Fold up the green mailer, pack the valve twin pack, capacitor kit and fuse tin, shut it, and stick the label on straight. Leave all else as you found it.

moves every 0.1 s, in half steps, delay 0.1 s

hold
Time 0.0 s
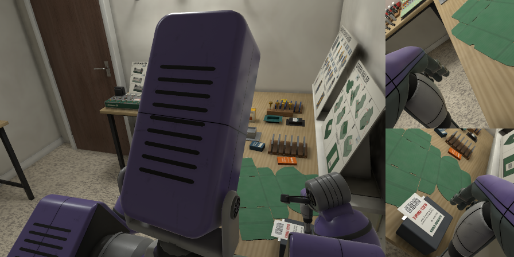C527 R567648389500600500529500596096t515488623i521606624m504606625r487607622e578657321 L474668441500600500471500404096t515512623i521394624m504394625r487393622e426658369

R494498499504482501500e519494481 L515492490503512495500
R485496496511456506500e547480450 L538478474510528488500
R500500500500500500500 L500500500500500500500
hold
L484510513
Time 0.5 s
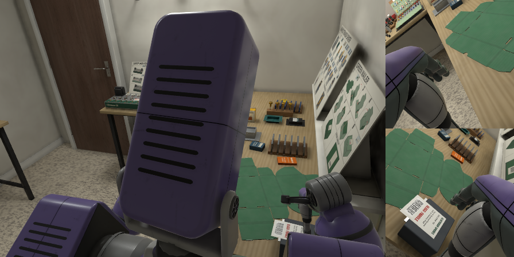C527 R566648389500600501525499597096t515488623i521606624m504606625r487607622e579656321 L475667440501600501468502405096t515512623i521394624m504394625r487393622e425659368

R502500500
hold
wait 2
B501503499
B502506497
B503509495
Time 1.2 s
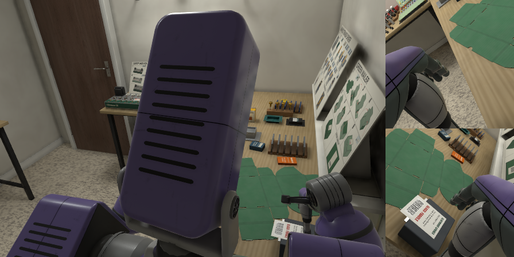C527 R566648389499600501526499597096t515488623i521606624m504606625r487607622e579656321 L475667441501600501469501405096t515512623i521394624m504394625r487393622e425659369

B503511494
L500500500 B504514492
B506516491
B507518490
B507521488
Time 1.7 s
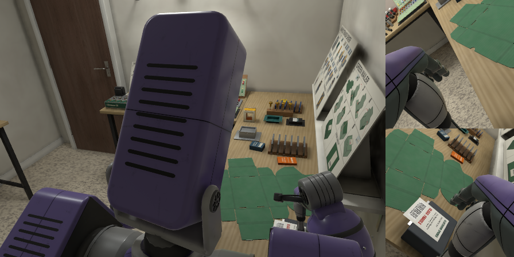C527 R562648391499600501528499596096t515488623i521606624m504606625r487607622e574656322 L473667445501600501466501406096t515512623i521394624m504394625r487393622e422659374

B508524487
B509527485
B509528484
B510530483
B511532482
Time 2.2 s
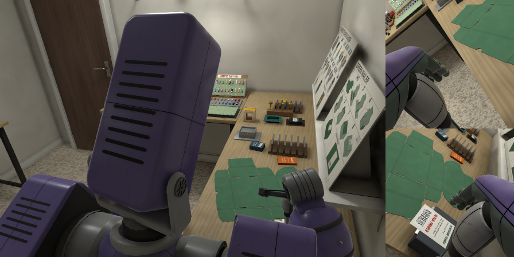C527 R556648395499600501533499594096t515488623i521606624m504606625r487607622e565656326 L469667454501600501461501408096t515512623i521394624m504394625r487393622e415659385

B512534481
B512535480
B513537479
B513538479
B514539478
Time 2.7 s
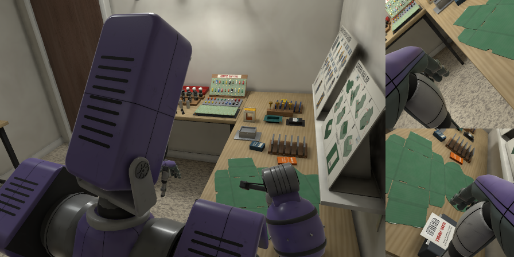C527 R546648402500600501540499592096t515488623i521606624m504606625r487607622e549656332 L465667467501600501454501411096t515512623i521394624m504394625r487393622e404659404

B514541477
B514541477
B515542476
B515542476
B515543476
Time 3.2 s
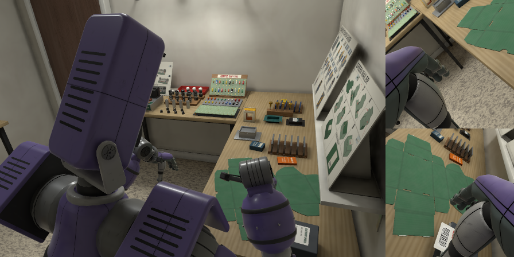C527 R538648409500600501547499588096t515488623i521606624m504606625r487607622e536656339 L461667480501600500448501415096t515512623i521394624m504394625r487393622e397659420

B515542476
B514542476
B514541477
B514541477
B514540477
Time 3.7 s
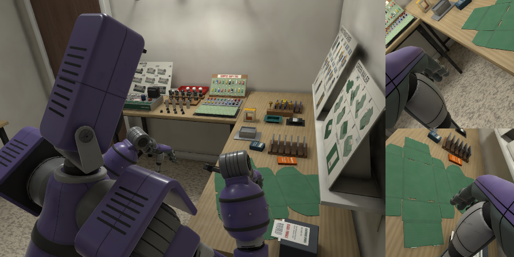C527 R529648418500600501554499584096t515488623i521606624m504606625r487607622e521656348 L458667495501600500441501419096t515512623i521394624m504394625r487393622e390659441

B514540477
B514539478
B514539479
B512536480
B512535480
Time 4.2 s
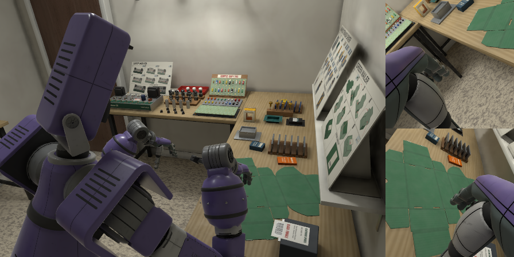C527 R521648428500600501561499580096t515488623i521606624m504606625r487607622e508656358 L457667510501600500435501424096t515512623i521394624m504394625r487393622e384659461

B511533481
B511532482
B510530483
B510528484
B509525486
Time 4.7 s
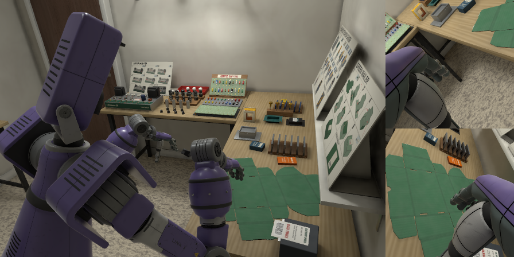C527 R515648435500600501566499575096t515488623i521606624m504606625r487607622e497656367 L457667521501600500430501429096t515512623i521394624m504394625r487393622e381659478

B508523487
B506520489
B506517490
R500500498 B505515492
B504513493
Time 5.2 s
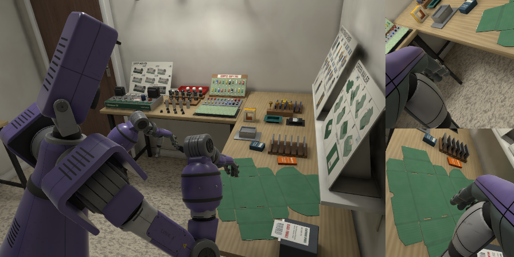C527 R512648440500600501569499573096t515488623i521606624m504606625r487607622e491656374 L457667529501600500427501432096t515512623i521394624m504394625r487393622e379659489

B503510494
B502507496
B502504498
hold
B501502498
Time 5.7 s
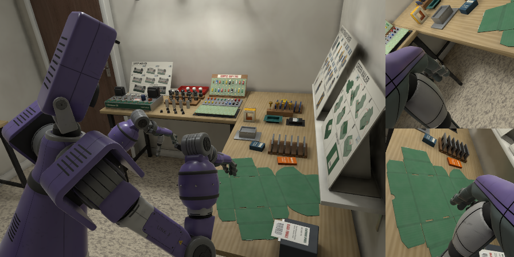C527 R511648442500600501570499571096t515488623i521606624m504606625r487607622e488656376 L457667532501600500426501433096t515512623i521394624m504394625r487393622e379659494

B501504495
B503507491
B504510488
B505513485
B507516482
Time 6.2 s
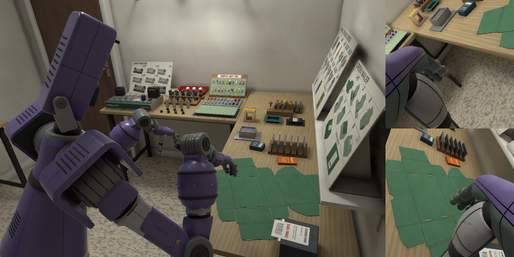C527 R511648442500600501572499570096t515488623i521606624m504606625r487607622e487656377 L459667533501600500424501435096t515512623i521394624m504394625r487393622e380659497

B508519479
B509521475
B510523473
B512526469
B512528467
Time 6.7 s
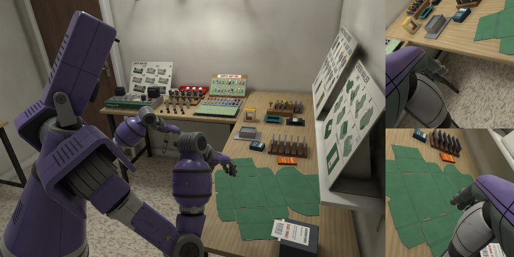C527 R510648443500600501577499563096t515488623i521606624m504606625r487607622e481656380 L466667538501600500419501441096t515512623i521394624m504394625r487393622e383659508

B513530464
B514531463
B515533461
B516535458
B517536457
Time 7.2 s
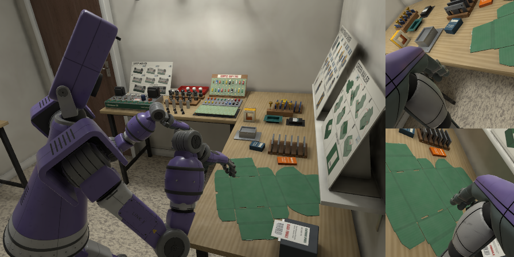C527 R508648445500600501586499551096t515488623i521606624m504606625r487607622e470656387 L479667545501600500411501454096t515512623i521394624m504394625r487393622e394659529

B517538455
B518539454
B518540453
B519541451
B519541451
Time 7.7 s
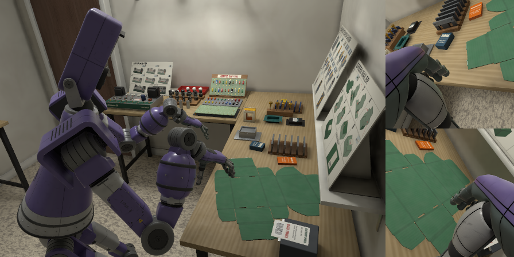C527 R507648446500600501592499538096t515488623i521606624m504606625r487607622e462656394 L493667550501600500405501468096t515512623i521394624m504394625r487393622e405659545

B520542450
B519542450
B519542449
B519541451
B519541452
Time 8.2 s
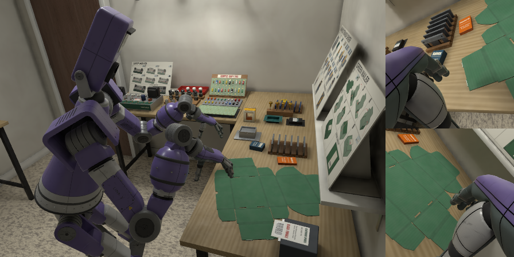C527 R506648449501600501598499521096t515488623i521606624m504606625r487607622e452656405 L511667553501600499401501485096t515512623i521394624m504394625r487393622e423659563

B519540453
B518540452
B518538454
B517538455
B516536457
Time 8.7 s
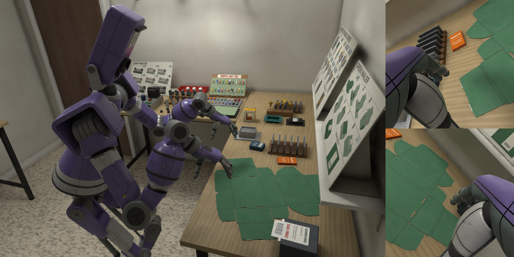C527 R506648451501600501600499504096t515488623i521606624m504606625r487607622e445656417 L528667553501600499400501502096t515512623i521394624m504394625r487393622e444659578

B515534459
B515533460
B515532462
B514530464
B513528467
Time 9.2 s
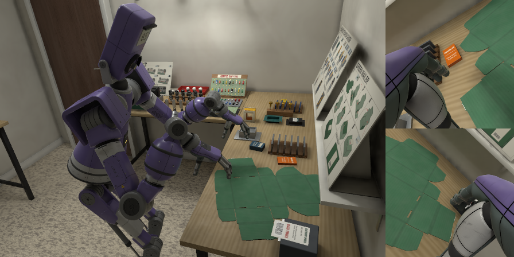C527 R506648453501600501599499490096t515488623i521606624m504606625r487607622e441656428 L543667550501600499401501516096t515512623i521394624m504394625r487393622e463659588

B511525470
B510523473
B509521476
B507518479
B506515482
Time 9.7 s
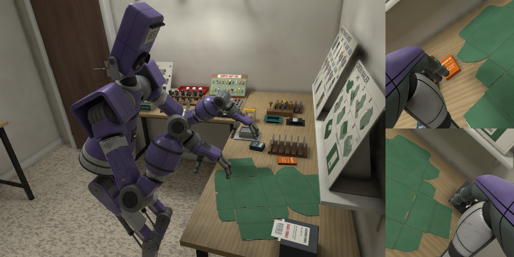C527 R506648454501600501598499480096t515488623i521606624m504606625r487607622e439656436 L552667548501600499403501526096t515512623i521394624m504394625r487393622e477659593

B505513485
B504510488
B503507492
B502504495
hold
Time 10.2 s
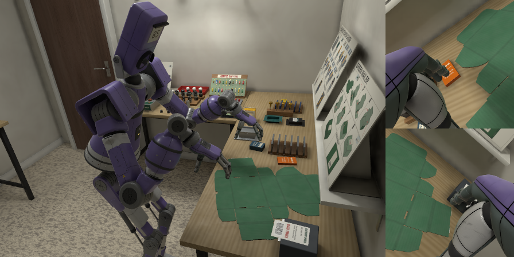C527 R506648455501600501597499476096t515488623i521606624m504606625r487607622e438656440 L556667546501600499405501530096t515512623i521394624m504394625r487393622e484659595

hold
hold
R500504500 L500506500
R500520500500500502500e499516494 L498522500500500502500e500518500
R500540500e502534490 L498542500e504540499
R498554500500500502500e502548488 L498554500500500502500e504556499
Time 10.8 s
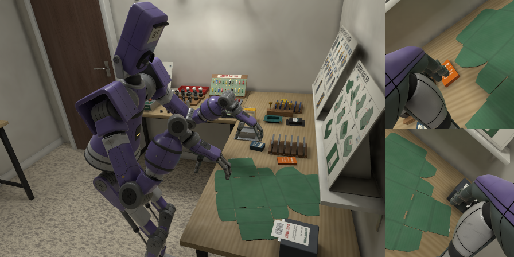C527 R506649455501600501597499476096t515488623i521606624m504606625r487607622e437657440 L556669546500600499405501530096t515512623i521394624m504394625r487393622e484660595

R500554500e498550488 L500554500e502556500
R500544500e502544488 L500544500e504550499
R500542500e504542487 L502540500e506548501
R500534500e508538487 L502532500500500498500e510546500
R502526500500500498500e516534485 L502522500e514544498
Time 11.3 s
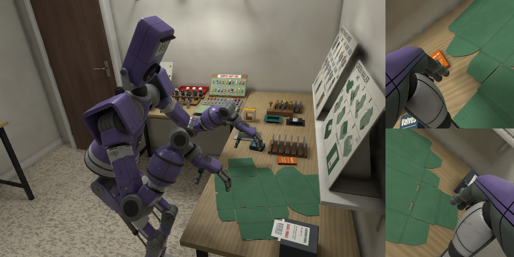C527 R506662455500600501597500476096t515488623i521606624m504606625r487607622e438669437 L556682546499600499405500530096t515512623i521394624m504394625r487393622e485673595

R502508500e514516488 L502506500500500498500
R500498500
hold
hold
hold
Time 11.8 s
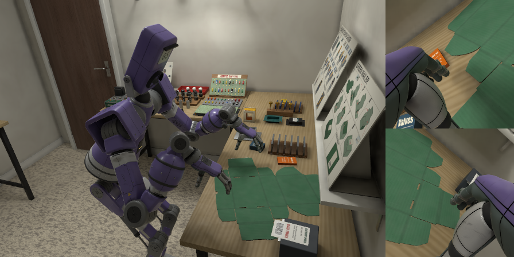C527 R506665455501600501597499476096t515488623i521606624m504606625r487607622e440673435 L557685546501600499405501530096t515512623i521394624m504394625r487393622e487679595

Lt501500500i500499500
Lt520488503i501493497m500496500r500499500
Lt550458495i502483492m500486497r499491497
Lt559428477i504468479m500466488r498484494
Lt536411458i505470478m500466485r496470483
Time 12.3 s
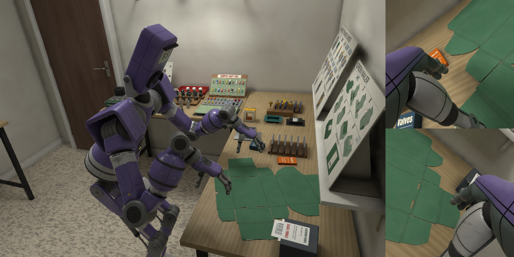C527 R506665455501600501597499476096t515488623i521606624m504606625r487607622e440673435 L557685546501600499405501530090t549490624i522385620m504385624r487388620e487679595

Lt496420455m500471482
Lt479450470r497484488
Lt481479489i500496495m500492493r499494494
Lt493499502i496509508m500507506r499500500
Lt495514510i491538522m500546521r501524513
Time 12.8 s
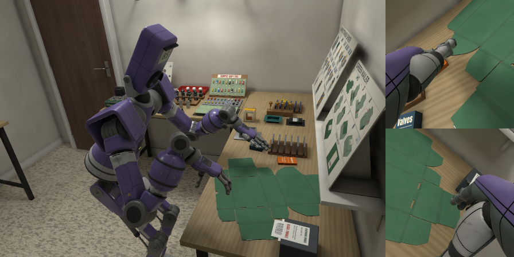C527 R506665455501600501597499476096t515488623i521606624m504606625r487607622e440673435 L557685546501600499405501530028t560399576i526363604m504349604r483360603e487679595

Lt488529513i491570523m501592505r504574512
Lt476541507i495573513m502594466r507595477
Lt468543495i499553500m502560449r506571450
Lt476531492r504530451
Lt486518496
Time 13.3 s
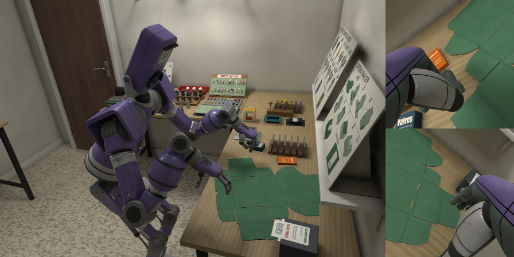C527 R506665455501600501597499476096t515488623i521606624m504606625r487607622e440673435 L556685546501600499405501530000t531444585i516446626m506455581r490459579e487679595

Lt494507498i501506499
Rt501500500i500501500 Lt497503499
Rt520512503i501507497m500504500r500501500 Li501504499
Rt550542495i502517492m500514497r499509497 Li500501500
Rt559572477i504532479m500534488r498516493 Li500499500
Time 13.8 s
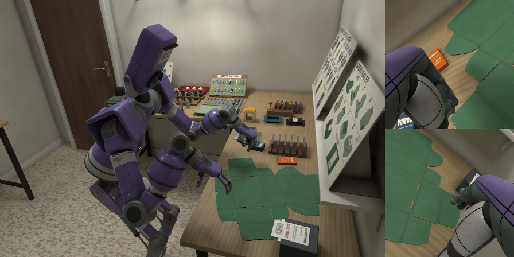C527 R506665455501600501597499476096t526493625i521608623m504608625r487607622e440673435 L557685546501600499405501530000t521456581i518453624m506456574r490460566e487679595

Rt536589458i505530478m500534485r496530483
Rt496580455m500529482
Rt479550470r497520484
Rt481521488i500504495m501508493 Li500498501
Rt493501502i496491508m500493506r499503497
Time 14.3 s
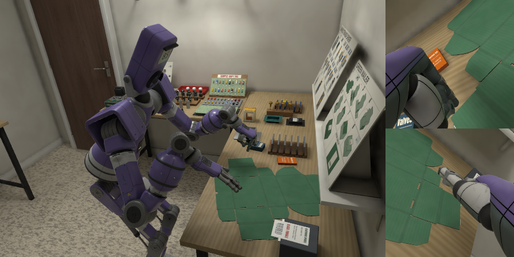C527 R506665455501600501597499476029t563600576i526637604m504650605r483641602e440673435 L557685546501600499405501530000t521456580i518455624m506456574r490460566e487679595

Rt496485510i491462522m499452522r500478514
Rt489471513i491430523m500407504r504426516 Li499499500
Rt476459507i495428513m502406465r507402481
Rt468457495i499446500m503441452r507424454
Rt476470493i501474496
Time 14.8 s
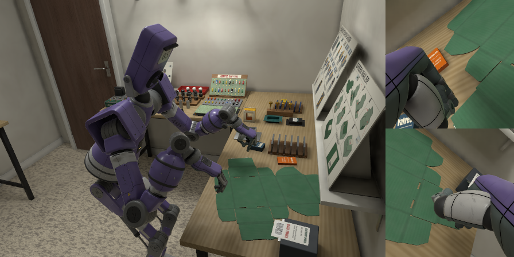C527 R506665455501600501597499476000t542569588i516566628m505551598r488555604e440673435 L557685546501600499405501530000t521456580i518454624m506456574r490460566e487679595

Rt486482497i501489497m501497491
Rt495496497i501496499m500499494r500499493
R508506499502494498500t497498499r500500495e491498493 L497502496498502498500
R536526498503474493500t498498498i500499500e472492478 L489506479495512495500
R564546498506454489500e467494481 L480514463491524491500
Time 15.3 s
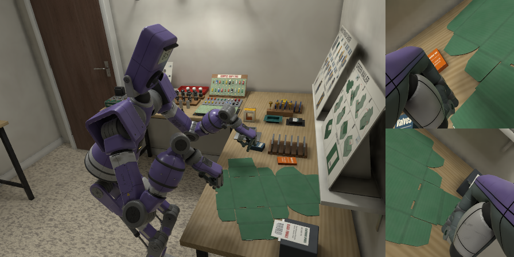C527 R508666454502600501598499479000t522546581i517549625m506543575r490540568e439673435 L556685545501600498405502531000t521456580i518454624m506456574r490460566e487679595

R580556496508442487500 L477516453488530490500
R584558495510438484500 L477520453486532490500
R585558497510440484500 L479518455486530490500
R587560497510440484500 L477522455486530488500
R588562496510440484500 L477528455486530488500
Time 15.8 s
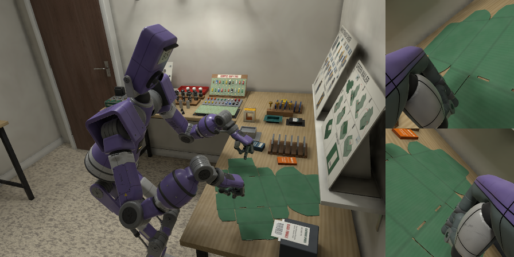C527 R528680454509599511595488528000t521544580i517548625m506543574r490540566e436672433 L551689533508599487417514554000t521456580i518454624m506456574r490460566e480682596

R582564495510442484500 L479536459488528490500
R568580497508452487500 L485546470491520493500
R550586498506466489500 L491552483495512497500
R527566502503482493500 L495544493498506498500
R508534501 L500526498
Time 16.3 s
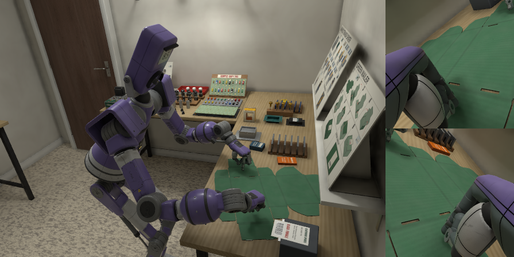C527 R545699453512597523575476562000t521544580i517548625m506543574r490540566e451670437 L547700525511597478429524567000t521456580i518454624m506456574r490460566e473685598

L500512500
Li500498501
Li500498501
hold
Li499497501
R494510503498502502500 L501510504502502502500i499496501
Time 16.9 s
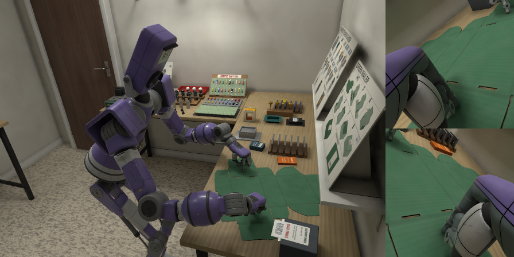C527 R545701454513596523574475563000t521544580i517548625m506543574r490540566e452670438 L547701525513596476430525567000t521456580i518454624m506456574r490460566e472685598

R487510508498506502500 L503510506502506502500
R476510514500510502500 L506510511502510502500i499496501
R467510519500512502500 L507510517502512502500
R461510522500516502500i500498499 L508510523502514502500i499495502
R459510525498518502500i501496499e445528511 L507510521502516502500i499495502
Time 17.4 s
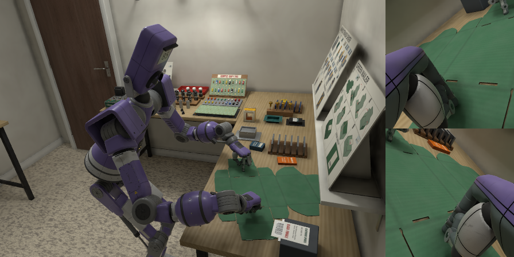C527 R541701456515596522578475557000t521544580i517550625m506543574r490540566e446673438 L547701527510596476435525572000t521456580i517452624m506456574r490460566e473684601

R458512527500518502500 L508510523502518502500
R458512527501516504500i501496499 L507510521502518502500i500499500
R460510526501516504500i501495498 L507510519502516502500i500501500
R465510524499514504500i501494498 L506510515502514502500
R474510518498510502500i501494498 L504510512502510502500i500502499
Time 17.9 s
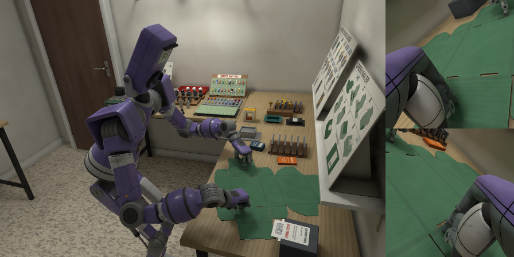C527 R532701462519596519586475545000t521544580i517550625m506543574r490540566e433679440 L549701531507596474446525581000t521456580i517448626m506456574r490460566e477680606

R484510513i500496499 L504510510i500503499
R491510507500502502500i501494498 L501510506502502502500i500505498
R495510505i501495498 Li501508497
Li501509497
Li501507498
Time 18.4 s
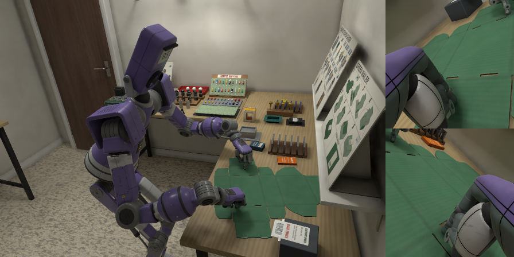C527 R529701463520596518587474542000t521544580i517547624m506543574r490540566e429680442 L549701532506596474449526582000t521456580i516448626m506456574r490460566e478678608

R502504498i501496499 Li501507498
R520480485494496501500 Li501507498
R546462469486490498500i500498499 Li501506498
R573464450479486493500i499501500 L501510504i501508497
R588482440476484492500i499503501
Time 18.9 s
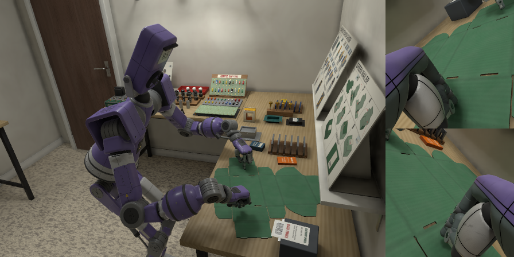C527 R535696459519597513585477547000t521544580i518543623m506543574r490540566e434678439 L549701532506596474449525582000t521456580i517450625m506456574r490460566e478678608

R593494437474482490500i499504502
R591502437474482490500 Li500503499
R583520445476486490500i500502501
R566536455481488493500
R540536474
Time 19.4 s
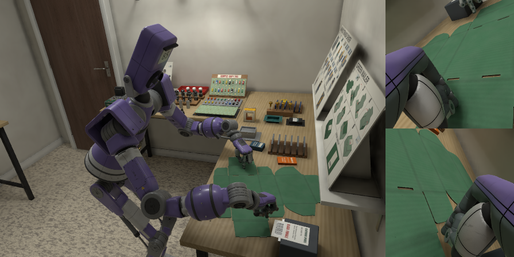C527 R558698443527596496575482563000t521544580i517547624m506543574r490540566e455667437 L549701532506596474449525582000t521456580i517454624m506456574r490460566e479678608

R513524490495498497500 Li500502499
R492512501
R482506503
R474506502500506502500
R467506499500510502500i500498499 Li500501500
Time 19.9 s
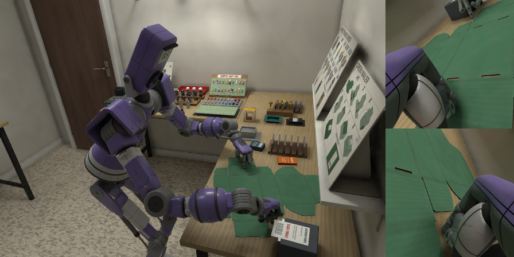C527 R559701441529596493573483566000t521544580i517549625m506543574r490540566e458666438 L549701532506596474449525582000t521456580i518454624m506456574r490460566e479678608

R455506497500514502500
R449506498500516502500
R443506499500518502500
R444506503500518500500
R446506504500516500500i500496499
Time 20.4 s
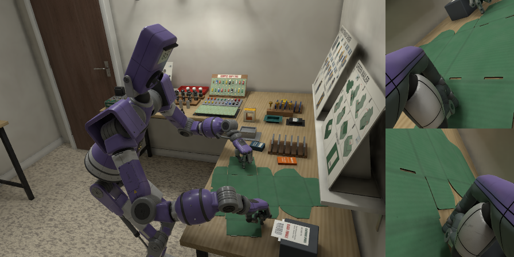C527 R548701440527596490581483555000t521544580i517551625m506543574r490540566e446671436 L549701532506596474449525582000t521456580i518455624m506456574r490460566e479678608

R452506503500514502500 Li500499500
R462506504500512502500e462516504
R472506502500508502500i501494498e473512506
hold
R494506499500502502500i501495498
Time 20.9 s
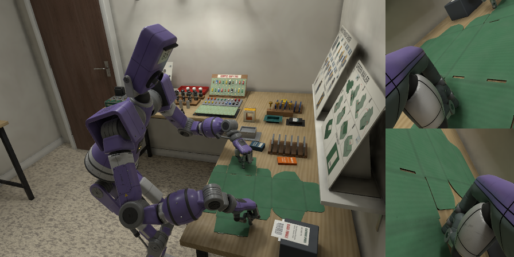C527 R539701441527595487586482547000t521544580i517549625m506543574r490540566e435675436 L549701532505596474449525582000t521457580i518456623m506456574r490460566e479678608

Li499497501
R496506501
R498500500502502502500 L504504501i499496501
R506478501512502502500 L523482503500496500500i499496501
R516458502524502500500 L547462505496492499500i499495501
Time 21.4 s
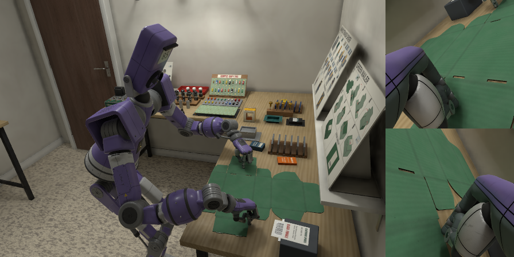C527 R538701441526596488587482546000t521544580i518546624m506543574r490540566e434675436 L550701532505597474449525583000t521457580i518455623m506456574r490460566e479678608

R531464501536504498500i500501501 L574466507490488498500i499497501
R535492503544506499500i499503501 L588490509488488498500i500498501
R537516502544506499500 L588514509488486498500
R529530502536506498500 L574528507490488498500
R516532502522504499500 L543532505
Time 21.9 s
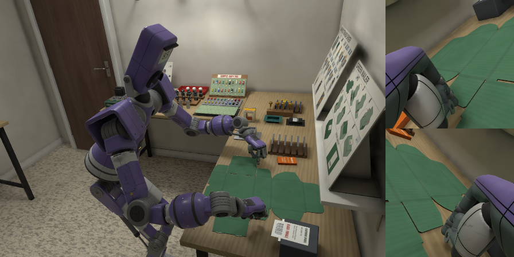C527 R547698443527594521589467533000t521544580i517547624m506543574r490540566e443674438 L571698534510593466441533574000t521456580i518453624m506456574r490460566e488676601

R506526501i500499500 L514526502
R500518500 L500518500
R498512500i500500501 L498512500
R500506500 L500508500
Ri500501500 Li499499500
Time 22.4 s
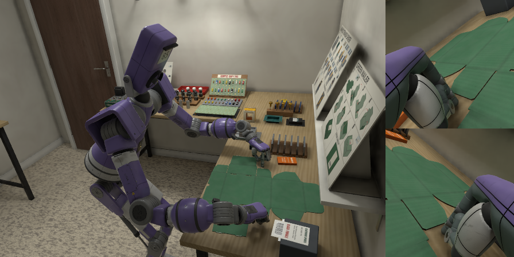C527 R547702443528593524588465531000t521544580i517547624m506543574r490540566e443675440 L573702534511593465440534573000t521456580i518453624m506456574r490460566e489676599

hold
hold
R500502512i499502501 L496504488i499498501
R499496522500502502500i500501501 L494498477500502500500i499497501
R501486522i499503501 L494490477
R502476510 L496478486
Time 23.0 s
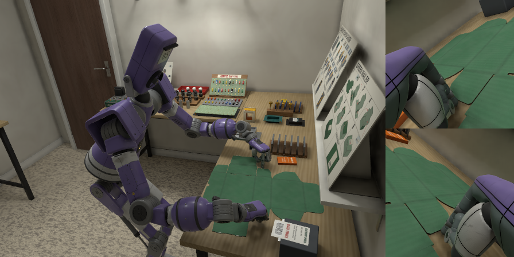C527 R548701445527593524589466530000t521544580i518545624m506543574r490540566e443676440 L572701531511593465441534573000t521456580i517454624m506456574r490460566e489676598

R502468512 L494468487
R502466516500498498500 L494464485500502500500
R505462521499490496500i499506502 L493462479500510498500i499494502
R508462527499482494500i499507503 L491460471497518494500
R510464537499476492500i499508503 L488464463497524492500
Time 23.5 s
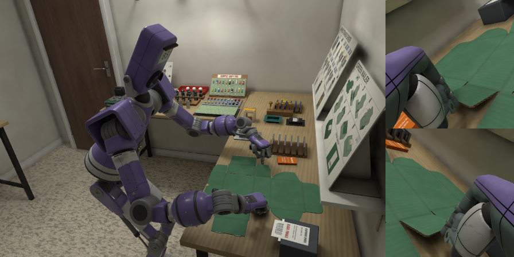C527 R548691449528593524586464536000t521544580i518544623m506543574r490540566e445674439 L571692528511593464446536576000t521456580i518456623m506456574r490460566e492674598

R513472543498472490500 L487474457496528490500i498492503
R514490550498468488500i498510503 L484490450496532490500i498491503
R516508554498468488500i498510503 L484508446494534489500
R516522554498466488500i498511503 L483524444495534491500i498490503
R518534554498466490500i498510503 L485536444495532491500
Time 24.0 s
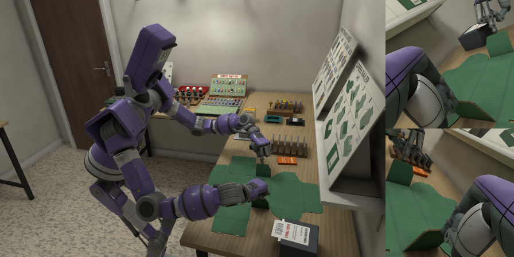C527 R551685459532590530572457554000t521544580i517548624m506543574r490540566e450672440 L568685518511590457469544584000t521456580i517452624m506456574r490460566e496672594

R521542547499472492500i498509502 L492544447499526492500
R521540543499482494500i500499500 L493542453499520496500i499500500
R515528542 L489526455i499500500
R508530539500496498500i500499500 L486528464500504498500i499500500
R506536527i500498500 L490536473i500502499
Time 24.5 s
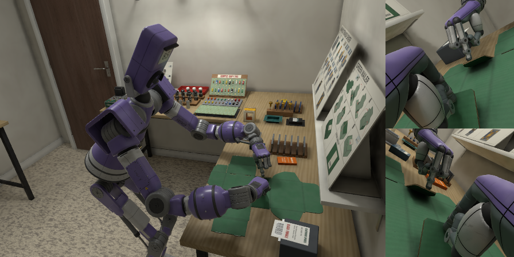C527 R555693471531588535558453566000t521544580i516556627m506543574r490540566e457673446 L565694505507588454486547587000t521456580i516444627m506456574r490460566e498672585

R505538519i500497499 L495538481i500503499
R504524510i500497499 L498524488i500503499
R501502506i501496499 L497502496i500504499
R499456508500502500500i500496499 L493458495500498500500i500504499
R491418509498506502500i500497499 L487418496500496500500i501504499
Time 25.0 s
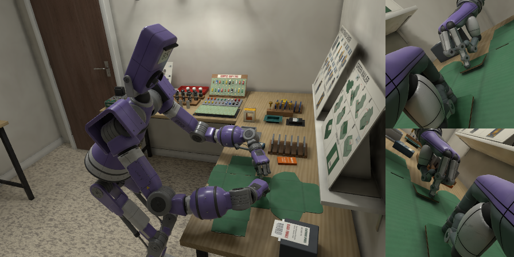C527 R556698475531588535558453567000t521544580i517550625m506543574r490540566e458674449 L564698502507588454486547587000t521456580i517449625m506456574r490460566e497674582

R467408495499512504500 L473408520502488502500i500503499
R436430476499518506500 L458432553505480505500
R411462461499522508500 L445462579505476509500
R400488457500524510500i500501500e400522467 L441486590505476509500e440520582
R394506454502524512500e389520475 L436506597506476511500e426520584
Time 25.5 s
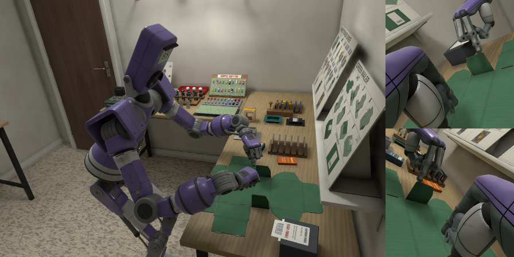C527 R542681470531590529569457558000t521544580i517547624m506543574r490540566e447675442 L554682513510590458472543586000t521456580i517452624m506456574r490460566e493675594

R394512454504524512500 L434514595504476512500e416514582
R395520460504524510500i500499500 L431520590504478510500e407508579
R393532464504522510500i500498500 L426530586502478510500
R392540468504522510500i500499500 L426538582502478510500
R396546472504522510500i500501500 L427546578502478510500
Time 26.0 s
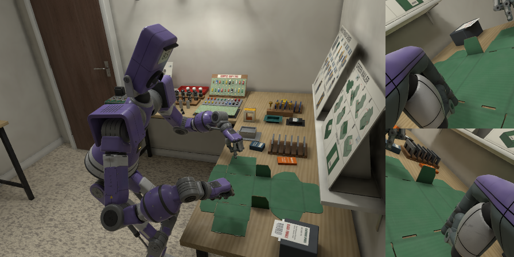C527 R515686460529592526583462541000t521544580i517547624m506543574r490540566e417678437 L537686536511592463452538579000t521456580i517453624m506456574r490460566e471678615

R418564478503518508500e397502538 L441564562501484508500
R445578484503512506500i500501500e428508544 L460578543501490506500
R473566494i500502501e462508532 L481564519501494504500
R492534503t500501500i500502501e488504516 L492534499
R502512516 L496512484
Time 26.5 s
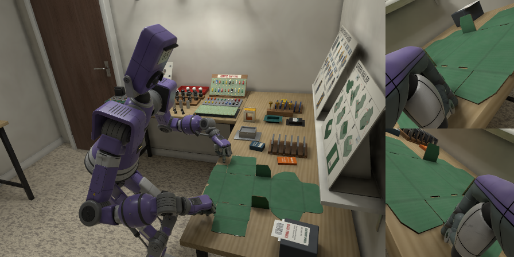C527 R500701456528593524589465530000t521543580i518546624m506543574r490540566e394679445 L526701547511593464441535573000t521456580i517453624m506456574r490460566e448677623

R505502521 L495502479
R505490517 L495490483
R504478510 L496478488
R504468512i499504501 L496468488i499496502
R504464516500498500500i499505502 L496466484500502500500e513506492
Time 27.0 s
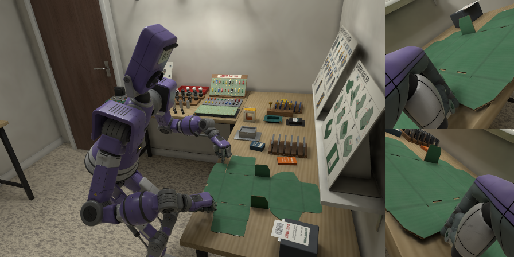C527 R501699459528593524589466530000t521544580i518543623m506543574r490540566e395680446 L525699544511593465441534573000t521456580i518457623m506456574r490460566e448678621

R505462521500492498500i499505502 L493462479500508498500i499493502
R506460527499484494500i498507503 L492460473497516494500i499494502
R509466535499476492500i499506502 L491464465497524492500i499495502
R510474541498470490500i498507502 L489474457496530490500i499494502
R514490548498468488500 L486490450494532489500
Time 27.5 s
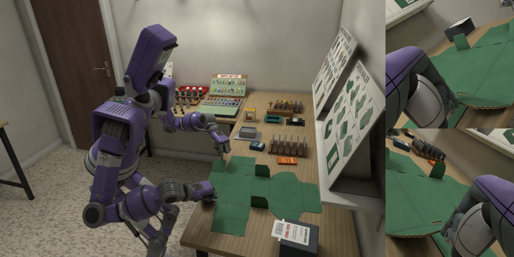C527 R502689465529592525583463541000t521544580i518544623m506543574r490540566e399678442 L523689539511592463452537579000t521457580i518457623m506456574r490460566e454678621

R516508552498468488500e531510503 L484508446494532489500i499492503
R517522556500466488500i498510503e532516511 L483522444495534491500
R518532554500466490500 L487536445497534492500i499492503
R520542550499472492500 L494544448497528492500i499493502
R523542541499482494500 L497540452497518494500
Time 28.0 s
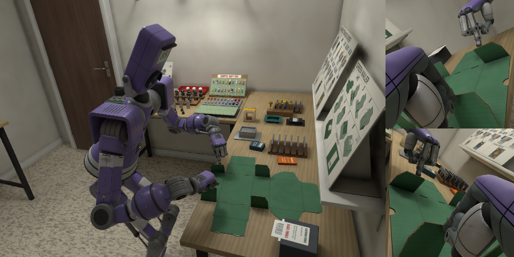C527 R505688478531589533563454563000t521544580i516553626m506543574r490540566e407680441 L519689526508589456480545587000t521456580i517449626m506456574r490460566e462678618

R515528542499490496500i499501500 L489526455497510496500i499498500
R508530537 L486530464i499499500
R506536527i499502500 L492534473i500502500
R505538519 L495536481
R504524512i499503501 L496524488i500503499
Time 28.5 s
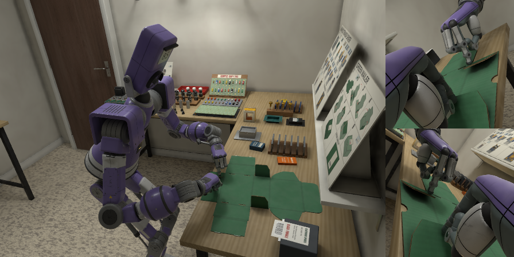C527 R509697487531588535558453567000t521544580i517549625m506543574r490540566e411683446 L517697516507588454486547587000t521456580i516447626m506456574r490460566e463682612

L497510496
R500502500 Li500501500
Ri499502501
R500494502 L500496500
R501454506 L495456495500498500500i500502499e507502493
R501412504500504502500 L497414494502494500500e521500491
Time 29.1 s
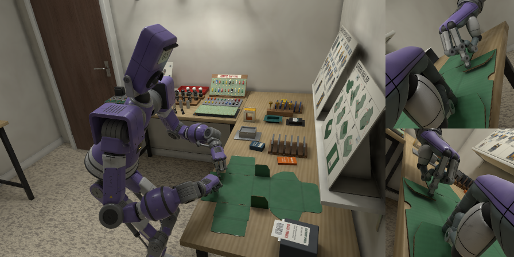C527 R509699488531588535558453566000t521544580i517550625m506543574r490540566e411684447 L517699515507588454486547587000t521456580i517450625m506456574r490460566e462683611

R506404471499512504500i500497499 L519404517504486501500i500502499
R513430429499520506500e519480465 L548428551505480505500i500501500
R519458398499524508500e507476465 L569458578505476509500i500502500
R515482386500524510500i500499500e497476466 L573482590505476509500i500501500
R512498381500524512500 L574498596505476509500i500499500
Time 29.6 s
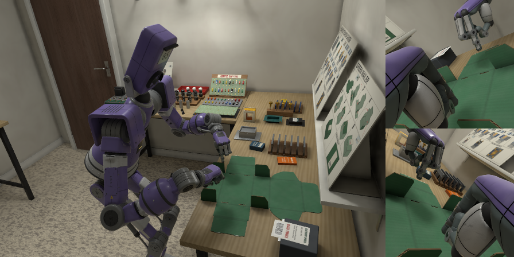C527 R511681477531590531568456559000t521544580i517548625m506543574r490540566e415680440 L524681524510590458474543586000t521456580i517453624m506456574r490460566e469679613

R511506377502524510500 L574506598504476510500
R510518381504524510500 L571518594504478510500
R508532383504524510500 L567532595503478508500i500498501e493488521
R507542386502522510500 L565542595501478508500i500498501e490494514
R506548392501522508500 L560550590501478508500e493496509
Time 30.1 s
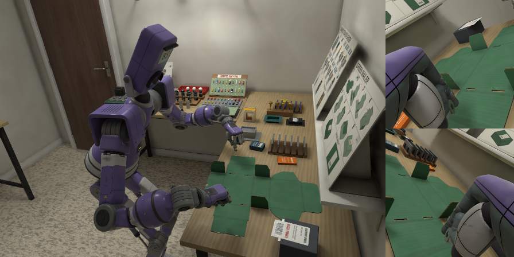C527 R514684446529592527582462542000t521544580i517548625m506543574r490540566e413674432 L543684548511592463453538580000t521456580i518454624m506456574r490460566e469673622

R503568415501518506500 L548570572501482508500e492502499
R502586445501512504500 L531586546503488506500e488514488
R500570476 L513568520502494502500
R502538500 L502536500
R505510517 L495510483
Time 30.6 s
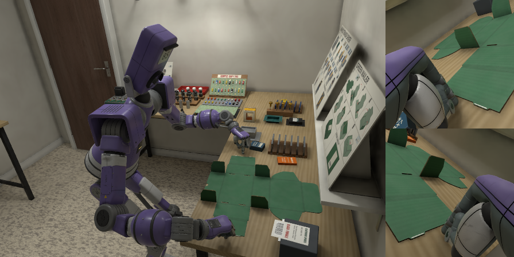C527 R514701427528593525589466531000t521544580i517548625m506543574r490540566e414675434 L554701564510593465441534573000t521456580i518452625m506456574r490460566e467675621

R508500527 L492500473
R508486523 L494488477i499500500
R504470514 L496472486
R502458516 L496458484i499496502
R505456521502500500500i499505502 L493456479
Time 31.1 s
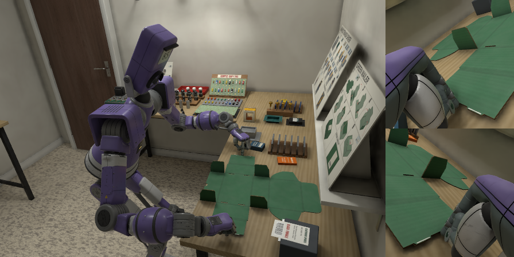C527 R515699431528593523589466531000t521544580i518544623m506543574r490540566e414675434 L553699560511593466441534573000t521456580i518457623m506456574r490460566e467675621

R507456529i499506502 L489456469i499494502
R510460537 L488458461i498492503
R511464547i499507503 L484464452i498490503
R514474552e516508510 L484474448
R515486556i499508503 L481486444i498491503
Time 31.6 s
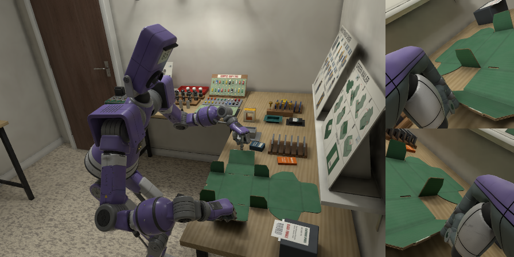C527 R517687437528593523589466530000t521544580i518543623m506543574r490540566e415674432 L551687554512593466441534573000t521456580i518458622m506456574r490460566e471673621

R514496548i498511503 L484498452
R502510510 L496512490i498492503
R493524465i498511503 L511526533
R486540435 L520544562
R483550432 L520552566i498492503
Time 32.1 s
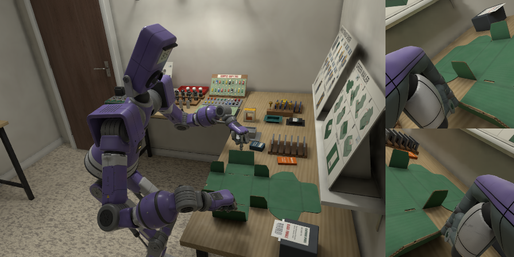C527 R518684441528593524589465530000t521544580i518546624m506543574r490540566e417674432 L549685550511593465441535573000t521456580i518455623m506456574r490460566e472674620

R484538438i498510503 L520540562
R486508450 L516510550i499493502
R489456481498498500500i500499500 L511464529i500501500e508488511
R493418521498494498500i501494498 L503432504500502498500i501503499
R497424569497488494500 L501426469499506494500i501504499
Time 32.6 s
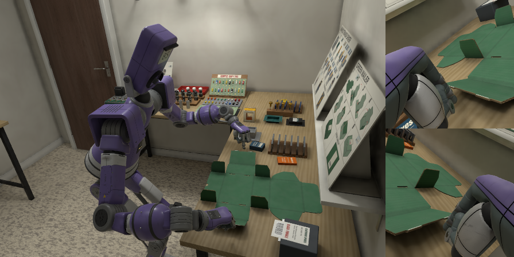C527 R514688428528593524589466531000t521544580i516554626m506543574r490540566e414672430 L553689564510593465441534573000t521456580i516448626m506456574r490460566e470671624

R498460608497484494500e504512514 L499446439501510492500
R498482628497482492500e506524525 L500464419500512490500
R498484630497480492500i500502501e512524526 L500474411500514488500
R498486630499480492500 L500480411498514486500
R498486632499480492500 L507480412498514486500
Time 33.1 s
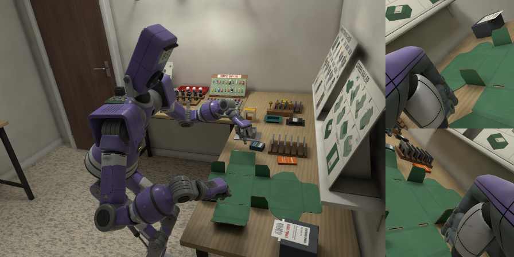C527 R514676454529592525582462544000t521544580i518546624m506543574r490540566e415674432 L554676549514592464450538578000t521456580i517452625m506456574r490460566e479670620

R496486632496480490500 L531490424498512490500
R496486630496478490500e540526534 L557500439499508492500
R492492629499478492500e539530543 L576510456
R483502624501478494500e527530546 L582514469
R468514622503478493500 L583518471500500500500
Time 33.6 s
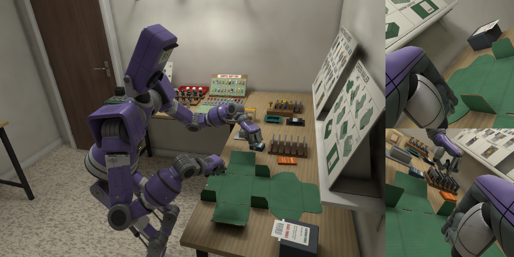C527 R513673487531591528570458559000t521544580i518548625m506543574r490540566e424680440 L564674531518591462460542582000t521456580i517452625m506456574r490460566e491671607

R457528616503478495500 L576526466500502498500
R455540616505478495500 L559538452498508498500
R461546613506478497500 L539550439495512497500
R474558609504480497500e485524563 L522556432493514497500
R483564602502482500500e491522562 L514554435493514497500
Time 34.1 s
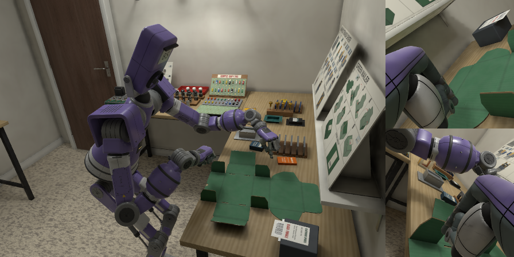C527 R504680518529589536555454569000t521544580i518548625m506543574r490540566e422687453 L580682520517590459465544583000t521456580i517452625m506456574r490460566e502667591

R492544566 L506536459
R498518525500496500500 L502514484
L500500498500500498500
hold
hold
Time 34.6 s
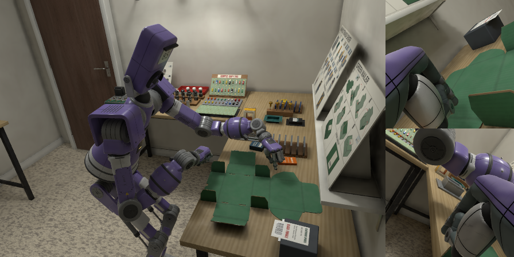C527 R501689532526588539549453573000t521544580i518548625m506543574r490540566e421690461 L582689510515588456472547584000t521456580i517452625m506456574r490460566e504667583

hold
hold
R510518496 L496520503
R517536495 L490536504
R523530494500502500500 L484532502
R523510492 L481510505
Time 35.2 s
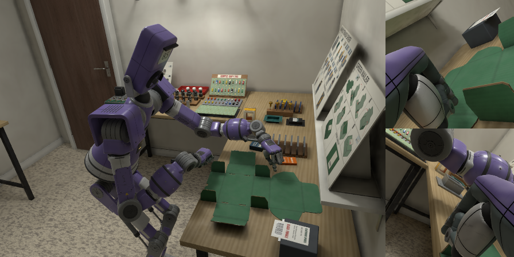C527 R503693531526588539549453573000t521544580i518548625m506543574r490540566e421690461 L581693511515588456472547584000t521456580i517452625m506456574r490460566e503668583

R519500493 L481500507
R517500493 L483500507
R514492496 L486496504
R513484494 L488488504
R521474493 L484480504i500503499
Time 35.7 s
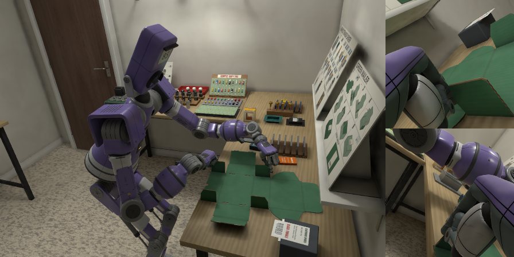C527 R508693530526588539550453573000t521544580i518546624m506543574r490540566e424689460 L577694512516588456471547583000t521456580i517449625m506456574r490460566e499671586

R529468491500498498500i499502501 L477474506i500504499
R539466488497494492500 L469470509497502496500i501505498
R542470485496488484500i498504501 L463472510495504493500i501506498
R546478483493484481500i498506502 L457478513492506485500i501507498
R548486482490480477500i498507502 L452484514491508481500
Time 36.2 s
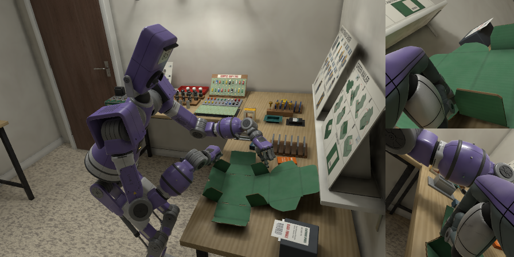C527 R514686528529588539544452576000t521544580i518544623m506543574r490540566e434687458 L571687514518587454473549583000t521456580i517449625m506456574r490460566e496673591

R548494484488480478500 L448492516491508479500i501506498
R548502484488480478500e541482490 L446498516488508478500i501508497
R546510485489480479500i498506502 L448506516488508478500i501509497
R542514485489482481500i499500500 L450514516491508479500i501508497
R527514490492488489500 L453520513493508483500i502511496
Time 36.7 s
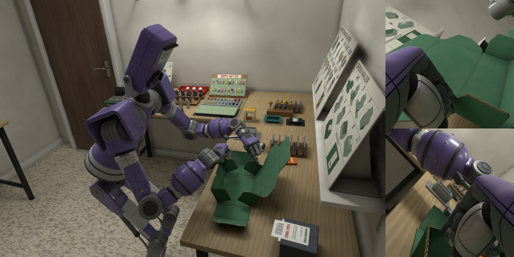C527 R526683524539584538520452585000t521544580i516553626m506543574r490540566e445682454 L560683518532577445489561578000t521456580i516448626m506456574r490460566e483679599

R510510496495496497500i501493498 L459524510494506487500
R492506503501504506500i501492498 L475522508
R481502507504510512500i501494498 Li501507497
R475502506506514513500i501493498 Li501507497
R470504505506514515500i500497499 L502514498502502502500
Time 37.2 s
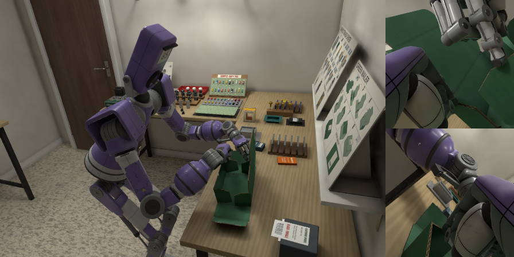C527 R527683524539584538518453586000t521544580i517551625m506543574r490540566e447682453 L552684520537570440498566575000t521456580i518454624m506456574r490460566e474683602

R468504505506514515500i500497499
R469502507506512515500 L502514500
R469496507504510512500i500498499
R470482503503508508500 Li501506498
R475452480503508508500
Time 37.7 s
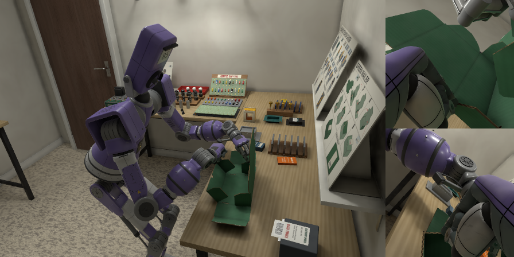C527 R519682526534586538533451581000t521544580i518546624m506543574r490540566e440685454 L552684520537571439498566576000t521456580i518455624m506456574r490460566e475683602

R480428452504508510500 Li501505498
R491436416504510514500e505476453 Li501504498
R501464391507512519500i500502501e487474445 Li501503498
R511492377512508528500e483472440
R517508372518502536500e489468445 Li500503499
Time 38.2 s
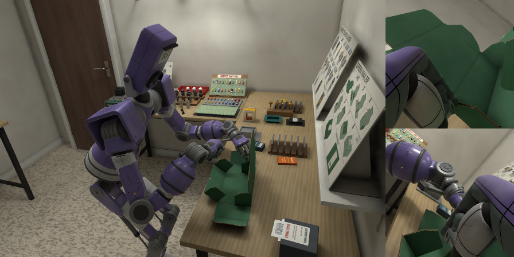C527 R514670511528588539544452576000t521544580i518545623m506543574r490540566e438681446 L552684520537571439498566576000t521456580i518454624m506456574r490460566e475683602

R523524371523496543500i499502501e505468455
R525532373528490548500e523468466 Li500503499
R525538375530488550500 Li500503498
R520534384527488544500
R513522425517492530500
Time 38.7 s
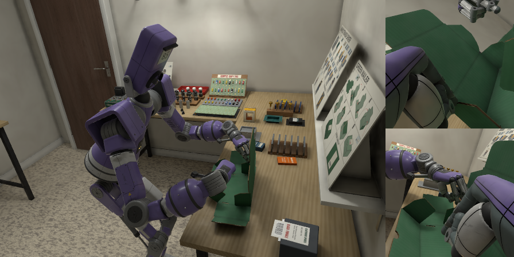C527 R518675479494582558559456568000t521544580i517547624m506543574r490540566e441673435 L552684520537571440498565576000t521456580i517452625m506456574r490460566e475683602

Li500502499
R502504500 Li500501499
hold
Li500500499
R502502500500500500500t501501501i499505502m500500501 Li500499500
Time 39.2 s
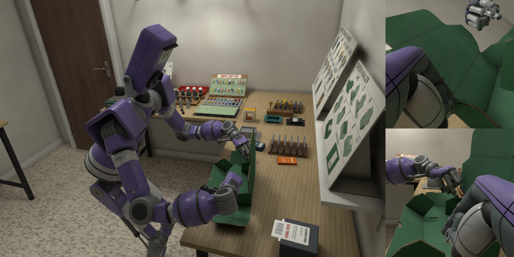C527 R519677469481575563562459567000t521544580i517547624m506543574r490540566e446669433 L552684520537571440498565576000t521456580i517453624m506456574r490460566e475683602

Rt511510508i498527505m500501514r500499505
Rt527524514i503561499m498523543r499505529 Li499498500
Rt539534510i513583478m498573547r494542553 Li499498500
Rt538533499i514569469m500610509r487594534 Li499498500
Rt524523490i512542470m502592481r484600500 Li499498500
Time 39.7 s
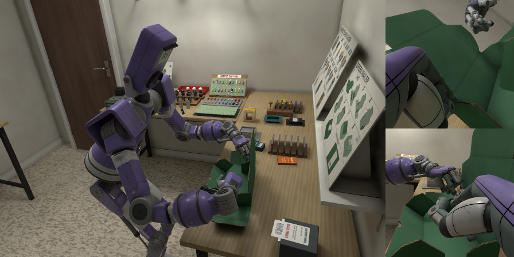C527 R519678469481575563562459567016t554570596i523618619m503585626r485557611e446669433 L552684520537571440498565576000t521456580i517451625m506456574r490460566e475683602

Ri508516483m502544476r495570474 Li499498500
Rt499504497i506508489m501512488 Li499498500
Rt499502500m500504496r502508491 Li499498500
hold
hold
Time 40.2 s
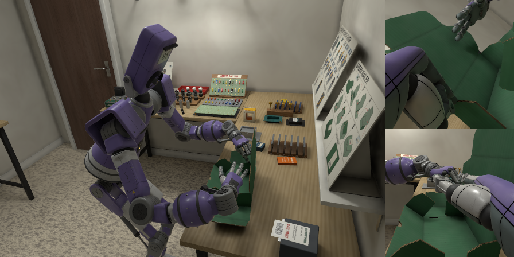C527 R519678469481575563562459567048t569587587i534643597m506657598r477648594e446669433 L552685520537571440498565576000t521456580i517449625m506456574r490460566e475683602

Ri500503496
hold
R502514500
R504542499
R504568497
R504578497500500502500
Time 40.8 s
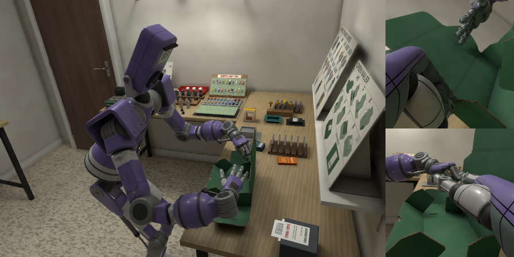C527 R519683469481575563562459567048t569588587i534644595m506657598r477648593e446670434 L552685520537571440498565576000t521456580i517449625m506456574r490460566e475683602

R502568498501500504500
R502546500
R500528500501500504500
R500524502501500506500
R500520502502500510500 L501510496
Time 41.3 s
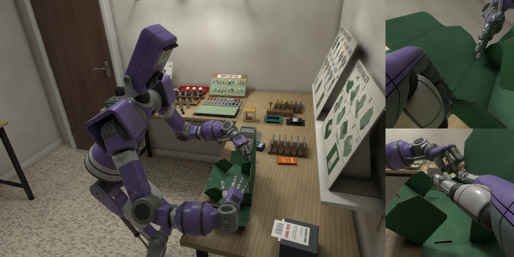C527 R519696469479574564563460567048t569588587i534645595m506657598r477648593e446673437 L552685520537571440498565576000t521456580i517449625m506456574r490460566e475683602

R500516502502500510500r499499501 L501510494
R498514502 L500510490
R500514502501500508500 L502506488i500500499
Rr495497504 L502500486
Rr494496504 L502490490
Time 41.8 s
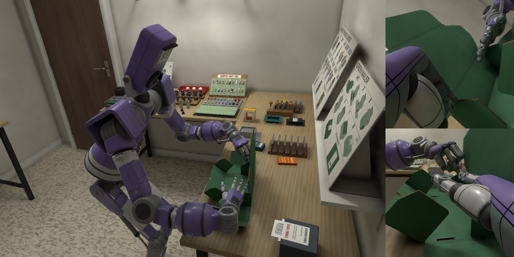C527 R519697470477573565563460566048t569588587i534645595m506657598r482650591e447673438 L551684518537571440498565576000t521456580i517451625m506456574r490460566e475683602

Rr494495505 L483476493502500500500
Rr493495506 L445460498504502497500
Rr492496505 L409462490505504493500i500498501e454506527
L394480468506506489500e443514513
Rr491495506 L389502448508508487500i500499500e443520495
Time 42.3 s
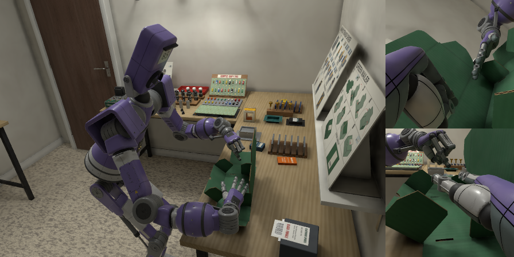C527 R519697470478573565563460567048t569588587i534645595m506657598r480650591e447673438 L538677516538572441502563578000t521456580i517453624m506456574r490460566e471683605

L390512440510510484500e443520485
Rr491494506 L392514442512510484500e442520477
L392514440512510484500e439520469
L397522439510508486500i500498501
Rr492496503 L405536438510508486500
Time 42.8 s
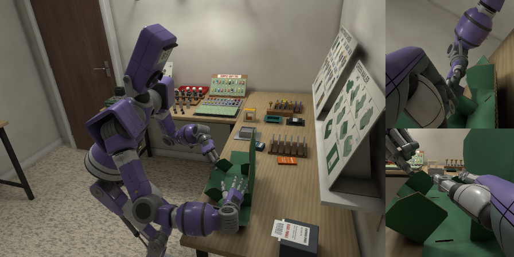C527 R519697470478573565563459567048t569588587i534645595m506657598r478647595e447673438 L510680502544571445516554583000t521456580i518454624m506456574r490460566e455688601

L430558438507506491500
Rr492496502 L458586438503504495500
Rr492497501 L490578449
Rr493498500 L514532470
Rr493498500 L526486486502500502500
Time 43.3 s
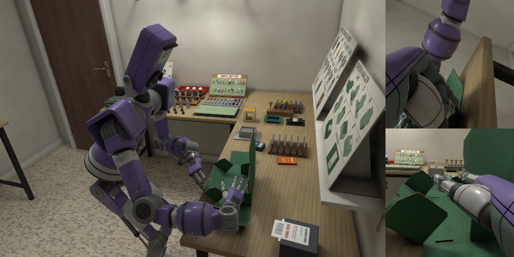C527 R519696470479573565562459567048t569588587i534645595m506657598r477646595e447673438 L498695488546571446522550584000t521456580i518452625m506456574r490460566e443691594

Rr493498499 L531468491503500508500
Rr493499498 L535470491504500514500e553504474
Rr493500496 L541474490505500517500i499499500e565500478
Rr493500496 L541478490505500519500
Rr493500496 L539484490505500519500e557494477
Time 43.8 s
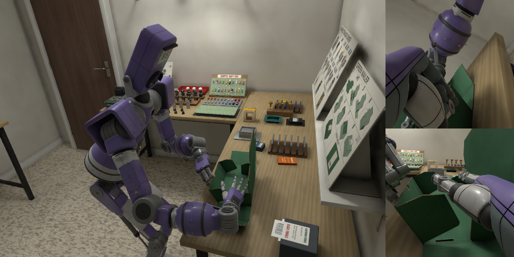C527 R519697470479573565562459567048t569588587i534645595m506657598r476648593e447673438 L505689485539576449517549586000t521456580i518454624m506456574r490460566e454692587

Rr494500496 L535490489504500516500i499498501e557492487
Rr494500497 L533494491504500512500e554488496
R500518498499500504500r494500497 L525496492i499497501e536490500
R506528497494500489500r494499498 L514498496500500502500i499494502
R510534496490500477500r495499499
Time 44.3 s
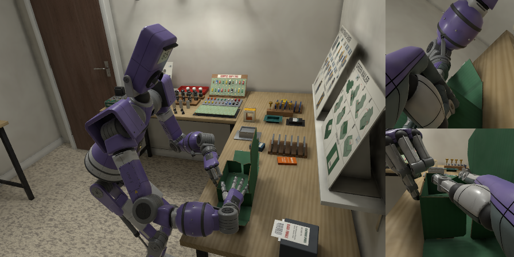C527 R520697469480574564561459567048t569588587i534645595m506657598r475651588e447673438 L512687484531582451512548587000t521456580i518457623m506456574r490460566e467690584

R510534496490502473500 L504502499
R508528497493502481500r496498500
R504522499497500492500t498502499r497498500
Rt497500501r498499500 Li499495502
Rt499498503r499499499
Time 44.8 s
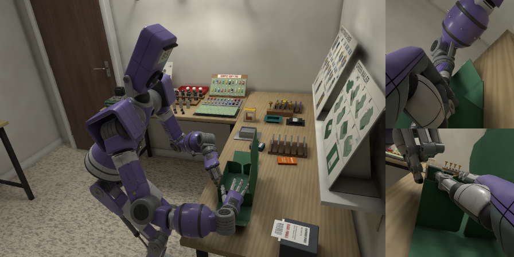C527 R523701469497580559552450570045t568591584i534645595m506657598r474651588e444675439 L512687483531581451512548587000t521456580i518454624m506456574r490460566e468689584

Rt500497503r499499499 Li499495501
Rt502494505r499499499 L502500502i498494502
Rr499499499 L495486533501496508500
Rt503493506r499499499 L490466576503492518500
R498516500t503493506r499499499 L503458609505488530500i500499500
Rt502493506r499499499 L524462618506486538500i500503499e519478570
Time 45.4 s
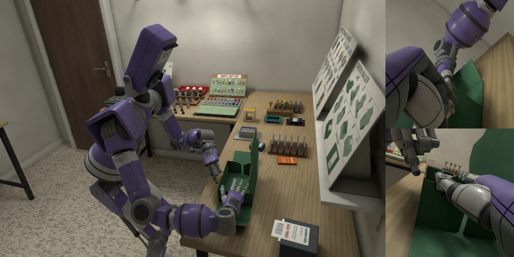C527 R523701468497580560552450570046t568590584i534645595m506657598r475651589e444675439 L511683491528583452507548588000t521456580i517449626m506456574r490460566e467689589

Rt501493506r500500498 L541466619507484543500e527472567
Rt500494507r499500498 L547468622507482547500e529468566
Rt499494507r499500498 L557476621506478550500i500499500e526466561
Rr499500498 L569488617504472552500
Rt498494507r499500497 L580498613505466556500
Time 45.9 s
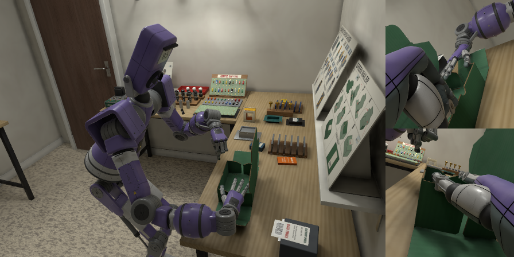C527 R523701468496580560552451569049t570588585i534645595m506657598r477651589e445675439 L519675521502591459477541588000t521456580i517453624m506456574r490460566e472682606

Rt499494507 L586506610503462558500i500498501
Rt498495507r499499499 L588514608501462559500i500498501
Rr500498501 L583522607501460557500e524472523
R496516503496500501500r500498503 L578540601498458551500e512484514
Rt499494508r500498504 L569566595493456546500
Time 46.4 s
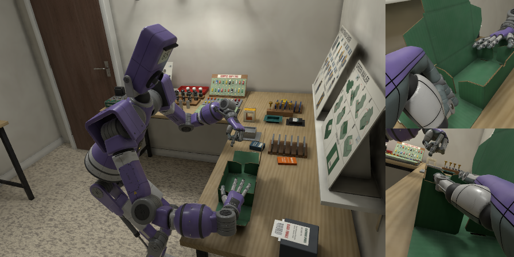C527 R523701468495580560553451569047t568589585i534645595m506657598r476650587e445674439 L539677549470584455436517575000t521456580i518453624m506456574r490460566e478674616

Rr500498505 L549594569493464533500
Rt500493508r501497506 L533612543495474521500
Rr501496507 L511598506498486510500
Rt501492507 L496562472
L483530442
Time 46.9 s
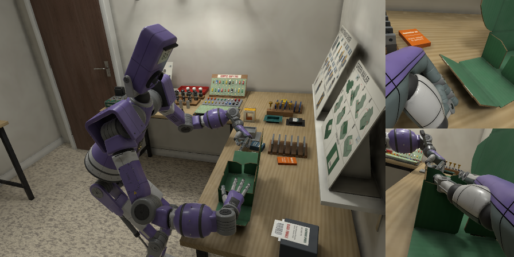C527 R523701468495580560553451569048t567589587i534645595m506657598r477649591e445674439 L550698564463571441415500553000t521456580i518452625m506456574r490460566e476676615

Rt502492506 L476514425
L479504430
L486502448
Rt502493507 L491500471i499500500
Rr498498503 L496496486
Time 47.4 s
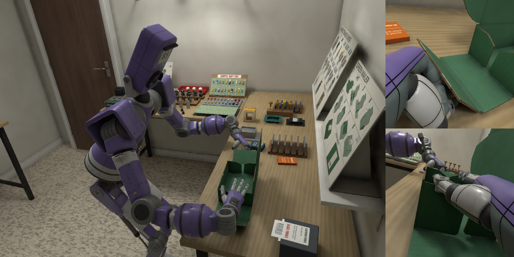C527 R523700468496580560553451569049t568587587i534645595m506657598r478648593e445674439 L545702549463572441415500553000t521456580i518452625m506456574r490460566e473680609

L499486494
Rt501493507 L499472492
Rt502493506 L498462486
Rt501494505 L497454480
Rt500495505 L494452473i500499500
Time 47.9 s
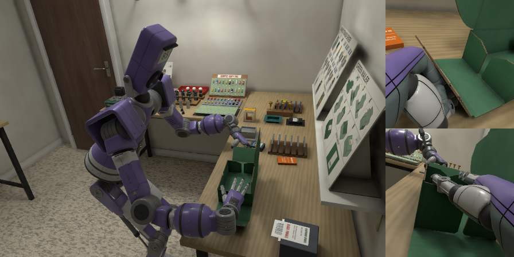C527 R523700468496580560553451569050t570587587i534645595m506657598r478649593e445674439 L544696546463572441415500553000t521456580i517452624m506456574r490460566e473680610

Rt502493505 L491450465
Rt500493506r497497504 L496466488504514487500
L508484523512530472500
Rt499494506 L516494550519540463500i499497501
L517496558520542458500
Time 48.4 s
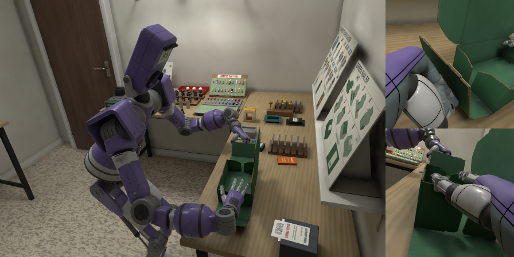C527 R523700468497580560552451569050t570586586i534645595m506657598r477648594e445675439 L543687544465578447421506561000t521456580i518454624m506456574r490460566e477677611

L517492556518542459500
L515488554518542461500i500499500e519474521
L515484556518542459500
Rt499495506 L515484556518542461500
L515484556520542458500
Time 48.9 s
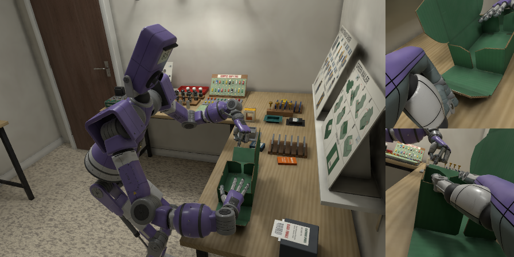C527 R523700468496580560553451569050t570586586i534645595m506657598r477648594e445675439 L547685560482594472453517587000t521456580i518454624m506456574r490460566e483670618

Rt499495507 L515486554520540460500i500498501
Rr498498502 L510490539514528472500
Rt498495507
Rt498495506 L502500502
Rt498495506
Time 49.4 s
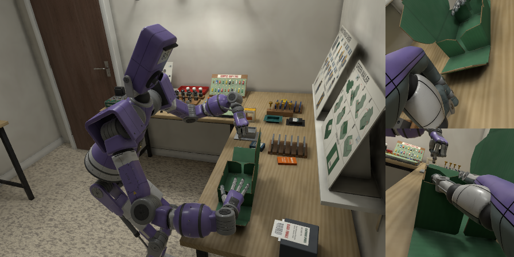C527 R523700468496580560553451569049t569587587i534645595m506657598r477647594e445675439 L551682571503599486483514598000t521456581i518453624m506456574r490460566e484664623

L502500500500500500500
Rt500494506
Lt500500501i499498501
Rt501494506r498499501 Lt500499511i499486504m500500508
Lt498513534i500466505m499491530
Lt495539542i504451501m499462547
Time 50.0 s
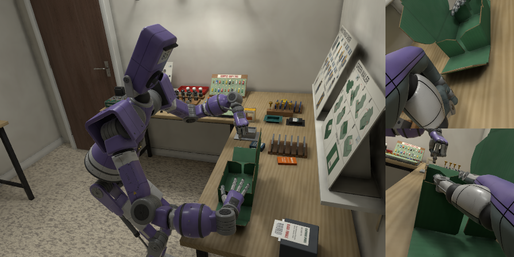C527 R523700468496580560553451569048t568588587i534645595m506657598r477648593e445675439 L551682571503599486483514598000t521455586i517446626m506457579r490460566e484664623

Rt501494506 Lt495552531i505459499m500441541
Lt497542512i505476497m501454522
Rr499498503 Lt499524499i504485496m501473503
Rt501493506 Lt500510498m501488499
hold
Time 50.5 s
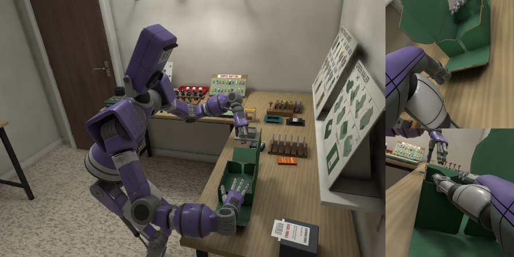C527 R523700468496580560553451569049t569588587i534645595m506657598r477649592e445675439 L551682571503599486483514598094t515509624i523398626m506400626r490460566e484664623

hold
Rt501494505r498497504
hold
Rr498496504
hold
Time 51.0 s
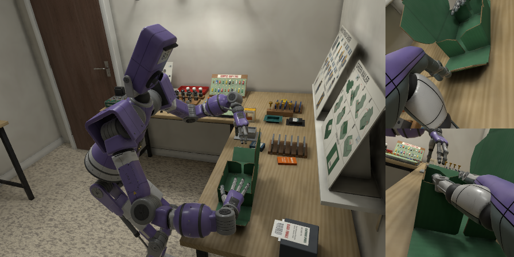C527 R523700468496580560552451569049t569587586i534645595m506657598r477649592e445675439 L551682571503599486483514598096t515512623i523398625m506394625r490460566e484664623

hold
hold
Rt500494506
Rr499499502
hold
Rt499494506r499499502
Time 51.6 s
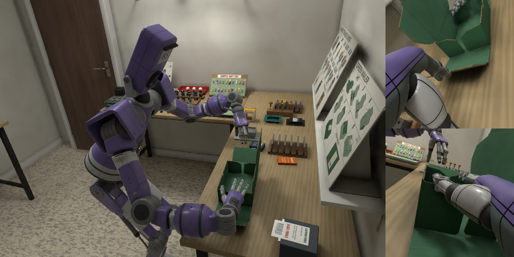C527 R523700468496580560553451569049t569587586i534645595m506657598r477648593e445675439 L551682571503599486483514598096t515512623i523398625m506394625r490460566e484664623

hold
Rt499495506
Rt501494506
Rt502493506
Rt501494506
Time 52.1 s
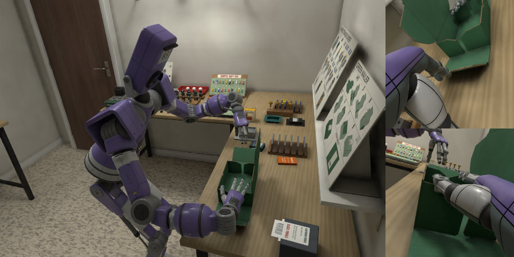C527 R523700468496580560553451569049t569587586i534645595m506657598r477649593e445675439 L551682571503599486483514598096t515512623i523398625m506394625r490460566e484664623

Rt500495506r498497504
hold
hold
hold
Rt499495505r498497504
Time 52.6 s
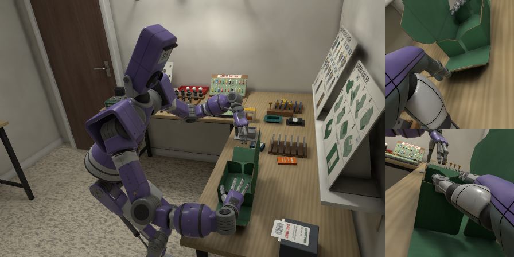C527 R523700468496580560552451569049t569587587i534645595m506657598r477648593e445675439 L551682571503599486483514598096t515512623i523398625m506394625r490460566e484664623

hold
Rt499496505
Rt498496505r497496503
Rt498497505
hold
Rt498497506
Rr499499501
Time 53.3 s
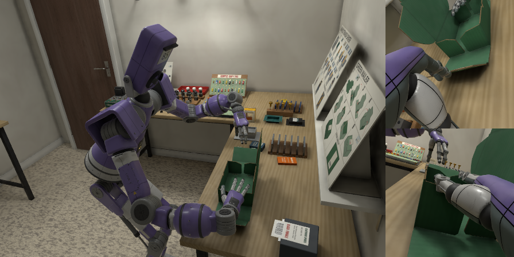C527 R523701468496580560553451569047t566589586i534645595m506657598r476646595e445675439 L551682571503599486483514598096t515512623i523398625m506394625r490460566e484664623

Rt500495506r499500501
Rt501495505r500500502
hold
hold
Rt501495504
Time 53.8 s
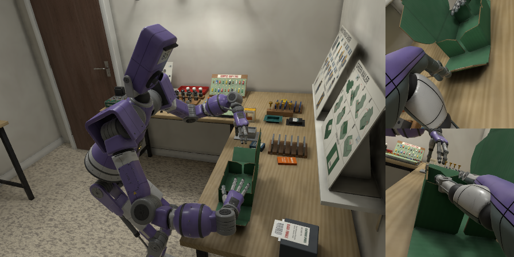C527 R523701468496580560552451569046t565590587i534645595m506657598r477649592e445675439 L551682571503599486483514598096t515512623i523398625m506394625r490460566e484664623

Rt502495504
hold
Rt504493504r498496504
Rt504493504
Rt504493504r497497503
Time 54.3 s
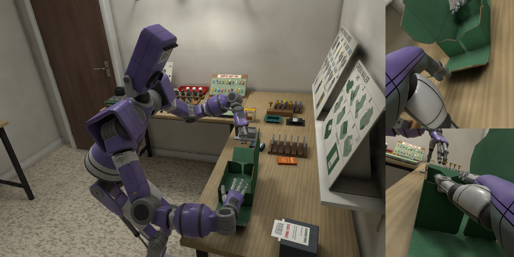C527 R523700468497580560552451569047t567589586i534645595m506657598r478648594e445675439 L551682571503599486483514598096t515512623i523398625m506394625r490460566e484664623

Rt504493505
hold
Rr498498502
Rt500495505
hold
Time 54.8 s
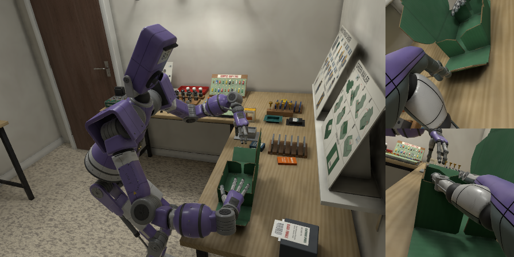C527 R523701468496580560553451569049t571587586i534645595m506657598r477647594e445675439 L551682571503599486483514598096t515512623i523398625m506394625r490460566e484664623

Rt499495506r498499502
hold
Rt499495506
Rt498496506r499497504
L504504497498504500500t500497501i500499500m500503500
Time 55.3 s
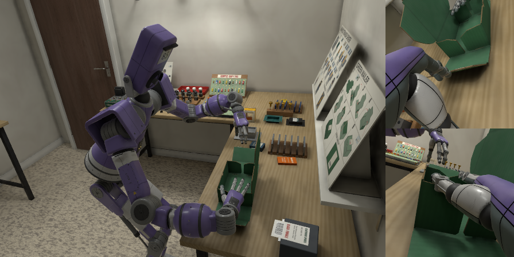C527 R523700468496580560552451569049t570587586i534645595m506657598r477649592e445675439 L551682571503599486483514598096t515512623i523398625m506394625r490460566e484664623

L511518492490520500500
L518532485482536499500t500496501i500501500
Rr498497504 L519540477478544499500t500494501i500501500
L516536475476542502500t500487503i500504501m500505501r500499498
L512530470476534504500t499497500i500504500m500505500r500499500
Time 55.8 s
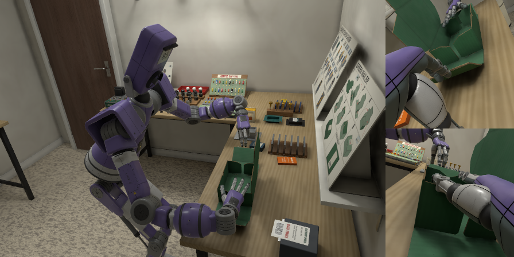C527 R523700468497580560552451569048t569588586i534645595m506657598r477648593e445675439 L553687569499597475503525597095t516507624i523399626m506397625r490460566e489665618

Rt499496505 L507524465474526504500t500492501i500504501m500505500r500500499
L498520458470514505500t500482501i500509502m500509500r500500498
L489518453465506507500t501475500i500512501m500511500r500500497
Rr498496503 L483514444453502511500t501469497i499516500m500515499r500500497
L482506434443500513500t501478496i499513499m500512499r500500497
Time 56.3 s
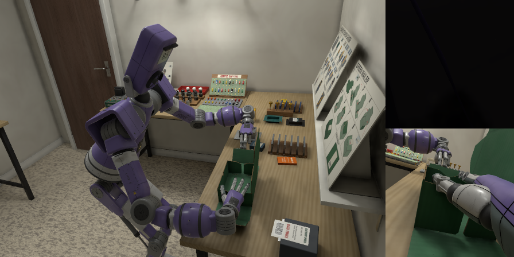C527 R523700468497580560552451570048t569588586i534645595m506657598r477648593e445675439 L553692559489587452520549585063t515487627i523409628m506409625r490460563e495667607

Rt500495505r497497502 L478498424445500513500t499512498i501502498m500504500r500500504
Rr498498502 L475490419457500511500t499519500i501499498m500502501
Rr498499502 L477480419477502506500t499523501i501491499m500495501
Rt501494505r499499502 L477476419492504503500t500506500i501498499m500501500
Rt502494505r499499502 L478472420502506500500t500503500i501496500m500498500
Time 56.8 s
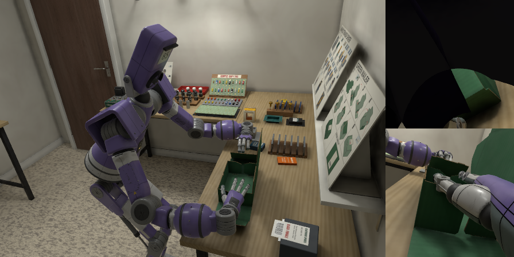C527 R523701468496580560553451569048t568589586i534645595m506657598r476646594e445675439 L547689539482560422514580559054t515487624i523418625m506418625r490460566e491676595

L478474420504506499500t500498500i500502500m500502500
Rt501495505 L481480428506506499500i500502500
Rr499498503 L485488442510506498500t500496500i500504500m500503500
Rt500495505 L492508463519506495500t500496500i500502500m500501500r500500499
Rr499498503 L499524482527506492500t500491499i499504500m500504499r500500497
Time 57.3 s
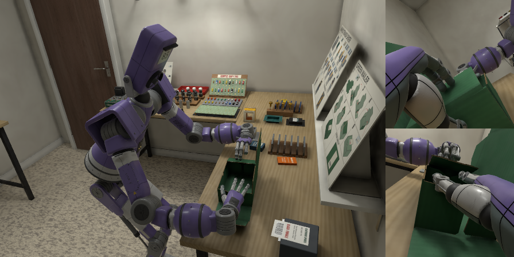C527 R523701468496580560553451569048t569588586i534645595m506657598r477648593e445675439 L541684521478564426518577561054t515488625i524418625m506419625r490460566e490678587

Rr499497504 L504534497525504492500t500494499i499502500m500503499
Rt499496505 L504534501517500493500t500494499i500504500m500506499
L502536502514500496500t500497500i500505500m500506500
Rt498497505 L502532502512500496500t500497500
Rt498497505r498497504 L502526502510500498500t500496500i500504500m500504500r500500499
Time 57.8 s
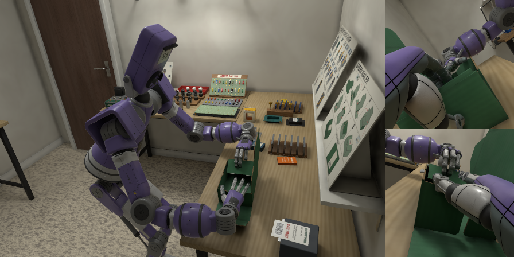C527 R523700468497580560552451569048t569588586i534645595m506657598r478649593e445675439 L541691520480577439524564573043t515480624i524421625m506422624r490460564e492677588

Rt498497505 L502530500510500500500t500495500i500504500m500505500r500500499
L499528496516500500500t500494499i500505499m500506499
L499528494520500499500t500493499i499506499m500506499
Rr498497503 Lt500493499i499507500m500507499r500501499
L499528496509500507500t500493499i499506500m500506499r500501499
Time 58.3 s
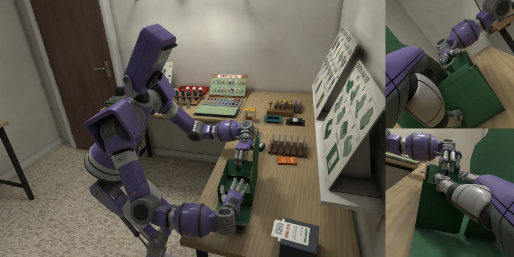C527 R522700469496580560552451570047t567589586i534645595m506657598r478648593e445675439 L542691520486583446528556578032t515473623i524426625m506426624r490458562e493676589

Lt501492498i500507499m500507499
Lt501490498i500507499m500507499
R504502499500500500500r498499501 L504502499500500500500i500507499m500507499
Lt501490498
Rr499500500 Lt501489497i499506499m499506498r500501499
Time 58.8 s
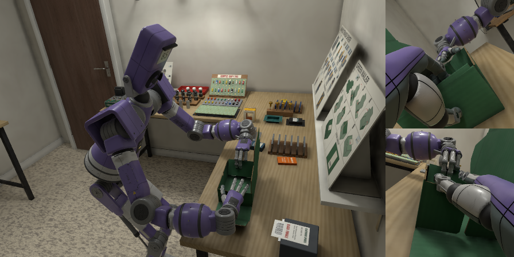C527 R522700468496580560553451569047t567589586i534645595m506657598r476646595e445675439 L542691520487584448528553580021t516469623i524433625m507433624r490457562e493676590

Lt501488497i499506499m499507498
Rr500501499 Lt501487496i499507498
Rt499499502 L499506496501500504500t501485496i499507498m500507498r500500498
R500508500r501501499 L497516494505500505500i499507498m500508497
L497524492511500504500t501491498i500504500m500504499
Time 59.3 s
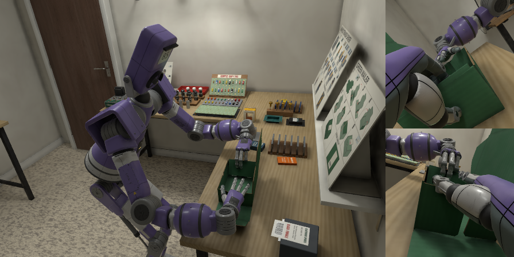C527 R523700468496580560553450569049t567587588i534645595m506657598r475647594e445675439 L542691520487584448528554580019t515469623i523435625m506435624r490458561e493676590

L495524491522500501500t500498499i500501500m500501500r500501501
Rt499499502r501500500 L494524489530500497500t500498500i500499500r500503506
L494522489528500498500t501489497i499504499m500505499r500502504
Rr501500500 L495518493522500501500t502479493i499509497m499510496r500501503
Rt500499501 L497514496514502502500t504468486i498515495m499515493r500499499
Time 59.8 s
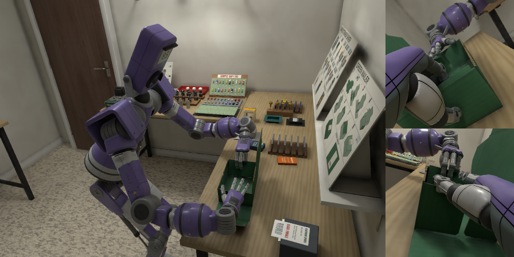C527 R523700469496580560553451569048t567588587i534645595m506657598r477648593e445675439 L542691520491592461529540587018t515468623i523435625m506436625r490459560e495674591

L498508502t504468485i499513495m499513494r500499498
L499502504505502505500t505468484i499509497
Rt500498502 L501498504505500505500t505468485m500509497r500499498
L501496506505500503500i499509497m500510496r500499498
L501494506504500501500t504468484i499512496m500512495r500499498
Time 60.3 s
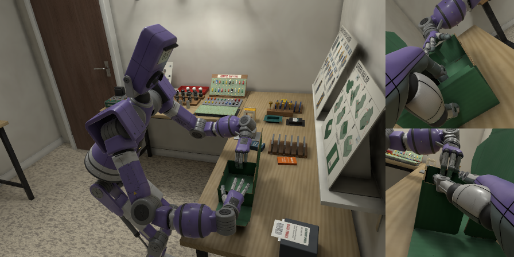C527 R523700468496580560552450569048t568588587i534645595m506657598r477648593e445675439 L542692521491595469530533590005t515462622i523443623m506443622r489457560e496673591

Li498514495m499515494r500500498
Lt504469484i497515494m499516493
Li497516494
hold
L502500500i498515494r500501498
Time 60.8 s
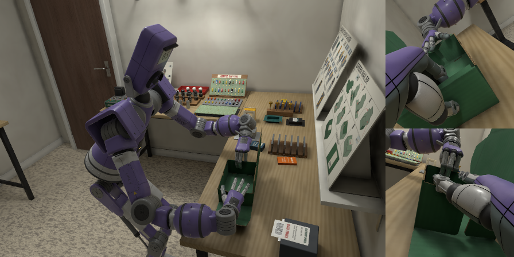C527 R523700468496580560553450569048t568588587i534645595m506657598r477648593e445675439 L542691522491595471530531590004t516461623i522442624m508443624r489456558e497673591

hold
L502502498
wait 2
Rr499499501 L500508498
L499516496
L497520496502500500500
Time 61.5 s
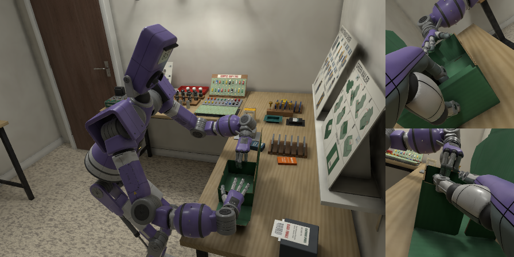C527 R523700468496580560553451569048t568588587i534645595m506657598r477648593e445675439 L542692521491595470530531590004t516462623i523443624m509443624r489457556e497673591

L497524496506500501500
Rt500499502 L497528496508500501500
Rr501499501 L497532496510500500500
Rr501499502
Rr501499502
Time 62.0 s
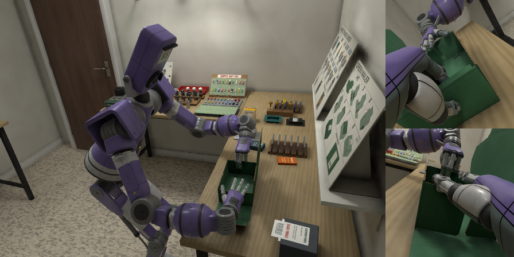C527 R523700469496580560553451569048t568588587i534645595m506657598r476647594e445675439 L542692521493596473530528591003t517462623i523443624m509443624r489457555e497672591

Rt499499501r501499502
Rt501497501r500498503
Rt500498501
Rt500498502
L497532496507500503500
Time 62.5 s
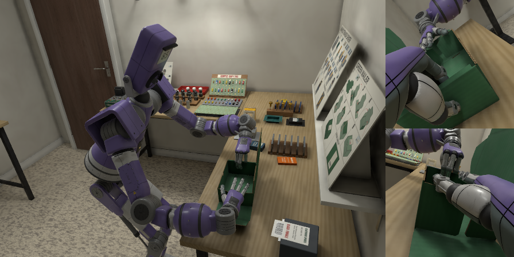C527 R523700469497580560552450569049t568588587i534645595m506657598r478647594e445675439 L542692521494596474531527591003t517461623i523443624m509443624r489457556e497672591

Rr499499502 L497536496509500503500
L497540496512500502500
Rr499499501 L497542494512500502500
Rt500499501 L497544496512500502500
Rr500501499 L497544496
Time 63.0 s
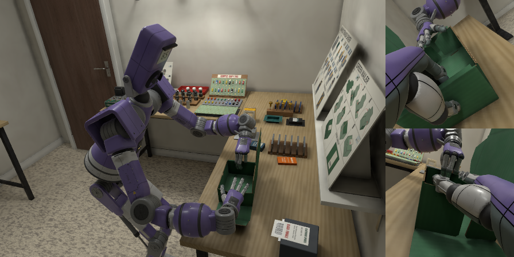C527 R523700469497580560552450569049t568588587i534645595m506657598r477646596e445675439 L542692521496597478531522592003t517461623i523443624m509443624r489457555e498672591

hold
Rt501499501
Rr499501499
R504506501 L498536498499500508500
R505502509t501498501 L498526500489498510500
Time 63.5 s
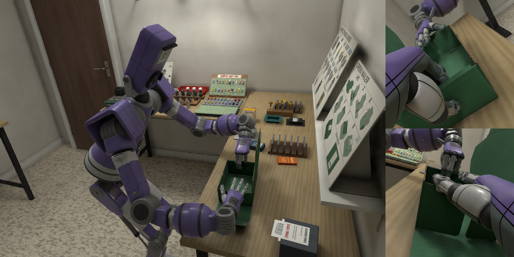C527 R523700469497580560552450569048t568588587i534645595m506657598r477648593e445675439 L543692521496598480531521593003t517461623i523443624m509443624r489457555e498671591

R506496513 L500522500489498510500
R506486511 L500522500495500507500
R495464491498500500500t500500501
R478438463494500501500t500501499r500501499
R465438433486500500500
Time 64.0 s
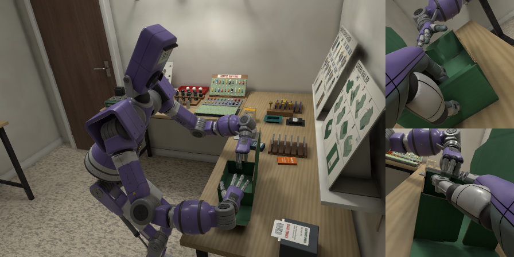C527 R522695469496581559552451570050t569586588i534645595m506657598r476647595e444675439 L543692522493596473530528591003t517461623i523442624m509442624r489457556e497672591

R460456409478498499500
R458478397473498498500
R459486391471498498500
R459490393472500500500
R459490395472500500500
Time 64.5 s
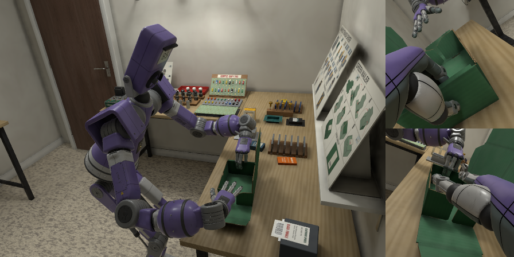C527 R511686444497591541551467579049t569587587i534645595m506657598r477648593e436666426 L543692522493596473530528591003t517461623i523442624m509442624r489457556e497672591

R459498393469498499500
R463510392465498497500
R468528396463498498500
R473544403464498500500
R479564418469498499500
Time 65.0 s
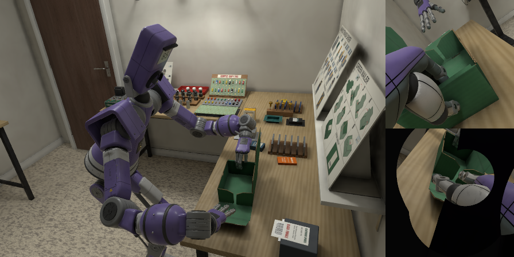C527 R501689417499599513550490586049t569587587i534645595m506657598r477648593e428656417 L543692522493596473530528591003t517461623i523442624m509442624r489457556e497672591

R487586445478500499500
R497584482486500500500
R509560519
R520532552
R525514573
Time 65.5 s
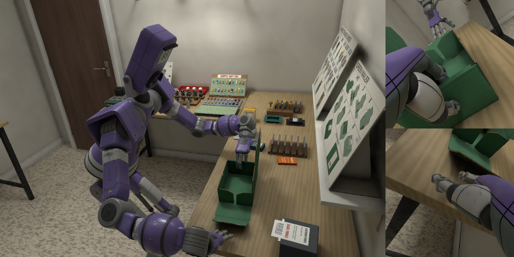C527 R500706410499600498550502587049t569587587i534645595m506657598r477648593e426658418 L543692522493596473530528591003t517461623i523442624m509442624r489457556e497672591

R525504571
R519504556
R513500530
R506498515
R505488505
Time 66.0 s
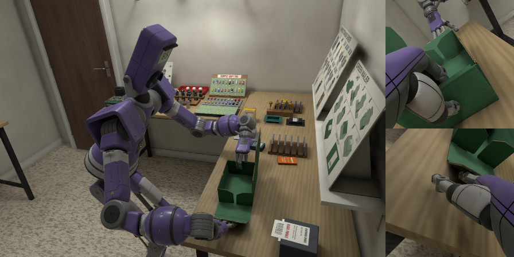C527 R504706423499600498550502587049t569587587i534645595m505657598r477648593e426663421 L543692522493596473530528591003t517461623i523442624m509442624r489457556e497672591

R503476506
R505464509m500501498
R509456517
R510450525m501502497
R513450532i500502497m501503495 L497522496
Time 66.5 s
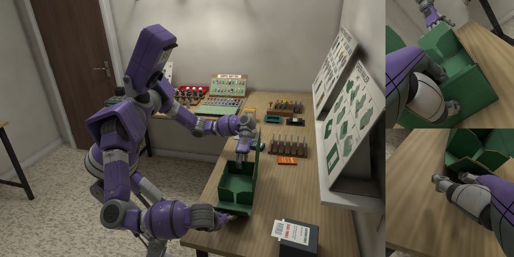C527 R505698426499600498550502587047t569587587i534644596m505654602r477648593e426661420 L543692522493596473530528591003t517461623i523442624m509442624r489457556e497672591

R507454521506510497500m501505493
R497462494513524492500m501505492
R488456472516536487500m501505491
R487448468518538487500m501505491
R490456475513528490500m500504494e458488492
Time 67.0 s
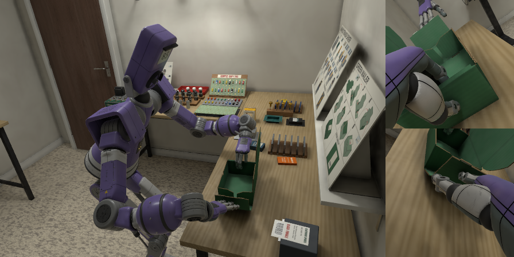C527 R504685426507599507567490573048t569587587i534644596m506657598r477648593e419659418 L543692522493596473530528591003t517461623i523442624m509442624r489457556e497672591

R496480488507514495500m499501498
Rm499500500
R502502500
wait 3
R504504497
hold
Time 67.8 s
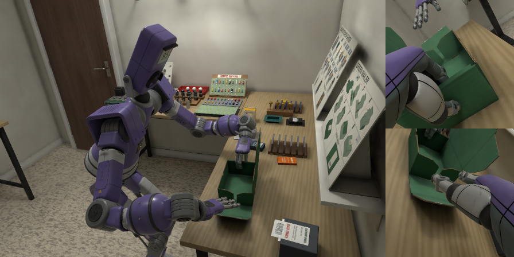C527 R503682425510599510571486569048t569587587i534645595m506656599r477648593e416658418 L543692522493596473530528591003t517461623i523442624m509442624r489457556e497672591

hold
hold
Ri500501498
Rt504489508i498496505m500498502r501498502
Rt503463524i495485516m500487513r503471523
Rt481431536i492475521m501473520r509422522
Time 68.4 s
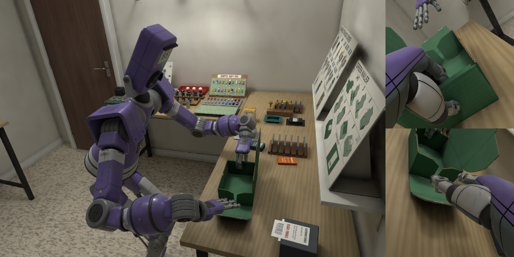C527 R504682424510599510571486569050t571582591i533641599m506653602r477646595e416658418 L543692522493596473530528591003t517461623i523442624m509442624r489457556e497672591

Rt451416529i492468521m501460519r512399485
Rt446435515m501468512r510423454
Rt466464501i498489505
Rt486484497m500491501
Rt493494498i500502499r500499493
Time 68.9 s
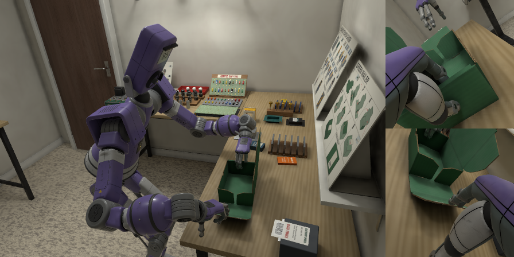C527 R504682424510599510571486569096t521492625i524604625m507611626r490540573e416658418 L543692522493596473530528591003t517461623i523442624m509442624r489457556e497672591

Rr500500495
hold
R507512493502490500500t498502501i500501500m500497500
R517534481507472495500r500500499
R525550480513458490500t500504501i500499500m500495500
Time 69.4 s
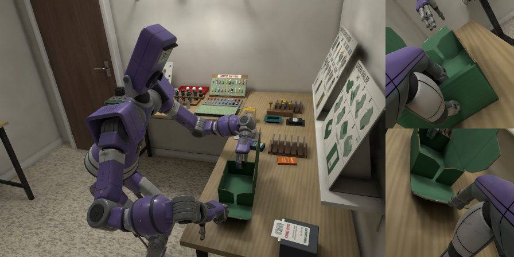C527 R505685423511599513565483574096t515489624i523603625m506604625r490540566e420659418 L543692522493596473530528591003t517461622i523442624m509442624r489457556e497672591

R527550492515456490500t500504501m500498500
R528540510515462492500t500513503i500493502m500493501r500500498
R526530526515468492500t500502500i500497500m500497500r500501500
R526520540519478491500t500503500i500497500m500496500r500500501
R524512551526490488500i500501499m500497500r500500501
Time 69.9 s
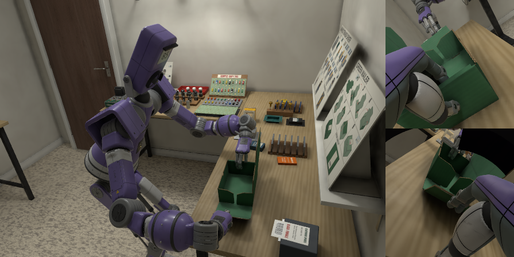C527 R511693426513595528539469587085t515498625i523597627m506598626r490540565e434661421 L543692522493596473530528591003t517461622i523442624m509442624r489457556e497672591

R524506561540498484500t500502499i501499498m500496499
R523502567557500477500t500503500i501498498m500496500
R526496575565500474500t500503500m500495500
R526490579557500477500t500504500i500501499m500496500
R528484579540500486500i500498500m500495500
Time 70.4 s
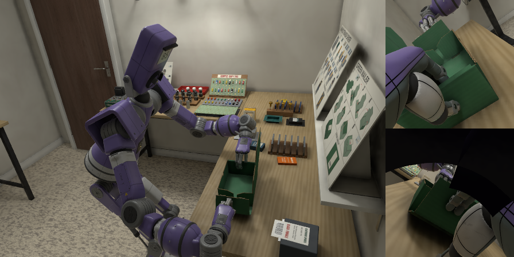C527 R517692444527570566526429565076t515500625i524591626m506592625r490540566e440670431 L543692521493596473530528591003t517461623i523442624m509442624r489457556e497672591

R528480579519498493500t500503500i500497500m500496500
R528476577504496499500t500503500m500495500
R528472579496494501500t500503500i500497500m500496500
R527474573494494503500t500508500i500497500m500495500
R524482565492494503500t500503500i500497500m500495500
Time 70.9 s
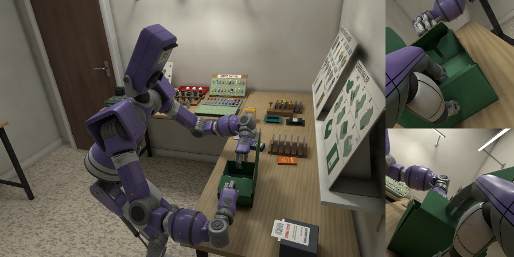C527 R524685464528561574521421557067t515505625i524588626m506585625r490540566e443677441 L543692522493596473530528591003t517461622i523442624m509442624r489457556e497672591

R520496548486494504500t500507500i500492500m500495501
R514516526477494508500t500503500i500496500m500496501
R507530507475494510500t500508500i500496500m500495501
R502534498479496507500t500503500i500495500m500500499
R499534496484500504500t500507500
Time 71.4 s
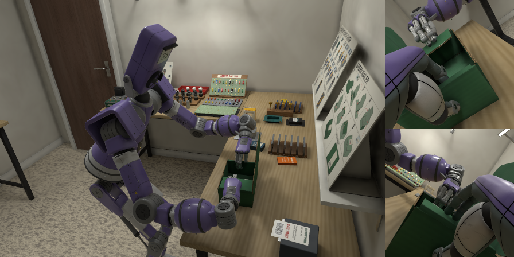C527 R527687472520573565522432570052t515514625i524581626m506580626r490540566e446676442 L543692522493596473530528591003t517461622i523442624m509442624r489457556e497672591

R500536498486500504500t500503500i500500499
R502532500490500504500t500504499
R502526498492500503500t500504500i500501500m500500501
R502528500489500508500t500504500m500500501
R505526503481500511500e498492488
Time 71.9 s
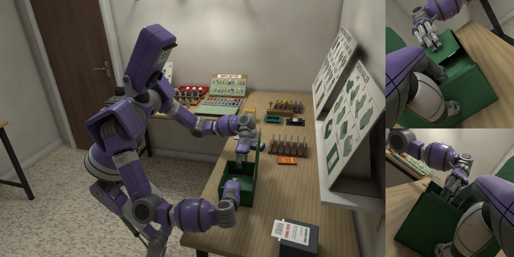C527 R526691471520579558522439576048t515520624i524582625m506582625r490542567e446676441 L542692522493596473530528591003t517461622i523442624m509442624r489457556e497672591

R505524509474500514500t500504500i499500500
R506524511468500517500t500504500
R506524511470500517500
R504522510474500516500t500504500
R503518504482500513500i501500500
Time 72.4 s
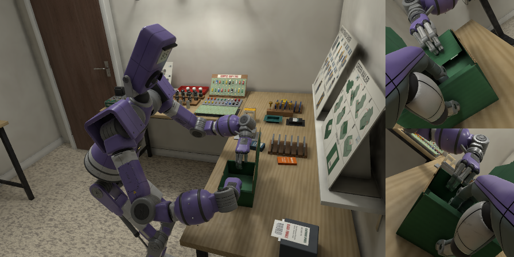C527 R527692471516591538526459587042t515525625i523583625m506582626r490541564e446673437 L542692521493596473530528591003t517461622i523442624m509442624r489457556e497672591

R502510498t500503500
R499504494497498509500t500503500
R499500494497498507500t499503500
R501498492497500507500t499508500
R501496494497500505500t500503500
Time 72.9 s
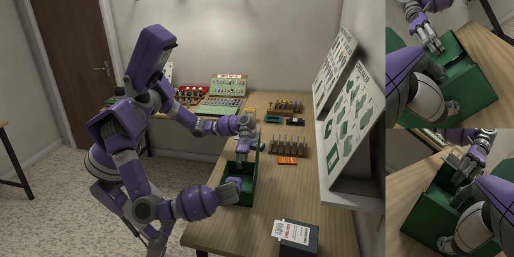C527 R526692470511594531528467590038t515530625i524583625m506582626r490540566e447671436 L543692522493596473530528591003t517461622i523442624m509442624r489457556e497672591

R501498496496500503500t500503500
Rt500504500
Rt500503500
Rt500504500
Rt500504500
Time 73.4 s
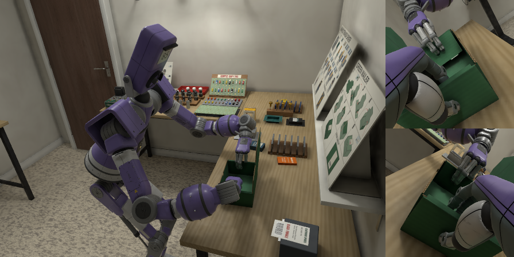C527 R526691469510595529528469591032t515536625i524583625m506582626r490540566e447670435 L543692522493596473530528591003t517461622i523442624m509442624r489457556e497672591

hold
Rt500503498i499498500m500497499
Rt502517492i499490499m500489497r500500498
Rt504529485i498483498m500483496r500500497
Rt505533482i499481497m499482495
R502500502t504530484i499486497m499486496r500500497
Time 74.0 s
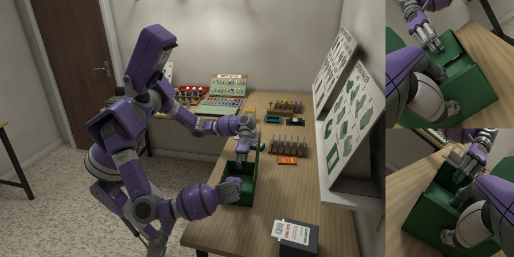C527 R526691469510595529528469591012t516545621i523572625m506572624r490541564e447670435 L543692522493596473530528591003t517461622i523442624m509442624r489457556e497672591

R503502506t504528485r500500497
Ri499491498
Rt504529484i499491498m500491497r500500497
hold
Rr500500497
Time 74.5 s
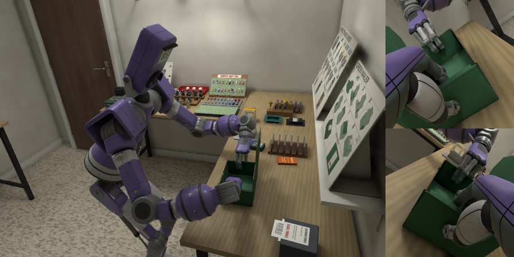C527 R526691468510595529528470591005t516548621i523568624m506568623r490541562e447670435 L543692522493596473530528591003t517461623i523442624m509442624r489457556e497672591

Rt503527484m500492498
R504506510r500501497
R504514512
R506520511500500502500r500501497
R506520511498498502500r500501498
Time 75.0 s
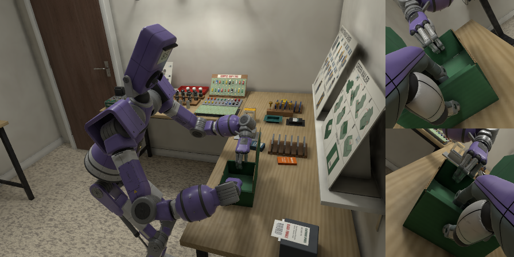C527 R526692468510595529529469591004t515549621i523568624m506568623r490542558e447670435 L543692521493596473530528591003t517461623i523442624m509442624r489457556e497672591

R506524511496498503500t504527484i499491498m500491497
R504526514493500505500
R504528514t504527484
R504530514495500507500
Rm499491497
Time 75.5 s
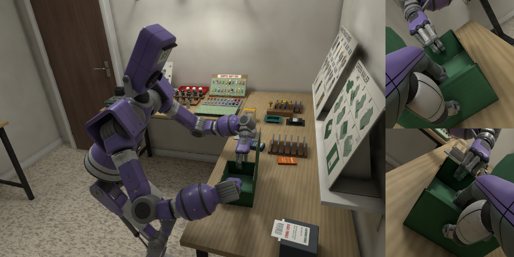C527 R526692468510596526529472592004t516549621i523567624m507568623r490543556e447670435 L542692521493596473530528591003t517461623i523442624m509442624r489457556e497672591

hold
R504530512
hold
R504534514495500507500
R504538514491500509500
R504542514487500510500
R504544514
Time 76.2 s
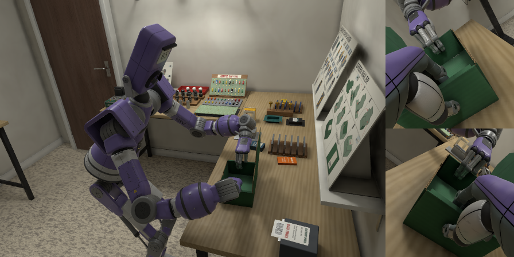C527 R526692468510597523529475593004t516549621i523567624m506568623r490543556e448669435 L542692522493596473530528591003t516461622i523442624m509442624r489457556e497672591

R504546514493500509500
hold
hold
R504526514496498513500 L499514496512500500500
R504512514t502521489i500494498m500493498 L497508494522498497500t502475489i499511495m497512494
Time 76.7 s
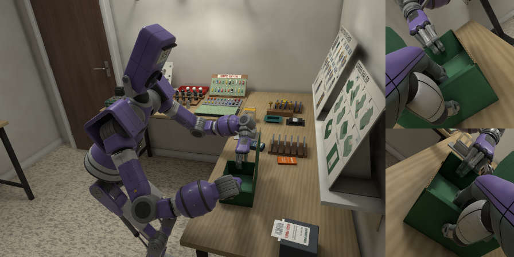C527 R526692468511598519529479593004t517549621i523567624m506568623r490542555e448669434 L542692522493596473530528591003t516461622i523442624m509442624r489457556e497672591

R504508514496500511500t501507497i500498499m500498499 L497506496518498497500t501491497i500504498m499504498
Rt500499500i500501500m500501500r500500501 Lt500501500i500499500m500499500r500500501
Rt500499500 Li499498500m501498500
Rt500499499i500502500m500502500 Lt500501499i499498500m501498500
Rt500499499i500503500m500503500r500500501 Lt500501499i500497500m501497500
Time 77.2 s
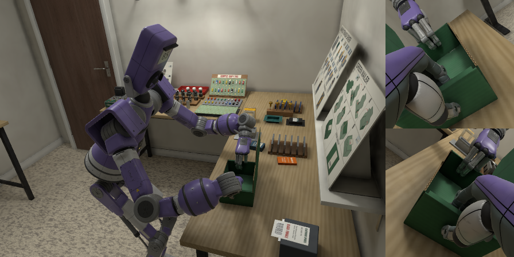C527 R526692469507598517530482594008t516546622i523568624m506569623r490542555e449668434 L542692522495598483529517594007t516464623i523441624m509441624r489457556e498671591

Rt501498499i500503500m500503500 Lt500505500i500494501m500494501r500500501
Ri500501500m500501500 L500506498t500510501i501492501m499492501r500502505
Ri500499500m500498500 Lt499511502
Ri500497500m500497500 Lt499507501m498496500r501502510
R499502504t499495501i500499500m500499500r500500502 L500498500502500502500i500498500m498498500
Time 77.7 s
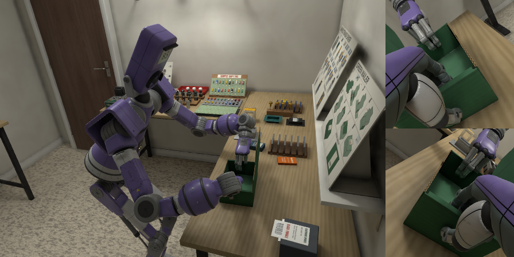C527 R526692469507598517530482594013t517543621i523571624m506571623r490542554e449668434 L542692521496598483529518594025t516473624i523433625m509433625r489459559e498671591

R497464507493502505500t499480502i500507501m500508501r500499507 L498460498508498501500t500506500i500493500m498493500r501500509
R494420503489506506500t499484503i501502501m500502502r500499507 L494418503512492498500t500502500i500497500m499497500r500500507
R477394483500520500500t499482502i501507501m500507502r500499509 L488396526500480500500t500507500i500493500m500493500r500500501
R461406470514530496500t499484501i501509500m500509501 L483406549486470504500t500510500i500490500m500490500r500500497
R464442475516524496500t499486500 L486442541484476504500t500509500
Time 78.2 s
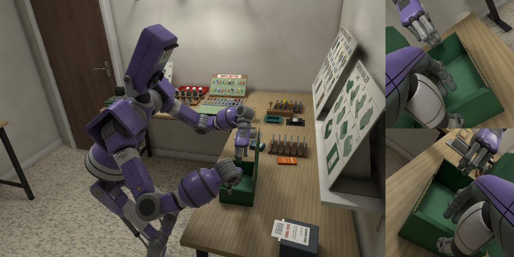C527 R525679469506599513536486592033t516526624i523574625m506574625r490541562e451664431 L542679523497599487523514596036t515479624i524428625m506427625r490460570e501668593

Ri500505500m500505500 L495480517i500494500m500494500
R500500498502502500500
Rm500499500
hold
hold
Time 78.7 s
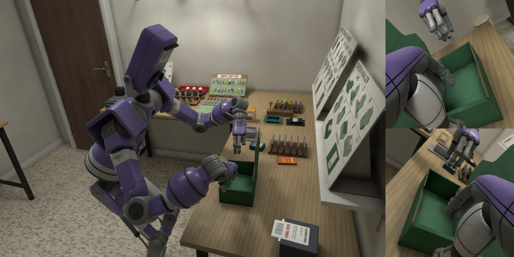C527 R521672466510598518545479587055t515513624i524582625m506582625r490541565e444664428 L540671528497598480513521597055t515488624i524418625m506418625r490460566e499668598

hold
hold
hold
R498500500
hold
hold
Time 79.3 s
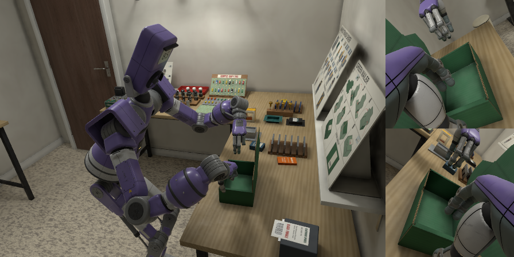C527 R520671466510598518545479587055t515512624i524582625m506582625r490541566e444664428 L540671528497598480513521597055t515488624i524418625m506418625r490460566e499668598

hold
Lt500501500i500499500
Lt500506501i500493501m500496501r500501505
Lt500514501i499488501m499488501r499499524
Lt500520500i498480500m498481501r497473550
Lt500518498i498483498m498480499r496446550
Lr498436530
Lr500462508
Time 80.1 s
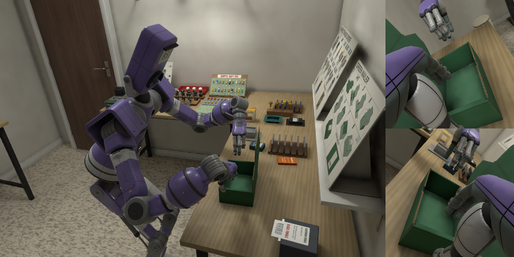C527 R520671466510598518545479587055t515512624i524582625m506582625r490541566e444665428 L540671528497598480513521597093t515507624i522399625m505400626r488439615e499668598

Lr501483498
Lr500492498
hold
Rt500498501i500502501m500501500r500499501
Rt500491501i499509501m499506500r500498510 Lr500499500
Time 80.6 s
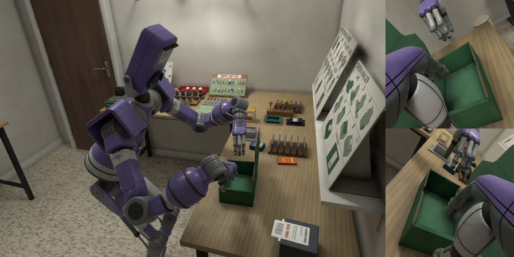C527 R520671466510598518545479587055t515512624i524582625m506582625r490541565e444665428 L540671528497598480513521597096t515512623i521395624m504394625r487394621e499668598

Rt500483501i498514501m499514501r499505533
Rt501480498i498519498m498520500r497537553
Rt501484498i498513499m498519500r498563545
Ri499509498r499554524
Rt500496499r498534503
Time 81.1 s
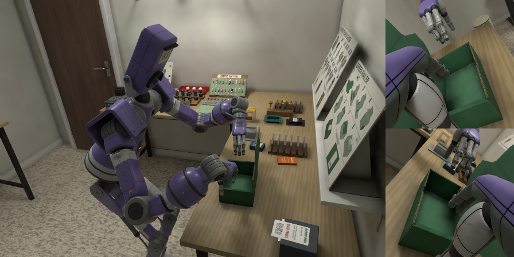C527 R520671466510598518545479587095t515492624i522602625m505601626r489570619e444665428 L540671528497598480513521597096t515512623i521395624m504394625r487393621e499668598

Rr500514498
Rr500508498
hold
hold
Rr500501500
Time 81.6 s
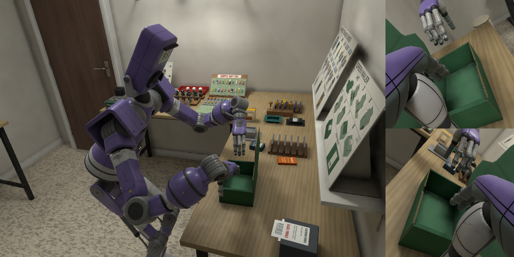C527 R520672466510598518545479587096t515488623i521605624m504607626r488607621e444665428 L540671528497598480513521597096t515512623i521395624m504394625r487393621e499668598

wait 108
L504482536500474498500t500492501i500508501m500505500r500505500
L507466574498446498500t500491501i500509501m500511500r500511500
L507458598498432498500t500492501m500513500r500512500e449506575
L507458596498432498500t500494500i500505500m500506500r500505500e450504567
L508460590500436498500t500497500i500502500m499500500r500505500e456498555
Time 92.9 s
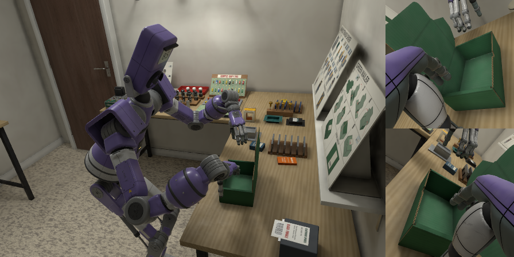C527 R520671466510598518545479587096t515488623i521605624m504607626r488607621e444665428 L541665542506598479479522595083t515503624i521404625m505405625r487404621e492669608

L510458594500434500500t500489501i499506501m500502500e458492553
L508460594500434500500t500498500i500502500m500503500r500502500e464490544
L508458594500432500500t500489500i500506500m500504500r500501500e469490537
L508458592500434498500t500503499i500500499m500501500e478488530
L510458592500434498500t500503500i500499500e486486526
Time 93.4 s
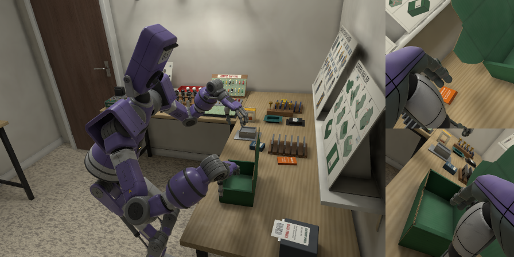C527 R520671466510598518545479587096t515488623i521605624m504607626r488607621e444665428 L544654566518597485429523567069t515493625i521410626m504408625r487407621e482668621

L510460592500434500500e494482525
L510458594500432500500e498474529
L510460592502434500500e493452548
L510462588502434500500e486432565
L506468580500434498500e484422565
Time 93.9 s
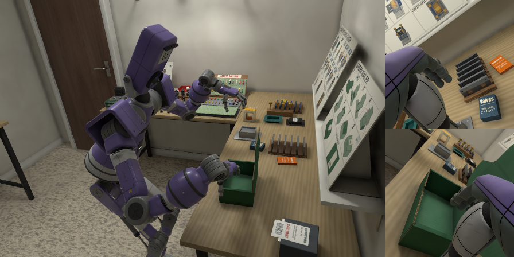C527 R520671466510598518545479587096t515488623i521605624m504607626r488607621e444665428 L547644590524597497404524516075t515498625i521408626m504408625r487407621e479662629

L502478564500434498500e485416561
L497490547500434498500e489402556
L493498535500436498500e492384550
L492502528500444500500e496380539
L493502521500454500500e495376531
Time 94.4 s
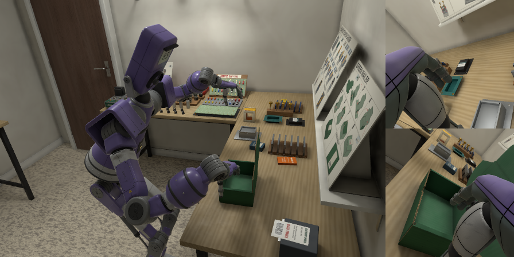C527 R520671466510598518545479587096t515488623i521605624m504607626r488607621e444665428 L547640605523597511411526462075t515498625i521408626m504408625r487407621e476638644

L493502519498458498500e493344519
L496502513498470498500e489366510
Le494424501
L500502500
L500496502500500500500
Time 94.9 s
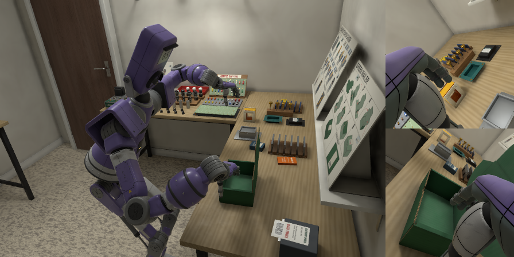C527 R520672466510598518545479587096t515488623i521605624m504607626r488607621e444665428 L546640608520597516424526440075t515498625i521408626m504408625r487407621e474608648

hold
L500500500
hold
hold
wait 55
R458500519489518508500
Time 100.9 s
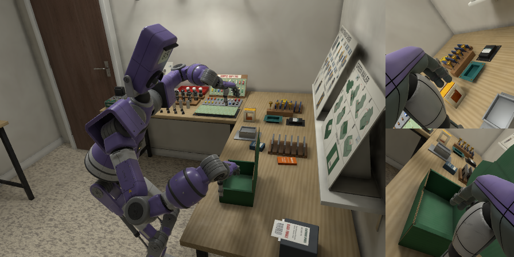C527 R520672466510598518545479587096t515488623i521605624m504607626r488607621e444664428 L546640608520597516424526440075t515498625i521408626m504408625r487407621e474608648

R423500536480534513500
R434498530483528509500
R472498512492512503500
hold
hold
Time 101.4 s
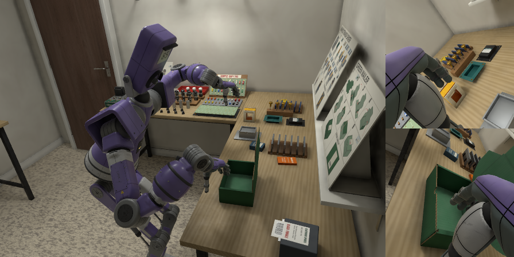C527 R509671471506600507560491579096t515488623i521605624m504607626r488607621e436665425 L545640609520597516424526440075t515498625i521408626m504408625r487407621e474608648

hold
R500500500
B500502500
B501505500
B502509499
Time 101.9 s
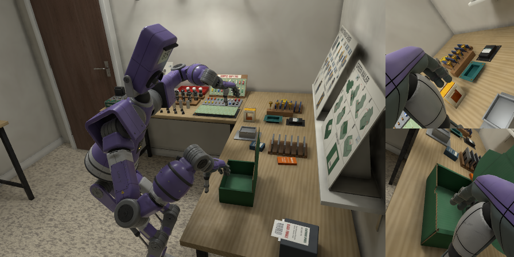C527 R509671470506600507560491579096t515488623i521605624m504607626r488607621e436665425 L546640608520597516424526440075t515498625i521408626m504408625r487407621e474608649

B503512499
B504515498
B505518498
B505521498
B505523498
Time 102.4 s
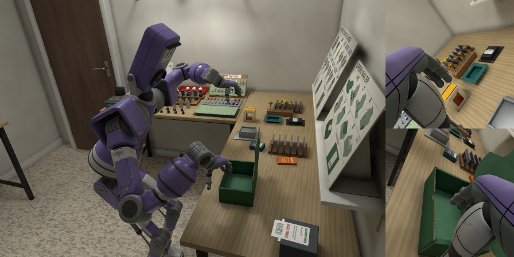C527 R512671476506600507561491579096t515488623i521605624m504607626r488607621e439665431 L549640614520597516424526441075t515498625i521408626m504408625r487407621e478608654

B506525498
B507528498
B507531497
B508532497
B508534497
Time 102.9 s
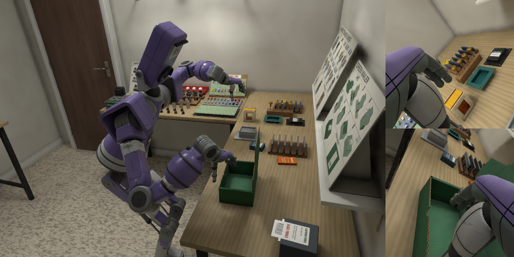C527 R520672488506600507561491578096t515488623i521605624m504607626r488607621e446665446 L558640626520597516423526442075t515498625i521408626m504408625r487407621e488608668

B509536497
B509538496
B509539496
B509540497
B510541497
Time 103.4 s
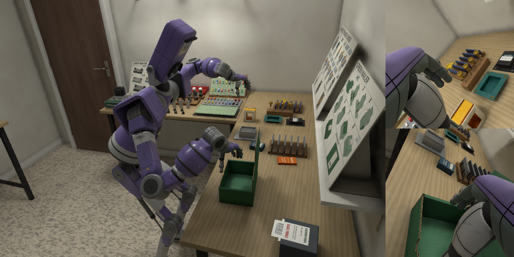C527 R528671503506600507562491578096t515488623i521605624m504607626r488607621e453665459 L567640640520597515422526442075t515498625i521408626m504408625r487407621e497608681

B511542496
B511543496
B510542496
B510542496
B510542496
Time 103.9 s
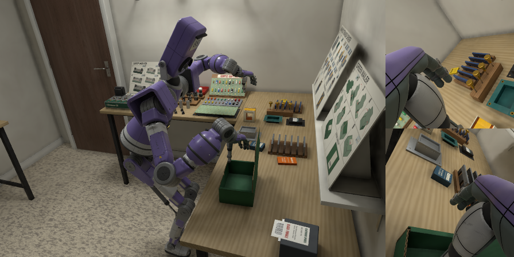C527 R538672520506600506563491577096t515488623i521605624m504607626r488607621e463665477 L580640657521597515422526443075t515498625i521408626m504408625r487407621e510608699

B510542496
B509540497
B510540497
B509539497
B509538496
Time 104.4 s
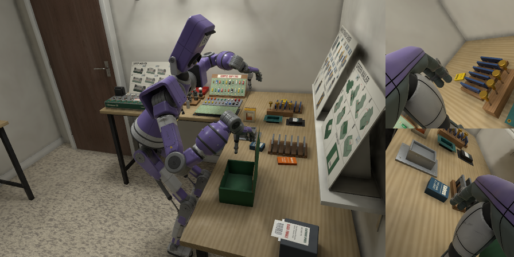C527 R550671539506600506564491576096t515488623i521605624m504607626r488607621e475665499 L593640675521597515421526444075t515498625i521408626m504408625r487407621e525608720

B509536496
B508534497
B508532497
B507530497
L500500500 B506527498
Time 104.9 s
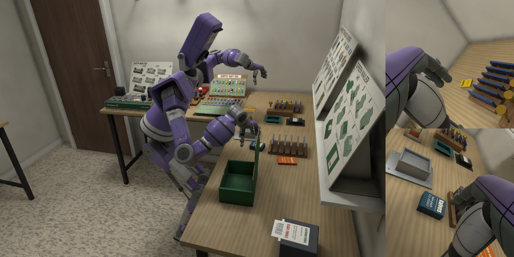C527 R558672552506600506565491575096t515488623i521605624m504607626r488607621e482665511 L603640687521597515420526445075t515498625i521408626m504408625r487407621e534608732

B506525498
B506522498
B505519498
B504516499
B503514499
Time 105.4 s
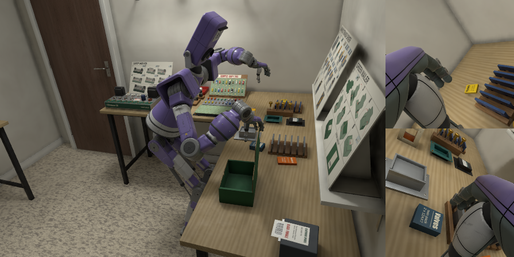C527 R565672562506600506566491575096t515488623i521605624m504607626r488607621e488665521 L611640697521597514420526446075t515498625i521408626m504408625r487407621e542607741

B502511499
B501508499
hold
hold
hold
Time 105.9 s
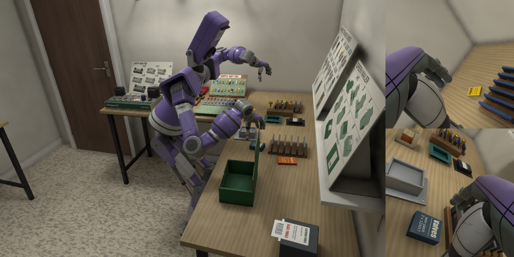C527 R567671566506600506566491575096t515488623i521605624m504607626r488607621e490665526 L613640701521597514420526446075t515498625i521408626m504408625r487407621e545607746

hold
hold
hold
hold
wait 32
R528500482494522499500 L532518521503510506500i500501500m500502500r500502500e504578501
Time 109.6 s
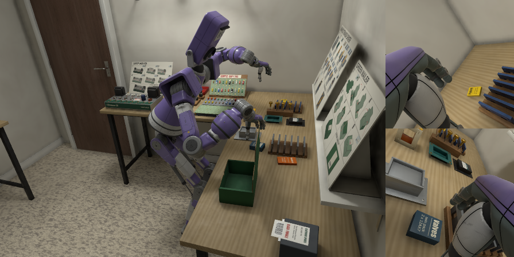C527 R567671566506600506566491575096t515488623i521605624m504607626r488607621e490665526 L613640701521597514420526446075t515498625i521408626m504408625r487407621e545607746

R555500465488544500500 L561538543505520509500t500496500i500504500m500505501r500505500e500620500
R576500456486558498500 L580556560508526513500r500505500e493606497
R581500451484562498500 L587558567510528515500i500504500m500505500r500505500e495560495
R583500445481566497500 L591558567510530515500t500497500i500504500m500504500r500504500
R583500447481564497500 L591556565510530513500t500496500i500504500
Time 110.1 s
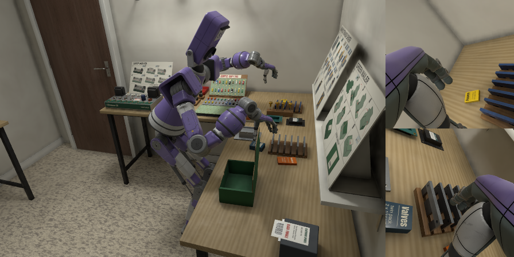C527 R582672555506600493591498542096t515488623i521605624m504607626r488607621e501663528 L630651713514598517409519464067t515495625i521413626m504414626r487413621e545626745

R585502448483564497500 L590556569510528513500m500502500e524510486
R585504448481566497500 L592556569510528513500t500500499i500500499
R576526454483560497500 L595562564510530513500t500493500i500504500m500503500
R557564465488544498500 L595564566510532513500t500499500i500501500m499500500
R531574479492524499500 L577576555509526509500t500499500
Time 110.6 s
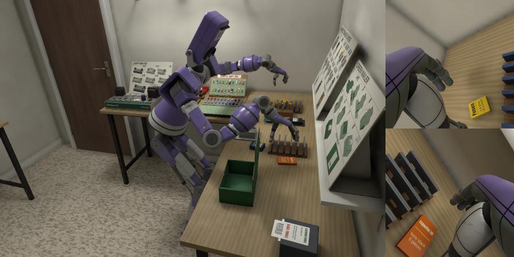C527 R601673543500597477600499493096t515488623i521605624m504607626r488607621e514662534 L650664728507597521401510487060t515491624i521416625m504416626r487415621e553633739

R513544492 L550594535507518505500m500499500
L525588520i500499500
R500500500500500498500 L512550510504504499500
hold
L500500500
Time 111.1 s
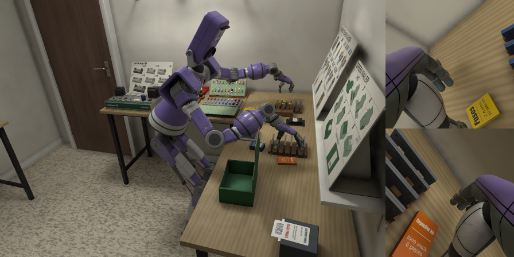C527 R605683540498597474598498483096t515488623i521605624m504607626r488607621e515664537 L662683737505597525400504501059t515490624i521417625m504416626r487415621e561642729

L498500500500500500500
hold
L500500500
hold
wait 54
R500532498 L500530500
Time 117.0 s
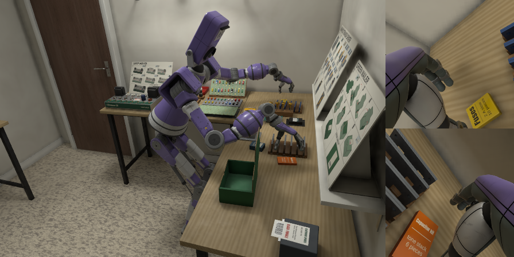C527 R605683540498597474598498483096t515488623i521605624m504607626r488607621e515665537 L662683737505597526400505501059t515490624i521417625m504416626r487415621e561642729

R500562498 L500562500
R500580498 L500582500
R500572500t500508501i500494501m500497499r500497500 L500574500t500497500i500503500m500503500r500503500
R500554500t500510501i500491501m500495499r500495500 L500552500t500494500i500505500m500505500r500505500
R500530500t500509501m500495500r500495500 L500528500i500505500m500505500r500505500
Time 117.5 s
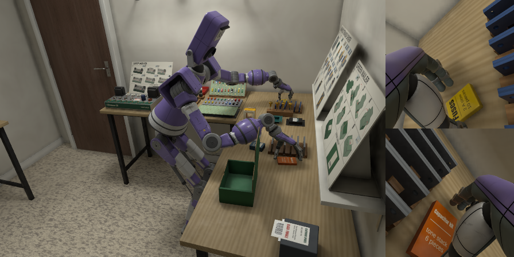C527 R604698540498597474598498483096t515492624i521602625m504605625r488605622e511669539 L662698737505597526400504501056t515489624i521418625m504418626r487417621e561647727

R500512500t500507500i500495500m500494500r500495500 L500510500t500495500i500505500m500505500r500505500
Rt500502500i500500501m500494500r500495500 Lt500496500i500505500m500505500r500505500
Rm500495500r500495500 Lt500496500i500505500m500506500r500505500
Rt500505501i500495501m500499500r500493500 Lt500496500i500505500m500506500r500505500
Rt500513502i500491501m500498501 Lt500496500i500505500m500506500r500505500
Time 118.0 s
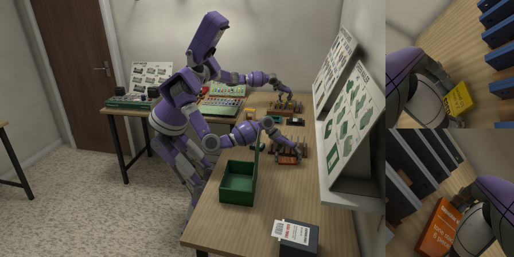C527 R605701540498597474598498483088t515497624i521599626m504599625r488597621e510670540 L662700737505597526400505501041t515482624i521426625m504426626r487425621e561648726

Rt501520502i500488501m500496501 Lt500501500i500505500m500506500r500505500
Rt501522501i499488501m500495501 Lt500497500i500502500m500501500r500506500
Rm500494500 Lt501490499i500504499m500502499r500505500
R500496498i499488501 L500496500t501481496i500506498m500502498
R500472498t502520500 L500472500t501481496i500508498m500504498
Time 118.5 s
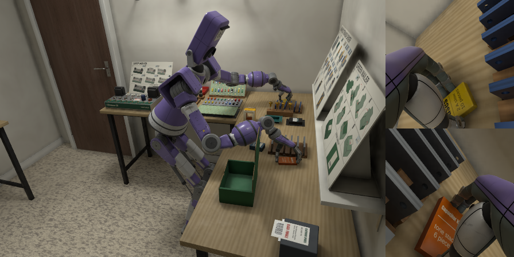C527 R604701540498597474598498483084t514499625i521598625m504598625r488593621e510670540 L662700737505597526400505501038t515482625i521428626m504429626r488433621e561648726

R502442500i500487501 L500442500t501482496i500511498m500507498r500501500
R502414500 L500414502i499514497r500502500
R500402500 L500402500
R500392500 L500394500i499513497
R497400505500496500500 L497400492
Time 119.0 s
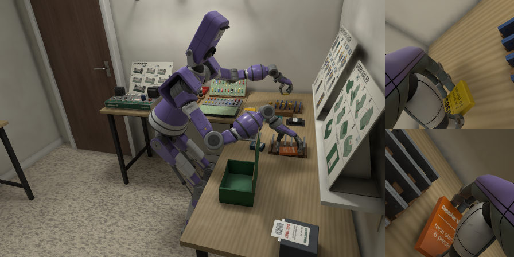C527 R605683539498597474598497483084t515500624i521598625m504598625r488593622e514666538 L662682737505596526400505501035t515479624i521427626m504430625r488435621e561643729

R475436524500476500500 L479434457500510500500
R452476546500452500500 L458472413500520500500e469486533
R438502556500438502500e442508466 L444496389500526502500e463490534
R436502558500434502500t500519500 L442498386498526502500
R438502558500434500500 L442498386498526502500
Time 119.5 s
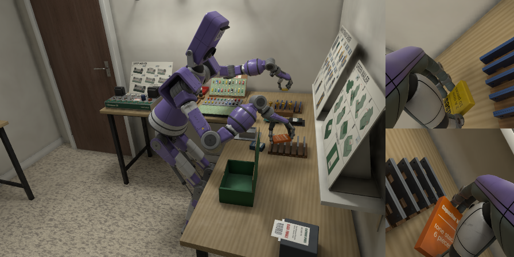C527 R595672549507596474599497516084t515500624i521598625m504598625r488593622e511663532 L653670720509596525401505515035t515479624i521427626m504430625r488435621e557637735

R437504560502434500500 L440500386498524500500
R436504558502434502500 L434500387498520500500
R436504558502434502500 L429500392498514500500
R438504558500432502500 L425500394498510502500
R438504558500434502500 L425500396500508502500
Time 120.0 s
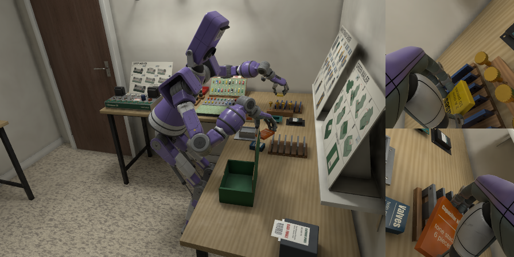C527 R580672564520596482573498568084t515499624i521597625m504598625r488593622e498662526 L637670692513596523405505531035t515479624i521427626m504430625r488435621e553637738

R440502558502434500500 L427500396500506502500
R442504556502438502500 L425502396498506502500
R463502534502460502500 L426500398498506500500
L428500404500506500500
L456498438500504500500
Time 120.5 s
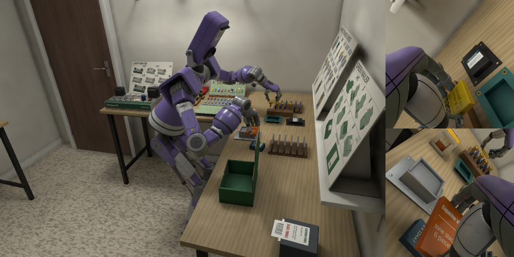C527 R568673576525597493535498594084t515499624i521597625m504598625r488593622e494661524 L618670666514596522407505537035t515479624i521427626m504430625r488435621e557646730

L482500474
R500500502
hold
hold
hold
L502500502
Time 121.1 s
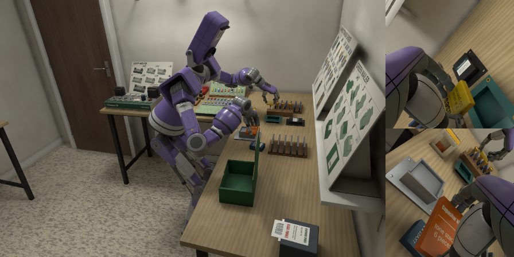C527 R568673576525597493535497594084t515499624i521597625m504598625r488593622e494661524 L614670660514597522407505538035t515479624i521427626m504430625r488435621e560651725

hold
hold
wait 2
B500498500
B499495500
B498491501
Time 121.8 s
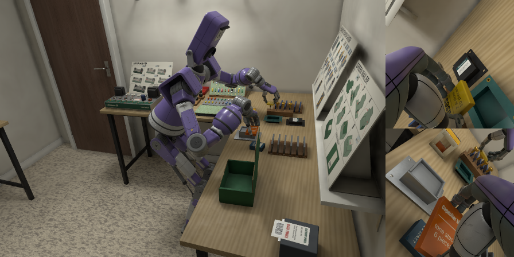C527 R568673576525597493535497594084t515499624i521597625m504598625r488593622e494661524 L614670660514597522407505538035t515479624i521427626m504430625r488435621e560650725

B497488501
B497485501
B496483501
B495480502
B495477502
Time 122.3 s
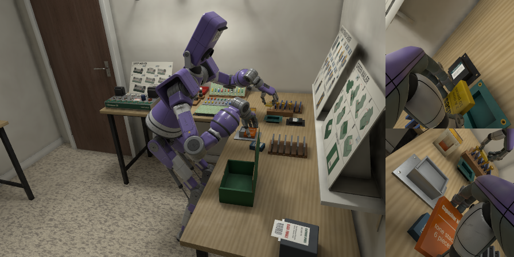C527 R564673570525597493535497594084t515499624i521597625m504598625r488593622e491661518 L610670654514597522407505537035t515479624i521427626m504430625r488435621e556650720

B495474502
B494472502
B493469502
B493467502
B492466502
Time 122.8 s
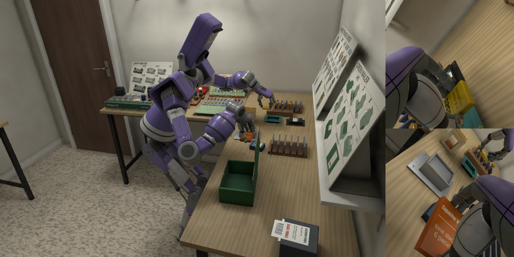C527 R556673557525597494534497594084t515499624i521597625m504598625r488593622e483661504 L601670642514597522407505537035t515479624i521427626m504430625r488435621e546650706

B492465502
B492463503
B492461503
B492460503
B491458503
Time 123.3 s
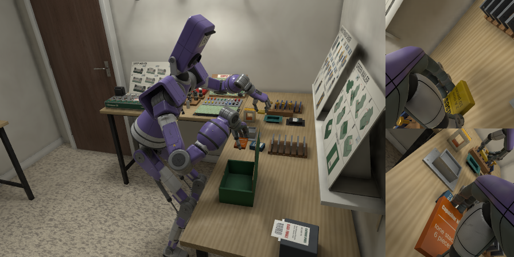C527 R547673543525597494533497594084t515499624i521597625m504598625r488593622e476661491 L591670628514597522407505536035t515479624i521427626m504430625r488435621e537650694

B491459503
B491458503
B491457503
B491458503
B491459503
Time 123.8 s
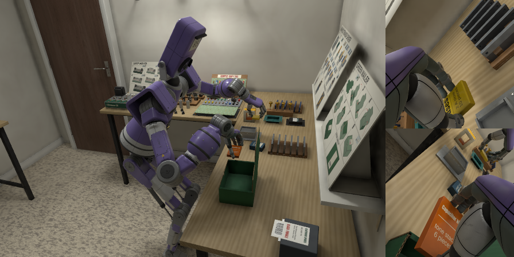C527 R536673525525597494532497595084t515499624i521597625m504598625r488593622e465661472 L580670610513597522406505535035t515479624i521427626m504430625r488435621e525650676

B490458503
B491458503
B491459503
B492461503
B492462502
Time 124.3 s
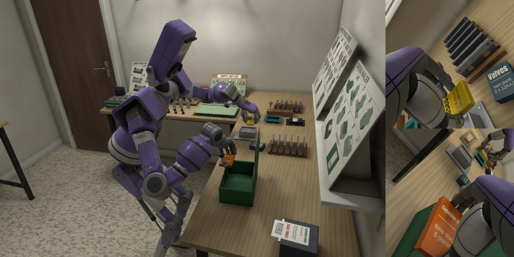C527 R526673507525597495531497595084t515499624i521597625m504598625r488593622e456661454 L568670593513597523406505534035t515479624i521427626m504430625r488435621e513650658

B492464502
B492465502
B493467503
Lt502484497i499514497m501505499 B493469502
B494471502
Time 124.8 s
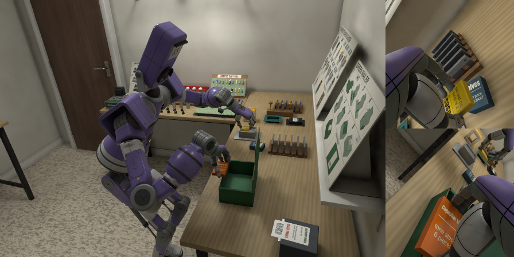C527 R517673493525597495530497595084t515499624i521597625m504598625r488593622e447661438 L559670579513597523406505533035t515479624i521427626m504430625r488435621e503650642

B494474502
B495476502
B495478502
B496481501
B496484501
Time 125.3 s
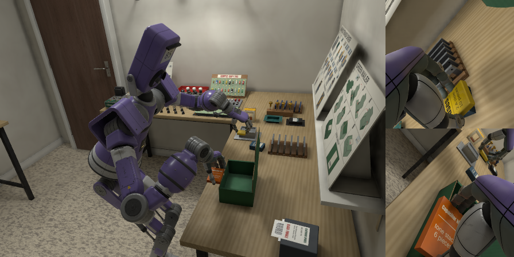C527 R511673482525597495530497595084t515499624i521597625m504598625r488593622e441661426 L552670568513597523406505532035t515480624i521428626m504431625r488435621e495650631

B497487501
B498490501
B499493500
hold
hold
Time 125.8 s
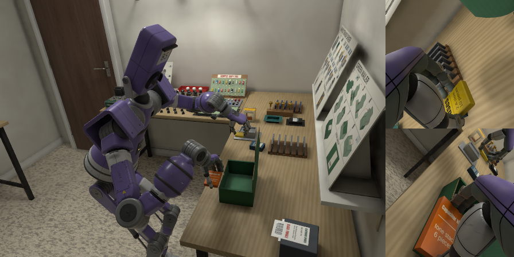C527 R508673477525597495530497595084t515499624i521597625m504598625r488593622e438661421 L549670564513597523405505532035t515480624i521428626m504431625r488435621e492650626

hold
R537504519
R574508533
R594512542
R594512542498502500500
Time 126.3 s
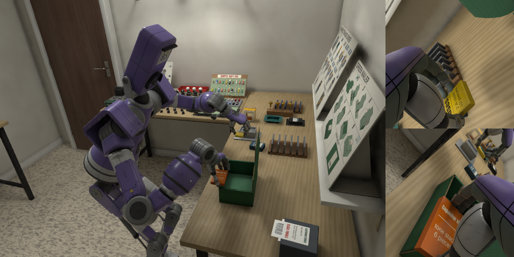C527 R518674481525597495529497596084t515499624i521597625m504598625r488593622e445662424 L549670564513597523405505532035t515480624i521428626m504431625r488435621e492650625

R592510542
R585508537500502498500 Li499513497m500503499
R557506526
R524504510
hold
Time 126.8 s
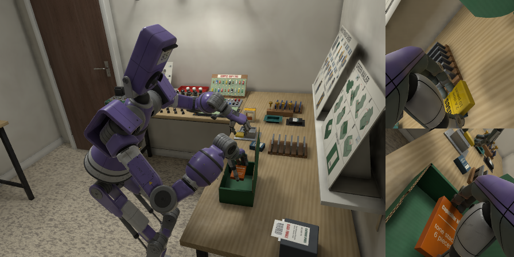C527 R537676490525597494531498595084t515499624i521597625m504598625r488593622e463661436 L549670564513597523405505532035t515480624i520428625m504431625r488435621e492650625

hold
hold
hold
R500542500
R500584500500498500500
R498610500
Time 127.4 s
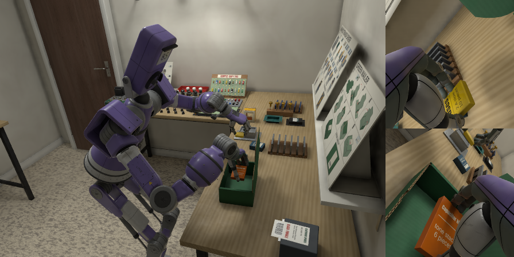C527 R537678490525597494531498595084t515499624i521597625m504598625r488593622e462662436 L549670564513597523405505532035t515480624i520428625m504431625r488435621e492650625

R500602500
R500572500
R498538500t499514501i499490502m501496501
R500512500t500505500i500497500m500499500
Rt500499500i500501500m500501500r500501500
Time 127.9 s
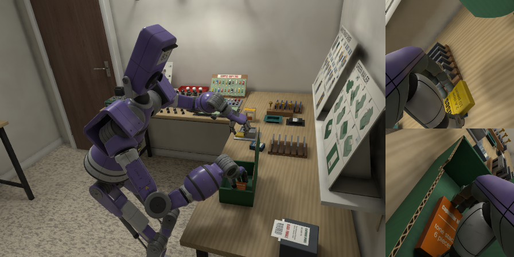C527 R537699490525597494530498595084t515499624i521598625m504598625r488593622e455670439 L549670564513597523405505532035t515480624i520428625m504431625r488435621e492650625

Rt501499500i500501500r500502500
Rt501499500i500502500m500502500r500503500
Rt500499500i500502500m500502500r500503500 Lt500483497i500513497
Rt500494500i500501501m500506500r500507500
Rt500490499i500506499r500508500
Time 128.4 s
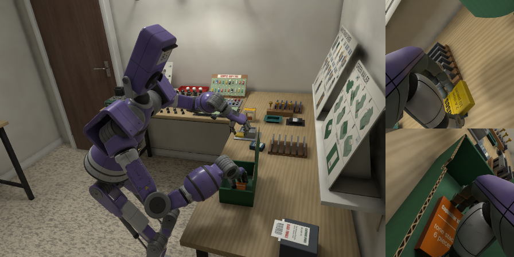C527 R537700490525597494530498595090t515496624i521601625m504601625r488596622e455670439 L549670564513597523405505532035t515480624i521428625m504430625r488435621e492650625

Rt500492499i500504499r500507500
Rt500497499i500503499r500506500
hold
hold
Lt503483496
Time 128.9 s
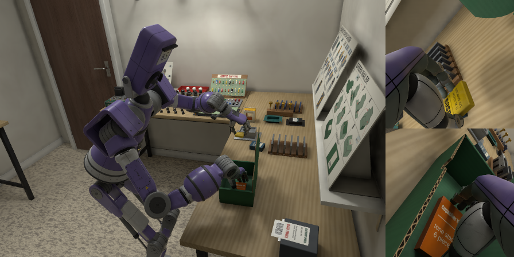C527 R537700490525597494530498595096t515488623i521606624m504606625r488606622e455670439 L549670564513597523405505532035t514479624i521428626m504430625r488435621e492650625

hold
hold
hold
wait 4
R500498500
hold
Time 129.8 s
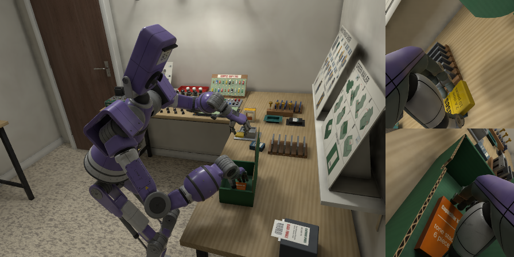C527 R537700490525597494530498595096t515488623i521606624m504606625r488607622e455670439 L549670564513597523405505532035t515479624i521428626m504430625r488435621e492650625

hold
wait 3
R500454500 L492506449
R500406500 L484512395
R502380498 L481514365
R496388490502502500500 L481516363
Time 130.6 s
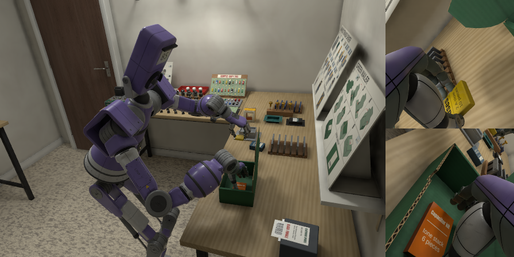C527 R537691490525597494530498595096t515488623i521606624m504606625r488606622e458667438 L548671554513597523405505532035t515479624i521428626m504430625r488435621e497656617

R479422455510512500500 L479516366
R456462414518522501500 L479514368
R444486387525530502500 L479514366500502500500e526510379
R443488383526530500500 L481514375e517502390
R443488383526532500500e385500451 L488510421
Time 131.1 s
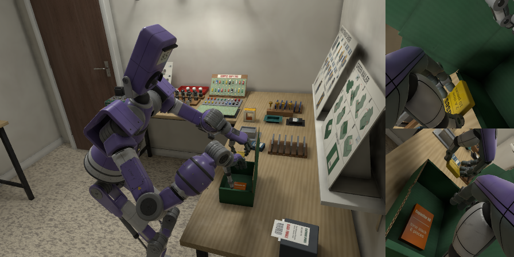C527 R530674476525597501542488590096t515488623i521606624m504606625r488607622e450662427 L543675520512597523405505532035t515479624i521428626m504430625r488435621e507663584

R444488385524530500500e389496461 L495504470
R444488387525530502500
R444488389525530502500 L500500502
R444488385525532502500
R447490391522530501500
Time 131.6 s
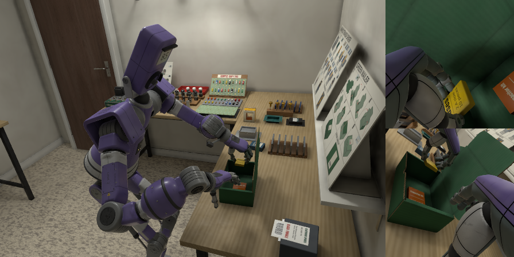C527 R515670447527595516564469571096t515488623i521606624m504606625r488606622e422661417 L541676510513597523406505533035t515479624i521428626m504430625r488435621e508663575

R467492430514518500500
R488498472506508501500
hold
hold
hold
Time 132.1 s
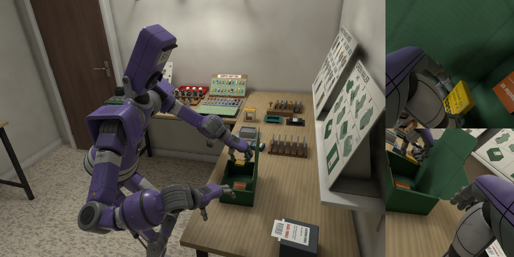C527 R508669433530593523573462557096t515488623i521606624m504606625r488606622e410659416 L541676510513597523406505533035t515479624i521428626m504430625r488435621e508663575

hold
hold
L498498498
hold
hold
hold
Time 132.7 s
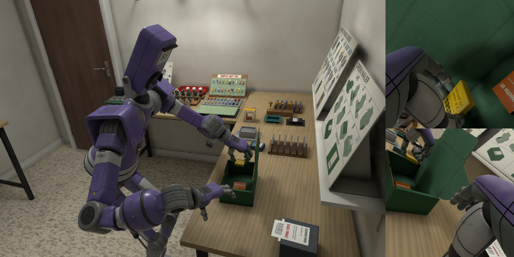C527 R508669433530593523573463557096t515488623i521606624m504606625r488606622e410659416 L541676510513597523406505533035t515479624i521428626m504430625r488435621e508663574

hold
hold
hold
hold
hold
hold
Lm500503500
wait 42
Lt503483496
hold
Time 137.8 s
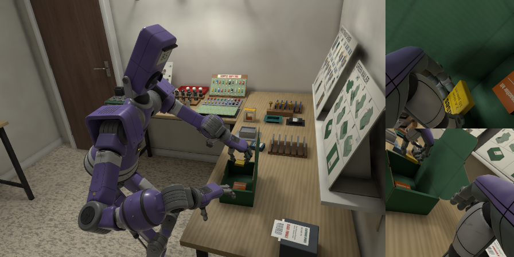C527 R508669433530593523573463557096t515488623i521606624m504606625r488606622e410659416 L541676510513597523406505533035t515479624i521428626m504430626r488435621e508663574

hold
hold
hold
hold
L500542500
L498584500
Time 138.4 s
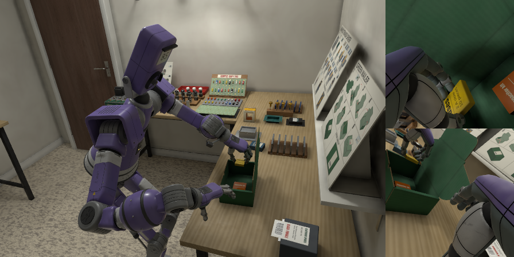C527 R508669433530593523573463557096t515488623i521606624m504606625r488606622e410659416 L541676510513597522406505533035t516479624i521428626m504431626r488435621e508663574

L498608500500498502500
L498602498
L498572498e480518515
L498538500t501488498i500510498m500502500
Lt500496499i500503499m500501500
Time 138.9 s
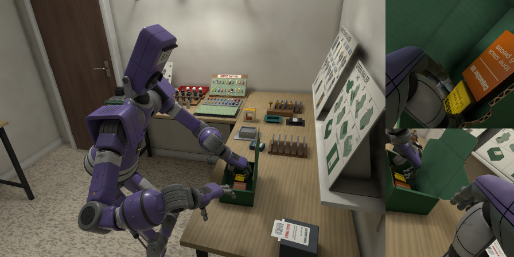C527 R508669433530593523573463557096t515488623i521606624m504606625r488606622e410659416 L540698509512597523405504532035t516479624i521428625m504431626r488435621e501671579

Lt500501500i500499500m500499500r500499500
L500508502t500501500i500498500m500498500r500498500
L500508502t500501500i500497500m500497500r500497500
Lt500502500i500497500m500496501r500497500
Lt500505500i500494500m500490501r500493500
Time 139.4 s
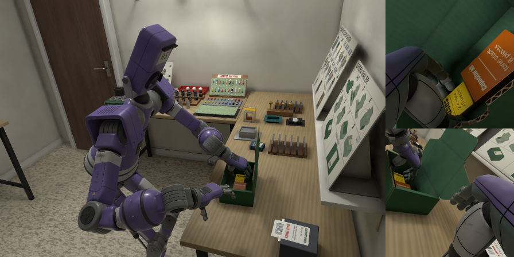C527 R508669433530593523573463557096t515488623i521606624m504606625r488606622e410659416 L541699509512597523405505532039t516482624i521426625m504431624r488433621e500671579

Lt499508500i500493500m500486501r500488500
L500502502500500500500t499508500i500495500m500490500r500488500
Lt499508500m500496500r500491500
Lt499506500m500501500
hold
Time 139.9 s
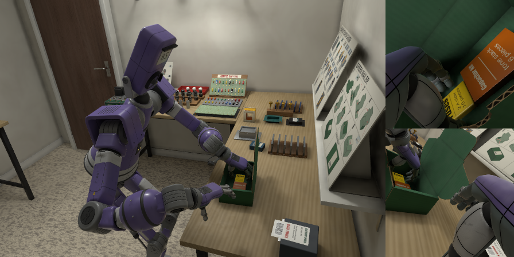C527 R508669433530593523573463557096t515488623i521606624m504606625r488606622e410659416 L541700509512597523405504532056t515489624i521419625m504417626r487419621e500671579

hold
hold
Lt500501500
hold
Lt501499500
hold
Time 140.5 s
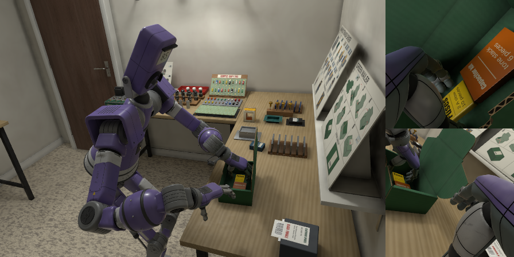C527 R508669433530593523573463557096t515488623i521606624m504606625r488606622e410659416 L541700510512597523405504532058t514491624i521419625m504418626r487418621e500671579

Lt501498500
Lt501498500
Lt501497500
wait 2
Lt502498501
hold
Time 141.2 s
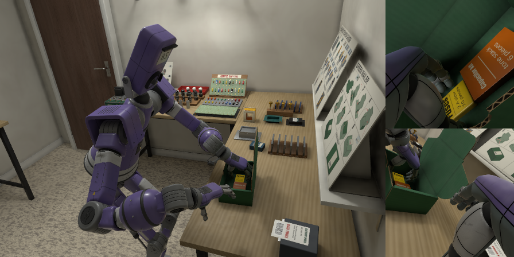C527 R508669433530593523573463557096t515488623i521606624m504606625r488606622e410659416 L541700510512597523405504532056t514489624i521419625m504418626r487418621e500671579

hold
Lt501499500
hold
hold
hold
Lt501500500
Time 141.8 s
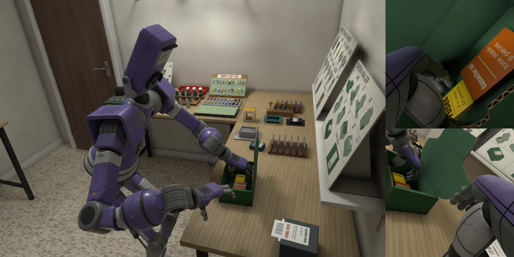C527 R508669433530593523573463557096t515488623i521606624m504606625r488606622e410659416 L541699510512597523405504532054t515488625i521419625m504418626r487418621e500671579

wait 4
Lt501501500
hold
hold
hold
Lt501501500
hold
hold
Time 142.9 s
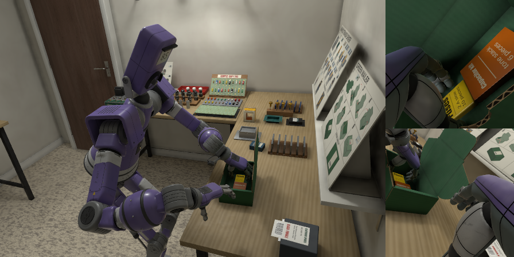C527 R508669433530593523573463557096t515488623i521606624m504606625r488606622e410659416 L541699510512597523405504532055t515488624i521419625m504418626r487418621e500671579

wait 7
Lt501500499
hold
hold
hold
Lt501500501
hold
hold
hold
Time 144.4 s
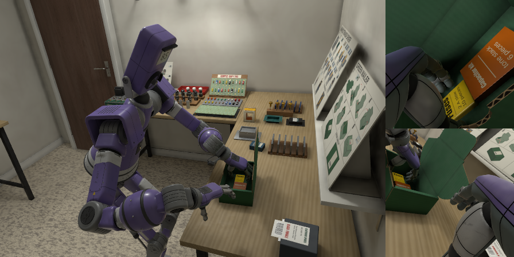C527 R508669433530593523573463557096t515488623i521606624m504606625r488606622e410659416 L541700510512597523405504532055t515489624i521419625m504418626r487418621e500671579

hold
Lt500501500
hold
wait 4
Lt500500501
hold
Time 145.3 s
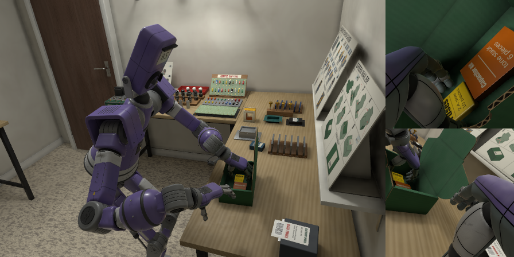C527 R508669433530593523573463557096t515488623i521606624m504606625r488606622e410659416 L541700510512597523405504532055t515489624i521419625m504418626r487418621e500671579

Lt500499500
L500502500t501499500
hold
hold
hold
hold
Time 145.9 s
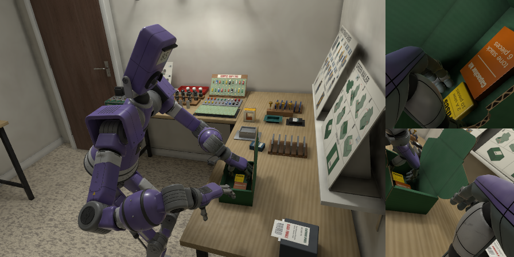C527 R508669433530593523573463557096t515488623i521606624m504606625r488606622e410659416 L541699510512597523405504532055t514488625i521419625m504418626r487418621e500671579

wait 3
Lt502500499
hold
hold
Lt502501500
Lt501501500
hold
hold
Lt500500501
hold
hold
L500454500
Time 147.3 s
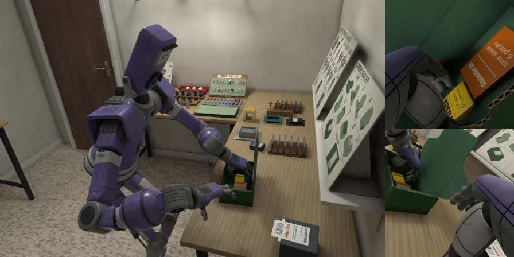C527 R508669433530593523573463557096t515488623i521606624m504606625r488606622e410659416 L541699510512597523405504532055t515489624i521419625m504418626r487418621e500671579

L500408500
L502378500t500499500
L499386506500504500500t500503500i500497500m500497500r500497500
L493426544501526496500t499508500i500491500m500491500r500491500e520470552
L489470587503552491500t499509500i500490500m500491500r500490500
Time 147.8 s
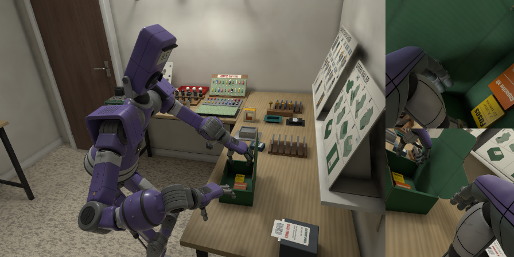C527 R508669433530593523573463557096t515488623i521606624m504606625r488606622e410659416 L540677510513597522406505535057t515490625i521417625m504417626r487417622e506665575

L493494612504566487500i500493500r500493500
L505496611504568487500
L522496602504568487500
L535496596504568489500
L541496595504568489500
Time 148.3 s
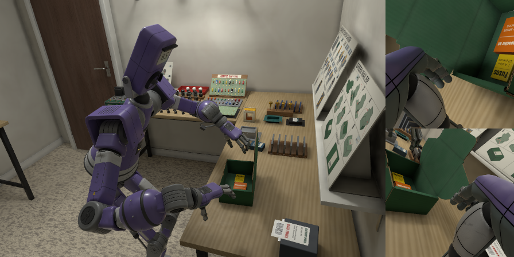C527 R508669433530593523573462557096t515488623i521606624m504606625r488606622e410659416 L544674538535593511446511583074t515498625i521409625m504409626r487408622e495650623

L543496597504568489500
L542494591502562490500e451390574
R500500500 L541494583500554490500
L544494578500552490500
L546496574502552490500
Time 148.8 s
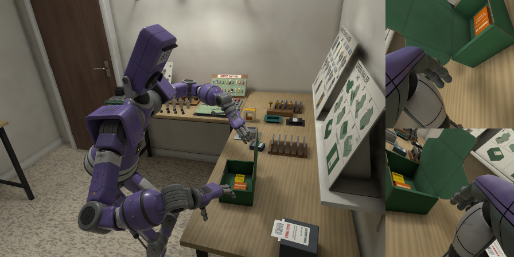C527 R508669433530593523573463557096t515488623i521606624m504606625r488606622e410659416 L553672557544590494492511599074t514498625i521409625m504409626r487408622e485629639

L550496573502554490500
L563498569502558490500
L581498566502560490500
L575528553503552491500
L554568532503536493500
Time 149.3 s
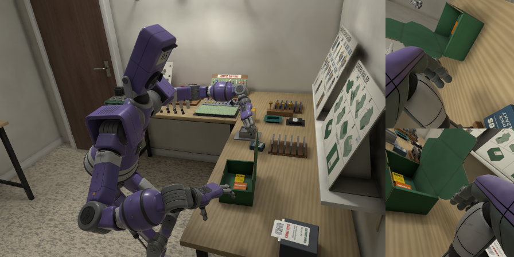C527 R508669433530593523573463557096t515488623i521606624m504606625r488606622e410659416 L570672575544585472541508591074t514498625i521409625m504409626r487408622e491635634

L529570516503520495500
L511538506
hold
hold
hold
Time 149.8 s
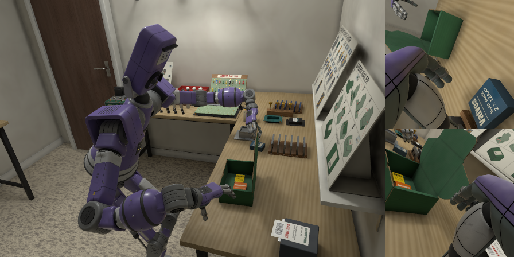C527 R508669433530593523573463557096t515488623i521606624m504606625r488606622e410659416 L575682578543585468552506585074t515498625i521409625m504409626r487408622e499641624

hold
hold
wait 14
L500530500
L500562500
L500580500
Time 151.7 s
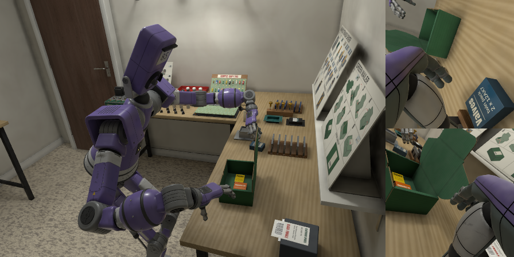C527 R508669433530593523573463557096t515488623i521606624m504606625r488606622e410659416 L575686578542585468552506585074t514498625i521409625m504409626r487408622e499642624

L502572500t501499500i500503500m500503500r500503500e503520483
L500554500t501497500i500505500m500505500r500505500
L500530500r500505500
L500512500t500496500i500505500m500505500r500505500
Lt500496500i500505500m500505500r500505500
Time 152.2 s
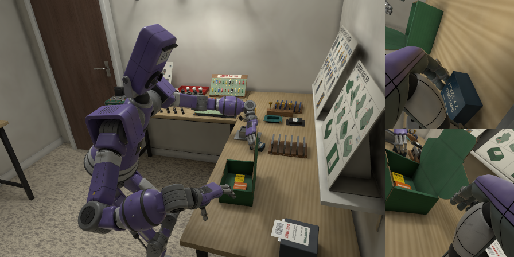C527 R508669433530593523573463557096t515488623i521606624m504606625r488606622e410659416 L575699578543585468552506585067t515495625i521413625m504414626r487413622e499647620

L500500500i500505500m500505500r500505500
Lt500497500i500505500m500505500r500505500
Lt500496500i500505500m500505500r500505500
Li500505500m500505500r500505500
Lt500496500i500505500m500506500r500505500
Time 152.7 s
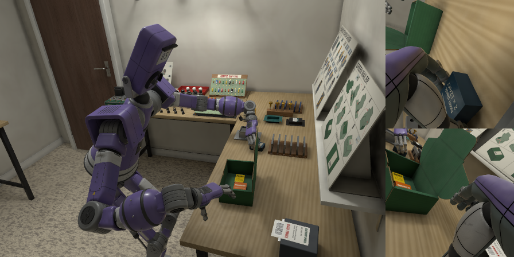C527 R508669433530593523573463557096t515488623i521606624m504606625r488606622e410659416 L575699578543585468552506585054t515490625i521421625m504421626r488421622e499647620

Lt500501500i500501500m500501500r500505500
Lt500493500i500503500m500502499r500505500
Lt500485499i500506499m500503499r500503500
Lt501480498i500508499m500505499
Lt501482498i500509499m500505499
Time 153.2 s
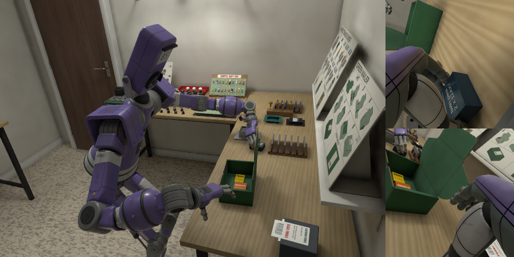C527 R508669433530593523573463557096t515488623i521606624m504606625r488606622e410659416 L575699578543585468552506585051t515489625i521423625m504422626r488427622e499647620

Lt501482497i500511498m500508498r500503500
Lr500503499
hold
Lt500482498r500503499
hold
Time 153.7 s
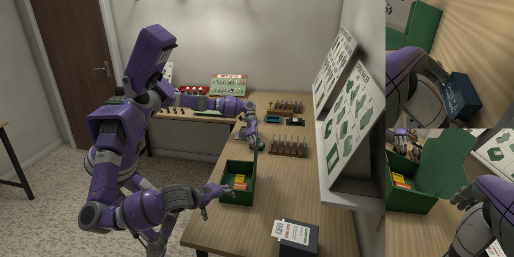C527 R508669433530593523573463557096t515488623i521606624m504606625r488606622e410659416 L575699578543585468552506585050t516489624i521424625m504423625r487428621e499647620

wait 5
L500470500
L500440500
L500412502
L500402500
L500396500
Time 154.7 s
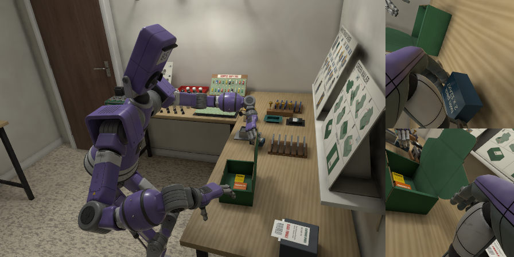C527 R508669433530593523573463557096t515488623i521606624m504606625r488606622e410659416 L575689578543585468552506585050t516489624i521424625m504423625r487428621e499643623

L495404493
L469440458500498500500e484476527
L441480420500492500500
L423506397500490502500
L418506391498490500500
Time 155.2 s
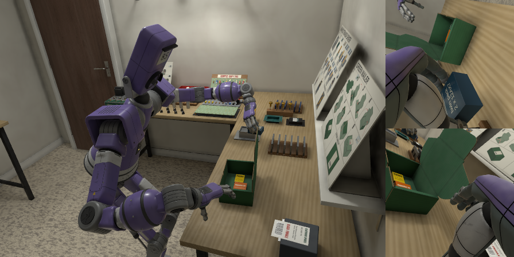C527 R508669433529593523573463557096t515488623i521606624m504606625r488606622e410659416 L570671570543585470549505587050t516489624i521424625m504423625r487428621e496637629

L418506389498490500500
L421506393498490500500
L428506390498490500500e512512486
L439506382498492500500e527524467
L452506374498490500500
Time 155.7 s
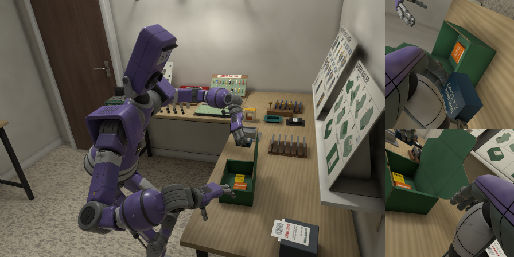C527 R508669433530593523573463557096t515488623i521606624m504606625r488606622e410659416 L550673543546585475541505591050t516489624i521424625m504423625r487428621e493638631

L464506374498490500500
L468506369498490500500
L472506369500490500500t499481498i499510499
L472506369500488500500
L473504379500490500500
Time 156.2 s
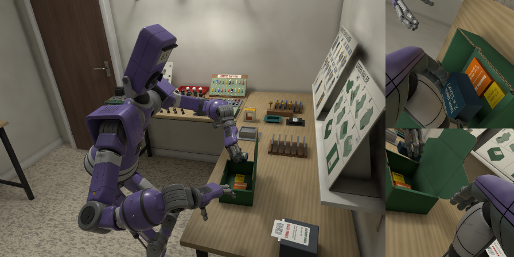C527 R508669433529593523573463557096t515488623i521606624m504606625r488606622e410659416 L540674511548585478533506594050t516489624i521424625m504423625r487428621e505650611

L482502424498494500500
L493500469
hold
L500502502
hold
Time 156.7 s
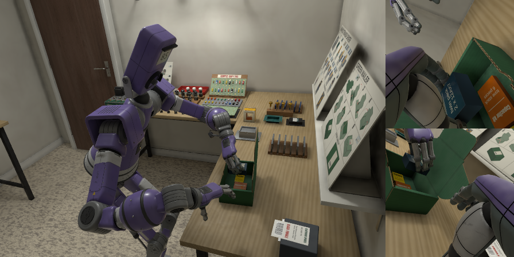C527 R508669433530593523573463557096t515488623i521606624m504606625r488606622e410659416 L536675494549585480528506596050t515489624i521424625m504423625r487428621e509655595

L500500500
hold
hold
hold
hold
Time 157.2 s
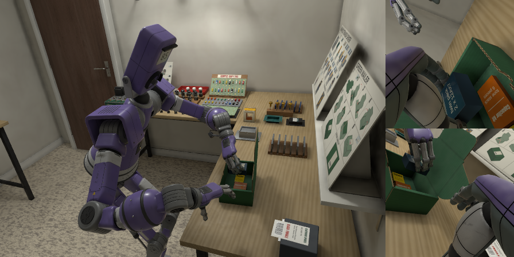C527 R508669433530593523573463557096t515488623i521606624m504606625r488606622e410659416 L536675494549585480528506596050t515489624i521424626m504423625r487428621e509655595

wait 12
L500536500
L500572500502498500500
L500594500
L500586500
L500562500
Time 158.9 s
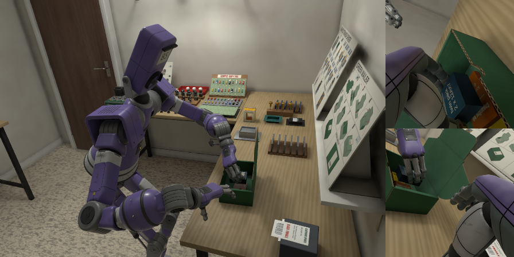C527 R508669433530593523573463557096t515488623i521606624m504606625r488606622e410659416 L536689494549585481527505596050t515489624i521424625m504423625r487428621e506660596

L500534500t499485499i500507499m501504500r501501500
L500512500t500495500i500502500m500501500r500501500
Lt500501500i500499500m500499500r500499500
L500500500t500501500i500499500
Lt500502500i500498500m500498500r500497500
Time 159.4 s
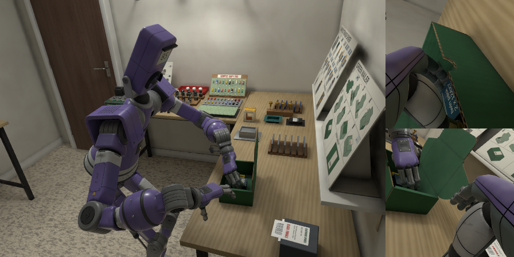C527 R508669433530593523573463557096t515488623i521606624m504606625r488606622e410659416 L536695494549585481527505596053t515491625i521423626m504422626r487427621e503663596

Lt500502500i500498500m500498500r500497500
Lt500505500i500493500m500493500r500492500
Lt500506500i500490500m500490500r500486500
Lt500503500r500487500
hold
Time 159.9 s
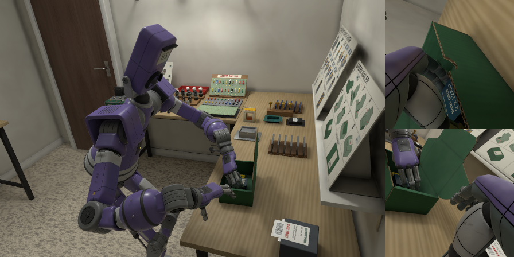C527 R508669433530593523573463557096t515488623i521606624m504606625r488606622e410659416 L536695494549585481527505596067t515496625i521414626m504414626r487416622e503663596

Lt500499500
Lt500499500
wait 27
R506498501504500499500t500502501i500498501 L500494500
R535490503527502502500t500512502i500489502m500494500r500494500 L500460500
R567480504552504506500t500516501i500484501m500488500r500488500 L502422500
R586476505566506508500m500488500r500488500 L502400500
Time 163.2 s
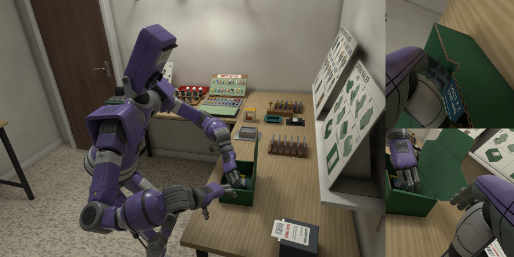C527 R510668433529591529574459554096t515491624i521603625m504605625r488605622e413660417 L536692494549585481527506596069t515496625i521412626m504411626r487411621e504662596

R588476509570506507500t500503500i500498499m500489500r500489500 L502398500496496501500t500498500i500501500m500502500r500502500
R587478511570508505500t500502500i500499500m500495500r500495500 L501404504484478504500t500497500m500501500
R587478511568508506500i500499500m500496500r500496500 L502414510473456508500t500491500i500504500m500503499
R587480511568508508500r500499500 L502418512465442509500t500499500i500500499m500501500
R587480513566506508500 L504418512463440508500t500493500i500504500m500503500
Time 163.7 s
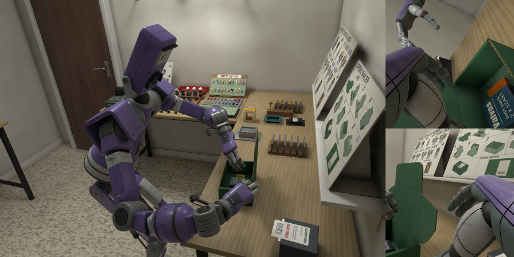C527 R532660437527561575579441519072t515504624i521591625m504591625r488591622e437665424 L536668495550584480513515598065t515492625i521413626m504412625r487412621e508657596

R583484528562506507500 L504418510463442508500t500503500i500499500m500500501
R575486539551506504500 L502418510463442510500m500499500
R548492533533506503500 L502416512463440510500m500499500
L502418512465440509500e513504427
L501428508465442507500e514498421
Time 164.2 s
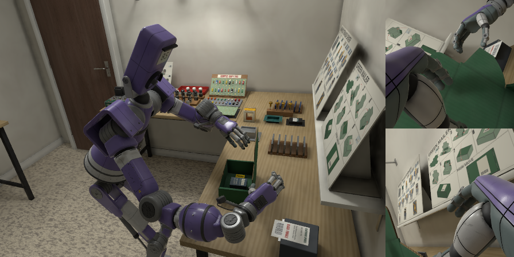C527 R552655445528520594582444487070t515504624i521590625m504589625r488590622e455667436 L537646498553582480461545580064t515492625i521414626m504413626r487413621e506663586

L501442508465442507500e509498418
L505464507465440509500e500504421
L515484506467444509500e494506434
L549508490477460506500e491508467
L586534479488476502500e493510495
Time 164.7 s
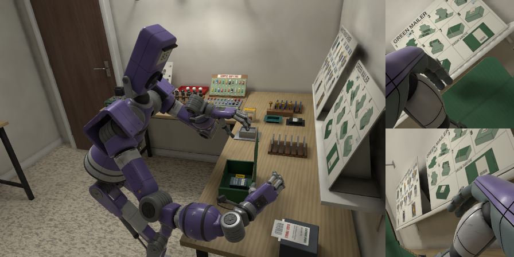C527 R552655445529520593582444486070t515504624i521590625m504589625r488590622e454668436 L539634501556581482426559534064t515493625i521413626m504413626r487413621e507663568

L597562475496490501500e487516518
L585584477e482524527
L556572483
L531550489499502494500
L506522497494502477500
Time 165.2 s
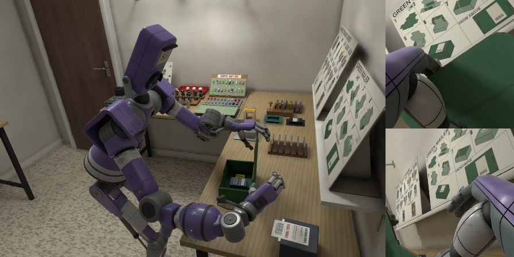C527 R552655445529520593582444486070t515504624i521590625m504589625r488590622e454668436 L559648495557581484422559521064t515493625i521413626m504413626r487413621e504668570

L490510504489500457500
L481506507485500446500
L477512506483500442500e451538550
L479520505485502446500
L484528504488502451500t500499500
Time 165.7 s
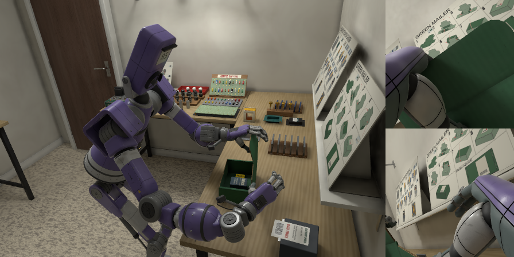C527 R551655445529520593582444486070t515504624i521590625m504589625r488590622e454668436 L557649496580555477447583514066t515494624i521412625m504413626r487413621e495675579

L488534502490500459500i500502500
L492538501493500467500
L494536501494500477500
L494524503498502484500i500502500
L489474508498500490500
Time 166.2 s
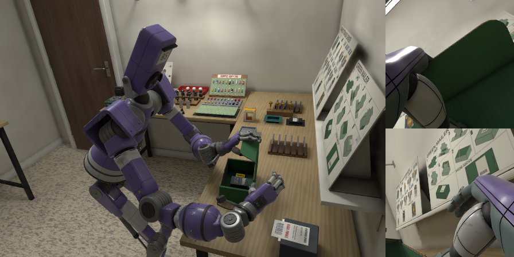C527 R552655445529520593582444486070t515504624i521590625m504589625r488590622e454668436 L554654497593525473476597506065t515493624i521413625m504413626r487413621e487680584

L480426517500498498500t500503500i500499500m500497500r500498500e513490508
L474422526505494519500e512492500
L473448533510492541500t500502500i500497500m500498500r500498500e508496489
L492468530517494556500e524490470
L516474528520500564500
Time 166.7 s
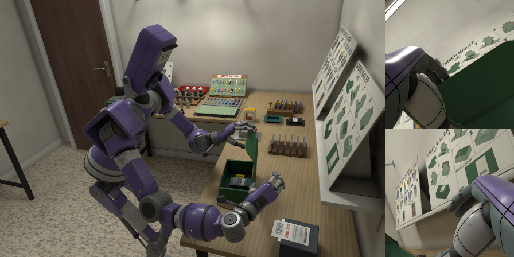C527 R552655445529520593582444486070t515504624i521590625m504589625r488590622e454668436 L549643502591535477466594507069t515495624i521412625m504411626r487411621e489679584

L533482543526514563500e544470483
L536488563527528559500e540464520
L536492577526538553500e545450556
L539494581524542553500
L541496583522542553500
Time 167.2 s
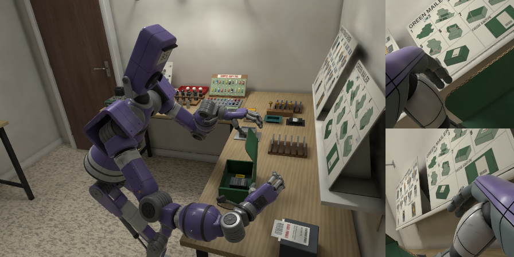C527 R552655445529520593582444486070t515504624i521590625m504589625r488590622e454668436 L555640515558579479429561534070t515495624i521411625m504411626r487411621e500671585

L543498580516542554500
L541506569491540546500
L540518548461534536500
L537532529442524529500
L538536520433518525500e459554484
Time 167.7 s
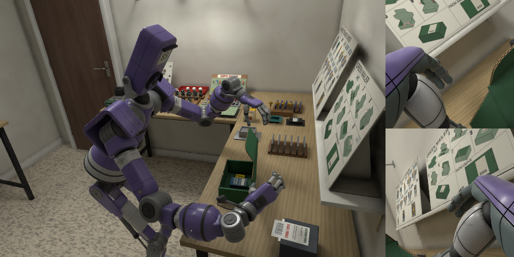C527 R552655445529520593582444486070t515504624i521590625m504589625r488590622e454668436 L565642533510592461428534561070t515495624i521411625m504411626r487411621e503662599

L537538517431514523500e465552467
L535538515433514523500
L534540513433514523500
L534542511431514523500
L530538497436512520500
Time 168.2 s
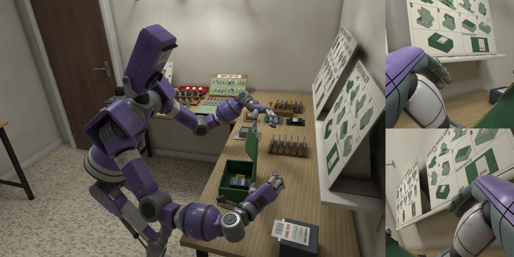C527 R552655445529520593582444486070t515504624i521590625m504589625r488590622e454668436 L573650536487558419427550547070t515495624i521411625m504411626r487411621e498670591

L521534481442512519500
L510522476463508512500
L504510487
hold
hold
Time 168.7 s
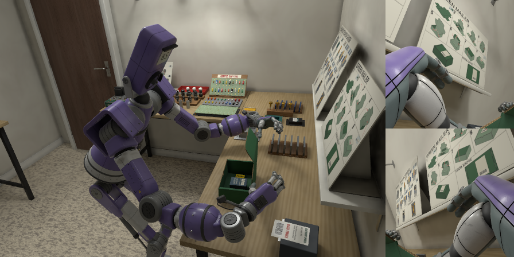C527 R552655445529520593582444486070t515504624i521590625m504589625r488590622e454668436 L577655532475519405423556531070t515495624i521411625m504411626r487411621e500672580

R498498510499500496500 L493498493500500498500
R495498519497500494500 L485498484499500494500
R492498524 L481498485
R491500518 L480498491
R484500515500498500500 L479500497502502500500
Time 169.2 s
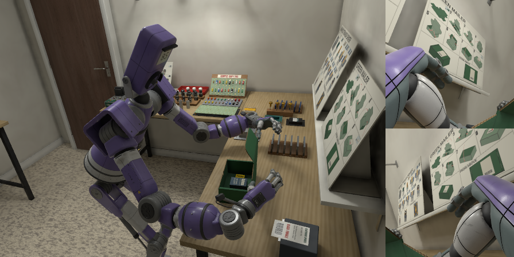C527 R551654448530521593580442487070t515504624i521590625m504589625r488590622e453670437 L575654530476520405425558531070t515495624i521411625m504411626r487411621e498674579

R480502517498496500500t501500500m500501500 L475502496504504499500t501500500m500499500r500499500
R479502523494492501500t501500500 L470502492506508497500
R480500529490490502500t502499500i500501500r500501500 L466500487510512496500t501501500i500499500r500498500
R479500536488488502500 L465500481512514496500m500499500
R482500539488486504500t502499501i500502500m500502500r500503500 L464500475512514498500t502501500i500497500m500498499r500498500
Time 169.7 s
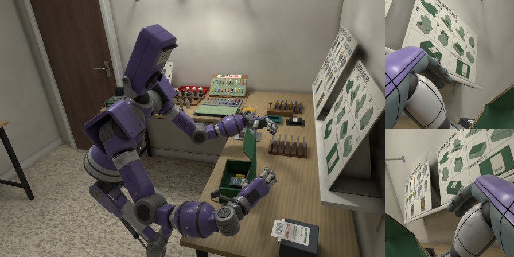C527 R546654451525525593581442494073t514502624i521590625m504590625r488590622e449671436 L568654530471525407428558538072t514497624i521411625m504410626r487410621e495676581

R486500543489486506500i500503500m500503500 L465500471512512500500t502501500i500497500m500497499r500498500
R491500544491488505500t501500501 L469500468510512500500m500498500r500498500
R495500543490488504500t500500501i500502500m500502500r500502500 L474500466510512498500t501500501i500498500m500498500r500498500
R499498543490490502500t500503500i500498500m500498500r500498500 L476498463509510495500t500496501i500501500m500501500r500501500
R500496538489494492500t499504500m500499500r500494500 L479496467506506487500i500502500m500502500
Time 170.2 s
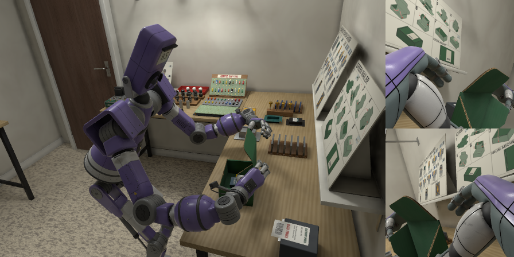C527 R542654461513535593583446509080t516499625i521593625m504593625r488593622e449670435 L559654524461534414434554552079t516502624i521407625m504407625r487407621e494676581

R498496537487498484500t499509501i500495501m500497500 L479496471503502479500t499498500i500503500m500503500r500503500
R497498533487500482500t499507501 L482498472501500478500t499497500m500501500r500506500
R495500531489500481500m500499500 L480500477499500478500t499493500i500503500m500501500r500505500
R476504526484504464500t500505500i500497500m500498500r500498500 L464504489494498460500t499491500i500504500m500502500r500499500
R455508523481506444500 L448508506487494441500t499490500i500505500m500503500r500497500e443536513
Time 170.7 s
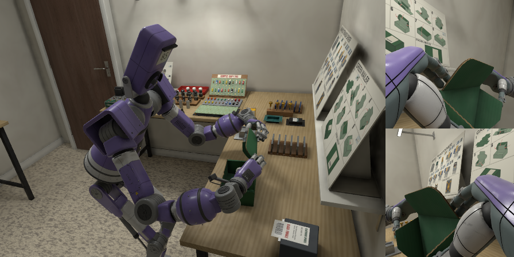C527 R541654470515544589577438518071t515504625i521589626m504590625r488587622e449672437 L554654516465543417444562555074t516499624i521410625m504409625r487412621e493678579

R442516519480506438500t500505500 L442516515484492438500t499500500i500498500m500500501e432540517
R442524517483504442500t500506500i500496500m500498500r500498500 L444522517485494444500m500499500e434534520
R450532516484502448500t500508500i500495500m500497500 L450530514486498450500t500504500i500497500e442526517
R454536515486500450500t500509500i500494500r500498500 L453536513486500452500t500503500i500499500e445522511
R456540515486500452500t500506500m500498500r500498500 L455540511484500452500e449516512
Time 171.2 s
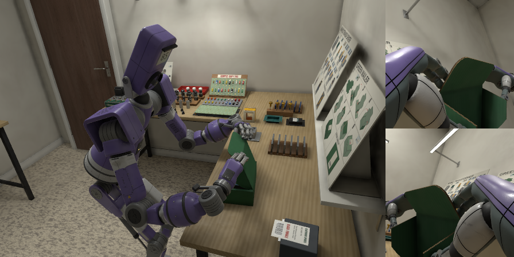C527 R530658474540544580542413527065t516508625i521587626m504588625r488585622e436683446 L542658519491544411479587545071t514496624i521410625m504410625r487409621e478686583

R457544513486498452500t500503500m500498500r500497500 L459544510484500452500e455514511
R463548510486498452500t500500499i500496500r500497500 L465548509487502453500e466508517
R469550509485496456500i500497500 L471548509489504455500t501502500i500499500m500498500r500498500e476506514
R480532503482500474500t500497500i500499500m500501500r500501500 L483530507501500467500e488500516
R489508496481502493500t500497500i500501500m500502500r500505500 L495510505511496482500t501502500
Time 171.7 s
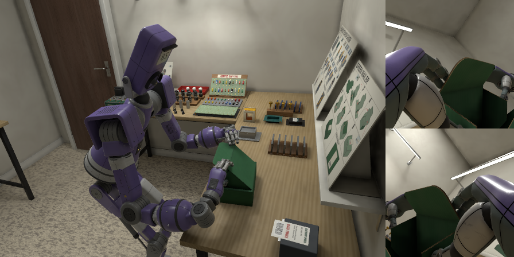C527 R520669477556533576503408538061t515510625i521586626m504585625r488581622e429688456 L533669522507533406517592534073t514498624i521409625m504410625r487409621e467689586

R479474493482502499500t500491500i500507500m500509500r500513500 L501498504511498494500i500499500
R463454494482498499500t500485500i500513500m500514500r500517500 L500500502506500499500t500499500
R454454503475494494500t500486500m500513500r500515500 Lt500499500
R453466513466490489500i500508499 L500500500
R453476521460488488500
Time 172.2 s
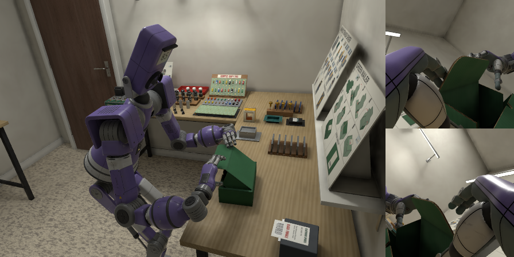C527 R513664476558544569498417555089t515495625i521599626m504598626r488598622e424687450 L532670523511538408524589540076t515499624i521408625m504408625r487408621e467689589

R455480521458488488500i500501500
R466494517464488489500 Li500501500
R479506511470490490500
R491510507481494495500i500499500
hold
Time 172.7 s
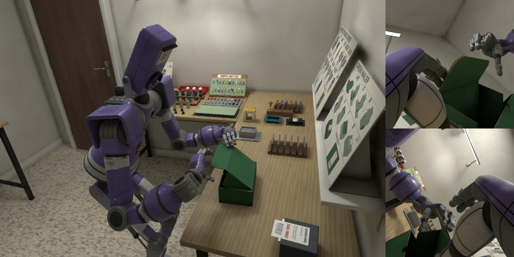C527 R504661480557559557484440578094t515493624i521601626m504600625r488601622e421683442 L532670523511538408524589540076t515499624i521407625m504408625r487408621e467688589

Li501502501
hold
R502502498
R509512495 Li500502500
R517524489500500498500 L500496502502498502500t500503500i500499500m500497500r500497500
R521530491499500494500 L509470509515494506500t500509500i500492500m500491500r500491500
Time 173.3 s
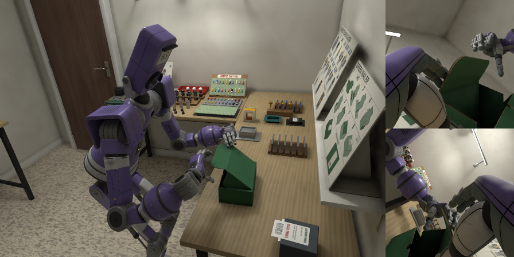C527 R504663480557560555483442580093t515493624i521601625m504600625r488601622e421682441 L532670523511538408524589539075t515499624i521408626m504408625r487408621e467688589

R523530492496500488500 L521444515530490510500t500510500i500491500m500490500
R516522496496500486500 L525448502545484515500i500493499r500493500
R510514496496500484500 L526470484558480519500i500496499
R506510497496500484500 L528486471564476520500i500498500
R506508499496502486500r500498500 L530490469564476520500e587442523
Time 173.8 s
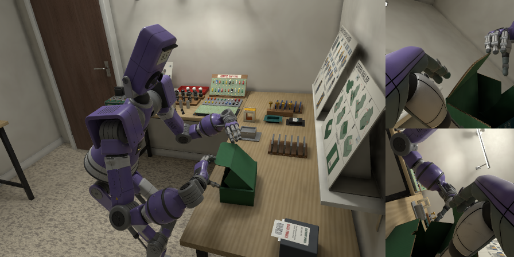C527 R508668478563556555477446581093t515493624i521601625m504600625r488603622e422684444 L537662523514565425510574566095t515509624i521398625m504398625r487398622e476682599

R504510499496502486500r499497500 L530492469564476520500e599438499
R504508499496500486500 L530492469562476523500e604434476
R504508497494500487500r500496500 L530494469562476523500e602428456
R506508497494500485500r500496501 L532492469564476522500e599422432
R506510497496500484500 L533496467564476520500
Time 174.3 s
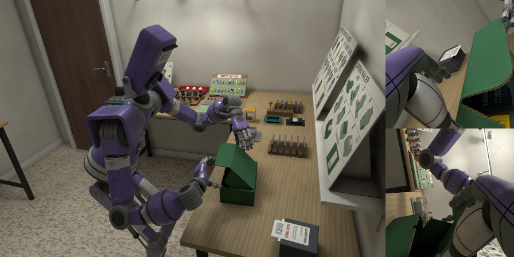C527 R510670478570549552471453583093t515493624i521601625m504600625r487603621e421685446 L544662518509596475483526595095t515509624i521399626m504398625r487397622e500666598

R506508499496500486500 L533496467564476520500
R504508499496500488500r501496501 L531498467562476521500e567404413
R504508499496500488500 L528500461562478521500e560386414
R502508498 L519516438549482515500e541400409
R502508500r501500500 L504534410534488509500e516436396
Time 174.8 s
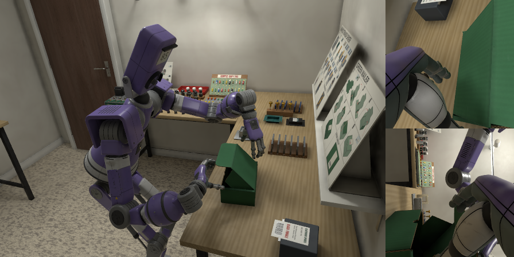C527 R511672478575542551466460585093t515493624i521601625m504600625r487599622e421686448 L551661511489595531464468588095t515509624i521399626m504398625r487397622e520642575

R502508500500500500500r500502500 L485560403517494503500e499476413
R502508500r500503500 L471572417e491506439
R502506500 L475560453
R502510500 L481540483t501498501
R506516499
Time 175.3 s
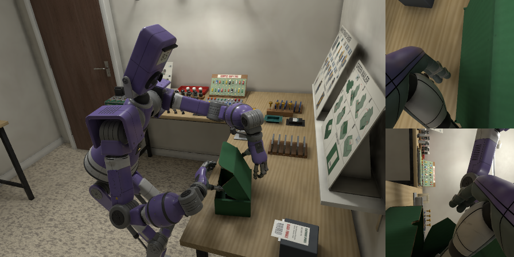C527 R511674477576542550465460585093t515493624i521601625m504600625r488601622e420686449 L548674493483588545461452578096t514510624i521399626m504398625r487397622e520635557

R510522498 L496506501498500500500t502497501
R516526496
R517524495
R519522493
R521520493 Lt503498501
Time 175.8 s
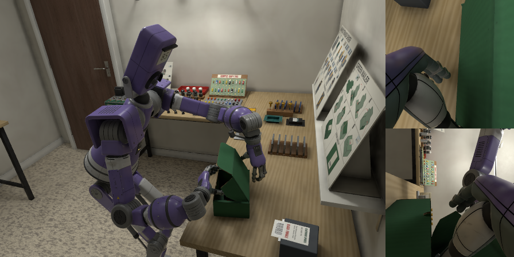C527 R514679477576541551465460585093t515493624i521601625m504600625r488601622e422686450 L547676493483588544461453579096t514509624i521399626m504398625r487397622e520637557

R520520497501500506500
R518520499504500512500 L500502500498498500500
R514516500505502521500
R508514499507502529500 L498502500496496499500m500499500r500499500
R492518501506504538500 L496504503490492498500
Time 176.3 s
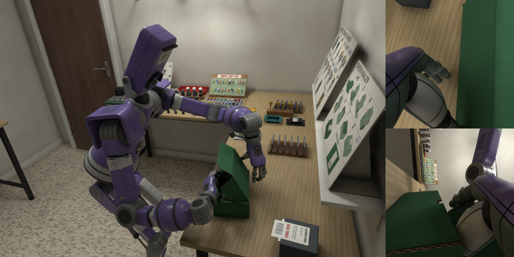C527 R519684476572546552469455584093t515493624i521601625m504600625r488601622e427686449 L547676493482588544461453579096t515509624i521399626m504398625r487397622e520637558

R478520503504506542500 L495506505484488498500
R469522507503508544500 L495508507482486499500
R471522507502506540500 L495506507481488497500
R480516503502504524500 L497504505488492498500t499501499
Rt502500500
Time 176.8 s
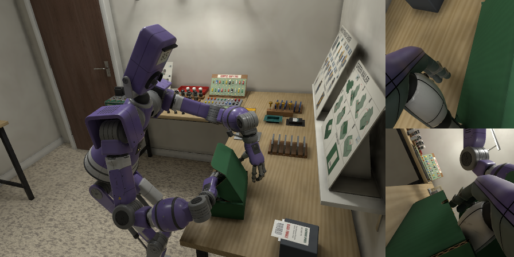C527 R514689477555567550490445583093t513493624i521601625m504600625r488601622e424685446 L546678493481593530453464581094t517507625i521399626m504397625r487397622e519642565

Lt498502499
Rt505499500
R498504502501500496500t506498500
R498498502497500480500t506498499
R498488500492500463500t506497499
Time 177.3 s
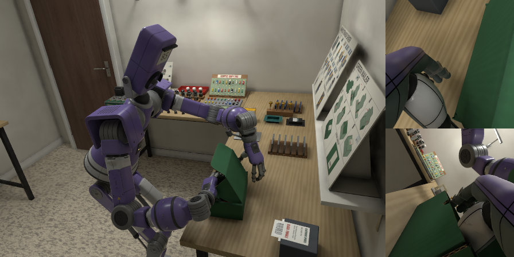C527 R513690477553569549492446584091t513494625i521601625m504600625r488601622e423684445 L546678493480594528451466581096t515509624i521399626m504397625r487397622e519643567

R496480501491500455500
R490472502492500459500
R462450506496500474500t500499500
R436424508t498501501
R427406501503500506500t497501501
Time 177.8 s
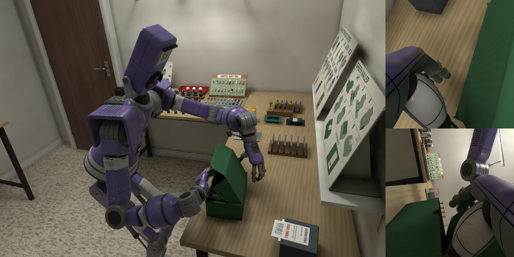C527 R508681477571555545478456587094t518491624i521601625m504600625r488601622e417686448 L546678493480594528452466581096t515509624i521399626m504397625r487397622e519643567

R436396490505500517500
R457390470509500533500
R482392452513500545500
R517400437514500550500
R545412426514500552500
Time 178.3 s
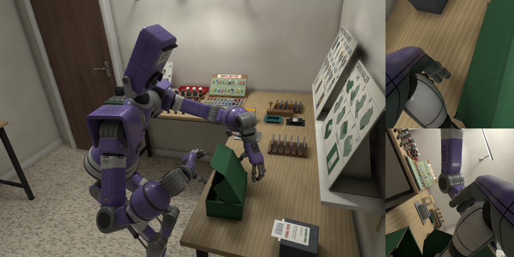C527 R496655471556567549491447584093t515493624i521601625m504601625r488601622e415678434 L546678493481594528452466581096t515509624i521399626m504397625r487397622e519643567

R571438424514502548500
R586466426511502543500
R592516443506502527500
R584554465504500512500
R554552484
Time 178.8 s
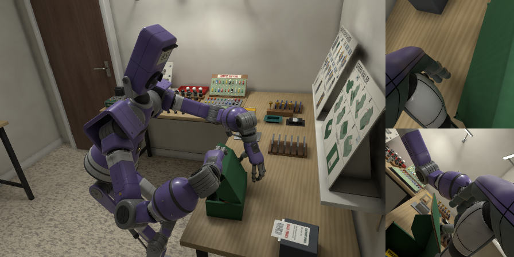C527 R514647454530578555511440579093t515493624i521601625m504601625r488601622e438661420 L546678493481594528452466581096t515509624i521399626m504397625r487397622e519643567

hold
R502506500498502498500
hold
R500504500
R494516501 L504498499
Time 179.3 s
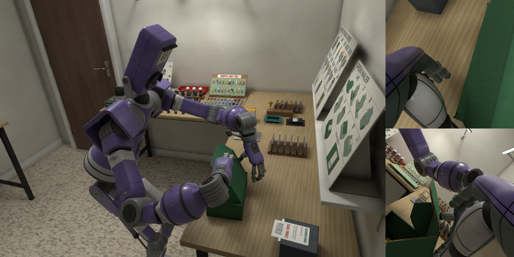C527 R519652453530578555512439579093t515493624i521601625m504601625r488601622e443661422 L546678493481594528452466581096t515509624i521399626m504397625r487397622e519643567

R488528502 L508494501
R477534506 L512486500
R469532509 L511478494502500500500
R467526509 L504470475506504499500
R471524509 L493468457510508500500
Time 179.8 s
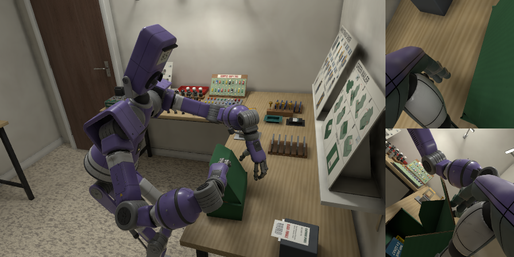C527 R514659454530578555512439579094t515493624i521601625m504601625r488601622e437664423 L548674492481594529452465580096t515509624i521399626m504397625r487397622e520641565

R475522506 L482474446512510502500
R475524508 L473480443514510502500
R475524508 L465490445512508500500
R475526508i501498501 L459498448510508500500
R479526505 L459514458508506501500
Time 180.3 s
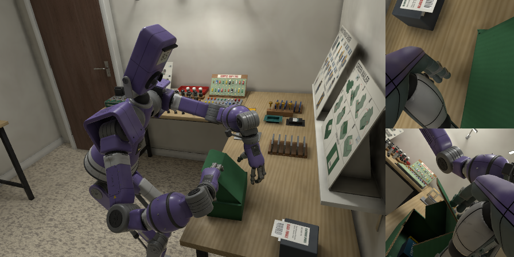C527 R507665456530578555512439579094t515493624i520602625m504601625r488601622e427669425 L541669478482589541459455580096t515509624i521399626m504397625r487397622e518633546

R481526505 L461522468506504501500e490496473
R488516504 L475520482504502499500e496494488
hold
Ri501497501
Ri501497500
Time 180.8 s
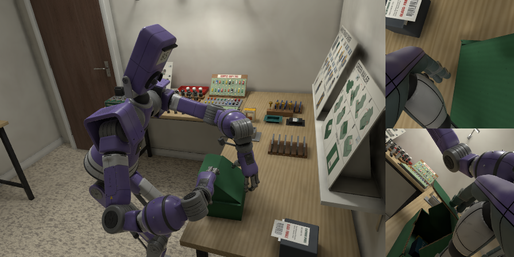C527 R504668457530578555512439579094t515493624i521602625m504601625r488601622e424670425 L536673474483588544461453579096t515509624i521399626m504397625r487397622e516632542

R500502500
hold
L496504501
Ri501497501 L488514502500502500500
L484520502
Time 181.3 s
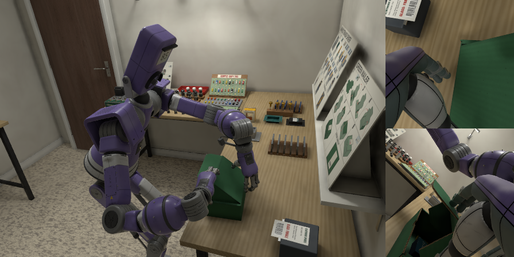C527 R504668457530578555512439579094t515493625i521601625m504601625r488601622e424670425 L535673474483588544461453579096t515509624i521399626m504397625r487397622e516633542

L488516502
R490494504499500494500 L494508501
R471482509498498486500 L498504500
R452474514498498472500
R442480519498496460500
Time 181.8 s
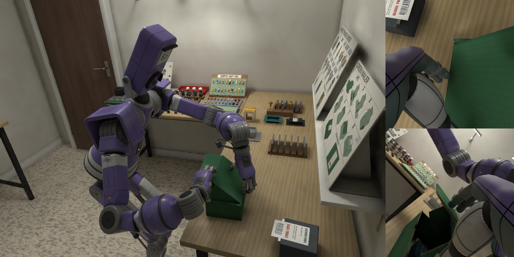C527 R501666458535576555507440579092t515493625i522599626m504601625r488601622e421670426 L533676474484588544461453579096t515509624i521399626m504397625r487397622e516635544

R444492519499496454500i499501500 Li500498499
R458506515499496456500i499502500
R477518508498496464500 Li501497499
R502526500496498474500 Lt501499500
R517528495495498479500 Li501496498
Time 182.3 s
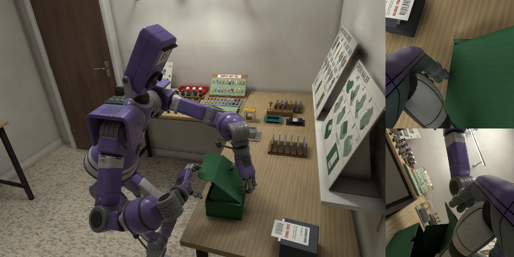C527 R491666461558560555484443580093t515493625i521601626m504601625r488601622e408677435 L533676474484588544461453579096t514509624i520399626m504397625r487397622e516635544

R517524495491498471500 Li501496498
R514524496488500461500
R512524496487500457500 Lt501499500i501495498
R512524496491500465500
R512524496493500481500m500498500 Lt502497500
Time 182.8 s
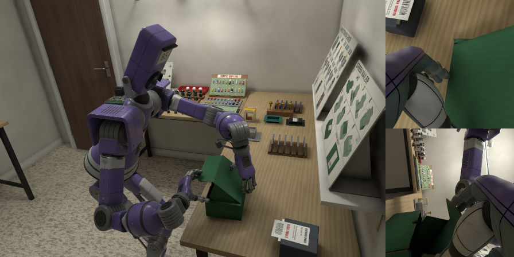C527 R496671460574544551468457584094t515493625i521601626m504603625r488601622e409682441 L533676474484588544461453579096t514509623i521399626m504397625r487397622e516635544

R512526498m500497500 Lt502496501i502495497
R512528498 Li502494497
R514528496m501495501 Lt502497501i502493496
R517526495500502500500 Li502492496
R521524495m501494501 Lt501498500
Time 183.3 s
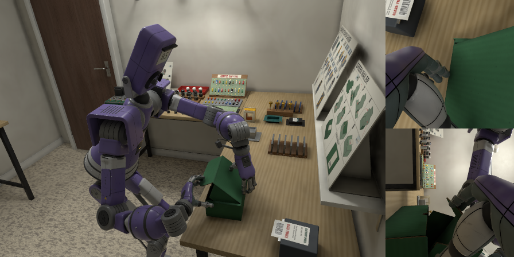C527 R498678459576541550465460585095t515493625i521601626m504604625r488601622e410683444 L533676474484588544461453579095t516506624i522395624m504397625r487397622e516635544

R523522494m500493501 Lt501499500i501497499
R521516495 L500502500i500502501
R514510496 Li500504502
Rm499494501 Li500504502
Li500504502
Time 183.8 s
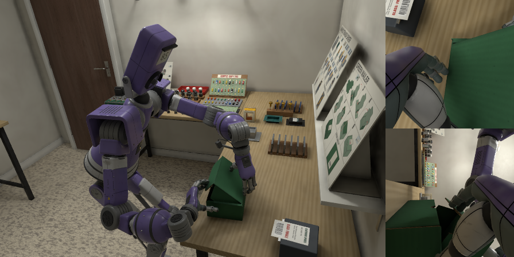C527 R502682458576541550465460585094t515493624i521601626m505601625r488601622e414684444 L533676474484588544461453579096t516505624i521392623m504397625r487397622e516635543

Li500505502
Li500506502
Li501506502
Li501507502
Rm499495501 Li501508503
hold
Li501508503
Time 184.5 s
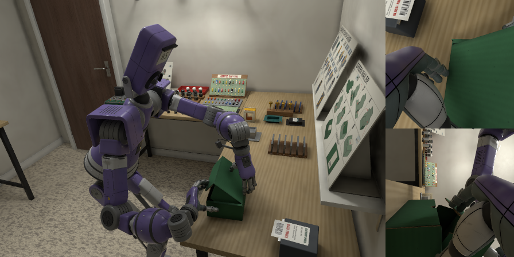C527 R502682458576541550465460585093t515493625i521601626m504601625r488601622e414684444 L533676474484588544461454580094t516505624i521394624m504397625r487397622e516635543

Lt501499501i501510503m500502500r500501500
R510506496501500506500 L502504502502498502500t500501500i501508502m501500500r501500500
R519512495502498512500 L504504501502496502500t500502500
R521516495505498519500 L502504502500496502500t499503499m500499500
R516516498509500529500m499495500 L501504504498496502500t499503500
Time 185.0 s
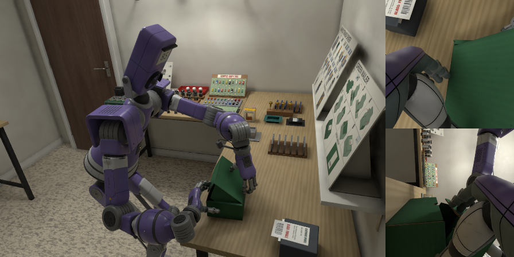C527 R504684458573544551466458584093t515493625i521601626m504600626r488602622e416683443 L534676474483588544460453579093t516506624i521400626m505397625r488397622e516635543

R500518500508504537500r500499500 L497506507494494501500i500503501
R484520502502506542500m500497500r500497500 L495508507488490500500m500501500r500501500
R473522506501508544500m500499500 L493510507484488498500t500501500i500502500m500499500r499500500
R471522507500508542500m501503500r500494501 L493510509481488497500i501501500
R481516505501506530500m501504500 L495508507488492498500m500499500r500499500
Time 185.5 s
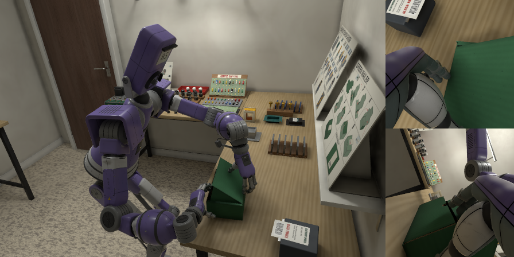C527 R500690458556565551488445583091t515493625i521601626m503597626r488605621e414681440 L533677474481593531452464580096t515509624i521400626m504397625r487397622e517640551

R492508501r499494501 Li501500500
Rr499494501 Li500501500
Rr499493502 L500504500i500502500
L500504502500500500500t501501500i500503501
Rr498493502 L498504502498496498500i500504501
R500500500 L497504507494494499500i500505501
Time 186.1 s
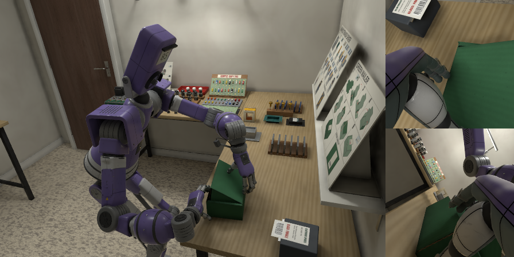C527 R499691459552568551491445583093t515493624i521601626m504600626r488603621e413681439 L532678475481594528451466580096t515509624i521399625m504396625r488396622e517641552

R490494502r498493501 L495508507490494498500i500505501
R478486503500502502500 L493510507487494496500i500505501
R471470482 L493512507485494492500i500506502
R469458454t500501500m500499500r499497500 L493512507482494491500
R478450435503508506500t500506500i500494500m500494500r501495499 L493514505480494491500t501499500
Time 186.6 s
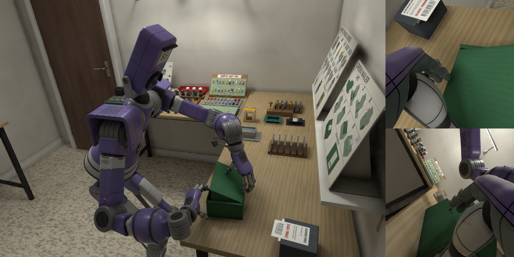C527 R495688458552569551492445583093t515493624i521601626m504600626r487596622e410680439 L531679476483597519446475580096t515511623i521403626m504396625r488396622e517645558

R490452433508518511500t500511500i500489500m500489500r501491499 L493516505480494491500
R505458443513530516500t500511500m500489500r501489500 L495514507480496489500i500502500
R519466455517538520500t500510499i500491499m500489499r500488500 L495514507482498489500t502497501i500501500
R527472463518540522500t500510500i500491500m500488500r500488500 L497514505484498488500i500500499
R529474465518540522500t500511500i500490500m500488500r500488500e487492494 L497512505486500490500t502495501i500501500m500501500
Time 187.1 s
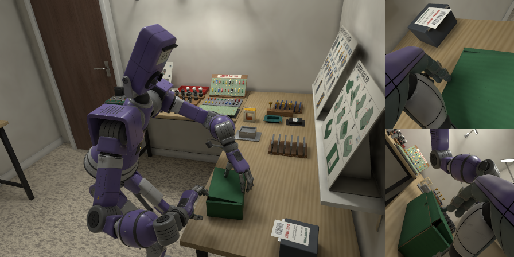C527 R495676442554570545518437576065t515507624i521587626m504586625r487582622e406676433 L530681476492600500441495581096t515512623i521404627m504396625r488396622e514653569

R531476465517542520500t500511500i500488500m500488500r500489500e487492492 L498510502489500492500t501496501i500499500m500499500
R531476465517542520500t500510500i500489500m500488500r500495500e487492494 L498508502491500495500t501496501m500499500
R531476467517542520500t500510500i500489500m500495500r500496500e491494495 Lt501496501i500501500
R534474468517542520500t500503500i500494500m500496500 L500502500t501492503i500501501m500502500r500502500
R537478478514544514500t500503500i500496500m500498500 L509472517500504500500t500487502i500504499m500508500r500507500
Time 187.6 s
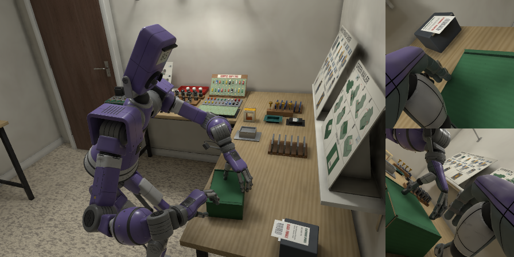C527 R502670434556574537550434556036t515520625i521572626m504570625r487570622e404674431 L530682477497600493441504580096t515511623i521403627m504396625r488396622e513656572

R543482487511546508500i500498499 L520432539500512500500t500483501i500508499m500513500r500512500
R547486501508548501500t500507499i500495499m500497500 L542430572498522498500t499489500m500512500r500512500
R552490510503550495500t500501500i500499500m500499500 L556458599498534500500t499492499i500507499m500512500r500512500e509460596
R553492516501550492500t500501500i500501500m500501500 L564484615498540502500t500490500i500510500m500512501r500512500
R555490516500550490500m500501500e529546556 L567488617498542502500t500487500i500511500m500512500r500512500
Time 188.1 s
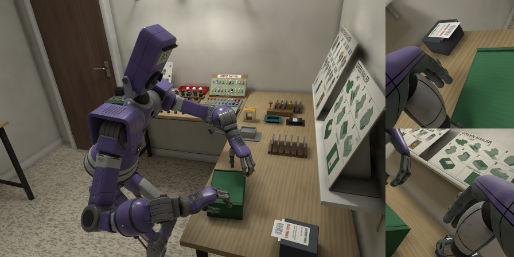C527 R513666430563575520571434524025t515526624i521566625m504567625r487569622e402675433 L537671489496600493453504588068t515495625i521412626m504410625r488410622e516649584

R555490516500548488500e555562583 L565488617498542502500t500488500i500512500m500512500r500512500
R557490517500550490500 L567488619500544502500t500490500i500512500m500513500r500512500
R557490517501550492500 L567488617500544502500t500491500i500513500m500512500r500512500
R555490516501550492500e590542624 L564488614500542500500t500491500i500512500m500512500r500512500
R538494512499534494500e560522584 L545492580498530500500t500490500i500506500m500506500r500505500
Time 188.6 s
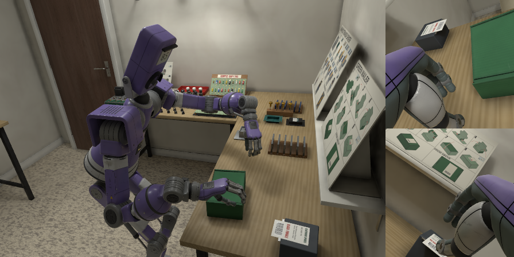C527 R527663433572569492569427493028t515525624i521568625m504568625r487569622e417688454 L554668519492600495488505599033t515478625i521430626m504430626r488429622e514642601

R517498507500516498500e526506536 L517496534500514500500t500496500i500504500m500505500r500505500
R502502500500504500500e505502509 Lt500495500
L497500496t500496499i500504499m500503499
L500502500t500498500i500501500m500501500
hold
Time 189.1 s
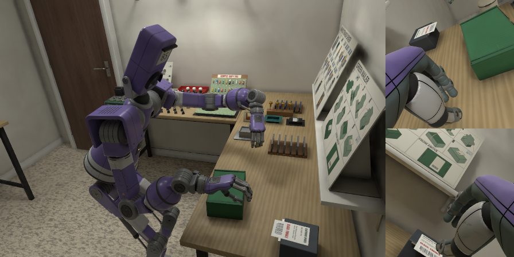C527 R532662434572567480564426482028t515525624i521568625m504568625r487569622e424691465 L559667529491599495502505600016t515469625i521439626m504438625r488438622e514640603

hold
R500502502 L502502500i500499500
hold
hold
hold
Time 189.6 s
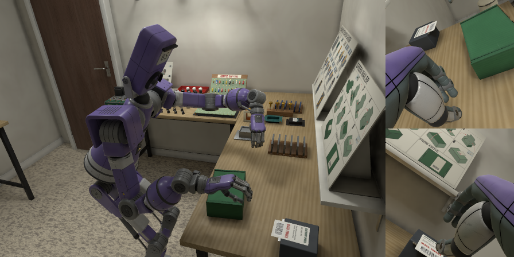C527 R532663434572567480565426482028t515525624i521568625m504568625r487569622e424691465 L560667530491599495501505600015t515469625i521438626m504438626r488438622e515640602

hold
B494496494
B482488482
B468480468
B460476461
B460476461
B468481469
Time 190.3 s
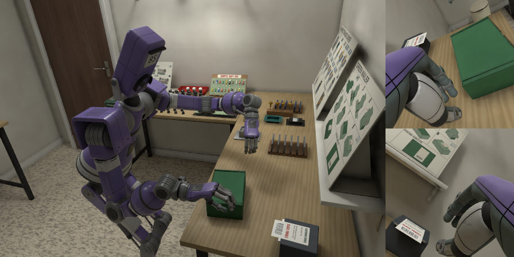C527 R512663422570567475563426478028t515525624i521568625m504568625r487569622e407691462 L547667515491599496509505599015t515469625i521438626m504438626r488438622e507640592

B482489482
hold
hold
hold
hold
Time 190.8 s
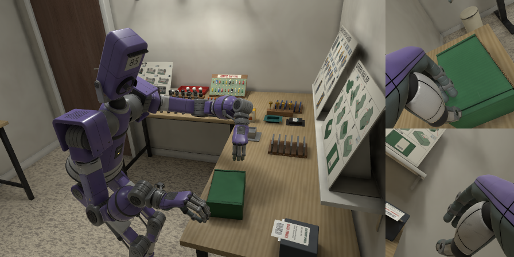C527 R496663415568567471562426474028t515525624i521568625m504568625r487569622e393691460 L536667506491600497515505599015t515469625i521438626m504438626r488438622e501640584

hold
hold
R502500500
hold
hold
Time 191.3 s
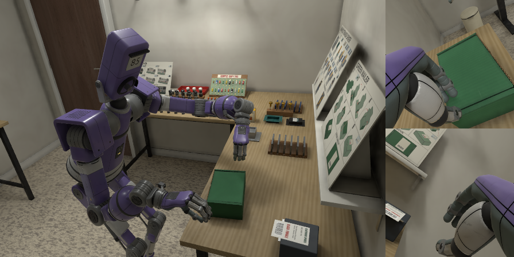C527 R497663415568567471562426474028t515525624i521568625m504568625r487569622e394691460 L536667506491599497515505599015t515469625i521438626m504438626r488438622e501640584

hold
R544508520e526498498
R587516539500502500500e552494498
R613520551500504500500e571490499
R611520550e571486499
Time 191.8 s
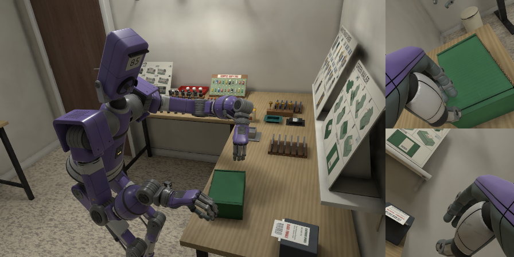C527 R505664418568567471562426474028t515525624i521568625m504568625r487569622e399691459 L536667506491600497515505599015t515469625i521438626m504438626r488438622e501640584

R611522548500502500500e574482497
R609524540500502500500e574478493
R610536515e569472477
R598544493e562466466
R560534485e536476472
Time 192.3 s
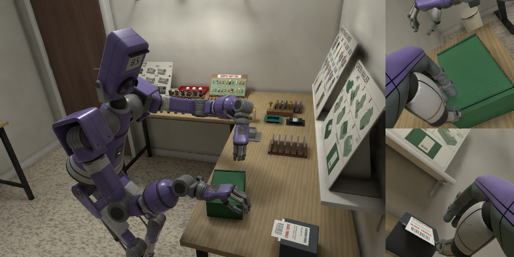C527 R533671428567567469561426472028t515525624i521568625m504568625r487569622e417686458 L536667506491600497515505599015t515469625i521438626m504438626r488438622e501640584

R525514492e514490488
Re502500498
hold
R502502498
R517516491e509492493
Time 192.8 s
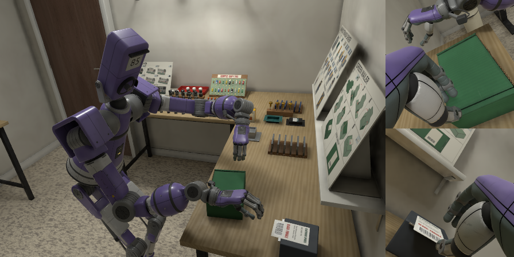C527 R541675426567567469561426472028t515525624i521568625m504568625r487569622e422683454 L536667506491599497515505599015t515469625i521438626m504438626r488438622e501640584

R534528483e522484486
R543534477e531480493
R543534477e537480504
R545528479e544476509
R546520481e546472509
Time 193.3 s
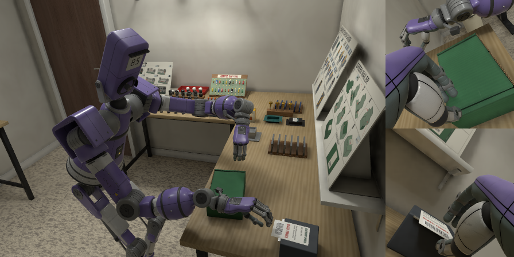C527 R550682422567567469561426472028t515525624i521568625m504568625r487569622e430678454 L536667506491600497515505599015t515469625i521438626m504438626r488438622e501640584

R536508484e537476506
R521504491e523484503
R510500496e510494500
Re502498502
hold
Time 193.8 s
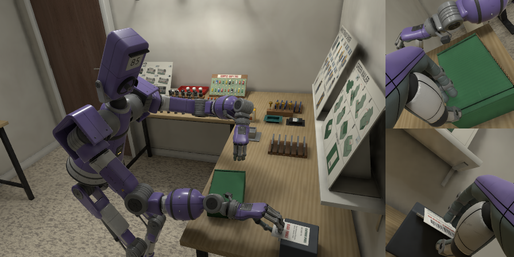C527 R556684419567567469561426472028t515525624i521568625m504568625r487569622e436674454 L536667506491600497515505599015t515469625i521438626m504438626r488438622e501640584

Rt500503500i500498500m500497500r500497500
Rt500505500i500496500m500495500r500495500
Rt500505500m500495500r500495500
Rt500505500i500496500m500495500r500495500
Rt500504500i500496500m500495500r500495500
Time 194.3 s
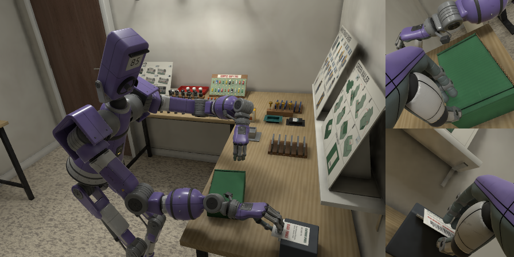C527 R556684419567567469561426472021t515529624i521565625m504564626r487564622e436674455 L536667506491599497515505599015t515469625i521438626m504438626r488438622e501640584

Rt500504500i500496500m500495500r500495500
Rt500504500i500496500m500494500r500494500
Rt500505500i500496500m500494500r500494500
Rt499505500i500496500m500494500r500494500
Rt499505500i500496500m500494500r500495500
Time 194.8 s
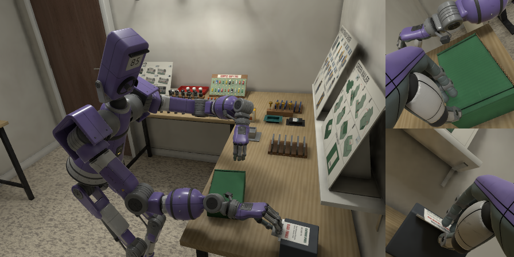C527 R556684419567567469561426472008t516535625i521559625m504556626r487556622e436674455 L536667506491599497515505599015t515469625i521438626m504438626r488438622e501640584

R500502500t500506500i500496500m500499499
Rt500501499i500495500
Ri500495500
Rt500507498i500499499m500496498r500498499
Rt501514496i500497498m500495498
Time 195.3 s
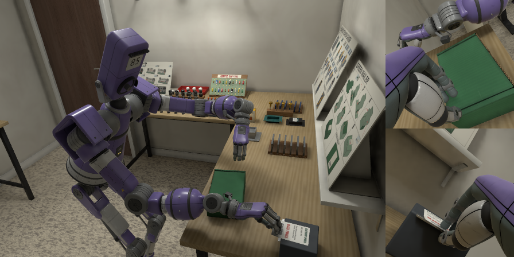C527 R556684419568567469561426472004t515536625i521554626m504556626r487552622e436674455 L536667506491599497515505599015t515469625i521438626m504438626r488438622e501640584

Rt501520494i500495497m500494498r500498499
R500504498500502500500t502518494i499493497m500493497r501497499
Rt502514496i499492497m501491497r501495498
Ri499491497m501491496
hold
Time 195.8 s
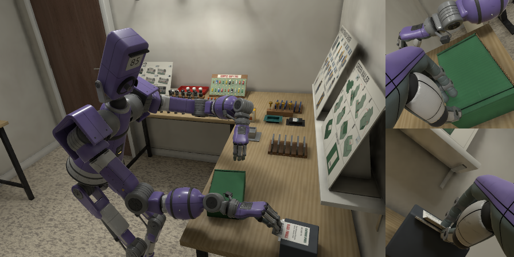C527 R556683419568566469560425472000t515542624i521555625m504555626r487553622e436674455 L536667506491599496515505599015t515469625i521438626m504438626r488438622e501640584

hold
R502500498
R500486498
R492456501
R481426507e482498460
R460416518e469504456
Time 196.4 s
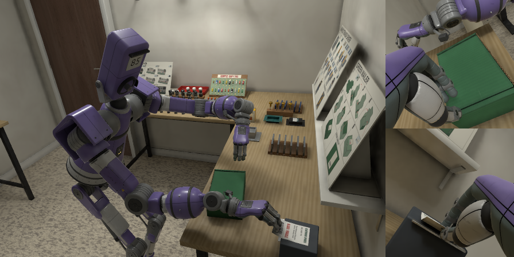C527 R556680419567567469561426472000t515542624i521553625m504553625r488549621e435674453 L536667506490599497515505599015t515469625i521438626m504438626r488438622e501640584

R447422526e460506450
R438436530e457510458
R434440532e460514474
R430444533e463518496
R432448531e468516501
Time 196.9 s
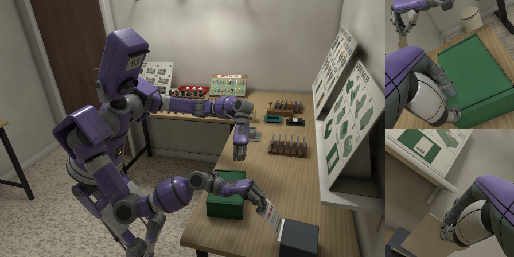C527 R543661425567567469561426472000t516542624i521553625m504552625r488548620e426676443 L536667506491599496515505599015t515469625i521438626m504438626r488438622e501640584

R456468519
Rt500511496m500495498r500501501
hold
hold
hold
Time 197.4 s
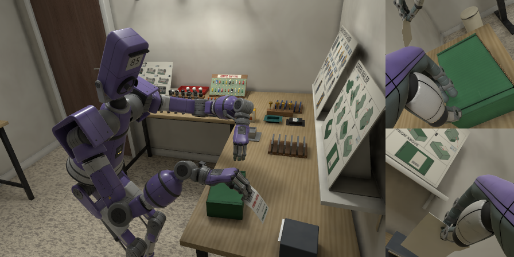C527 R534654429567567469561426472000t515542624i521553625m504552625r488549621e422678443 L536667506491599497515505599015t515469625i521438626m504438626r488438622e501640584

hold
hold
R500498498
hold
hold
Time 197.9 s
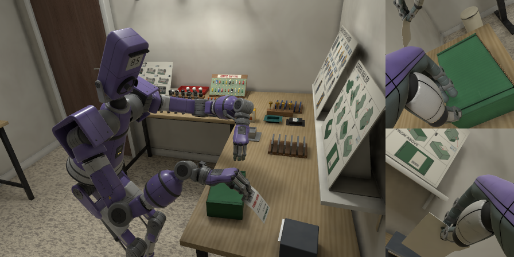C527 R534654429567567469561426472000t515542624i521553625m504552625r488549621e422678443 L536667506491599497515505599015t515469625i521438626m504438626r488438622e501640584

hold
R481504545495492493500
R461508591490486485500
R449510617487482482500
R449508617487482480500e440534534
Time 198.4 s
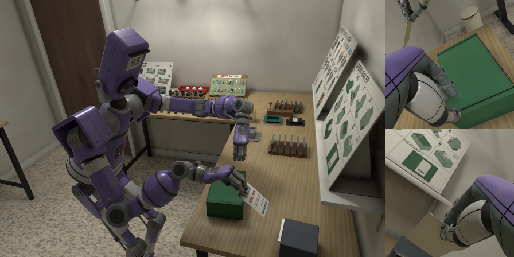C527 R530654438572563470558422477000t515542624i521553625m504552625r488549621e417682447 L536667505491599497515505599015t515469625i521438626m504438626r488438622e501640584

R451508617489482479500e442528529
R453512613489482481500e444524529
R456524608489484483500e444520533
R464538593490486485500e449514522
R480542556495490491500e462510516
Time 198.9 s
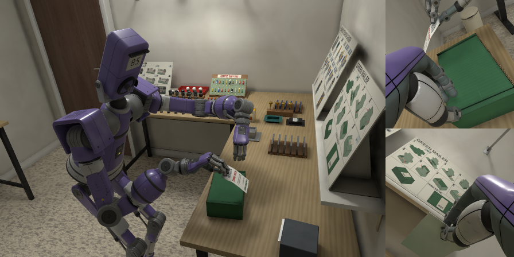C527 R518657467585547476547412494000t515542624i521553625m504552625r488549621e403689456 L536667506491599496515505599015t515469625i521438626m504438626r488438622e501640584

R495534519e479506509
R502518502e493502505
Re498500502
R502502498t499510496m500494497r500499499
hold
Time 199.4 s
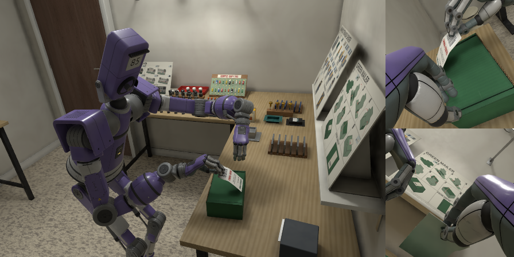C527 R516663474588542478543410498000t515542624i521553625m504552625r488549621e397691459 L536667506491600497515505599015t515469625i521438626m504438626r488438622e501640584

R500502498
R494512501
R488524504
R488530504e478504512
R490530502e482502501
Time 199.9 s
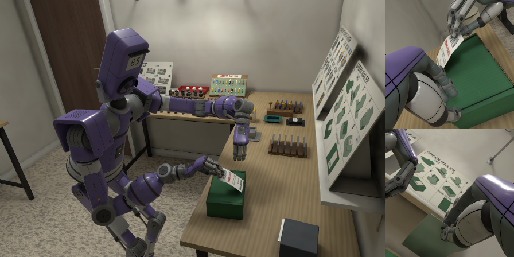C527 R515666474588543478543410498000t515541624i521553625m504551625r488548620e395691460 L536667506491599497515505599015t515469625i521438626m504438626r488438622e501640584

R486532502e480500491
R483534505e475500498
R483534505e475500506
R486534504e478502512
R490530502e483502509
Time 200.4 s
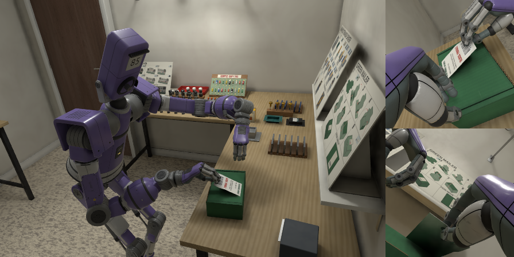C527 R511674475588542478543410498000t515541624i521553625m504551625r488548620e389692461 L536667506491600496515505599015t515469625i521438626m504438626r488438622e501639584

R494526501
R496516501
hold
hold
hold
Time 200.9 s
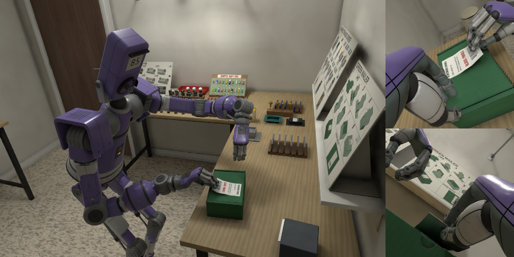C527 R510679476588543478543410498000t515541624i521553625m504551625r488548620e386692462 L536667506491599497515505599015t515469625i521438626m504438626r488438622e501640584

L489510457
L478518412
L470524385500502500500
L471528389
L475542403496500501500
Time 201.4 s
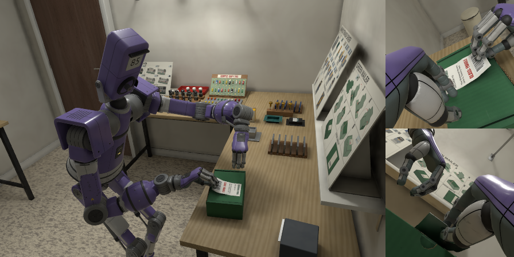C527 R510679476588543478543410498000t515541624i521553625m504551625r488548620e386692462 L533670492490599497515505599015t515469625i521438626m504438626r488438622e502642574

L479558418492500501500
L486554452492500499500
L495538483
R500496500 L500520498504500499500
R502494500t499508497i500494497m501496497 L500518498512500498500
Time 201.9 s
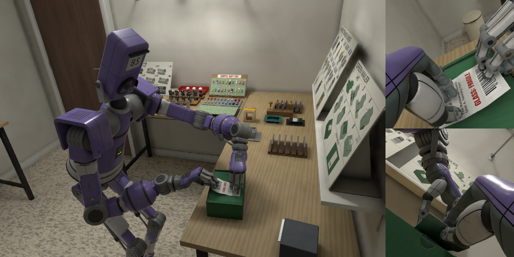C527 R510679476588543478543410498000t515541624i521553625m504551625r488548620e386692462 L528681475490599493515509598016t515469625i521438626m504438626r488438622e501648562

Rt500503499i500498499m500499499 L500516498512502498500
Rt500499500i500501500m500501500
Rt500499500i500502500r500502500 Lt499499500
Rt500498500i500502500m500502500r500503500 Lm500498501
Rt500498500i500503500m500503500r500504500
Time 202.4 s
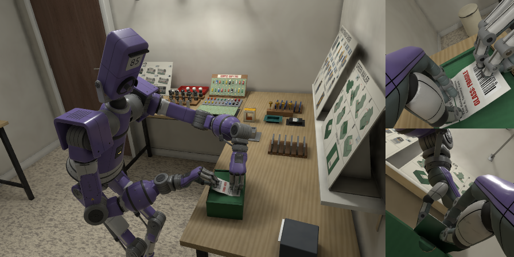C527 R510678476588542478543410498000t515540625i521554625m504552625r488548620e387692462 L528681474492600499516503599015t516469625i521438626m504439625r488438622e501646560

Rt500494499i500506500m500507500r500508500
Rt500492499i500506500m500508500r500509501 Lt498498499
Rt500492499r500509501 Lm500498501
Rt499494500r500506501 Lm500497501
Ri500501501
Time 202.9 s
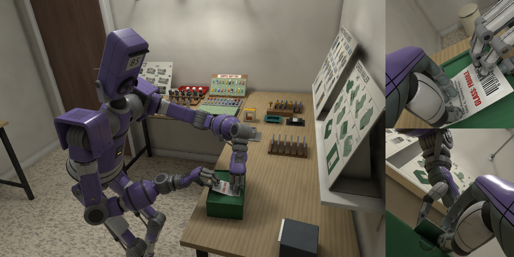C527 R510678476588543478543410498015t516531624i521561625m504561625r488559621e387692462 L528681474492600499516503599015t516469624i521438626m504439625r488438622e501646560

R496498499
R494498499t499500500 Lm499497502
R494498501t498502500
R492498501t498503500
Rt498503499 Lm500496502
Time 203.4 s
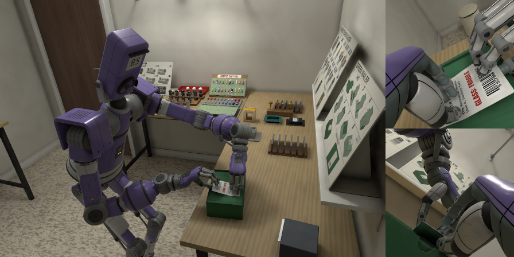C527 R509678476588542478543410498019t516528625i521562626m504562625r488562621e386692462 L528681474492600498516503599014t515468624i521438626m504439624r488438622e501646560

R494498501t498503499
Rt498503499
R496496501t498503499 Lt499499501m499496503
hold
Rt500501500 Lm499495503
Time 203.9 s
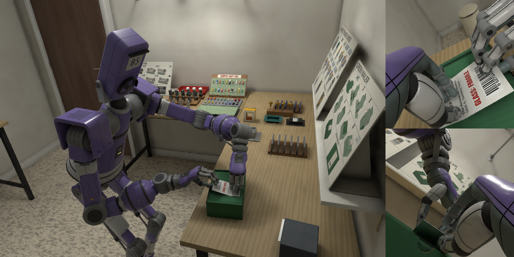C527 R509678476588542478543410498016t514531624i521562626m504562625r488562621e386692462 L528681474492600498516503599014t515468624i521438626m504439624r488438622e501646560

hold
R502502500t501499501
Lm500495503
R500502500
R496500499t501500500 Lm500494503
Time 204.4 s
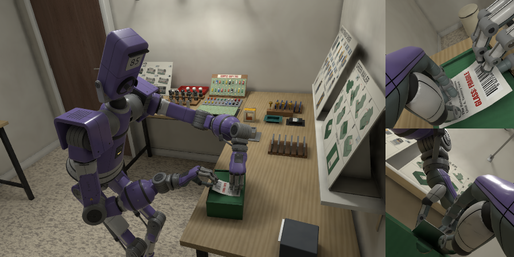C527 R508677476588542478543410498015t514532624i521562626m504562625r488562621e385692462 L528681474492600498516503599014t514467625i521438626m504439625r488438622e501646560

R492500501 Lt500500499
R488500502
R479498505 L498508502
R467496507 L492492503504500501500m500493503e505490505
R455494487501500504500t500495500i500505500m500505501r500505500 L479484507e504490514
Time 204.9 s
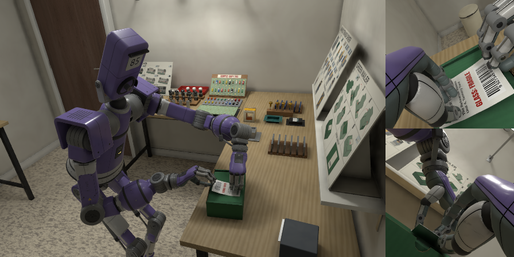C527 R505677477588543478543410498015t515532625i521562626m504562625r488562621e382692462 L528681474492600498516503599014t515468624i521438626m504439625r488438622e501646560

R444488442502500514500t500490500i500510500m500510501r500511500e449476435 L455488511t500501500e500500528
R445482403505500521500t500496500i500504500m500504500r500504500e452456388 L451500512m500503498e495512531
R460478385505500521500t500494500i500506500m500506500r500506500e469442365 L469518507m500505498
R479472378505500517500t500491500i500509500m500509500r500508500e483428365 L492520503496500503500m500505498
R493470378502500516500t500485500i500515500m500515500r500513500e491420376 L503514504490498504500
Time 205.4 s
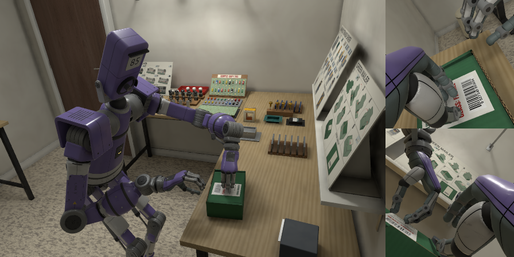C527 R493674461582553480554416496029t515525625i521568626m504568626r488569621e372684443 L520680476492600500516502599016t515468624i521438626m504436626r488438622e501647565

R501468376502500514500t500482500i500517500m500517500r500517500e492408386 L501502506486498502500
R502468372504502514500i500513500m500513500r500513500 L495490507
R502472394504502512500 L477482508
R499484443r500503500 L451486512
L443502513
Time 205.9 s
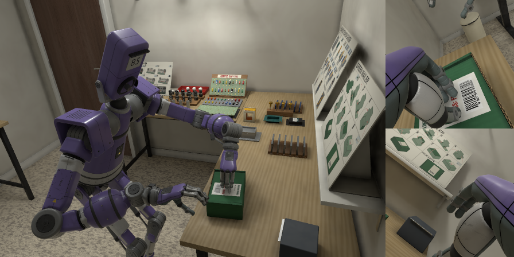C527 R492667431575563481563423493069t515505625i521589626m504589626r488589622e369661416 L518680477490599493515509598015t515468624i521438626m504438626r488438622e500649570

R498502502 L467518509
L490520502504500501500
L500514498512502500500
L501498494514502498500
L499486492510502498500
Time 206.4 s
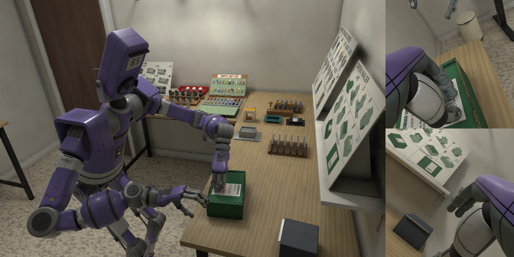C527 R491666428575564481564423493070t515504625i521590626m504590626r488590622e369659415 L511682479490599496516505599015t515468624i521438626m504438625r488438622e499651572

L498482484504500499500
L493488467
L490502461
L494516475
L499520496496500501500
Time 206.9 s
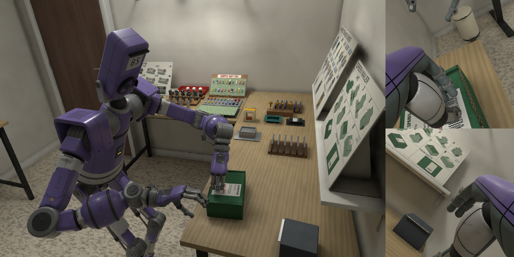C527 R491666428575564481564423493070t515504625i521590626m504590626r488590622e369660415 L509680473491600501516501599015t515468624i521438626m504438625r488438622e500649565

L501512504488500502500
L503498504484498502500
L508486501
L524482496
L549488488
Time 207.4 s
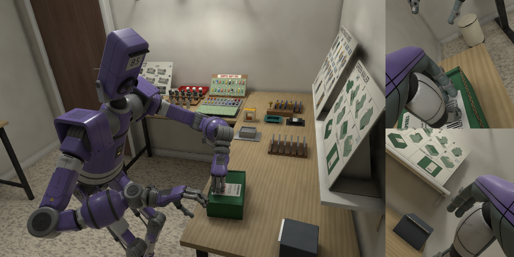C527 R491666429575564481564423493070t515504625i521590626m504590626r488590622e369660415 L510681472490599493515509598015t515468624i521438626m504438625r488438622e499652567

L555502487
L535516493
L510520496504500499500
L500512498512502496500
L501500496516502496500
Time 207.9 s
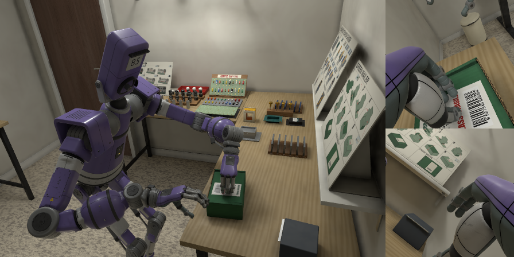C527 R492666428575564481564423493070t515504625i521590626m504590626r488590622e369660415 L519681470490599494515508599015t515468624i521438626m504438625r488438622e500650562

L506488497
L521482495
L545486489
L549502488
L531516493
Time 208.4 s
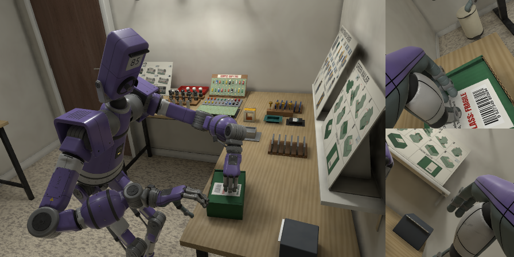C527 R491666429575564481564423493070t515504625i521590626m504590626r488590622e369660415 L523679469491600500516501599015t515469624i521438626m504438625r488438622e501645556

L508520499496500501500e498504502
L500514502488498502500
L501500504488498502500
L500484502498500500500m500498501
L500462516504500499500t500500501
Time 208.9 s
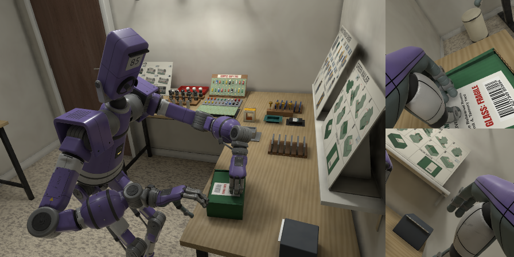C527 R491666429575564481564423493070t515504625i521590626m504590626r488590622e369659415 L527681468490599495515507599014t515468624i521438626m504439625r488438622e501646556

L503442548504500499500
L505442584t500505501i500495500m500495500r500494500
L499452599t500511500i500489500m500489500r500490500
L494464604t500516500i500484500m500485500r500488500
L489470609t500518500i500482500m500484500r500485500e489488599
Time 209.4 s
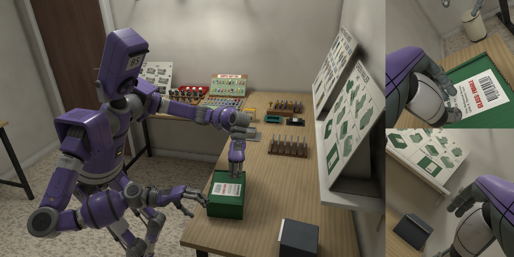C527 R491666429575564481564423493070t515504625i521590626m504590626r488590622e369659415 L528670482491600496516505599024t515472625i521434626m504433626r488433622e503642568

L487474611m500488500r500487500
L487474611r500490500
L487476609
L486476607
L487476609
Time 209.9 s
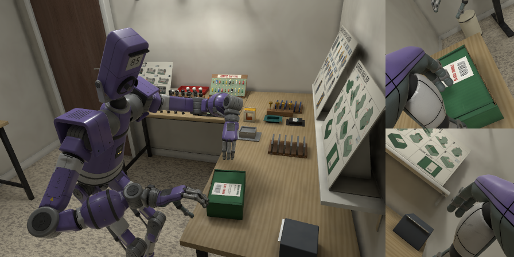C527 R491666428575564481564423493070t515504625i521590626m504590626r488590622e369659415 L525662510491600496516505599059t514490625i521416626m504416626r488416622e498639593

L487474609
L490480593
L494488550
L498498512
hold
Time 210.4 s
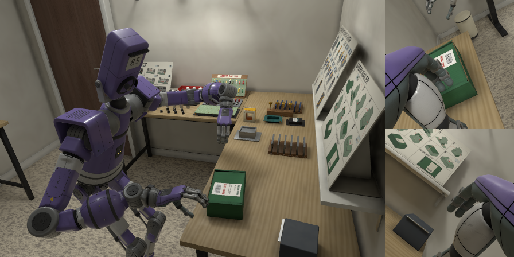C527 R491666429575564481564423493070t515504625i521590626m504590626r488590622e369659415 L522657533491600496516505599059t514490625i521416626m504416626r488415622e489634611

hold
L499514454t501496500i500504500m500505500r500505500
L500526407t501491500i500510500m500511500r500510500e537524438
L499534379t500489500i500512500m500512500r500512500
L500532381t500489500i500512500m500513500r500512500
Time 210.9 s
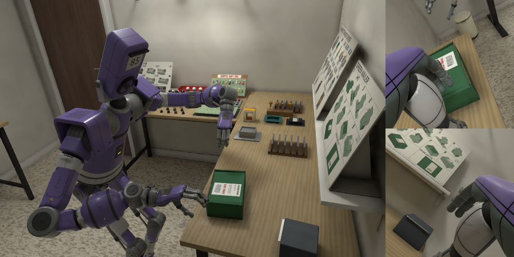C527 R491666429575564481564423493070t515504625i521590626m504590626r488590622e369659415 L522660525490599497516505599052t515487625i521420626m504421626r488420622e492636605

L496532383t500489500i500513500m500513500r500513500
L496534383t500489500i500506500m500506500r500506500
L498538383t500495499i500507499m500505499r500506500
L497544387502500500500t500494499
L494558394504500499500i500504499m500503499r500503500
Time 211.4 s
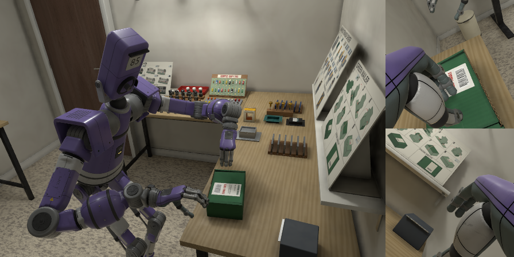C527 R491666428574564481564423493070t515504625i521590626m504590626r488590622e369659415 L521668495490599497516504599021t515471625i521435626m504436626r488434622e500643581

L494568408506500497500t500499500i500501500m500501500
L496560446t500498499i500501500m500501500
L499542478500500498500t501492497i500504499m500503499e496512486
L502522502490498500500t500498500i500501500m500501500
L501508508484498502500t500494499i500503499m500501500
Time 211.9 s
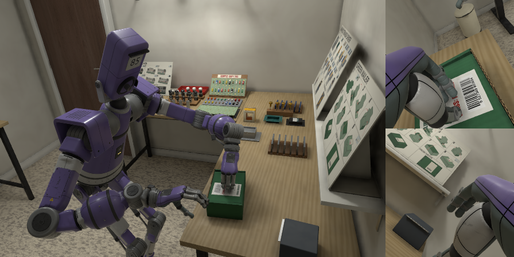C527 R491666428574564481564423493070t515504625i521590626m504590626r488590622e369659415 L520682476491600500516501599012t516467623i521439625m504439624r488437622e501648565

R502500500 L497496509t501490498i500505499m500502500
L487486508496500503500t499505502i500498501m500498501
L461486510
L442498515
L453512511
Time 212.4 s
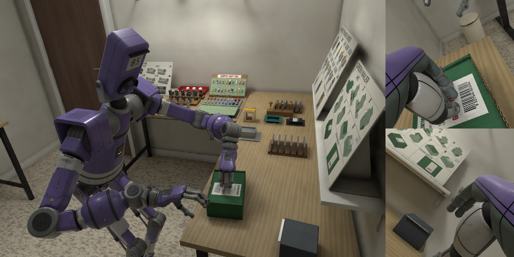C527 R492666428575564481564423493070t515504625i521590626m504590626r488590622e369660415 L517680477490599493516509598010t515464624i521440625m504439625r488438622e499650570

L483522505t500501500
L498518498508500499500
L499510496516502498500
L499498492514502498500
L498488488
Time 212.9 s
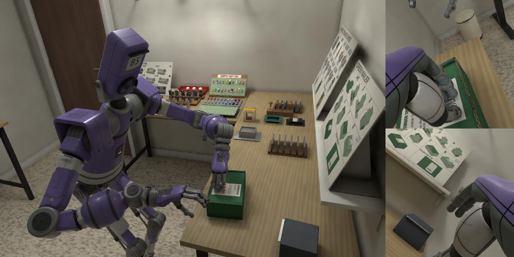C527 R491666429575564481564423493070t515504625i521590626m504590626r488590622e369660415 L511682479491600498516504599014t515468624i521439625m504438625r488438622e499651571

L494486475
L490494463
L493510469
L498522486
L500518500492500501500
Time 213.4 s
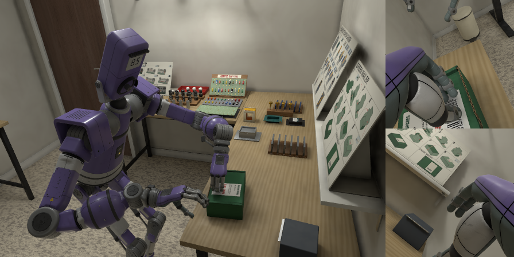C527 R492666428575564481564423493070t515504625i521590626m504590626r488590622e369660415 L509681473491600500516501599015t515468625i521439625m504438625r488438622e500650565

L501508506484498502500
L507498503
L516488498494500503500
L539486490
L557492487
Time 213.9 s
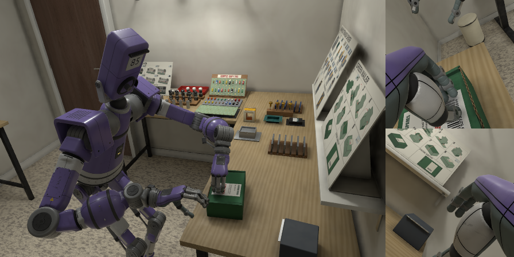C527 R492666428575564481564423493070t515504625i521590626m504590626r488590622e369660415 L510681472490599493515508598014t515468624i521439625m504438625r488438622e499652567

L545510491
L519520495502500498500
L502518498510500496500
L498512498516500498500
Le506486489
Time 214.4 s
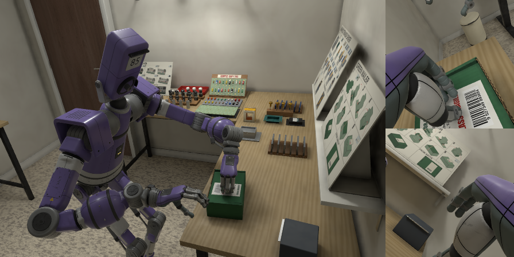C527 R491666429575564481564423493070t515504625i521590626m504590626r488590622e369660415 L519682470491599495516507599014t515467624i521439625m504438625r488438622e500650562

L500510500506500499500t500501500
hold
hold
L500492502498500502500m500499501
L502472510494500503500t500504500i500496500m500496502r500497500
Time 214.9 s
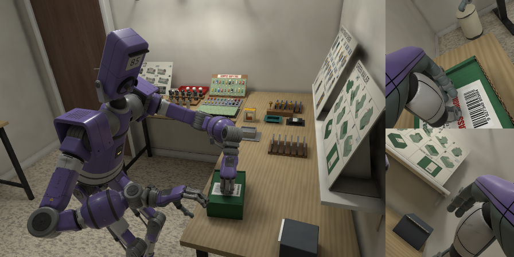C527 R491666428575564481564423493070t515504625i521590626m504590626r488590622e369660415 L518682470492600500516502599014t515468624i521439625m504439624r488438622e501647560

L509446543t500509500i500491500m500490501r500491500
L515432583t500514500i500486500m500486500r500490500
L515436611t500517500i500483500m500485499r500485500
L509452622t500515500i500485500m500486499r500488500
L503466625m500491500r500488500
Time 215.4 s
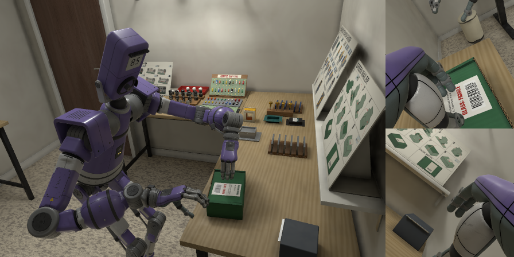C527 R492666428575564481564423493070t515504625i521590626m504590626r488590622e369660415 L521669484491600497516505599041t515481624i521425626m504425625r488427622e502644573

L502468631
L502470631e468472608
L502470633
L501470627
L500472619
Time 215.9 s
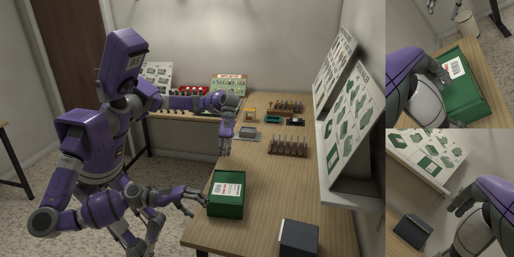C527 R492666428575564481564423493070t515504625i521590626m504590626r488590622e369659415 L522661517491600497516505599060t515491624i521416626m504416625r488415622e495638599

L500482577
L501494532
L500502502
hold
L500500500500500500500
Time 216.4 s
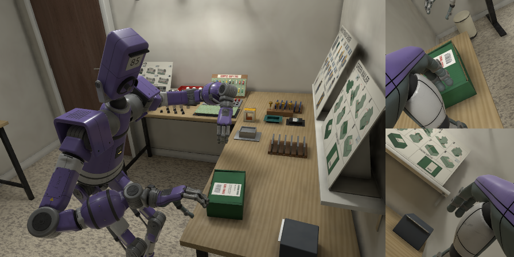C527 R492666428575564481564423493070t515504625i521590626m504590626r488590622e369660415 L522657533491600497516504599060t515491624i521416626m504416625r488415622e489634611

hold
hold
hold
hold
hold
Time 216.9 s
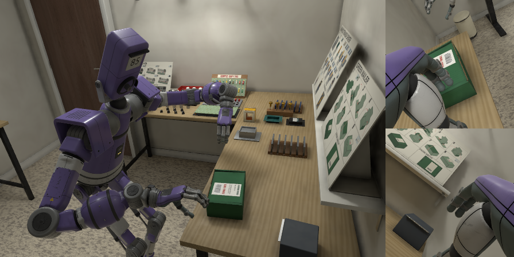C527 R492666428575564481564423493070t515504625i521590626m504590626r488590622e369660415 L522657533491600497516504599060t515491624i521416626m504416625r488415622e489634611

hold
hold
hold
hold
hold
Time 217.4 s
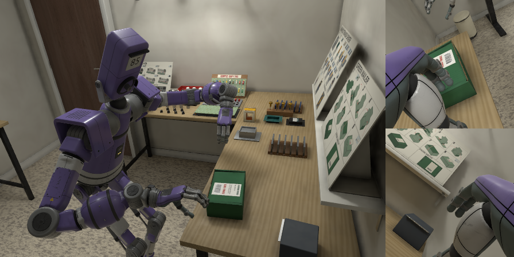C527 R492666428575564481564423493070t515504625i521590626m504590626r488590622e369660415 L522657533491600497516504599060t515491624i521416626m504416625r488415622e489634611

done
